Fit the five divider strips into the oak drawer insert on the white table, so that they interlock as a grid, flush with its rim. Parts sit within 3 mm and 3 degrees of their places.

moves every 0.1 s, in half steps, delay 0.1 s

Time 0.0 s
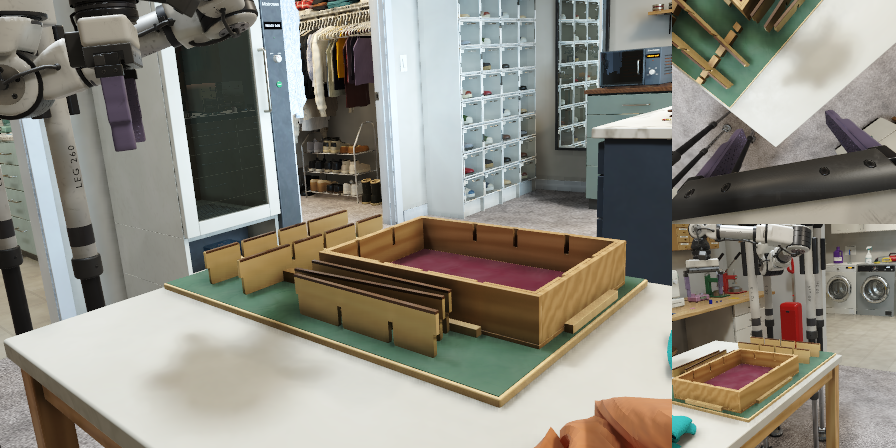C513 R441513419503600499522499402110e456467508

hold
B501502500
B505508500
B511516500
B516524501
B521531501
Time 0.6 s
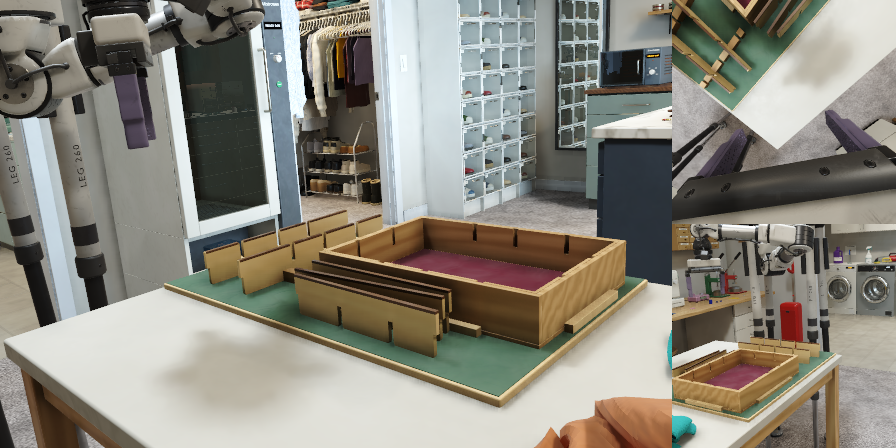C513 R447513422504600499522499402110e462467511

B524536501
B526539500
B527540501
B527540501
B525538501
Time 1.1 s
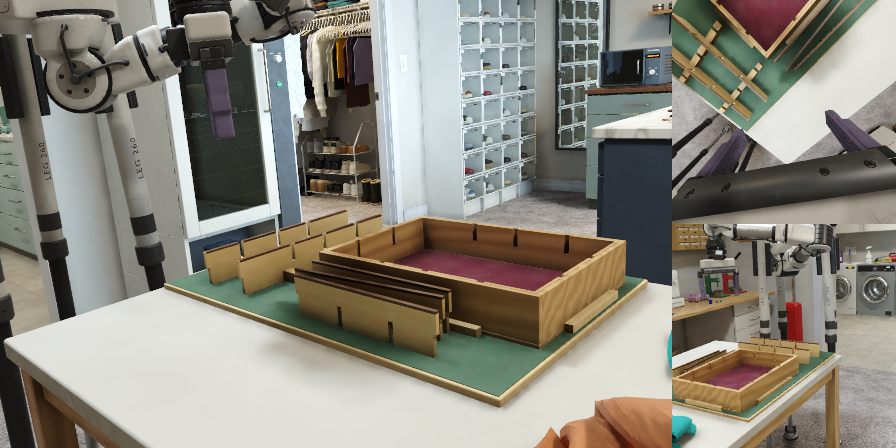C513 R471513434503600499522499403110e484467522

B522534500
B519529501
B515522501
B510514500
B504506500
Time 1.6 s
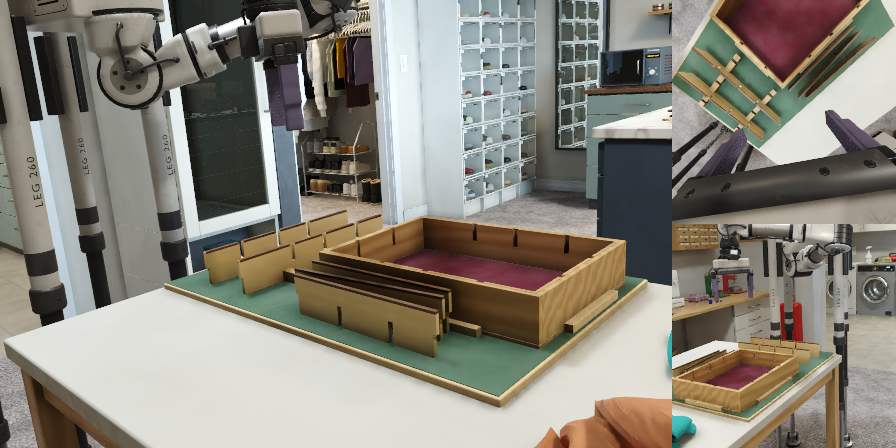C513 R484513441503600499522498403110e499467530

hold
hold
hold
hold
hold
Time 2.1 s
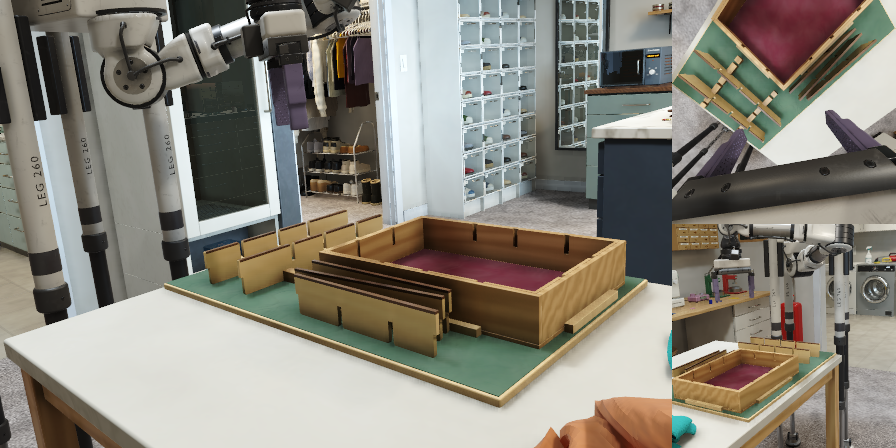C513 R484513441503600499523499403110e499467530

hold
R502508508500494496460
R504520519503488492460
R508532533504482486460
R508540543507476481500
R510546551509472478500
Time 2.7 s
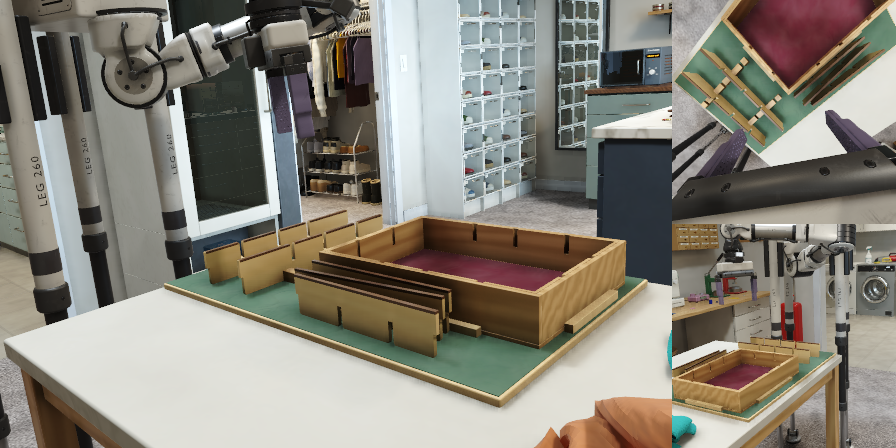C513 R485518446511599502532499405102e498465534

R510548551511472479460
R509548553511472479460
R509548553513472480460
R508546555514470481469
R508546555514470481500
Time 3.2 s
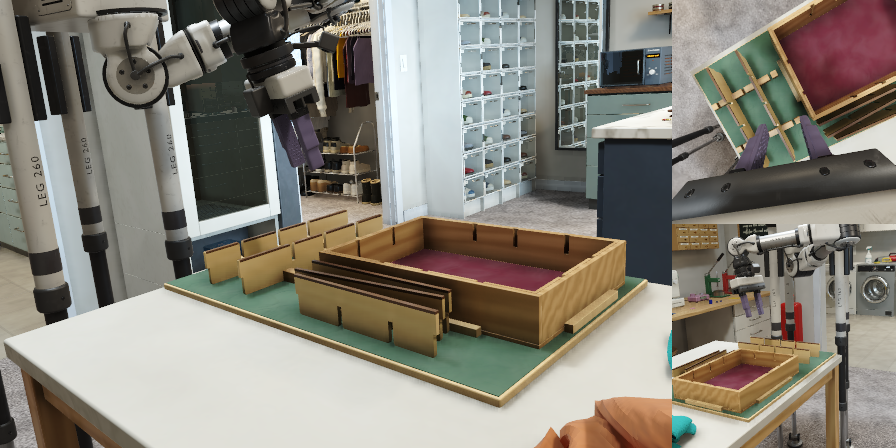C513 R487530460527595517555499416030e496461536

R508548555516472482500e503504488
R507550549515474483500
R503550533511482490500
R501544517506490494500
R500530507
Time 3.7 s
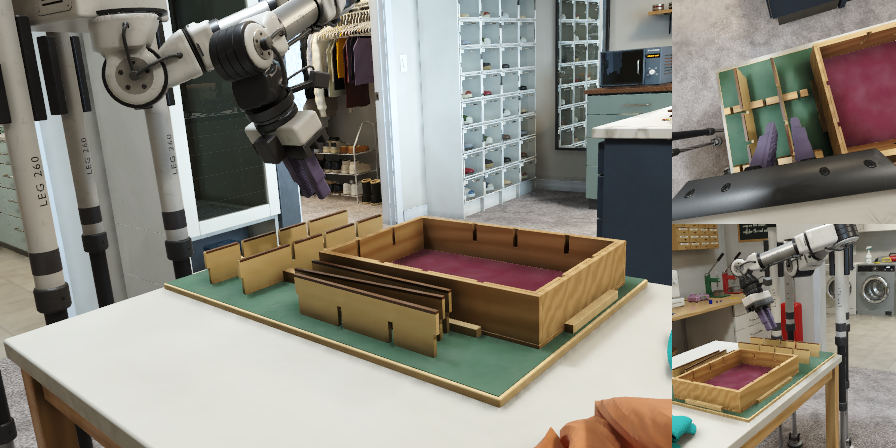C513 R489543471533588534571500430020e498464532

R501516503
hold
hold
hold
R499512497
R499530497
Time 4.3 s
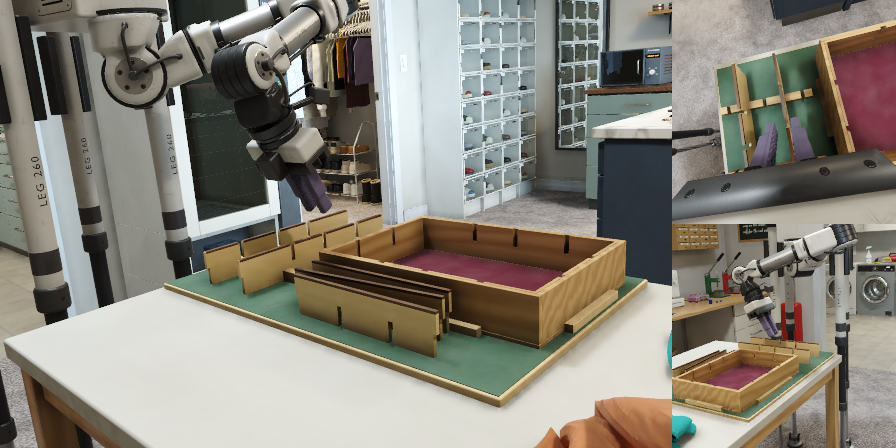C513 R489546472534587535572500430020e498465532

R498548499499502502500
R498560499
R497560498497502501500
R498554496498502499500
R498542499
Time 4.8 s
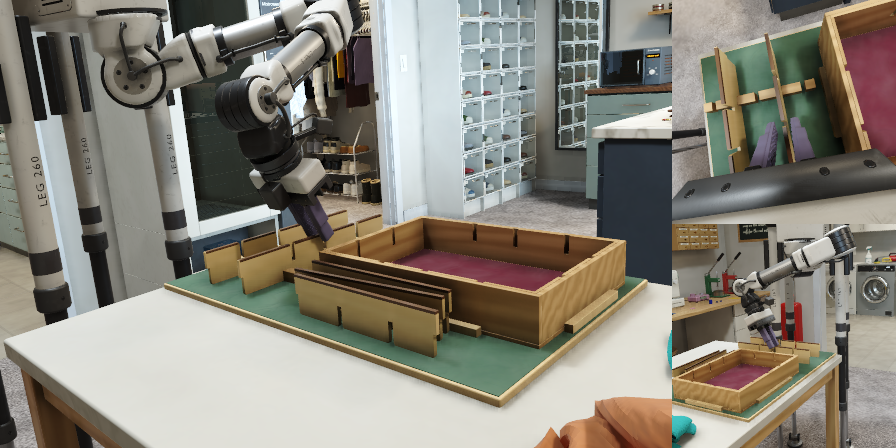C513 R488560471534588534571500430020e501473529

R500532500
R500516500
hold
R500500500
R500500500500500500480
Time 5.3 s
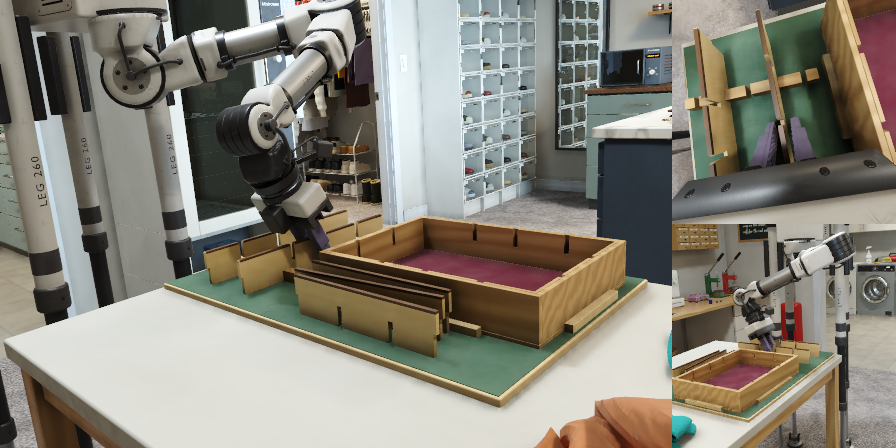C513 R488565471534588533571499429020e501476527

hold
hold
hold
hold
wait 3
R500480500
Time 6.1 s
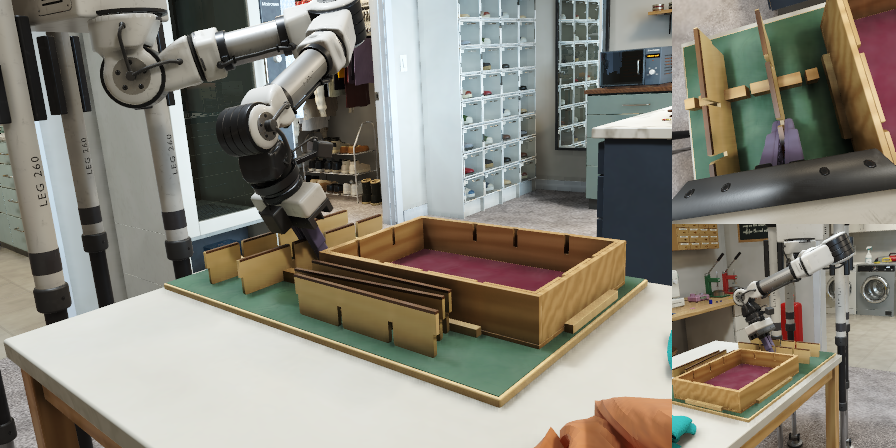C513 R488565471534588533571499429004e501476527

R500458500
R500432500
R503418499500502500500
R516418493502512501500
R530432486502524501500
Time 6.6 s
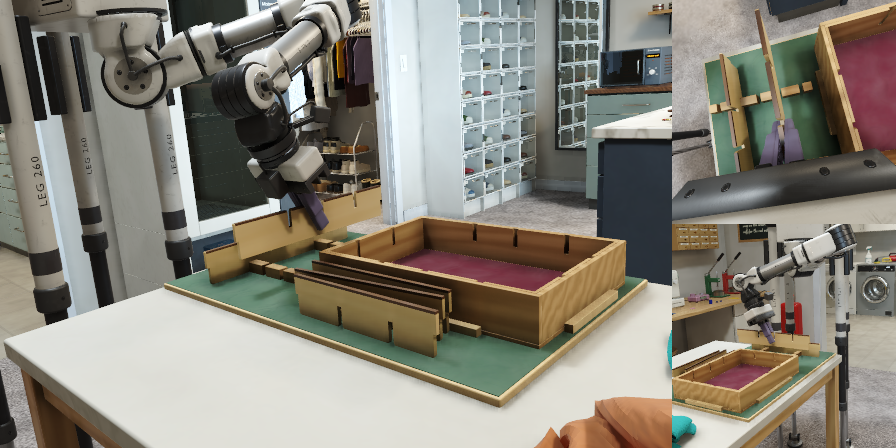C513 R489548471535588532568500427004e498466532

R541462476502532501500
R548486473502536501500
R551498471502538501500
R551500471502540501500
R549498471503540499500
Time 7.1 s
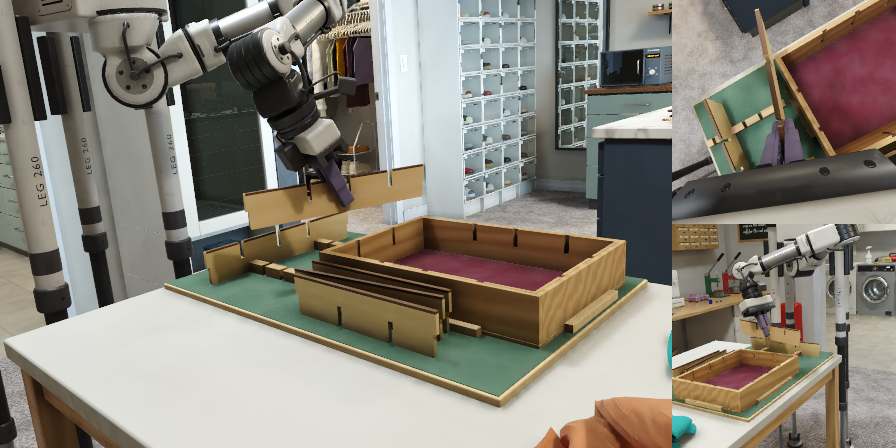C513 R502543464542588521542502409004e497462535

R549498471503540499500
R549498471502540501500
R549500471502540501500
R549500471501540498500
R546498472501540498500
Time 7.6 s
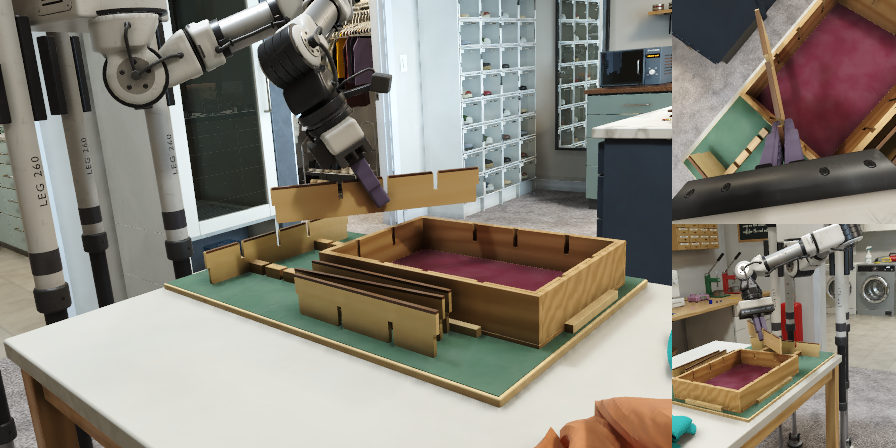C513 R514543456548587507507504400004e497463538

R546498472503540499500
R547498470503540499500
R547500470501540498500
R547498470501540498500
R546498472501538498500
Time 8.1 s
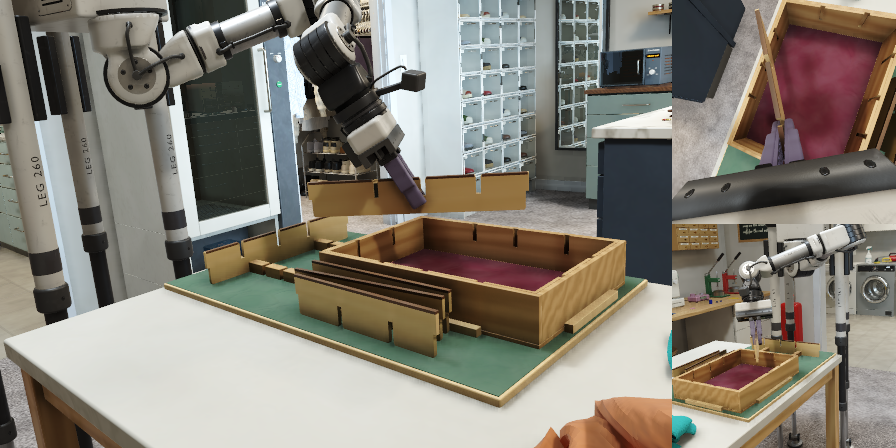C513 R527543449548587492471507404004e497465541

R546498472501538498500
R546498472501540498500
R544498471501540498500
R544498471501538498500
R540502473501536498500
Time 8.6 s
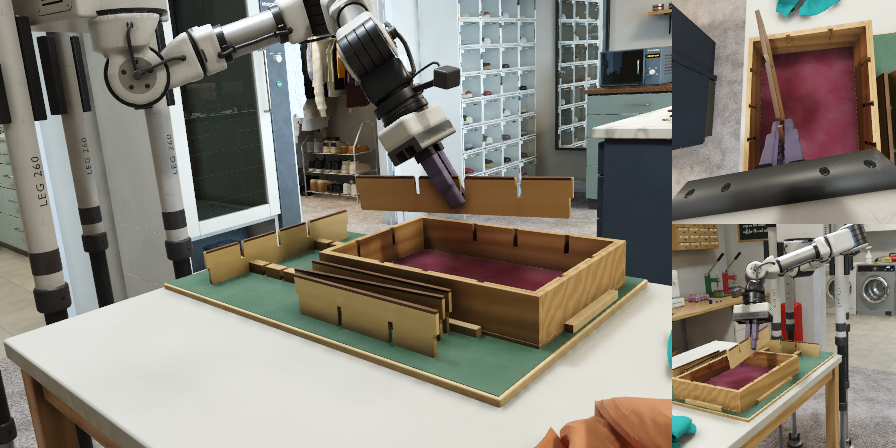C513 R538542442544587477441509420004e497469542

R529516480501528498500
R517528487501518498500
R508528495
R503520499
R500512500
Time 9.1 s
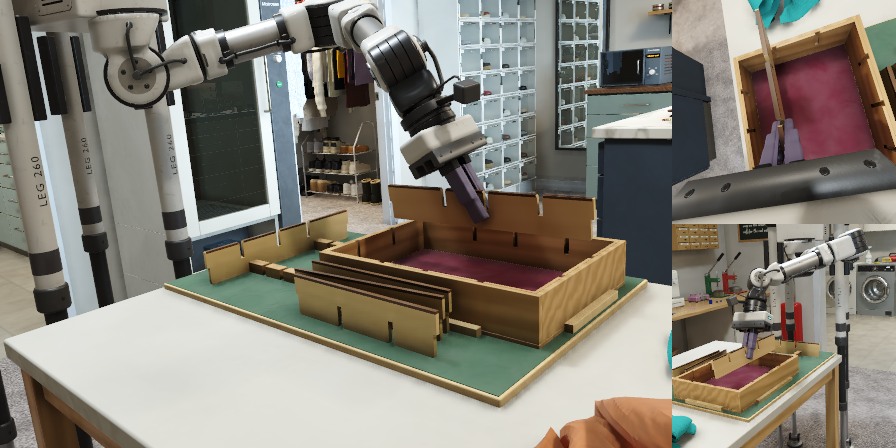C513 R543548439541587471430510429004e499474541

R500506500
R500504500
hold
hold
hold
R498504499
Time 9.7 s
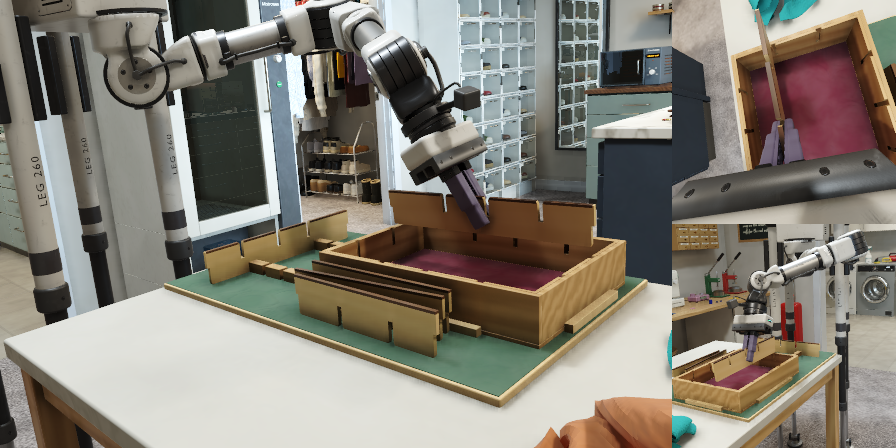C513 R543549439541587471430510429004e499474541

R499510497
R499516497
R500516500
R498510503
R494504506
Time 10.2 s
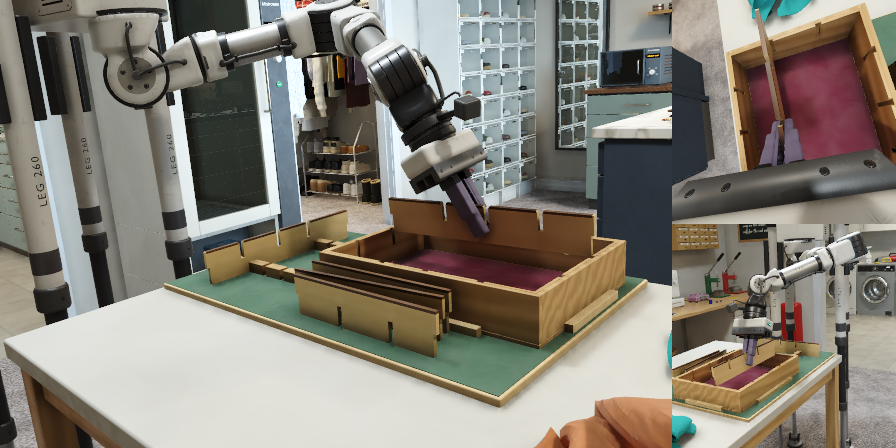C513 R543552439541587471430510429004e499476541

R495506504502500501500
R499510502503500502500
R500516500
R501522498
R501520498
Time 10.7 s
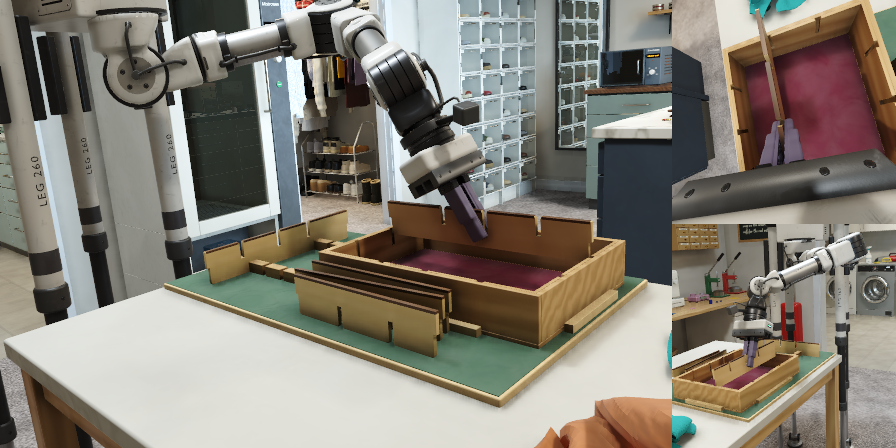C513 R542554439541587472430510429004e500477540

R500514500
hold
R500508500
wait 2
R499510497502500501500
R499516497
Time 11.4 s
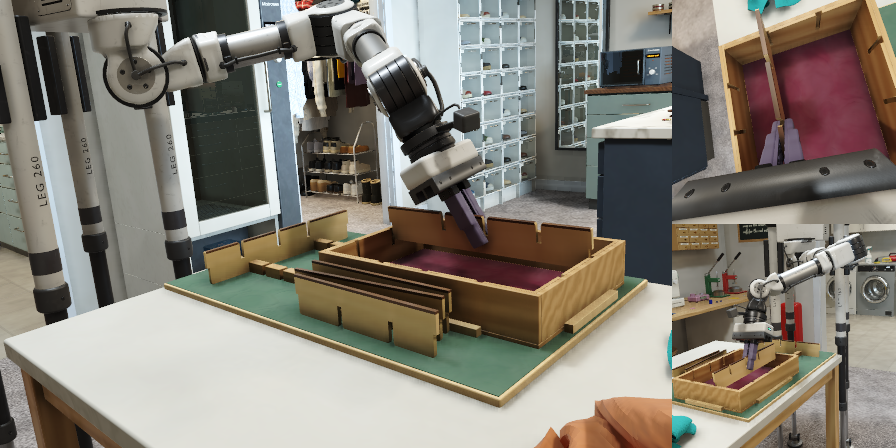C513 R542555439541587472430510429004e500478540

R499520497
R499520497
R499522497499500502500
R501524498498500503500
R500526500497500505500
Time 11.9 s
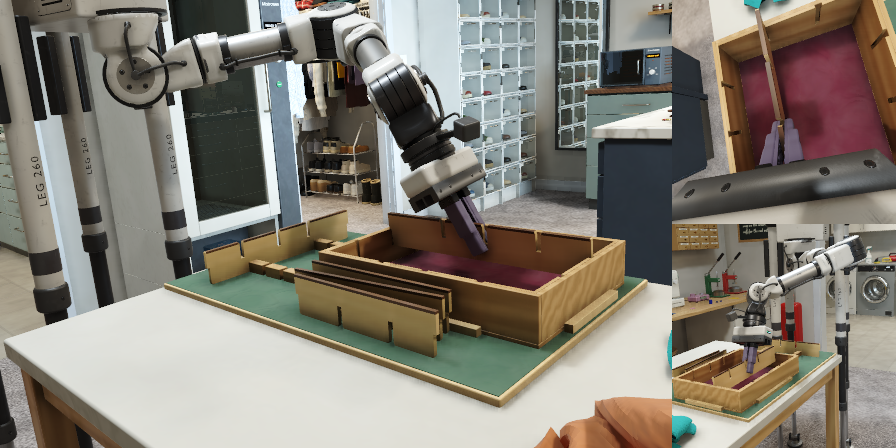C513 R542558438540587473430510429004e500480539

R498528499495500508500
R499526497492500509500
R499526497492500509500
R499522497496500507500
R498520499499500506500
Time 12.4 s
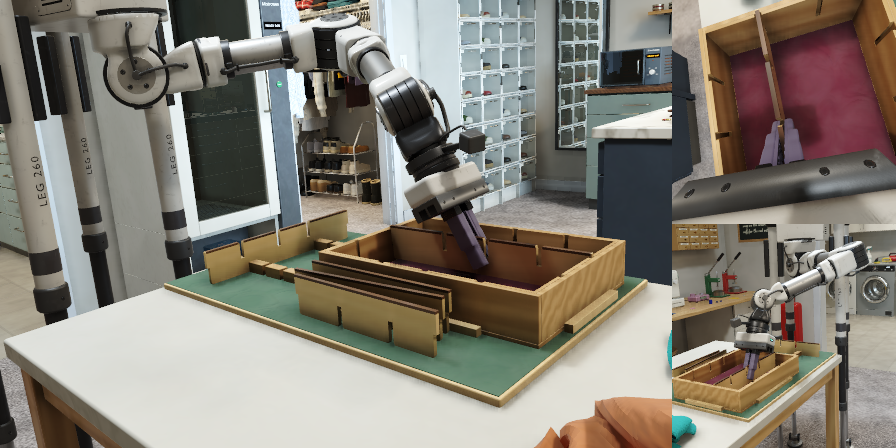C513 R542563438536587467429502429004e500485542

hold
hold
R499508497501500503510
R499504497501500503516
R498502499
hold
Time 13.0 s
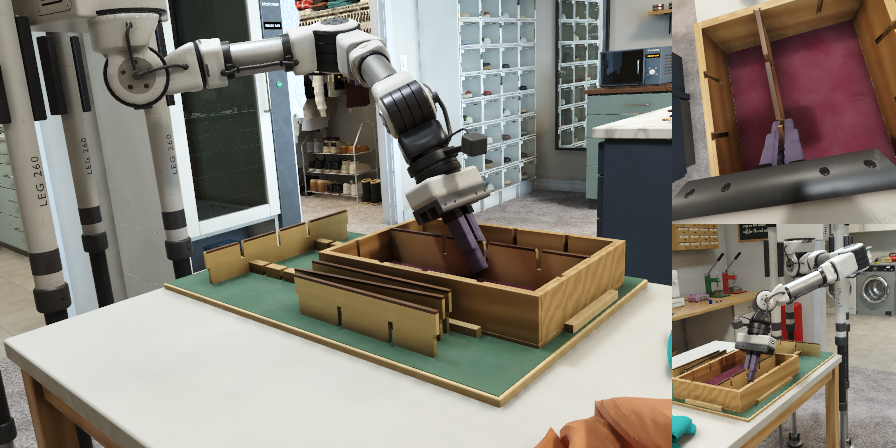C513 R542564438534588466429500429013e500485542

hold
R501496498
R503480499
R500460500
R495432504500504500500
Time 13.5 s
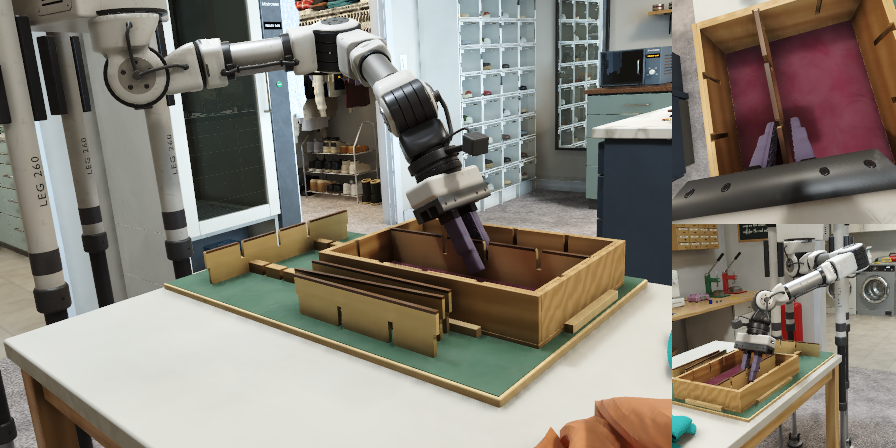C513 R542561438534588467429500429020e500483542

R486418508500508500500
R469438519498520499500
R451470529498532499500e481478552
R443490535498538499500
R441496534498538499500
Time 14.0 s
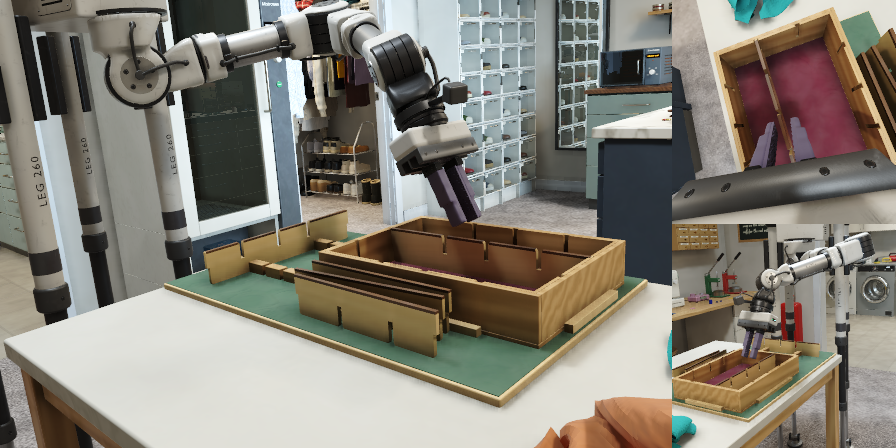C513 R534547442528588461419500442020e496475553

R441498534498538499500
R441496534497538501500
R440496535497538501500
R440498535497538501500
R440498535497540501500
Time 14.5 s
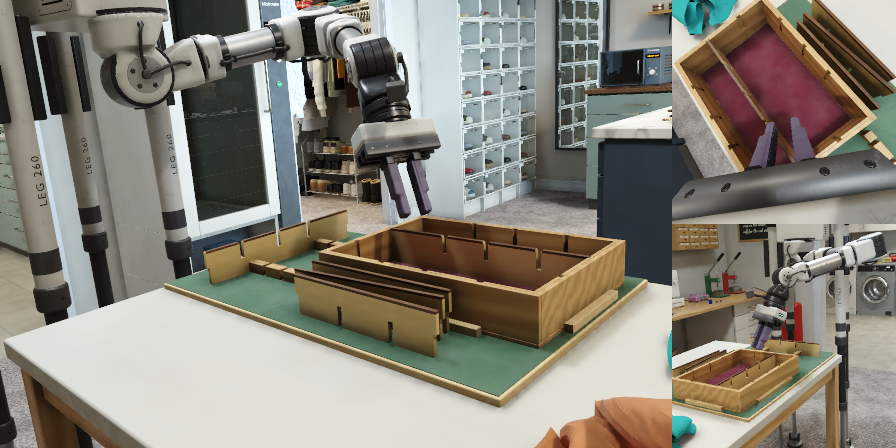C513 R519546452514586452404501473020e489478568

R440498535497540501500
R439498537497538501500
R440496535497538501500
R440496535497538501500
R439498537499538502500
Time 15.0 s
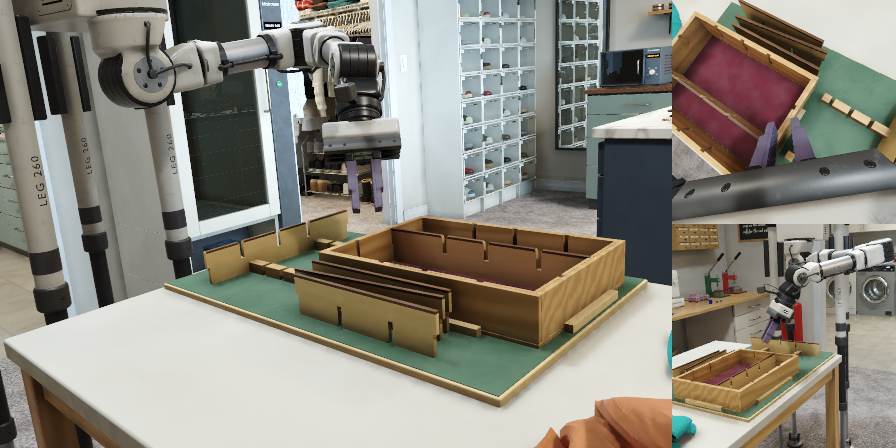C513 R503545461497585448400501507020e482483580

R439498537499538502500
R439496537497540501500
R441496538497540501500
R441496538499538502500
R439496540499538502500
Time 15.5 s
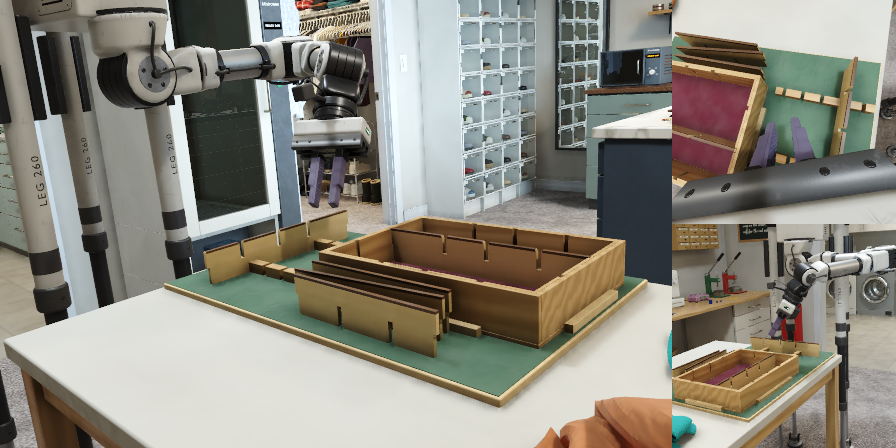C513 R488544471479584450409501541020e475489588

R439498540499538502500
R442500539499538502500
R447504535499534502500
R461516525499524502500
R477528514499514502500
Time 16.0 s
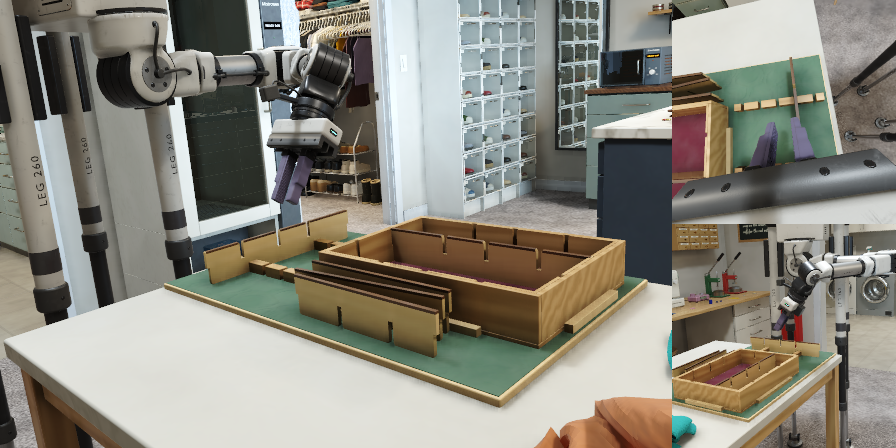C513 R473545480463583459426501567020e470493592

R491526506
R498516503502502501500
hold
hold
hold
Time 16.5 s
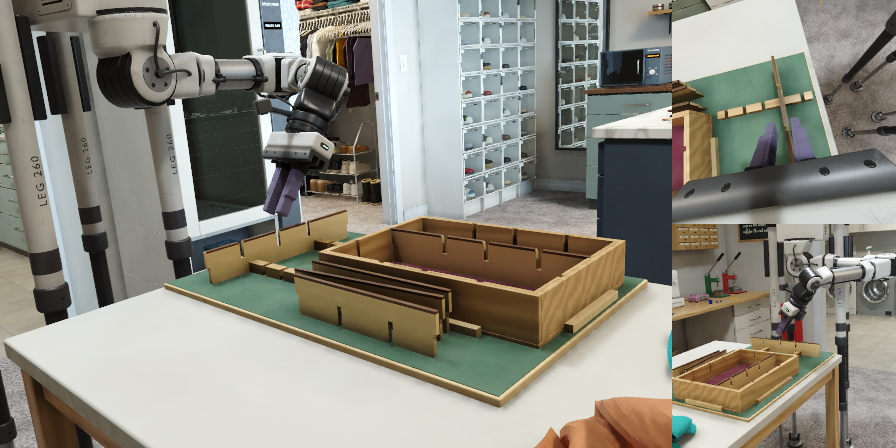C513 R471549482461583461429500570020e470495592

R500518500
R502538501
R502556501
R501562503501500498500
R501554503
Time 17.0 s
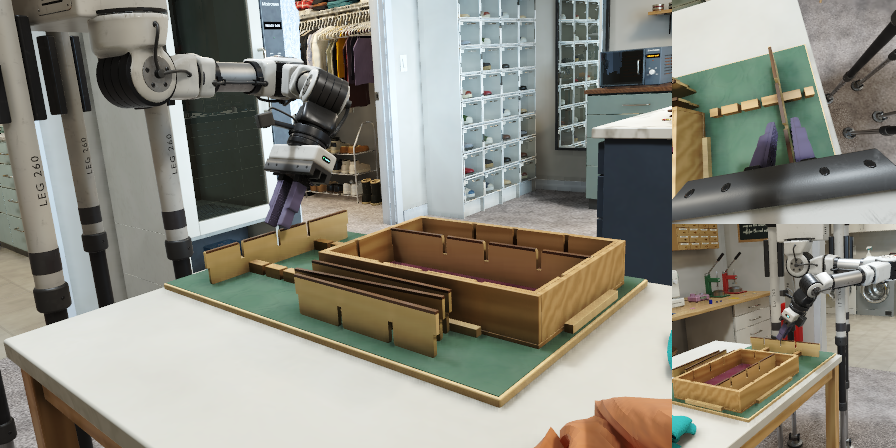C513 R471558482461583461429500570020e470499592

R502540501
R500522500
R500508500
hold
R500498500500500500480
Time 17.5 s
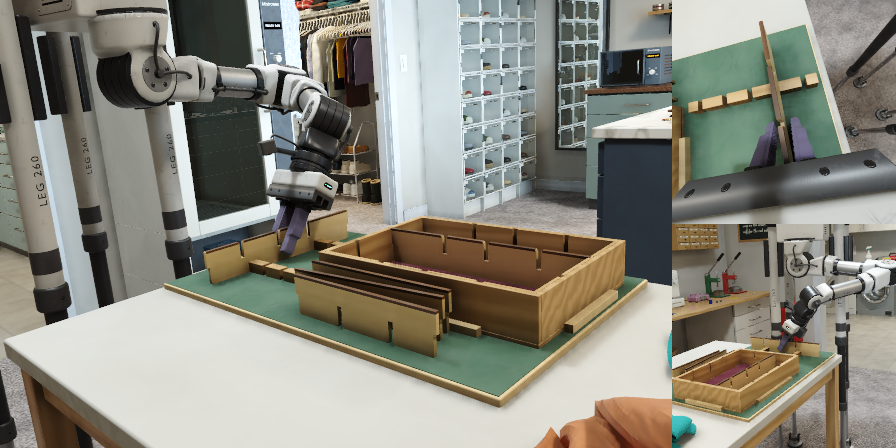C513 R471565482461584461429500570020e470502592

hold
hold
hold
hold
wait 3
R500482500
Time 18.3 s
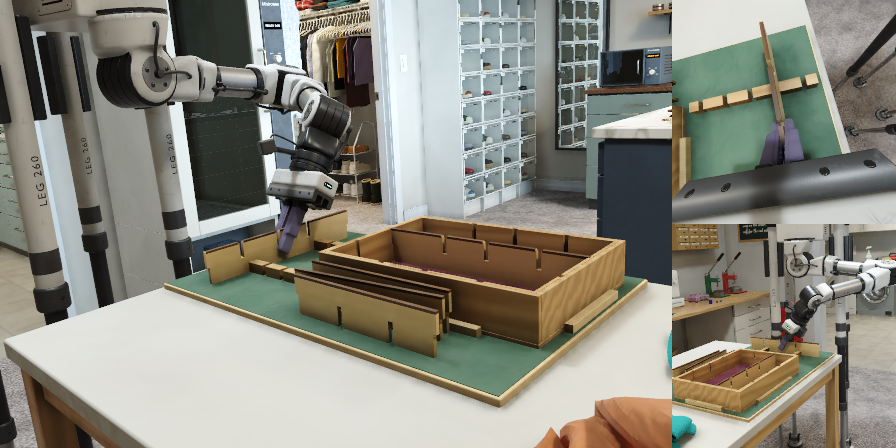C513 R471565482461584461429500570004e470502592

R500458500
R502432501
R504416498
R514418485500490500500
R527432468498478499500
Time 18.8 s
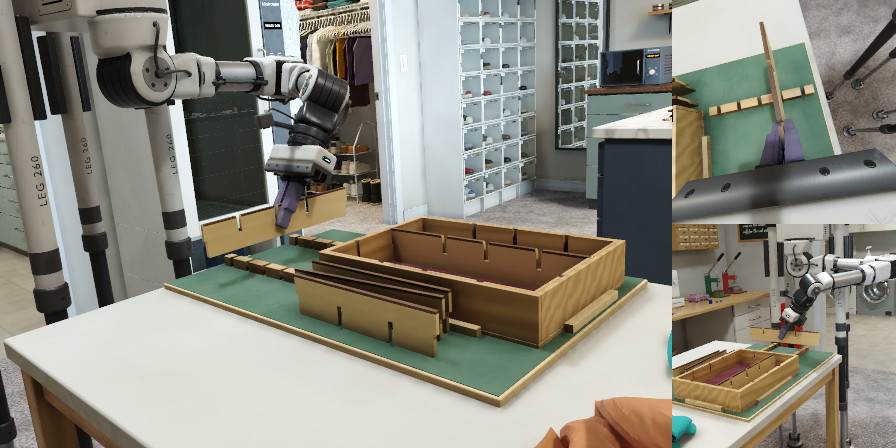C513 R472550482462584461428500570004e470493592

R540460455498468499500
R547484447497462498500
R551498445497460498500
R553500446497460498500
R553500446498460499500
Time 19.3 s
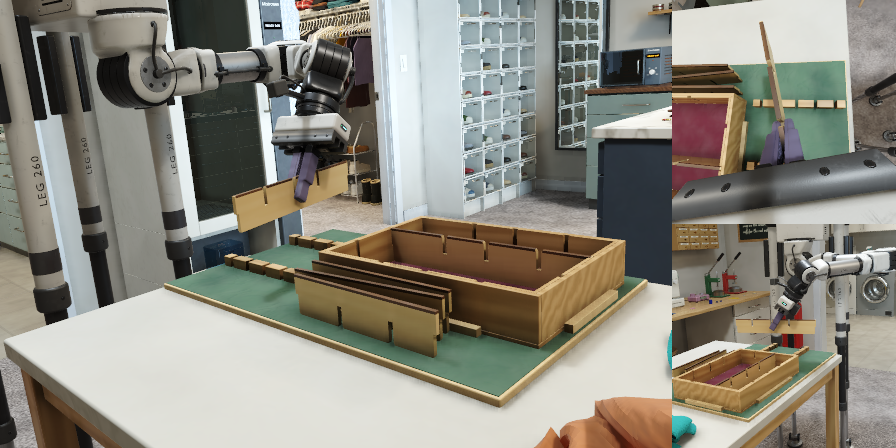C513 R483542469477583450411502545004e476488586

R553500446499460497500
R552498448498460496500
R552498448498460496500
R554498449498458496500
R554498449499458497500
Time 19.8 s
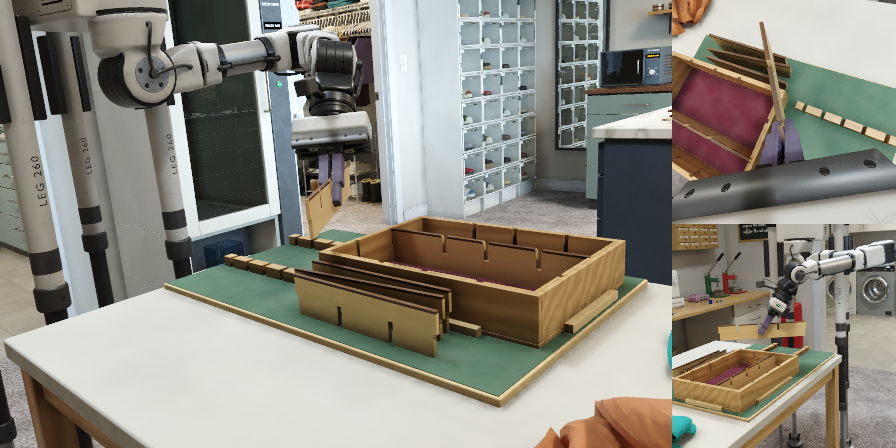C513 R497542456497583444401504511004e484480576

R552498450499460497500
R552500450500460496500
R552498450500460496500
R552498450499460497500
R551498452499460497500
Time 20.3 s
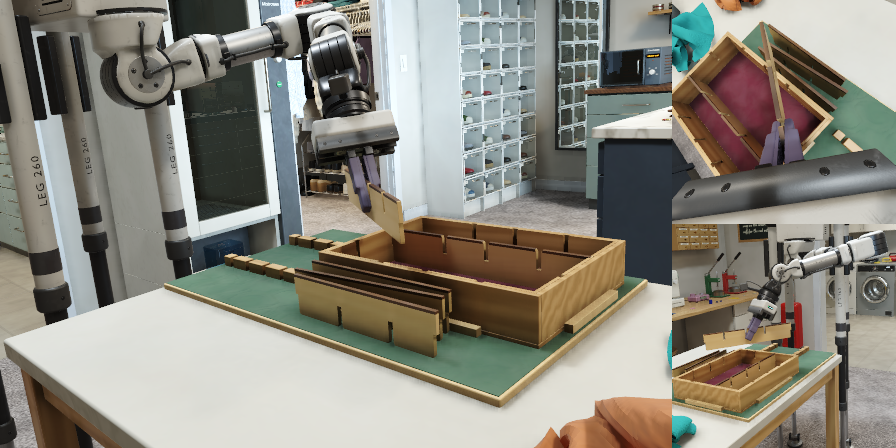C513 R510542442519583447403507475004e492474561

R550498454500458496500
R551498452500458496500
R551498452502460497500
R549500455501462498500
R545502458499464497500
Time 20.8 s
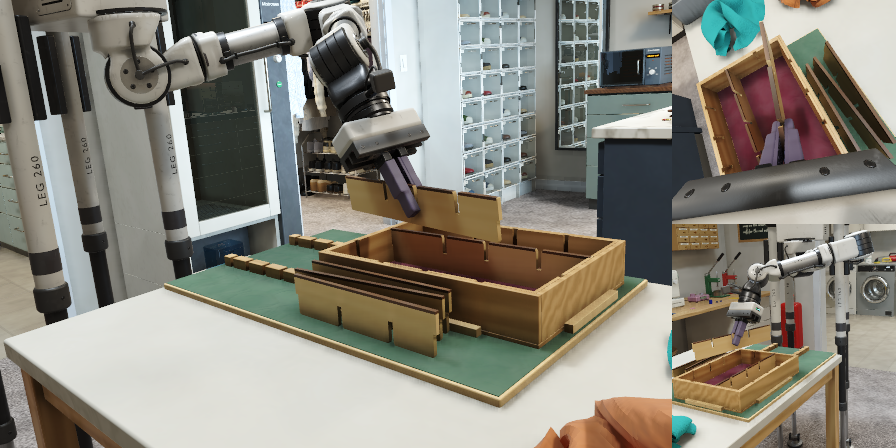C513 R524541430539582458419509443004e499475542

R534516469499472497500
R519528481501484498500
R509530494
R503520499500498500500
R500512500
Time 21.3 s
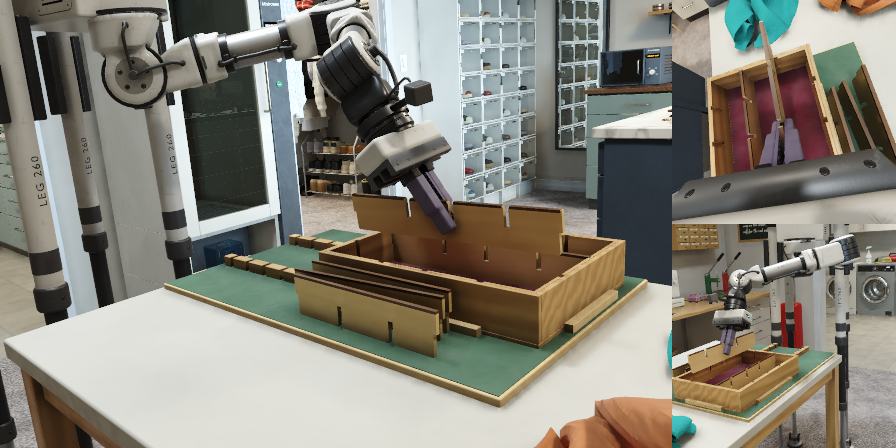C513 R530546424546582466430510430004e501479533

R498506499
hold
hold
hold
R500508500
R500514500
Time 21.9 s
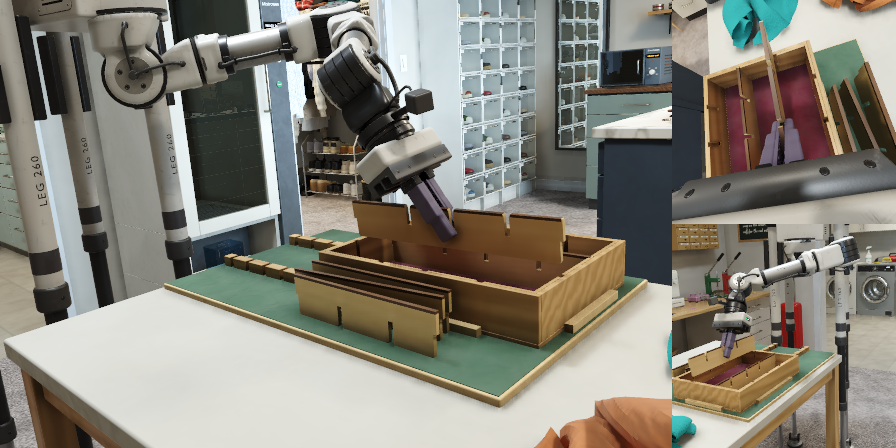C513 R530548424546582466430510429004e501479533

R500518500
R499516502
R496510502
R495504504
R496504502502500501500
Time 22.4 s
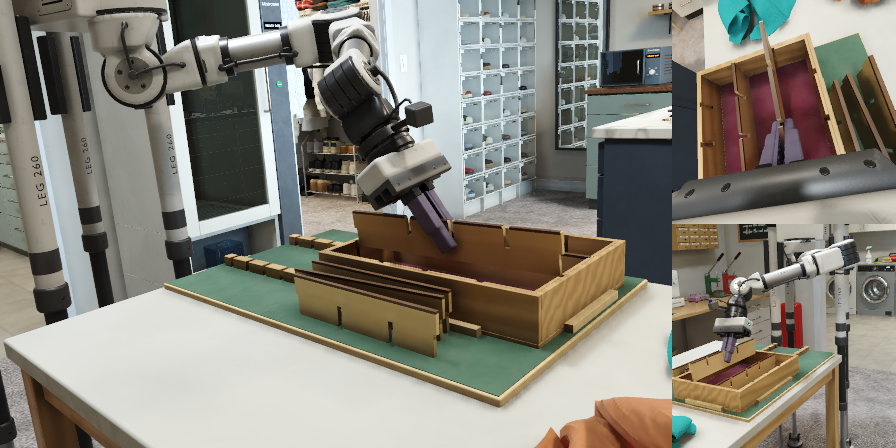C513 R530551424546582466430510429004e501481533

R499508502503498502500
R500516500
R501524498503500502500
R501524498
R500520500
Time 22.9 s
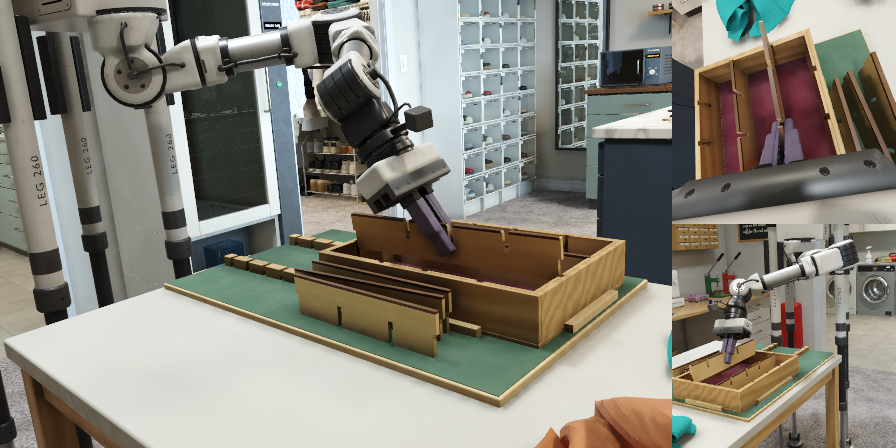C513 R529553424546583467430511429004e502482531

hold
R500514500
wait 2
R500520500499500502500
R500528500498500503500
R501530498
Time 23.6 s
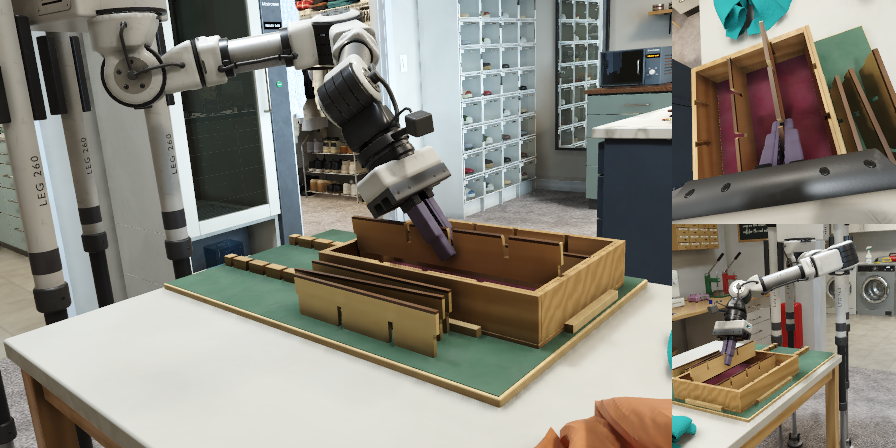C513 R529554424546582467430511429004e502484532

R501530498
R500528500501500503500
R498530499500500504500
R498532499496500507500
R500534500496500510500
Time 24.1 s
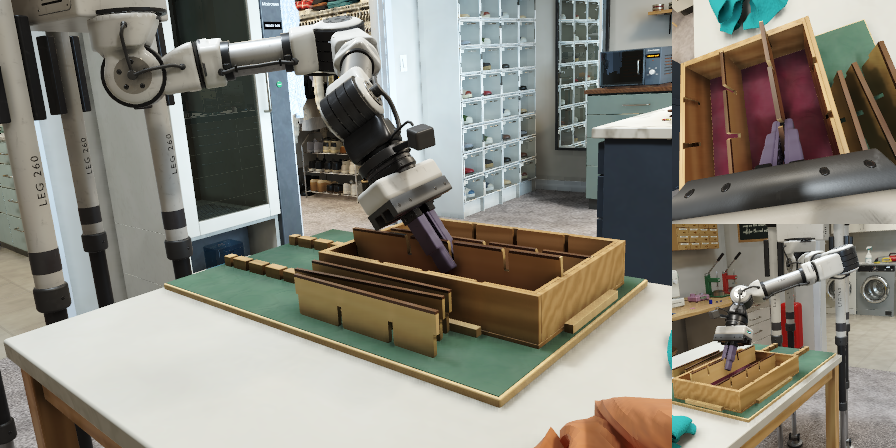C513 R529558424545582465430508429004e502487533

R500534500494500510500
R498534499495500508500
R498532499496500510500
R498528499
hold
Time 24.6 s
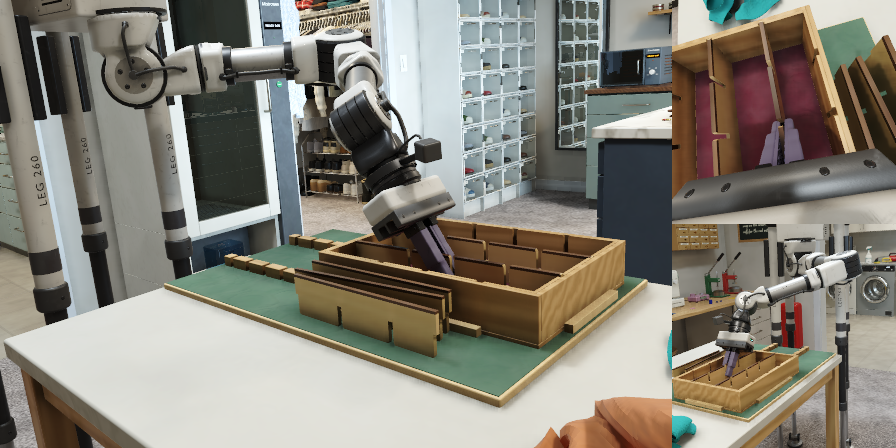C513 R529563424539583461429500429004e502491535

hold
R500512500501500503510
R500504500501500503516
R500502500
hold
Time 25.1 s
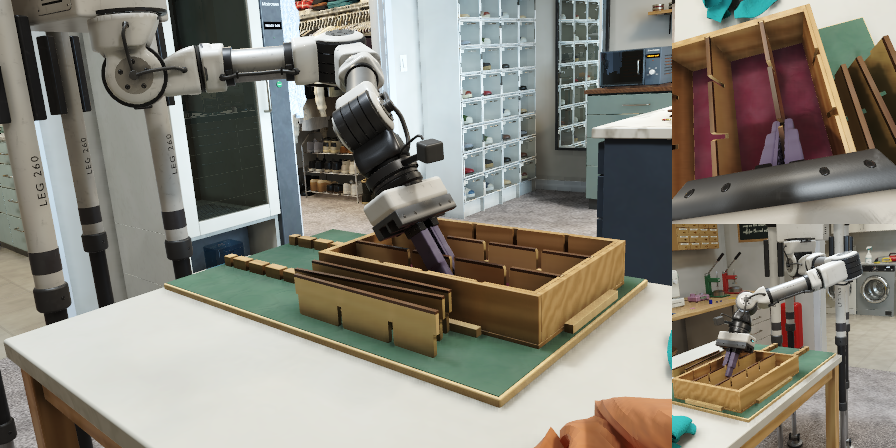C513 R529563424539583460429500429004e502491535

hold
hold
hold
R500496500
R500482500
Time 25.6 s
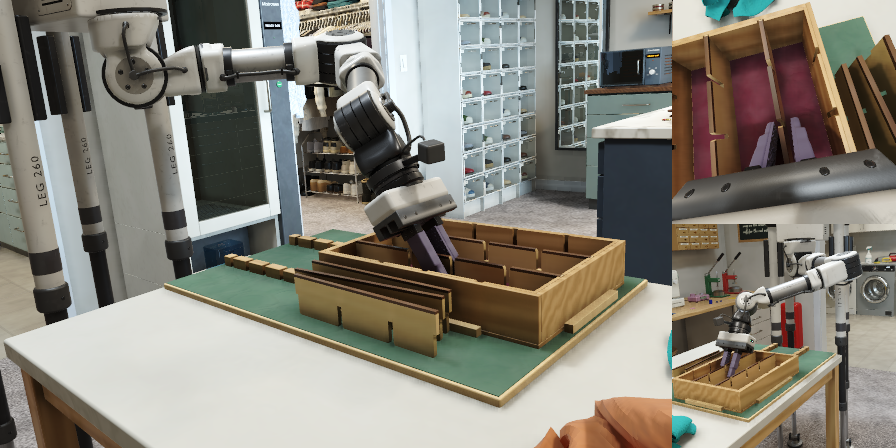C513 R529563424539584461429499429020e502491535

R498462499500500500495
R498434496e497454501
R489420491
R463434469498500499500
R436460448498502496500
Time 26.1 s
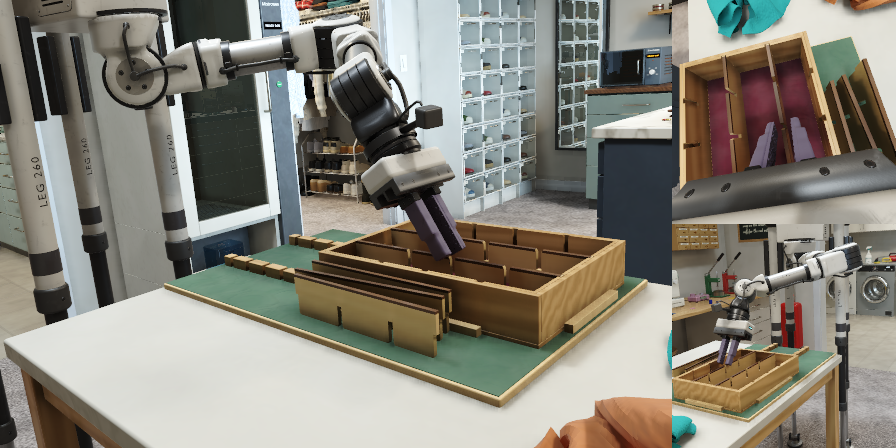C513 R528549423539583461429499429015e501481534

R419478433498502496500
R418486432498502496500
R420490436496502495500
R426496442
R448512458498500496500
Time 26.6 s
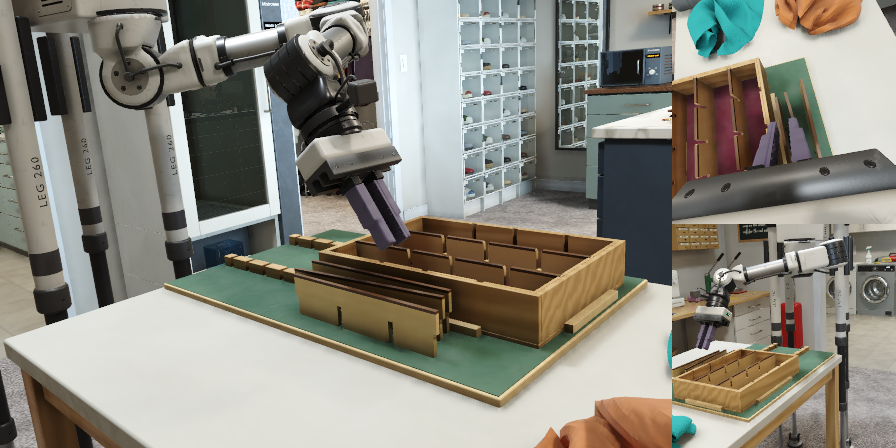C513 R507544406541581458428500430015e502481517

R472526477
R491526492
R498516499
hold
hold
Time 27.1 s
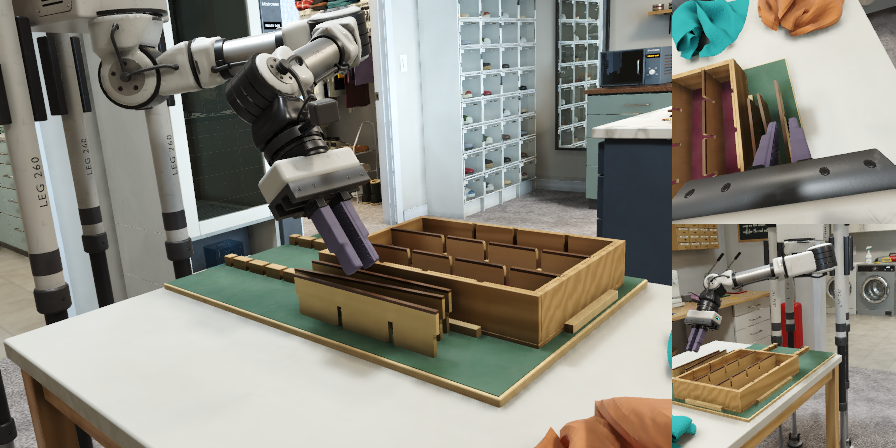C513 R502548402542580457428500430015e502483513

hold
R500500500500500500497
hold
R502508501
R502522504
R503534507
R501536506e502516501
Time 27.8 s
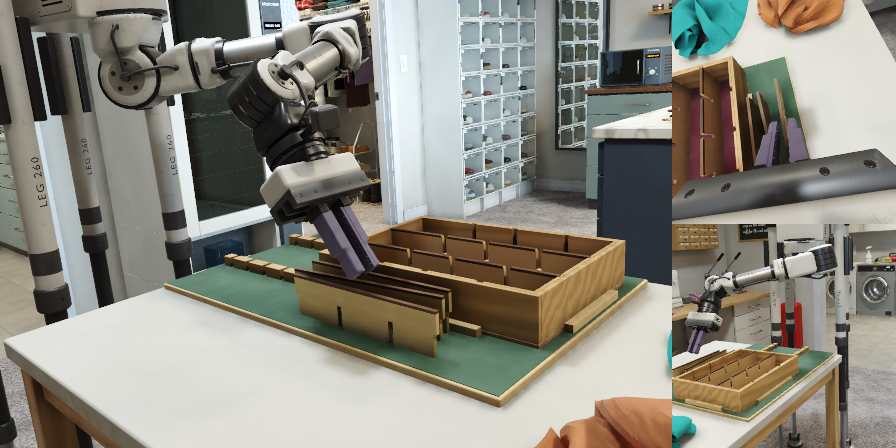C513 R502551402542580457428500430012e502486513

R499534502e501512498
R498530499
R500528500
R498518499
R498514499
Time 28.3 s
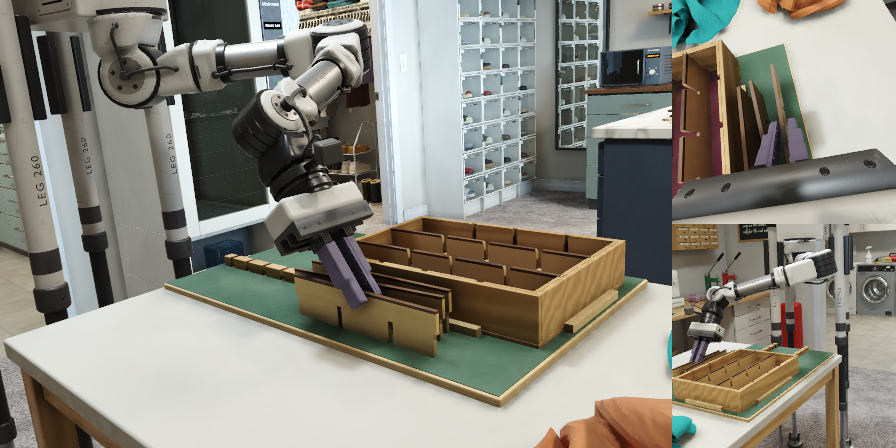C513 R502559403542580457428500430012e502489512

R498510499
R500514500
R500520500
R500520500
hold
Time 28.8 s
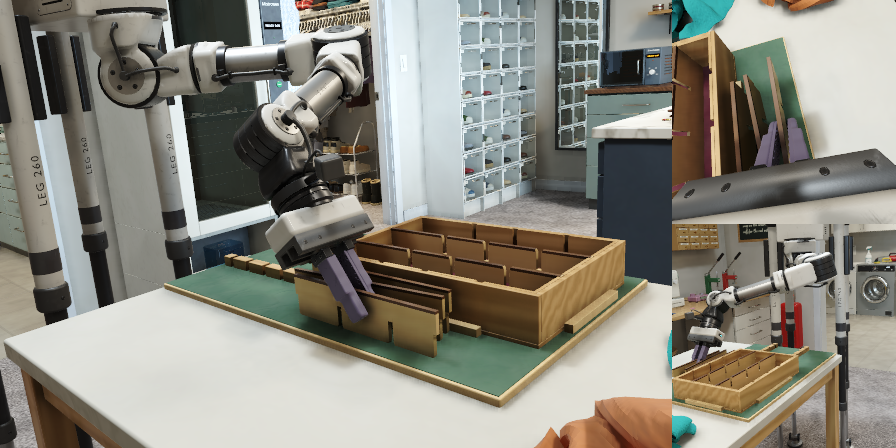C513 R502563403542580457428500430012e502492512

hold
hold
R500500500500500500488
hold
hold
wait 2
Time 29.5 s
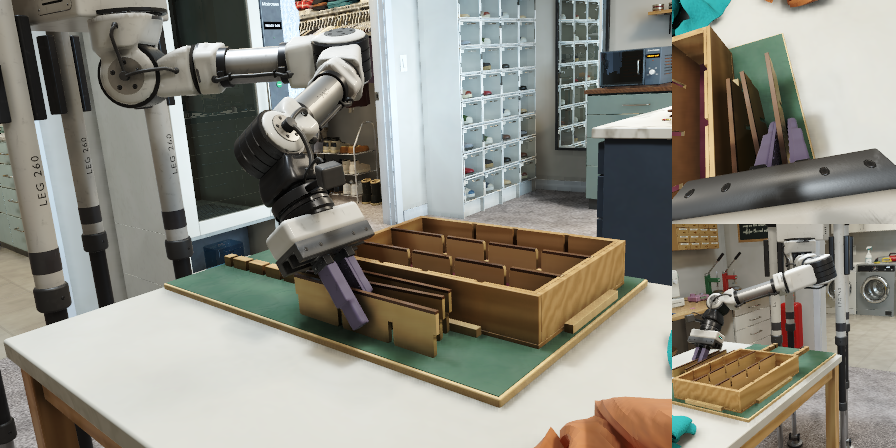C513 R502564403542580457428500430005e502492512

hold
hold
hold
R500482500
R500460500
R500432500
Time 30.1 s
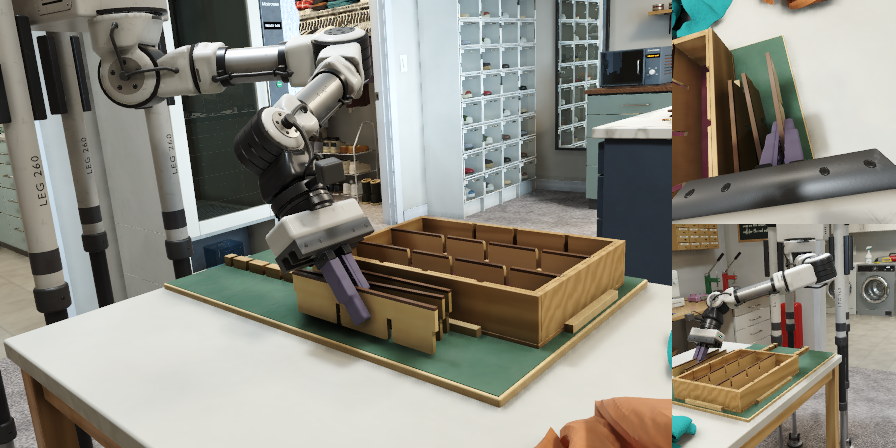C513 R502560402542580457428500430004e502490512

R502418501500502500500e499446513
R510418506500512500500
R519432512500524500500
R525460516501532498500
R529484518501536498500
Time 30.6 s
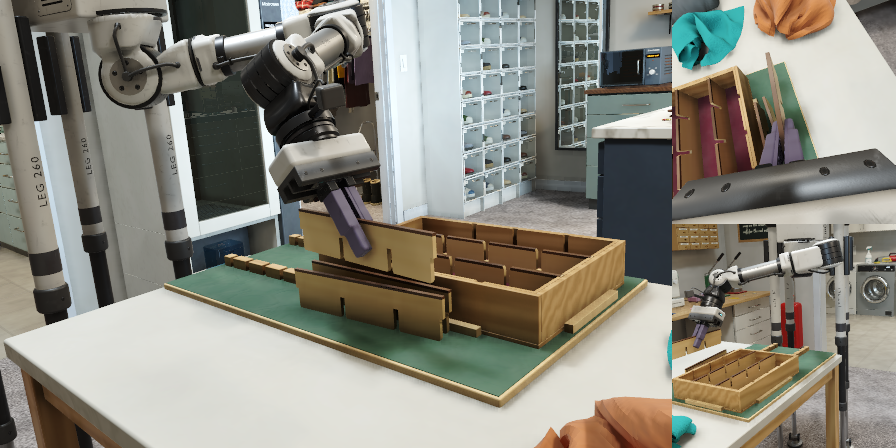C513 R505543405536580452419501441004e502479521

R530496519501538498500
R531498522499540497500
R530498524499540497500
R530500524499540497500
R529500521501540498500
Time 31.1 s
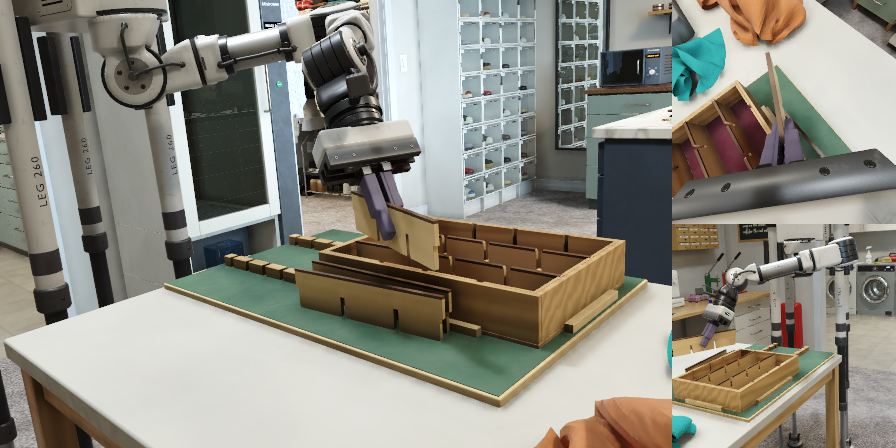C513 R513542410519580442404503473004e501480534

R529500521499540497500
R528498523499540497500
R527498524499540497500
R530498524499540497500
R528500523499540497500
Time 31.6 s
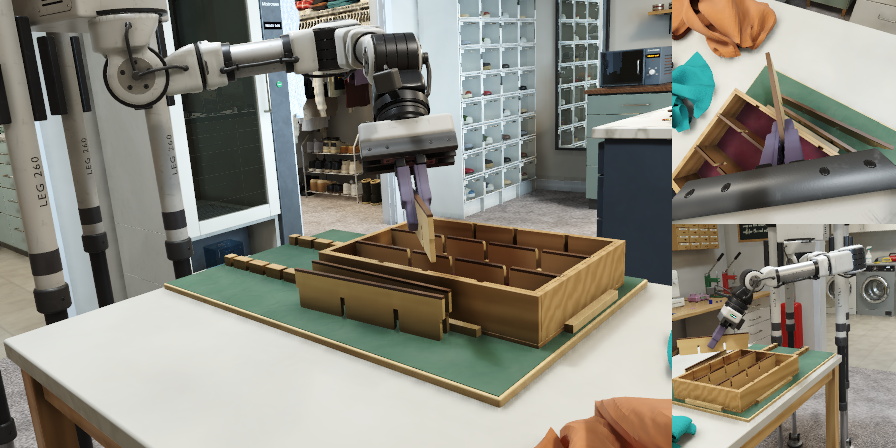C513 R521542416499579439400505508004e501488541

R528500523499540497500
R529498525498540496500
R529498525498540496500
R529498525498538496500
R529500525499540497500
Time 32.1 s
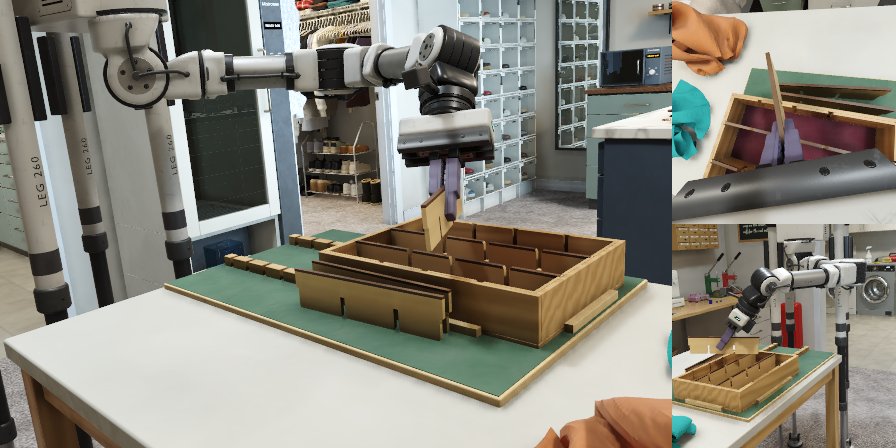C513 R528541423480578441409508541004e501497540

R529500525499540497500
R529500525499538497500
R528504523498534496500
R520516517498526499500
R510528511500518500500
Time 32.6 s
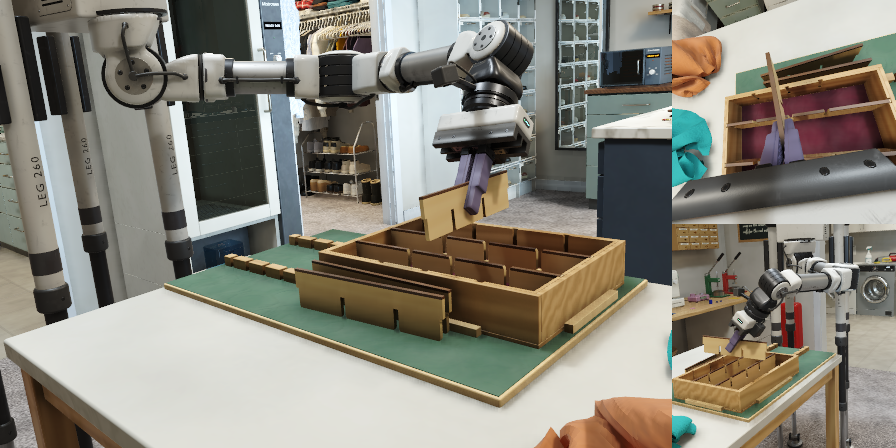C513 R535542429464578449427510567004e502500532

R506528506
R503520502
R502512501
R500508500
hold
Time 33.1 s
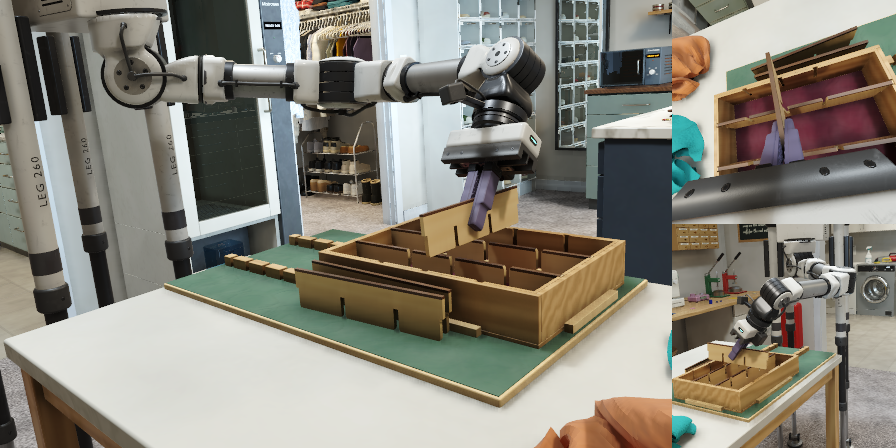C513 R536547430463578451429510570004e502502530

hold
hold
R498508499498500499500
R498514496
R498518496
R498516499
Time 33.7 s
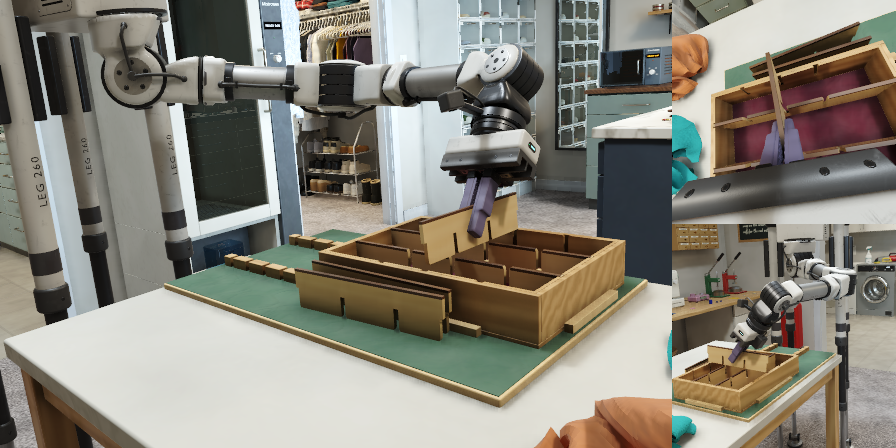C513 R535550429463578450429511570004e501504530

R502512504
R502506504
R503508502501500498500
R502514501506500499500
R499518502511500505500
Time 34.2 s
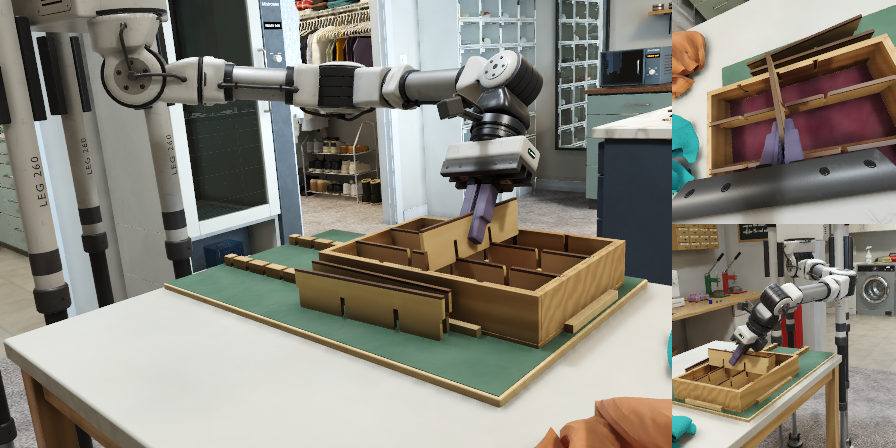C513 R536552430464580451429511570004e501504530

R496520502516500512500
R496522502512500510500
R497518501507500507500
hold
hold
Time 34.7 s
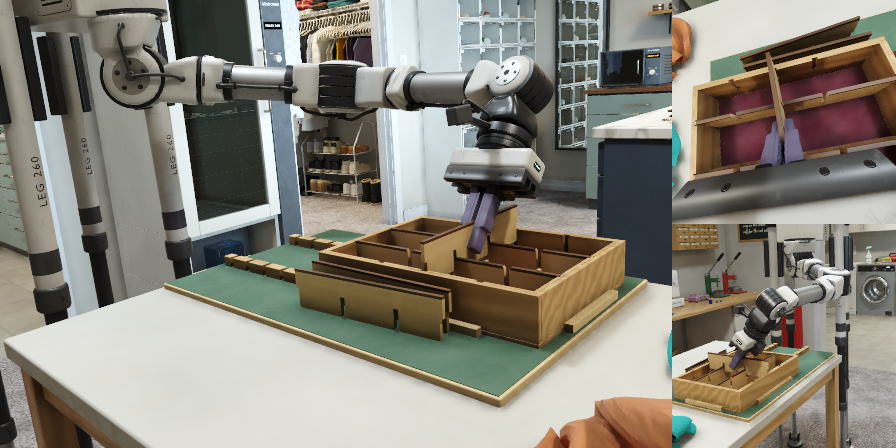C513 R535554430459580457429501570004e502504525

hold
R500512500
R500516500503500502500
R500520500
R498522499
R500522500
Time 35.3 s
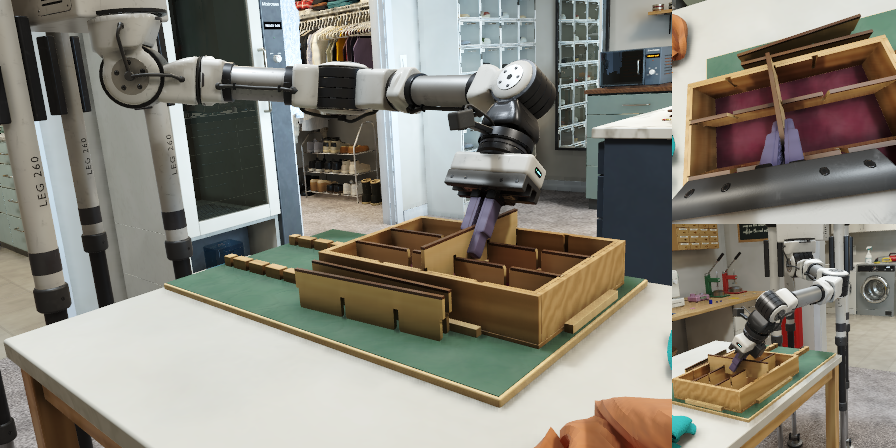C513 R535556430458580458429499570004e502505524

R500524500
R500528500
R500528500502500501500
R500528500
R498526499
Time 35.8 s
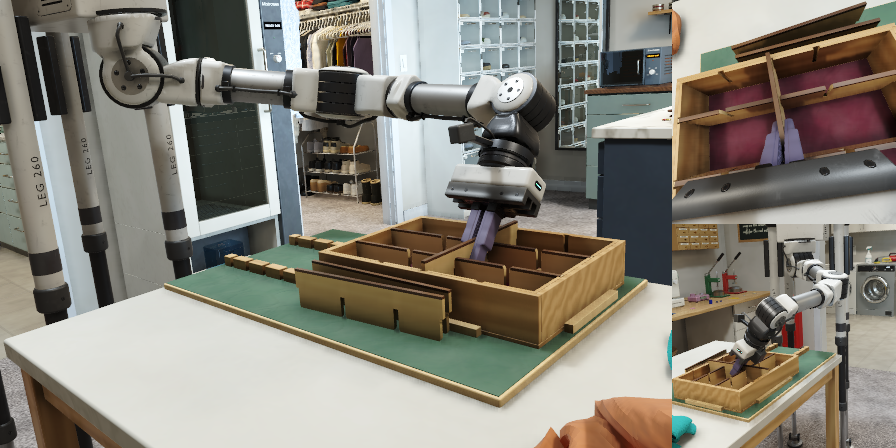C513 R535561430458580458429499571004e501507523

R498524499
R498520499
R498518499
hold
hold
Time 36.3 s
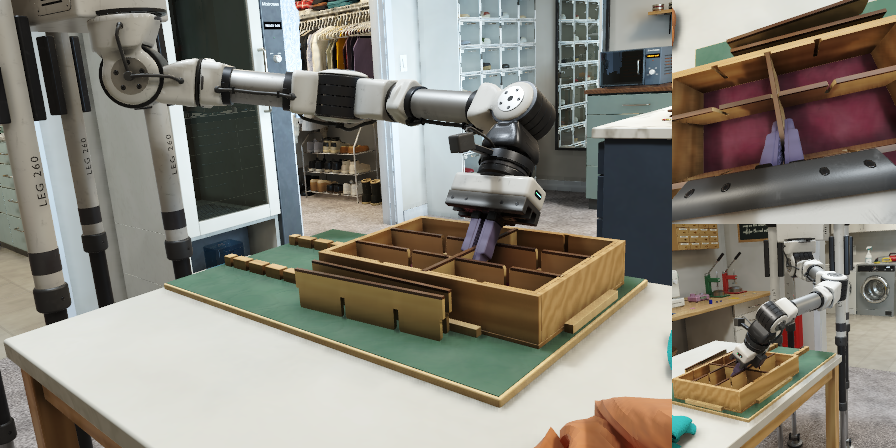C513 R535563430458580458429500570004e501508523

R498510499502500501510
R498504499502500501516
R498502499
hold
hold
hold
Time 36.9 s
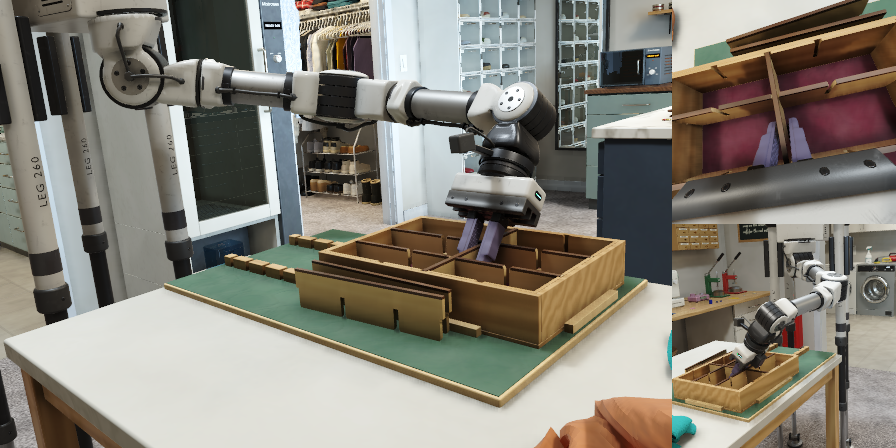C513 R535563430457581459429499570020e501508523

hold
R502496501
R502480501
R500458500500498500492
R497432498500494500500
R492420495500488500500
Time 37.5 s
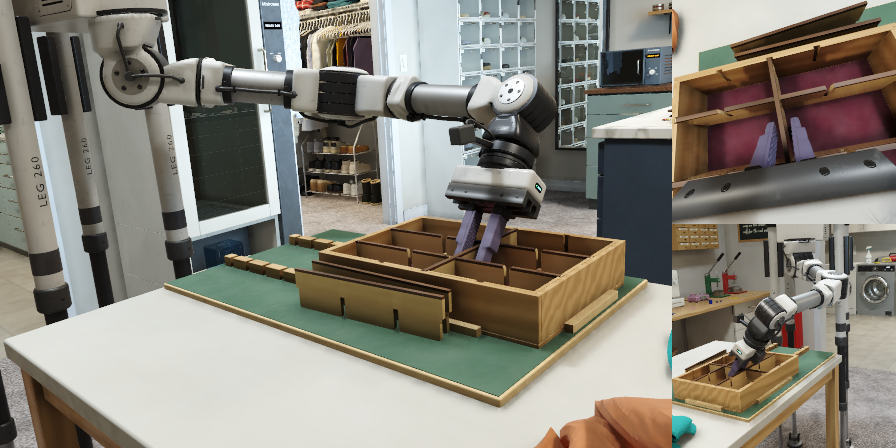C513 R535557430458581458428499570020e502504525

R484438488500478500500
R476468482500468500500
R474490481500462500500
R474496481500460500500
R474498481498460499500
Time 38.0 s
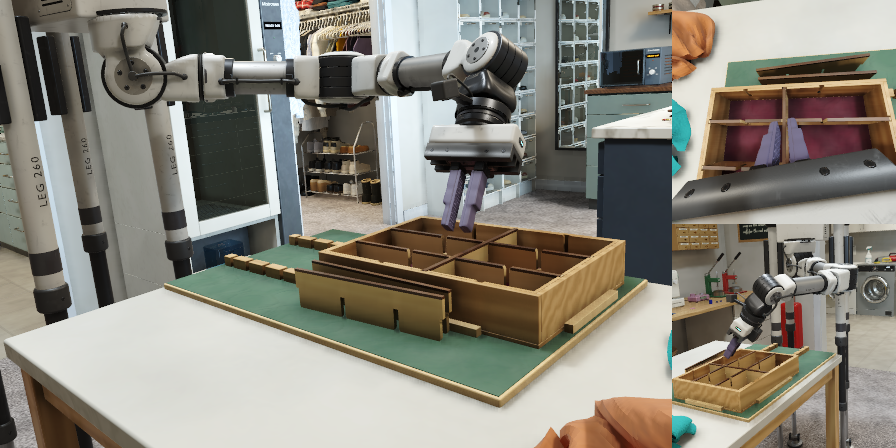C513 R530546426470581450413499550012e501499535

R474498481498460499500e495476537
R474498481500460500500
R475496484500460500500
R475496484500462500500
R475498484500462500500
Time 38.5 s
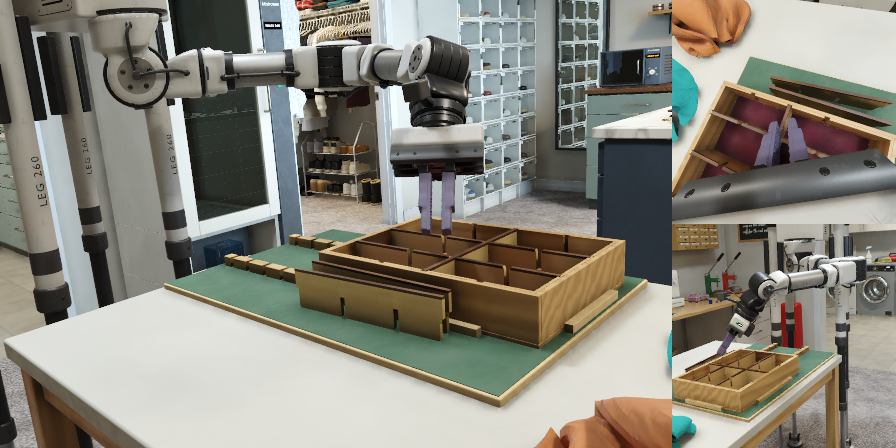C513 R523545421490581442401500516012e501491542

R475498484500460500500
R475496484500460500500
R475496484500460500500
R475498484502460501500
R475498487502460501500
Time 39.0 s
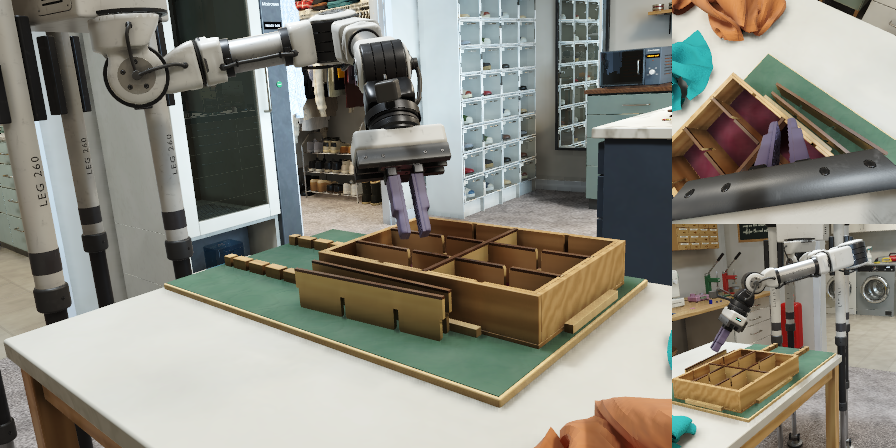C513 R517545417511581442402500481012e500477539

R475496487500460500500
R475496487500460500500
R475496487500460500500
R475496487500458500500
R474498488500458500500
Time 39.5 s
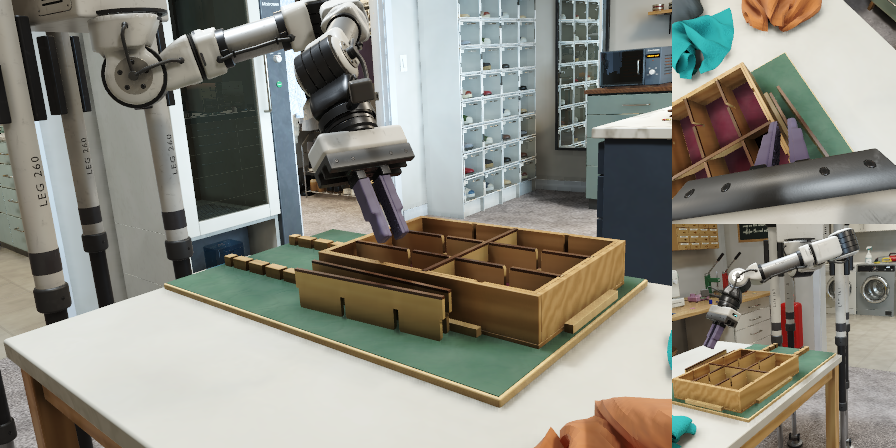C513 R510544414530581450414500448012e500472529

R472500487500460500500
R476504490500464500500
R482518491502474501500
R489530495502484501500
R494526499500492500500
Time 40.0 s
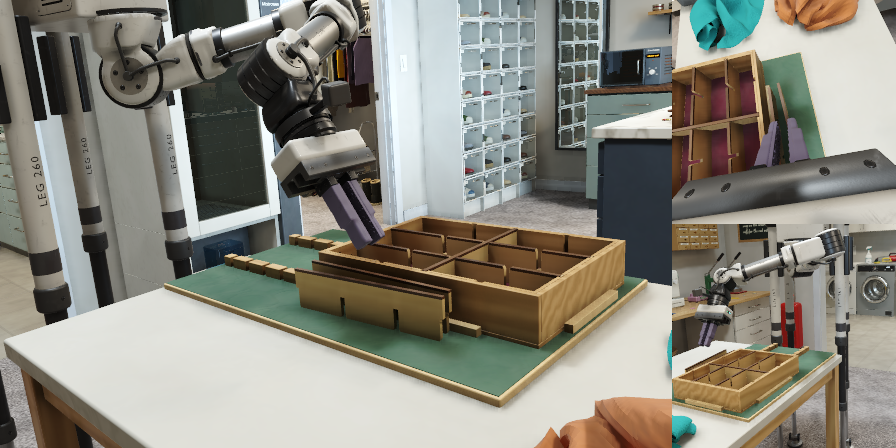C513 R504546411543581461433500425012e501474518

R497514501
R500506500
R500502500
hold
hold
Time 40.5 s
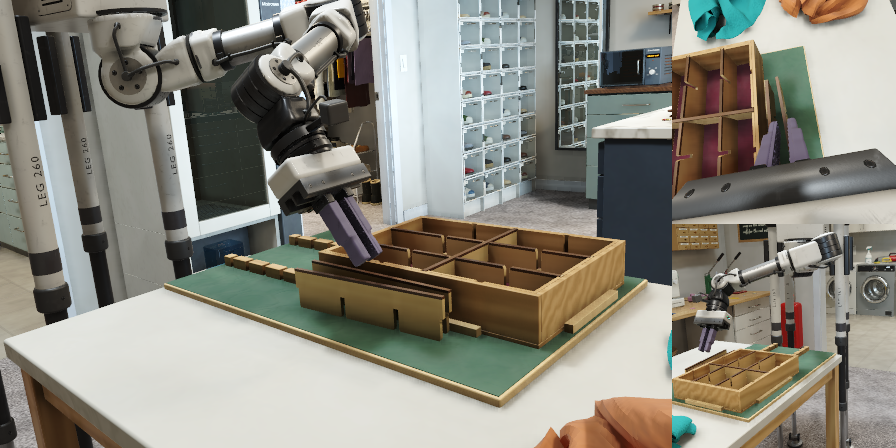C513 R504549411545581462435500424012e501475517

R500500500500500500504
hold
R500510500
R500526500
R499544497
R499558497
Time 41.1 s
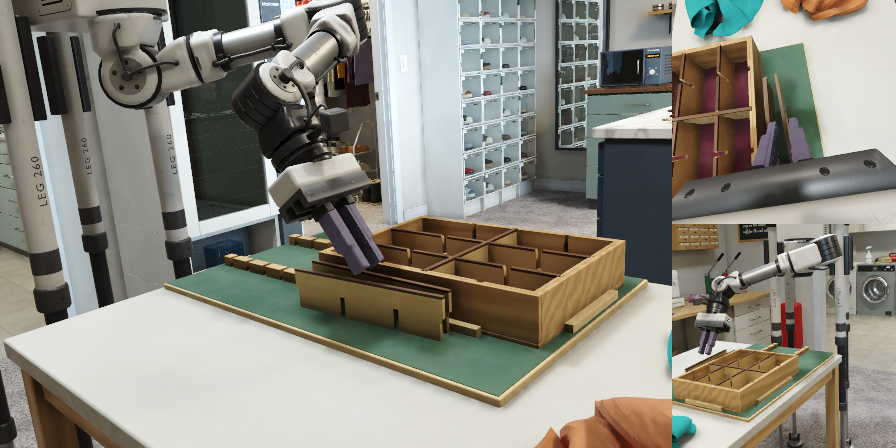C513 R504553411544581462435500424016e501479516

R498558499
R500546500
R500528500
R500514500
hold
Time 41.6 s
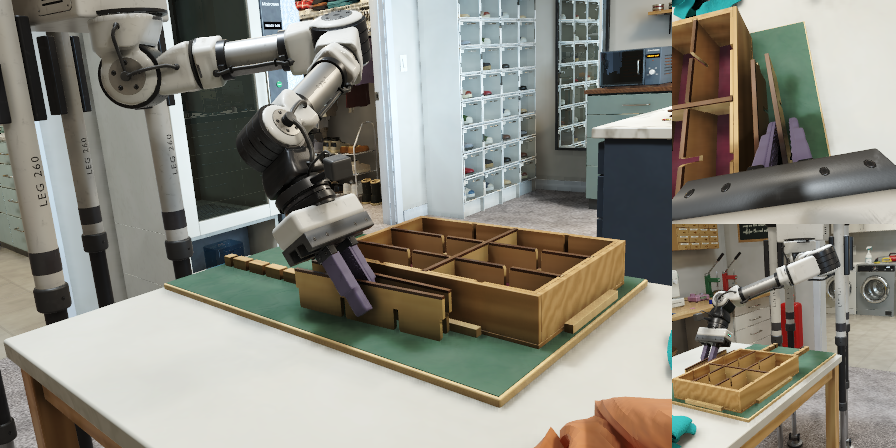C513 R504564410545581462435500424016e502485515

hold
R500500500499500502484
hold
hold
hold
hold
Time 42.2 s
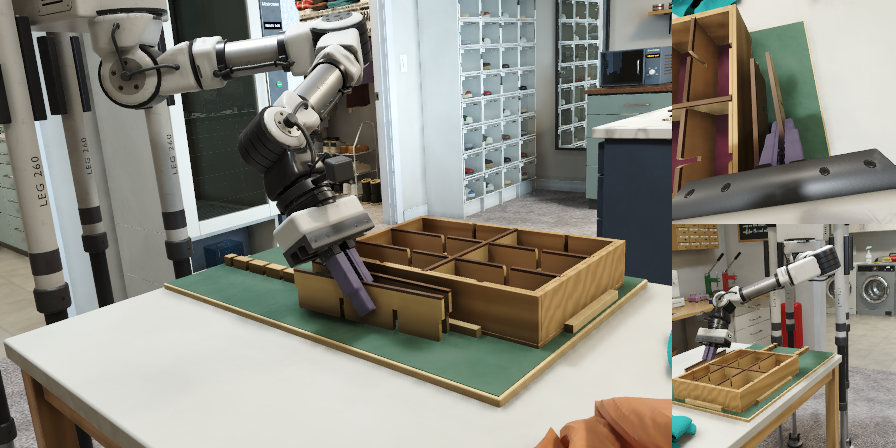C513 R504564410544581462435499424004e502486515

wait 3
R500482500e498480499
R500460500
R500434500
R499422502500502500500
R506422506501512498500
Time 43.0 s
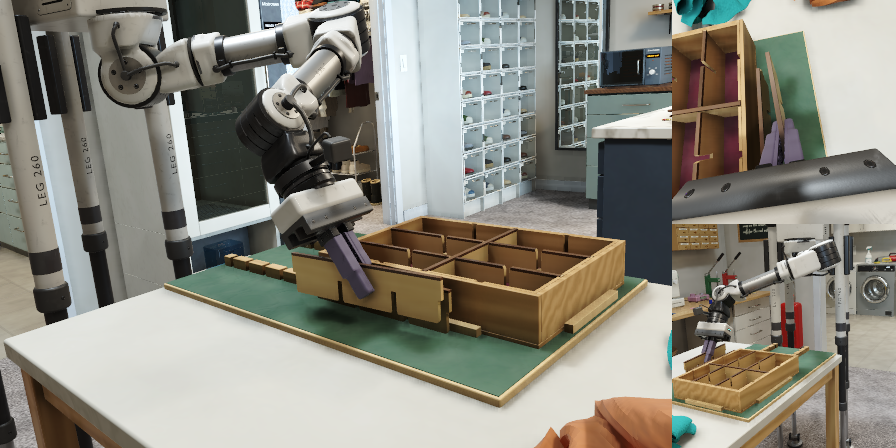C513 R504554410544581462435499424004e501478517

R511434512501522498500
R515460517501532498500
R516482520501536498500
R518496521501538498500
R517500522501538498500e493488552
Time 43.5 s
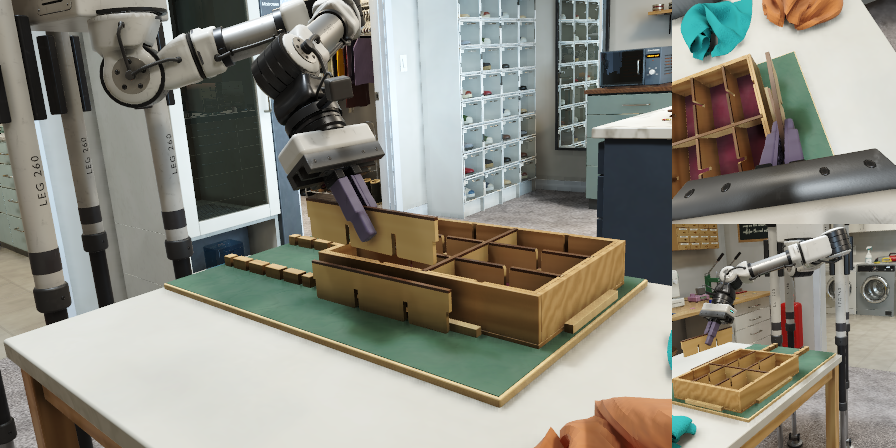C513 R507542414535581453419501442004e500471530

R517500522501538498500
R517500522501538498500
R517498522501538498500
R517498522499538497500
R515498521499538497500
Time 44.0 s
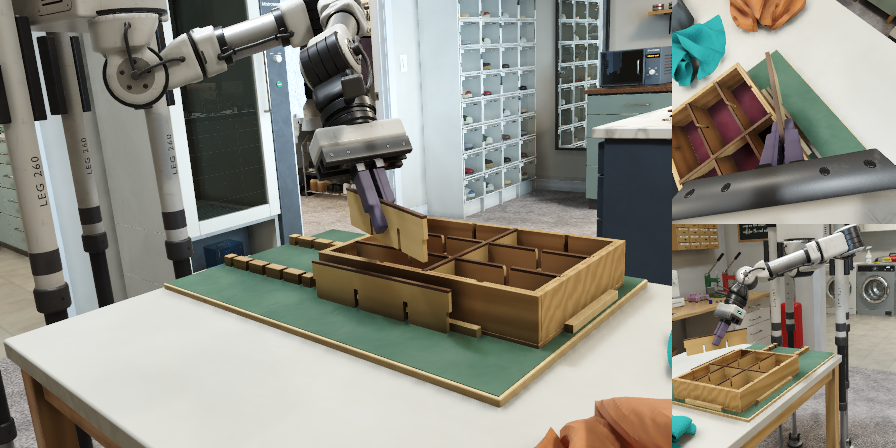C513 R511542420519581445404504472004e498471541

R516500524499538497500
R514500523499538497500
R516498524499538497500
R517498522499540497500
R516500524499540497500
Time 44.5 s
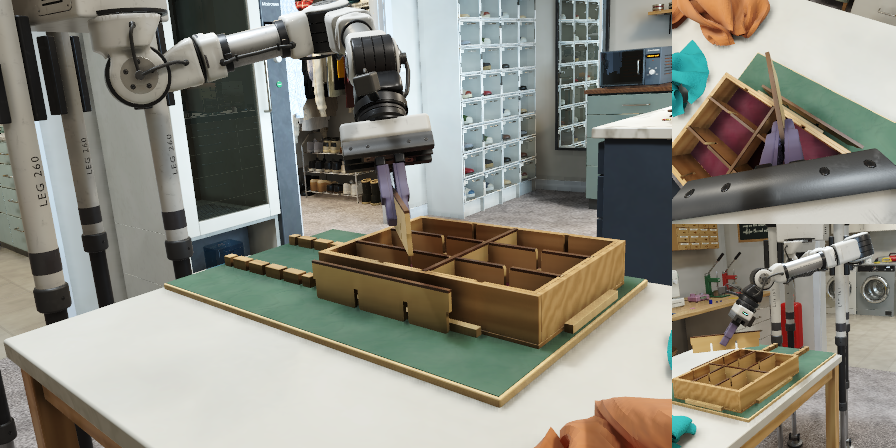C513 R515542426501580441400506506004e498480549

R516500524499540497500
R515498526499538497500
R515498526499538497500
R515498526497538498500
R515500526497540498500
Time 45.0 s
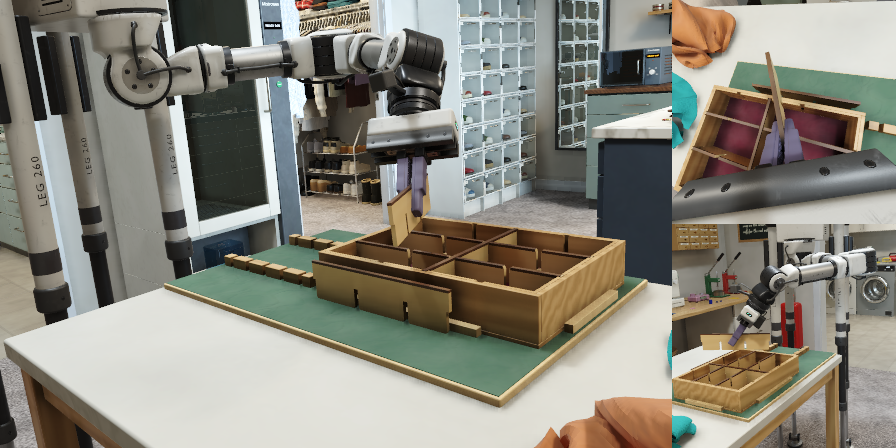C513 R519542433483580443408508539004e498491552

R515500526499538497500
R516500524499538497500
R514504523499534497500
R510518518498526499500
R507528511498516499500
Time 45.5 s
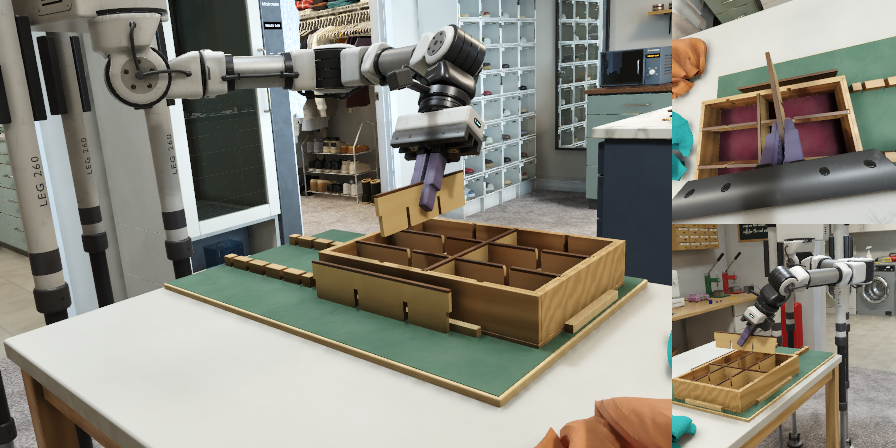C513 R523542439466580450426510566004e499497548

R504528505
R502520501
R500512500
R500506500
hold
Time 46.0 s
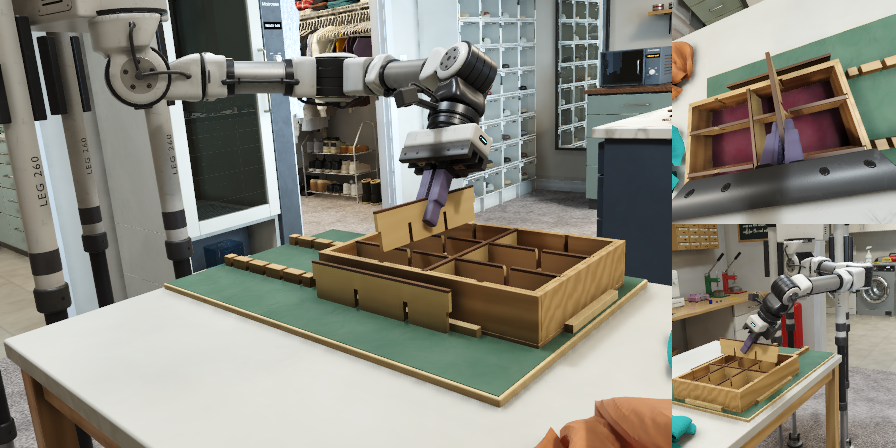C513 R524548440464579451429511569004e499500548

hold
R502506501500502500500
R503514502
R503518502
R502516501502500501500
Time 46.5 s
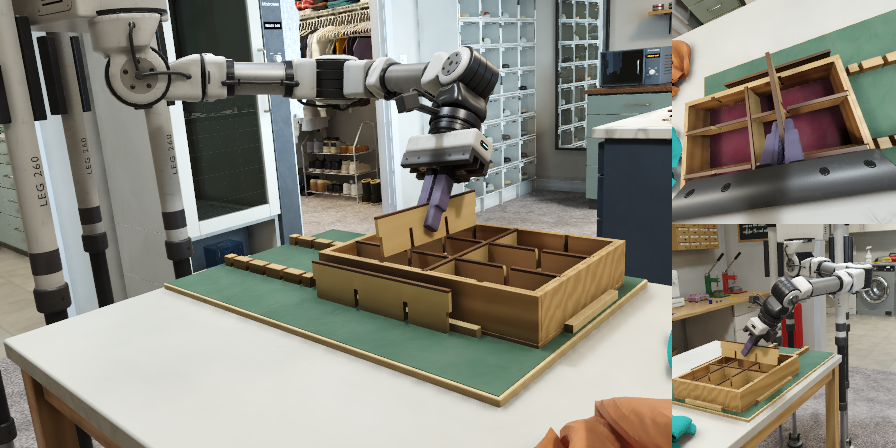C513 R524550440464579451430511570004e499501547

R503514502
R505514503
R504518505501500498500
R504522505506500499500
R502528504511498505500
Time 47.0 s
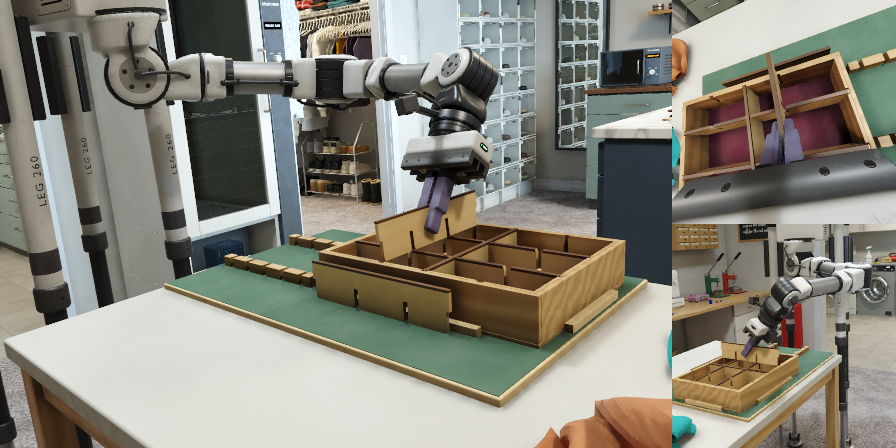C513 R524551441465581453430511571004e499500547

R497524498516498512500
R497520501512500510500
R497518501508500505500
R497514501
hold
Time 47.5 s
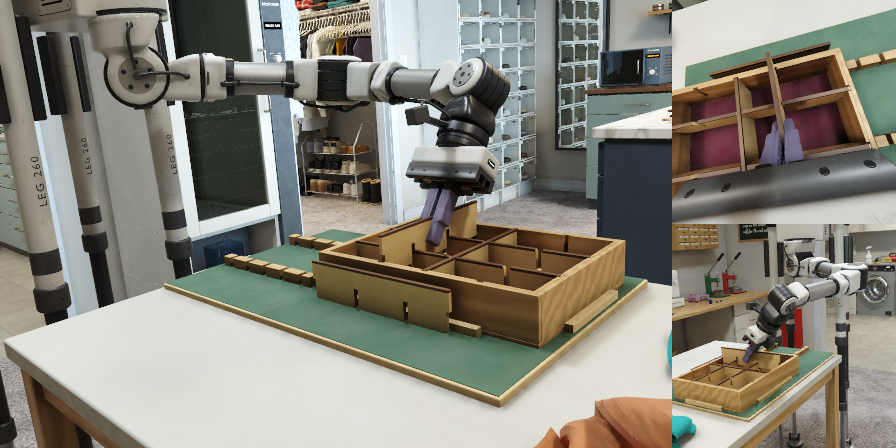C513 R524554441459581458429501570004e500501542

hold
hold
R497512501503502499500
R496516502504502500500
R496522502
R497522501
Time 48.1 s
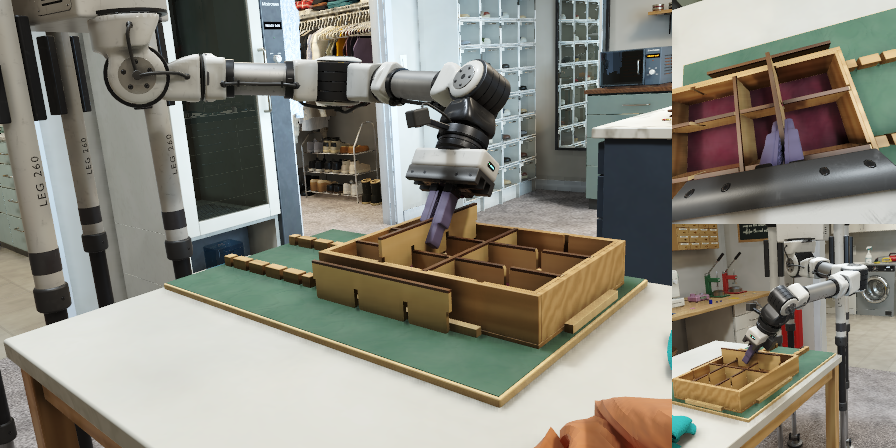C513 R524555441459581459429500570004e500501542

R498524499
R498524499
R498526499
R498528499
R498528499
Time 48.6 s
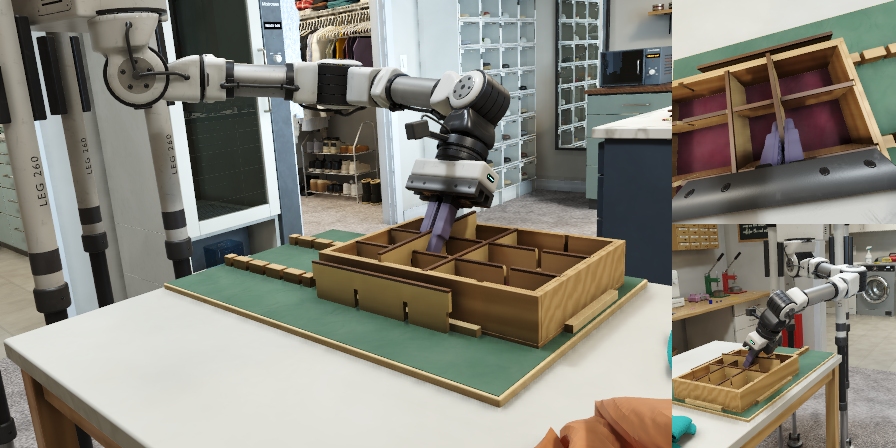C513 R524560441459582459429500571004e500503541

R498528499
R498526499
R498522499
hold
R498518499
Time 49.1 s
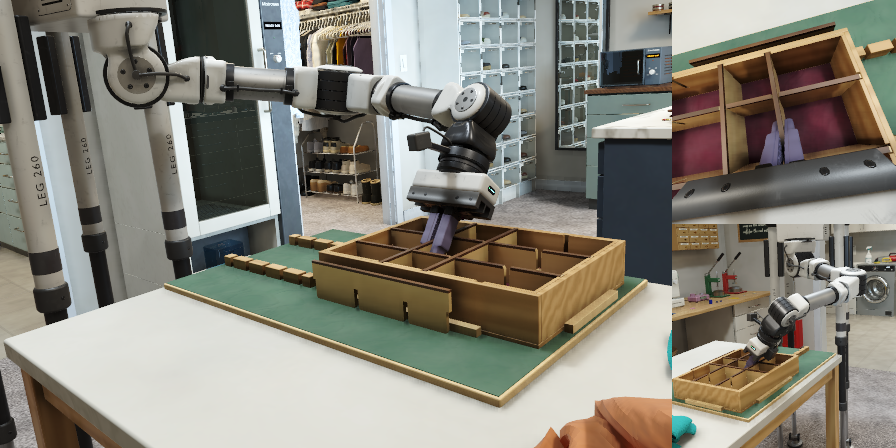C513 R524562441458581459429500571004e500505541

hold
hold
R498510499504500498510
R498504499504500498516
R498502499
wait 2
R502496501
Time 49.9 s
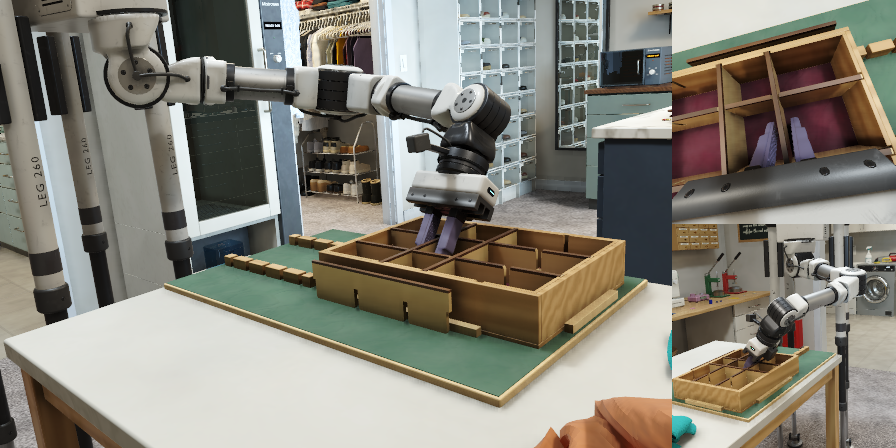C513 R524563441459582460429499571020e500505541

R502482501
R500460500500500500492
R497434498500496500500
R497422493500490500500
R492438486500478500500e499460516
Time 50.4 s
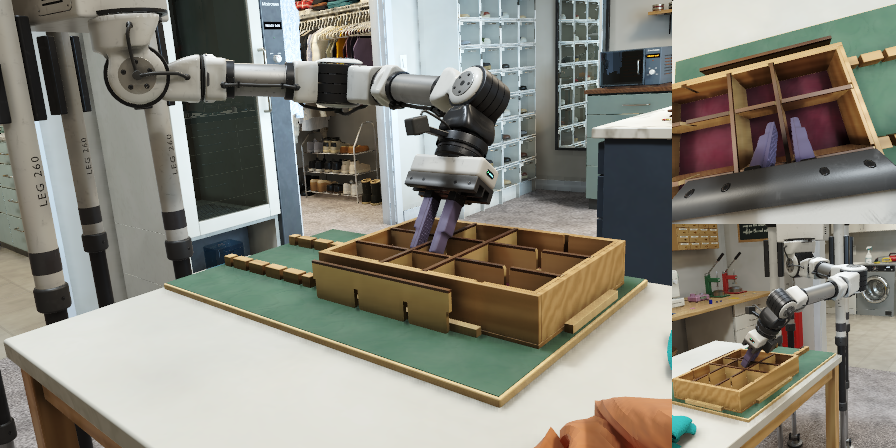C513 R523553441460582459428499569020e500498543

R488466478500468500500e497468524
R484486476500464500500
R484496476499462502500
R487494475497462501500
R486498477498462499500
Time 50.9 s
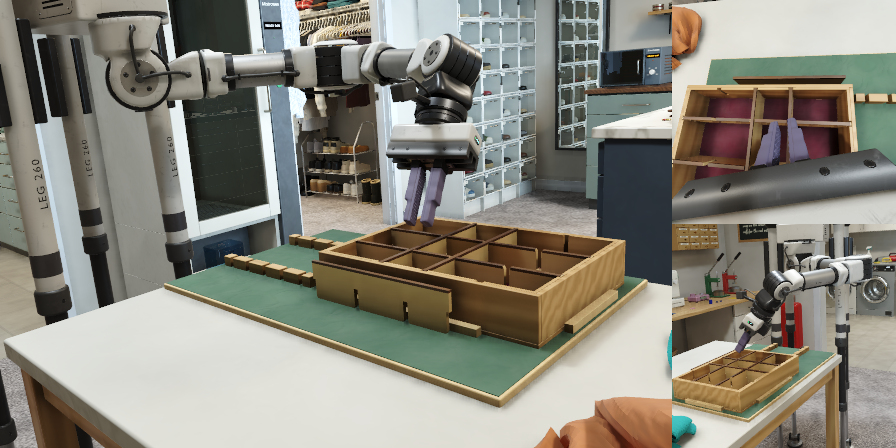C513 R520546435473582449411499545012e499492549

R486498477500462500500
R488498478500462500500
R488498478500462500500
R487498480500462500500
R485498479500462500500
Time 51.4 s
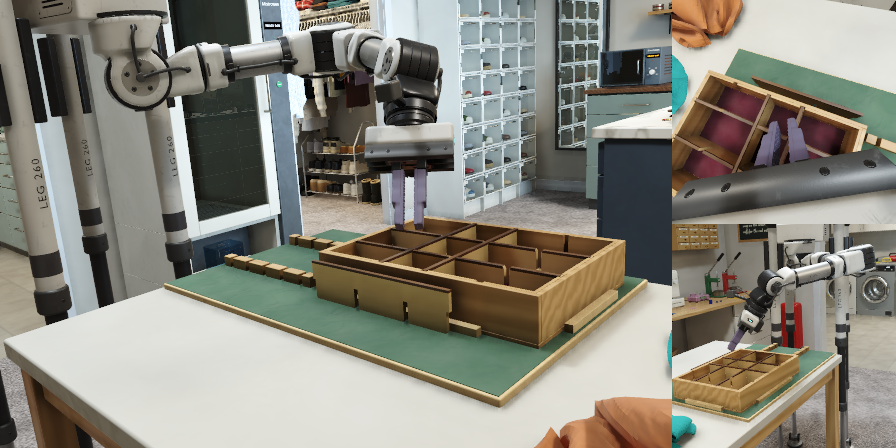C513 R517545429492582443401500513012e498482549

R488496478500462500500
R487496480500462500500
R487498480500462500500
R487498480500462500500e500462467
R485496479500462500500e506494471
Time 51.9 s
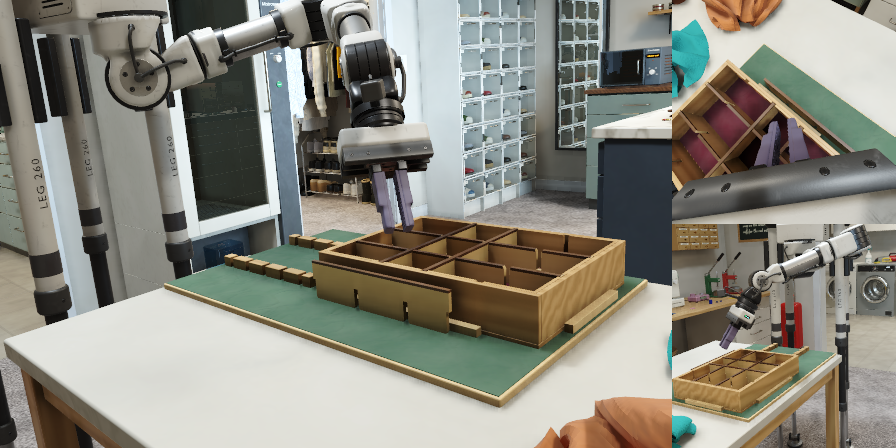C513 R513544424512582443402500480012e497467542

R486496482500460500500e507500474
R486498482500460500500
R488496481500462500500
R488496481500462500500
R487500483498462499500
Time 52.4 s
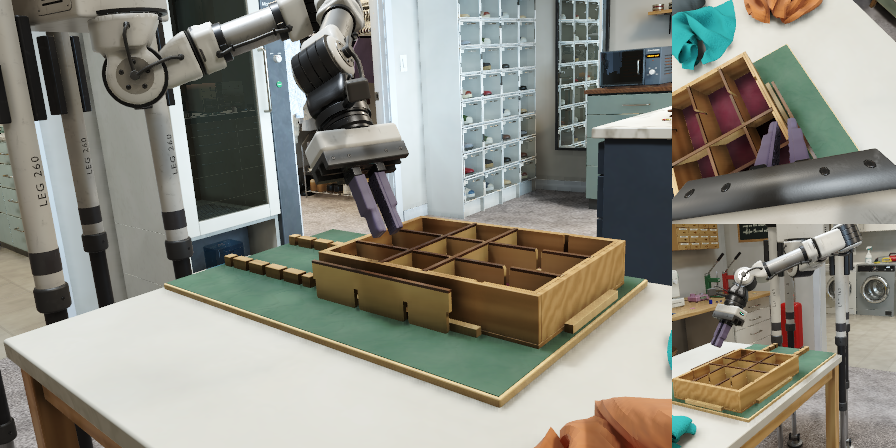C513 R510544419530582451415500448012e499467533

R486504484498466499500
R489518488500474500500
R494528494500484500500
R497526498500492500500
R500514500
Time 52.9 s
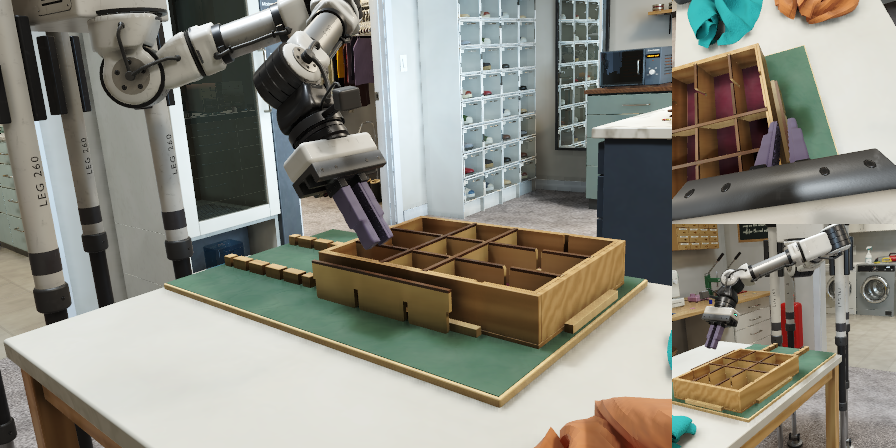C513 R507547416541581458429500430012e500470524

R500504500
hold
hold
R502514501
R501528503
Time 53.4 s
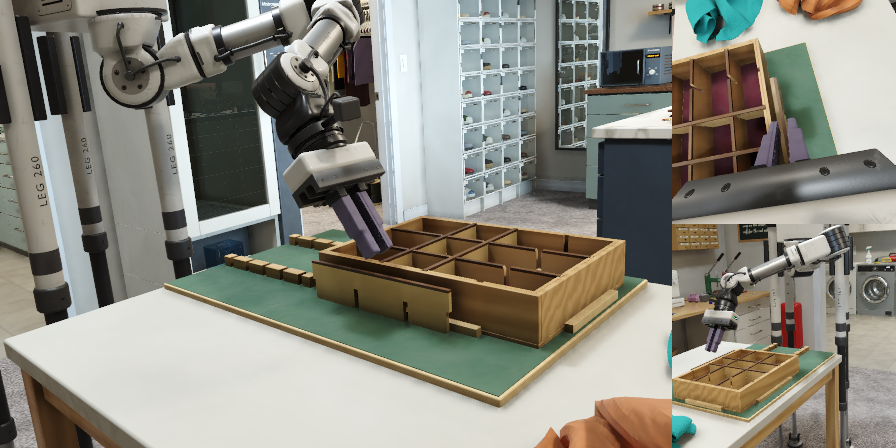C513 R507549416541581459429500429012e500471524

R501536503e503516492
R499532502
R500528500
R498526499
R499518497
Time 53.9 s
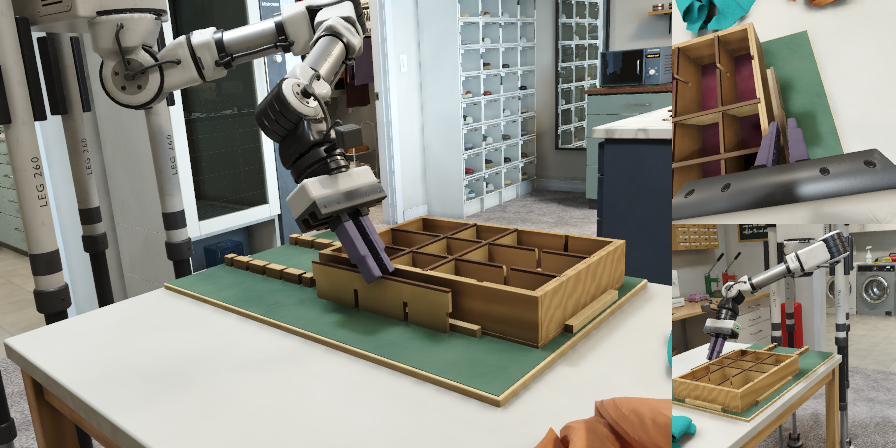C513 R507558416541581459429500429012e501476523

R496508495
R496502495
R496506495
R499512497
R500518500
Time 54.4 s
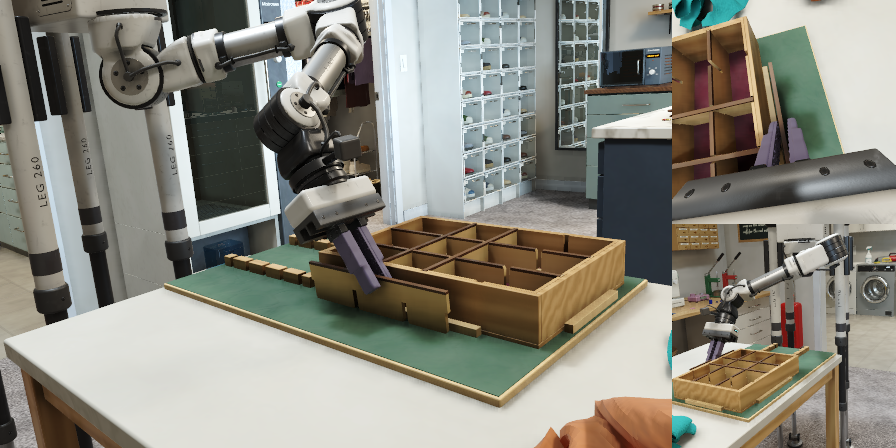C513 R506559415541581459429500429012e501478521

R499524502
R499526502
R500516500
hold
R498502499
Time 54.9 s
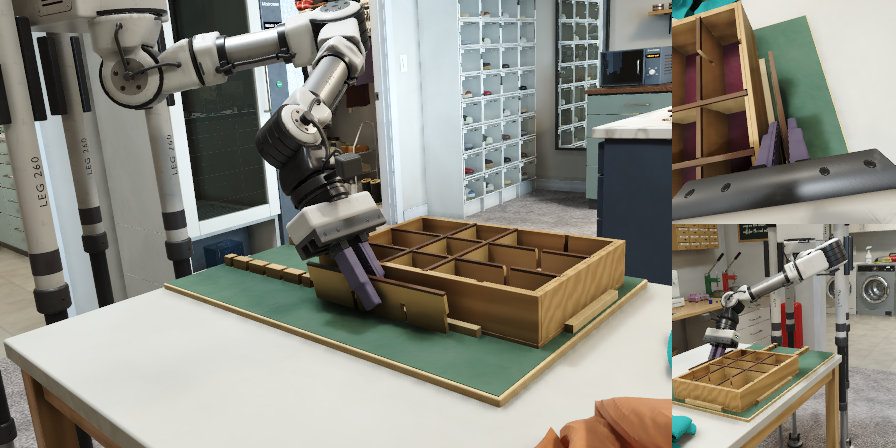C513 R506564415541581459429500429012e502481521

R500502500500500500494
R500500500500500500494
R500500500500500500488
hold
hold
hold
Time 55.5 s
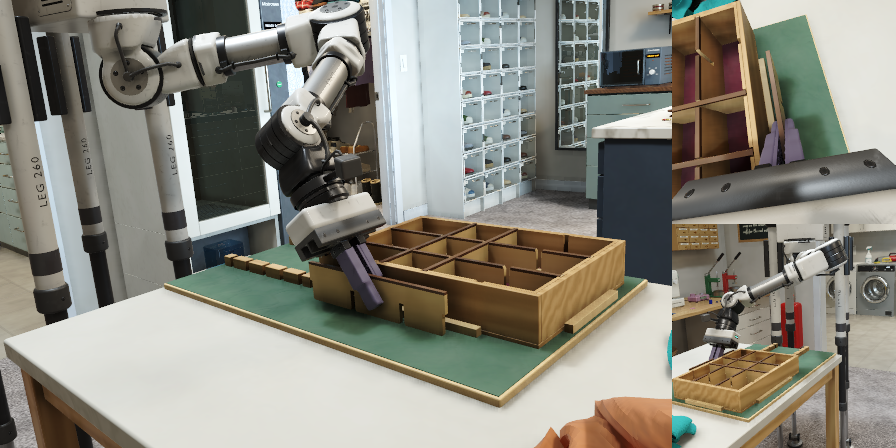C513 R506564415541581459429500429005e502481521

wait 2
R500486500
R500470500
R500452500e493458503
R502440501e491450506
R500430500
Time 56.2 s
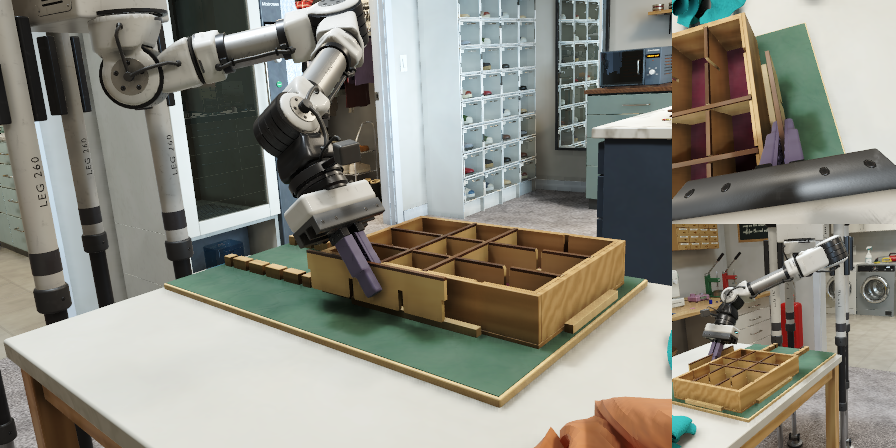C513 R506557415541581459429500429004e501474522

R500428500
R501440498
R501458498
R500478500
hold
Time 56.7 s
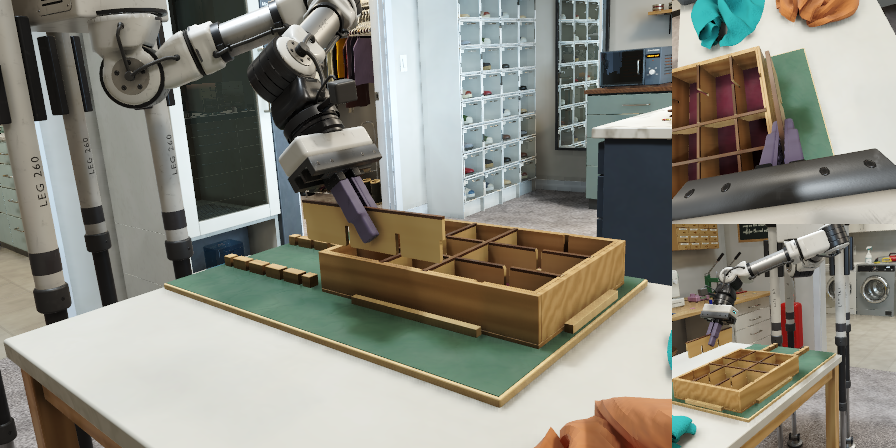C513 R506542415541581459429500429004e499466524

hold
hold
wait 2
B505506500
B513515500
B522524500
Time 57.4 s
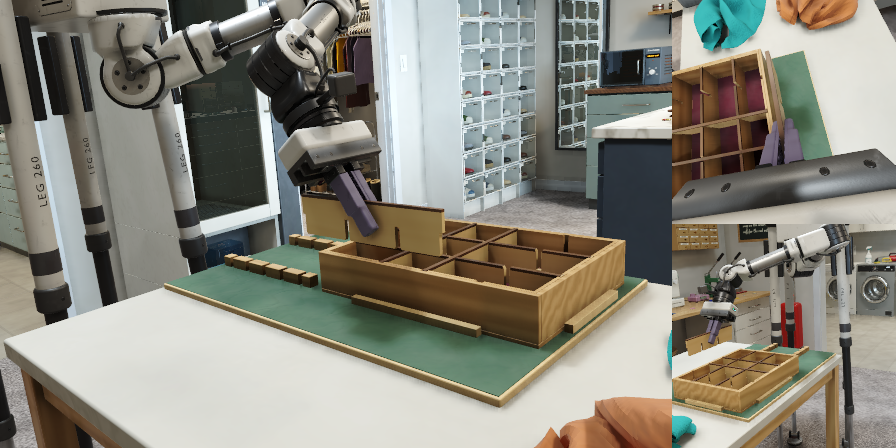C513 R507542415541581459429500429004e502466525

B525528500
B523525500
B515516500
R498498499
hold
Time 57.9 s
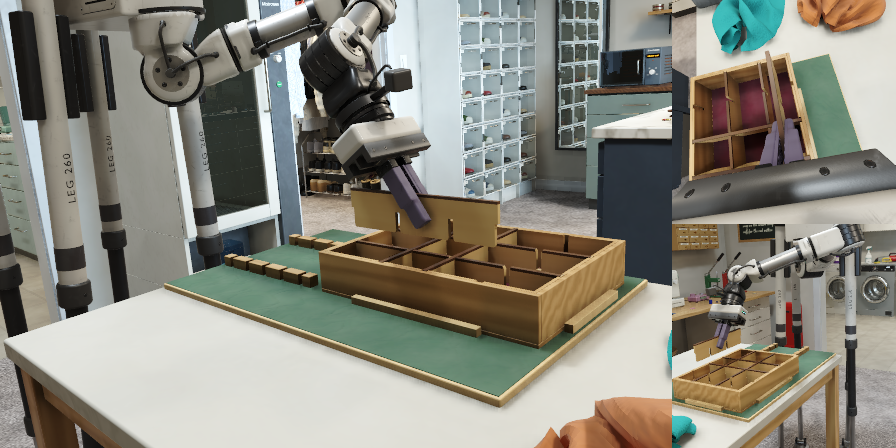C513 R523542421541581458429499429004e515466530

hold
hold
hold
hold
hold
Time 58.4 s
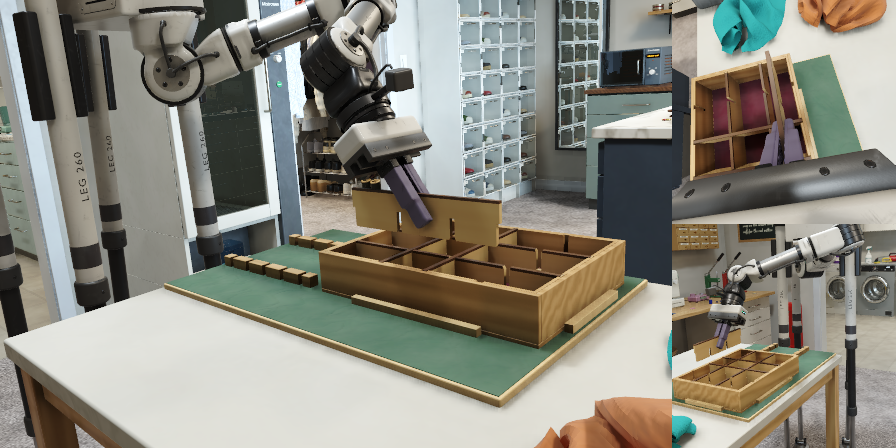C513 R522542420541581459429500429004e515466529

R503500499500506500500
R508500498501514498500
R517500496501524498500
R519498496501530498500
R522498495501534498500
R520500494501538498500
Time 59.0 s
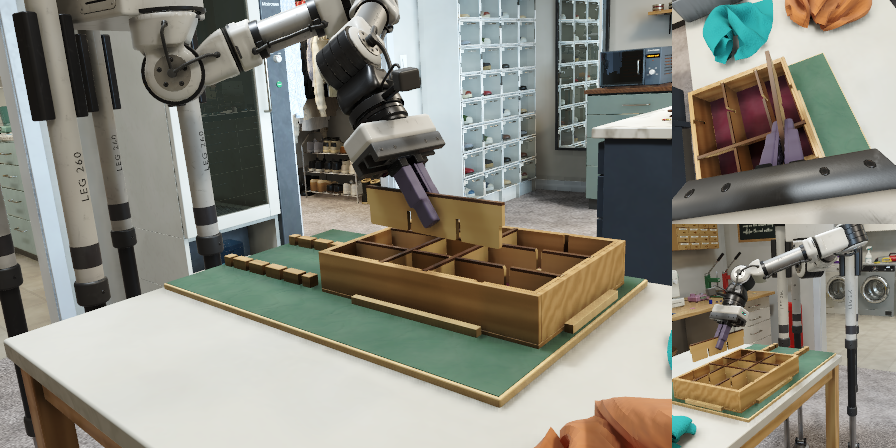C513 R525542420534581453418501443004e515467534

R522500495499538497500
R522500495499538497500
R522500495499538497500
R522500495499538497500
R522498495499538497500
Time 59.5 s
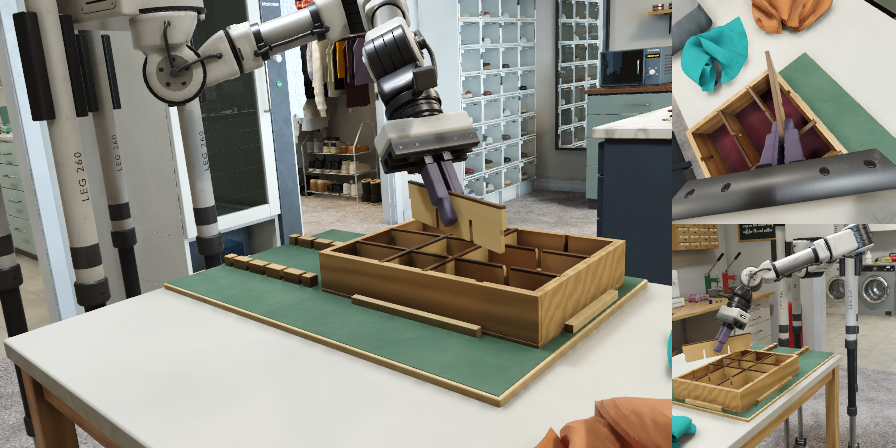C513 R531542418518581444404503474004e515471539

R522498495499538497500
R521500497499538497500
R521500497499538497500
R521500497500538496500
R521500497500538496500
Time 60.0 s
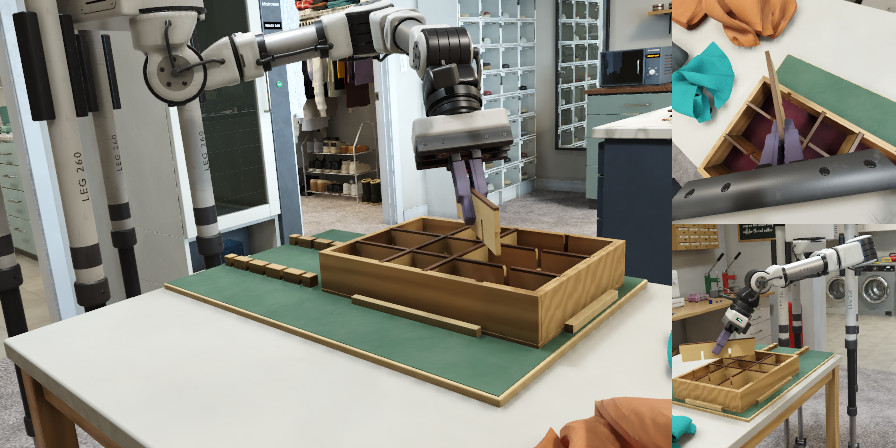C513 R537542417500580441400505507004e517483540

R521498497499538497500
R521498497499538497500
R521500497498538496500
R520500498498538496500
R522500499498538499500
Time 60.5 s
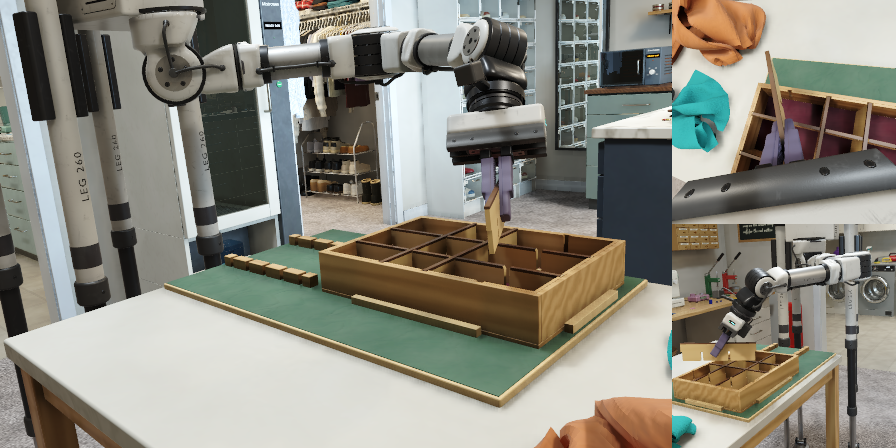C513 R542542416482580443409508540004e518493533

R522500499498538499500
R522502499498536496500
R520506498498532496500
R514518500498524499500
R507526500500516500500
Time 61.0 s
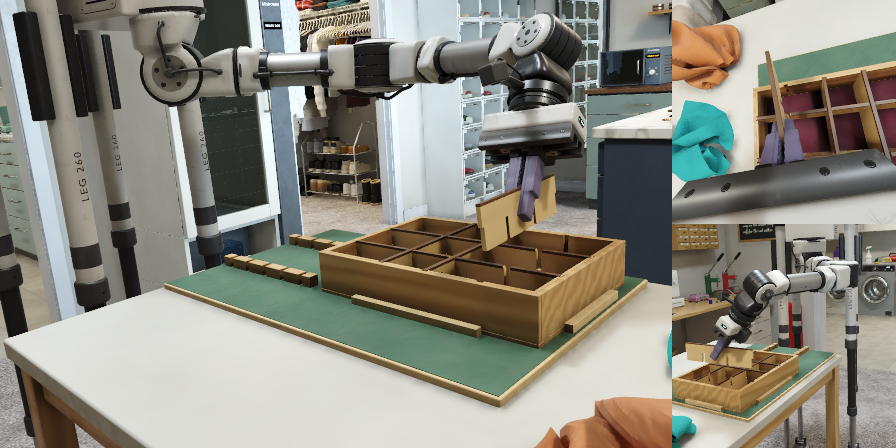C513 R548542416467580449426511566004e518497522

R504526500500508500500
R502520501
R500512500
R500508500
hold
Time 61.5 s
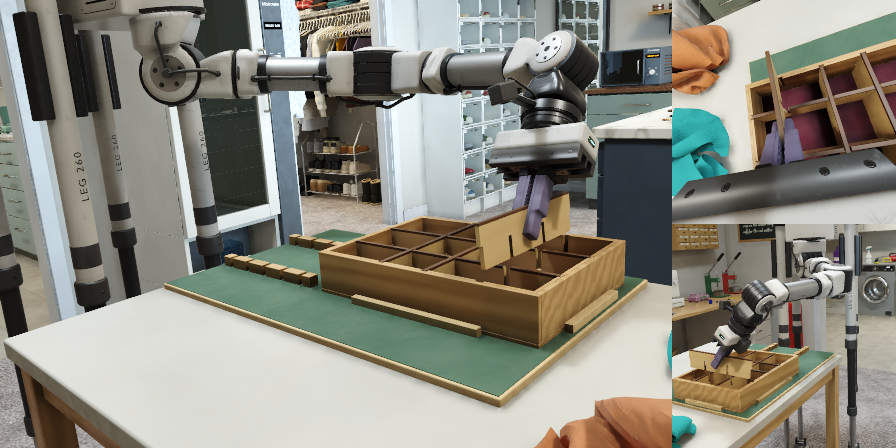C513 R548548416464580451429511570004e518500520

hold
hold
R500504500
R500512500500502500500
R499516502
R499516502
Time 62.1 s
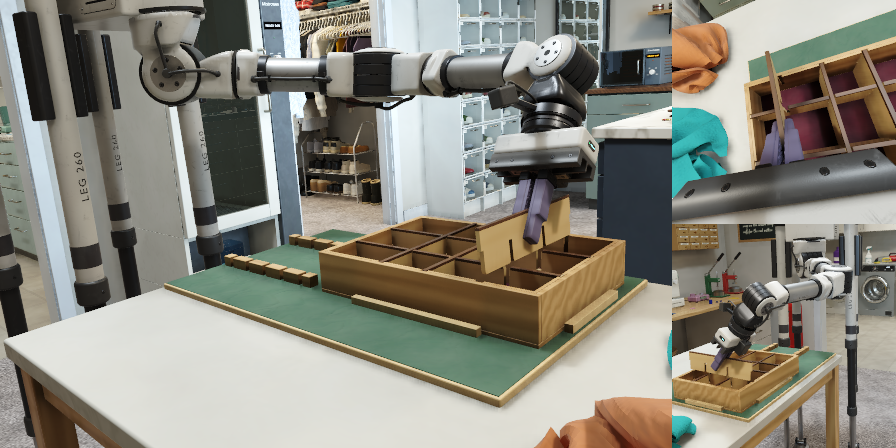C513 R548550417464580451430511570004e517501519

R502512504
R506514506
R504518505503498499500
R502522504506498499500
R497518501511500505500
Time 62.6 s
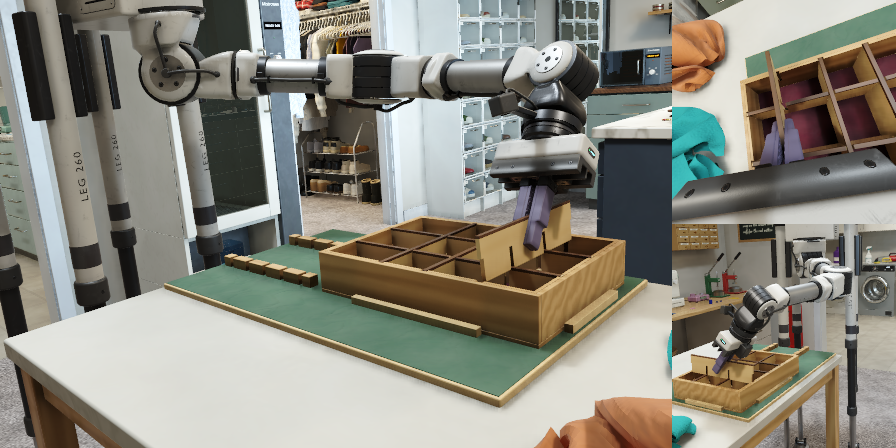C513 R549552417465581452430511570004e518501520

R496522502515500514500
R496524502514500511500
R496522502508500505500
R497514501
hold
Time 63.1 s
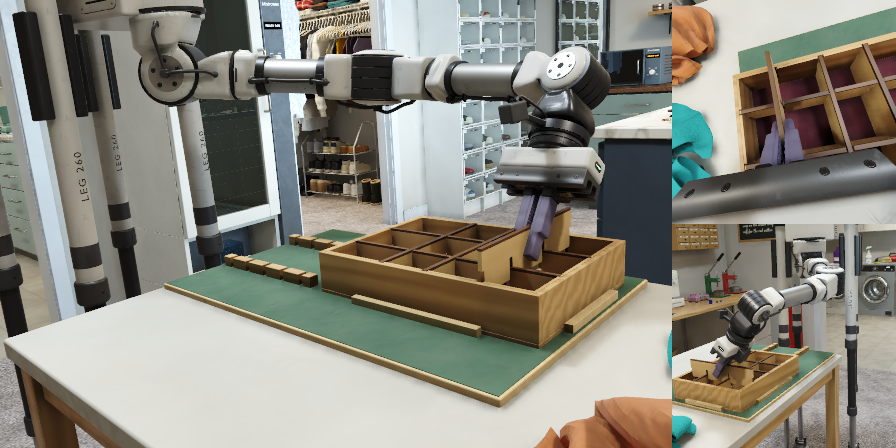C513 R548554417460581458429502571004e517501514

hold
hold
R497516501503500502500
R497520501505500503500
R497526501
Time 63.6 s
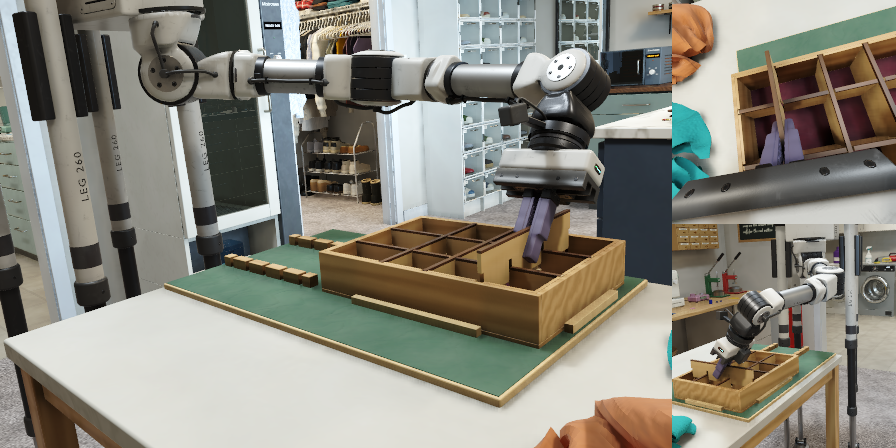C513 R548555417459582459429500571004e517501513

R498528499502500504500
R498528499
R498528499
R498532499
R498534499
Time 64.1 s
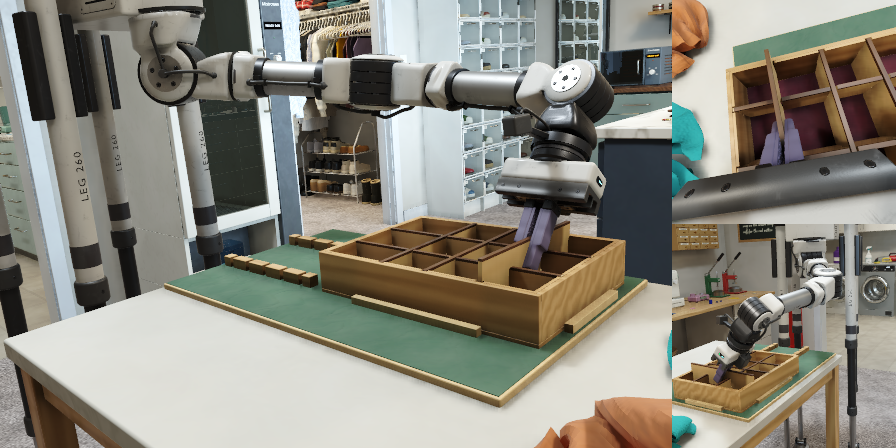C513 R548558418458581459429499570004e516504512

R498534499
R498538499
R498544499
R498542499
R498524499
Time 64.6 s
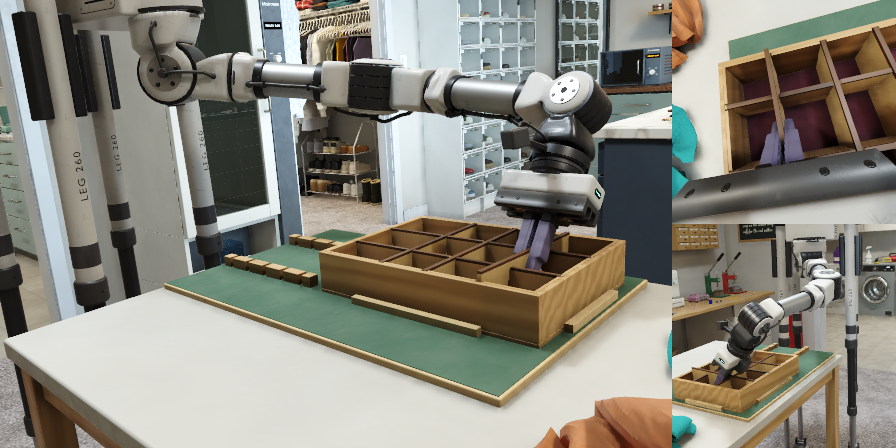C513 R548563417459582460429498570004e516505511

hold
hold
R498510499499500502510
R498502499499500502516
hold
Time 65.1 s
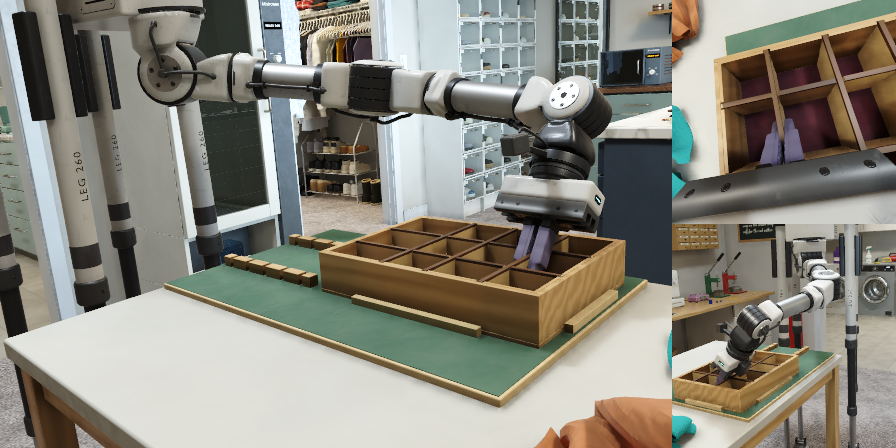C513 R548563417459582460429499571007e516505511

R498498499
hold
R500496500
R501482498
R500462500500500500540
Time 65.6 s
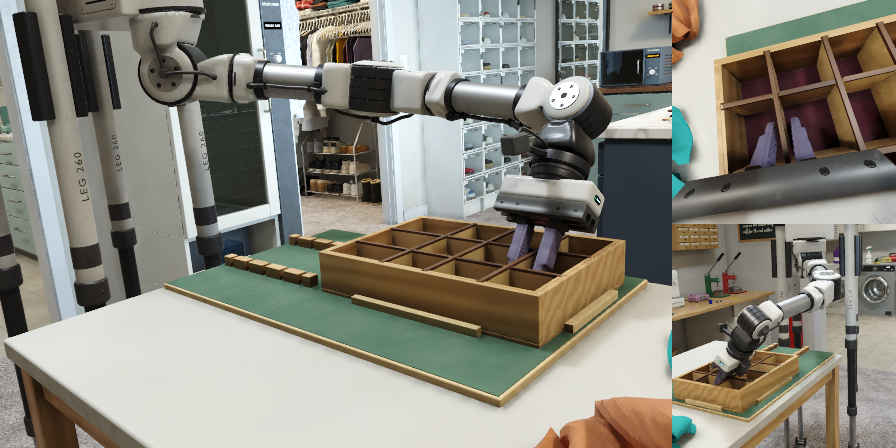C513 R548563417458582460429498571020e516505511

R499434502
R495416504
R479408518
R463414533e512456564
R453422544e510458577
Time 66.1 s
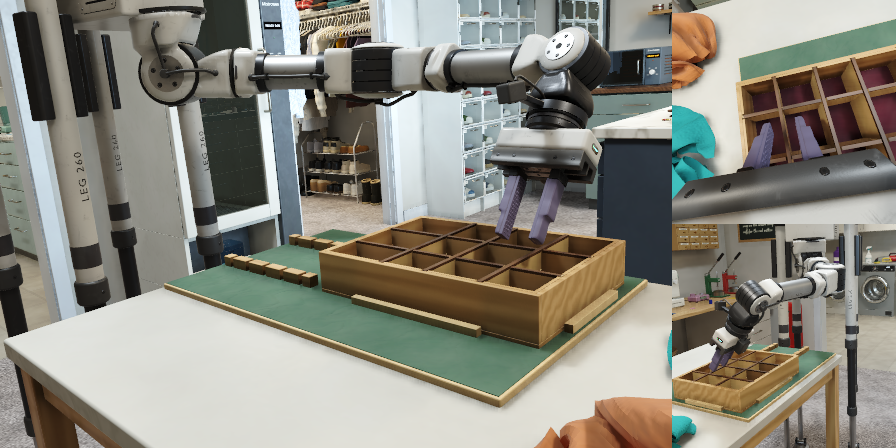C513 R545544420459582460429499571046e518495520

R451432545
R458450537
R470462526
R484480514
hold
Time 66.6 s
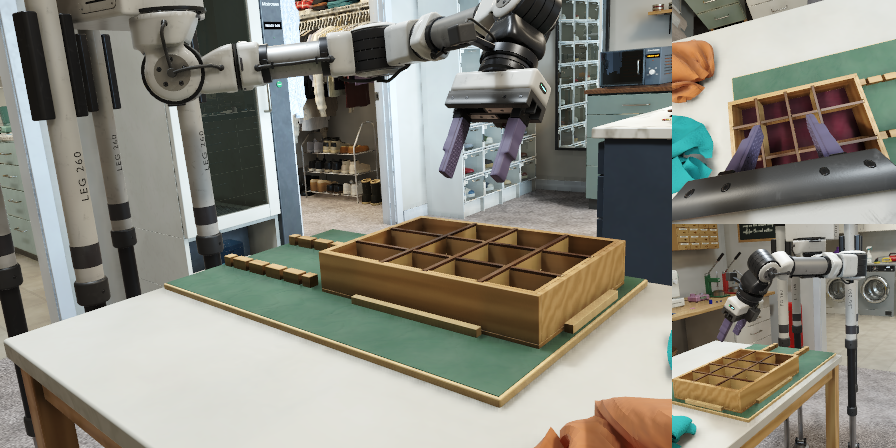C513 R535529429459582460429499570060e518488533

hold
hold
hold
hold
hold
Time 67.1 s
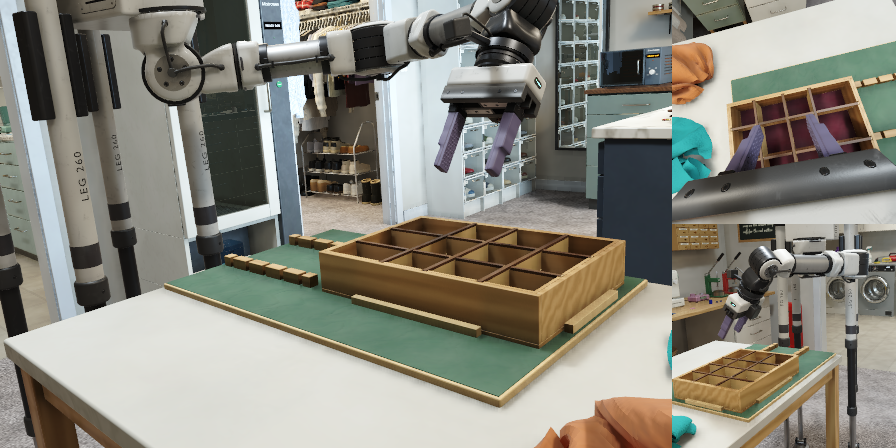C513 R535529429458582460429498571060e518488533

hold
hold
hold
hold
hold
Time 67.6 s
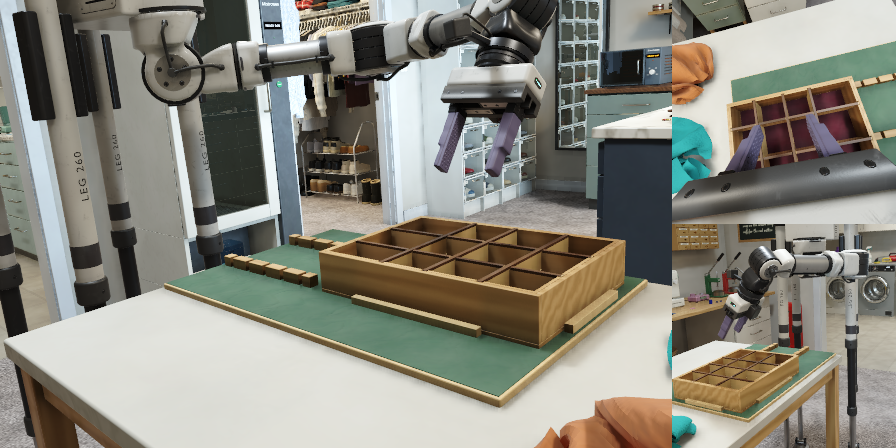C513 R535529429458582460429498571060e518488533

done
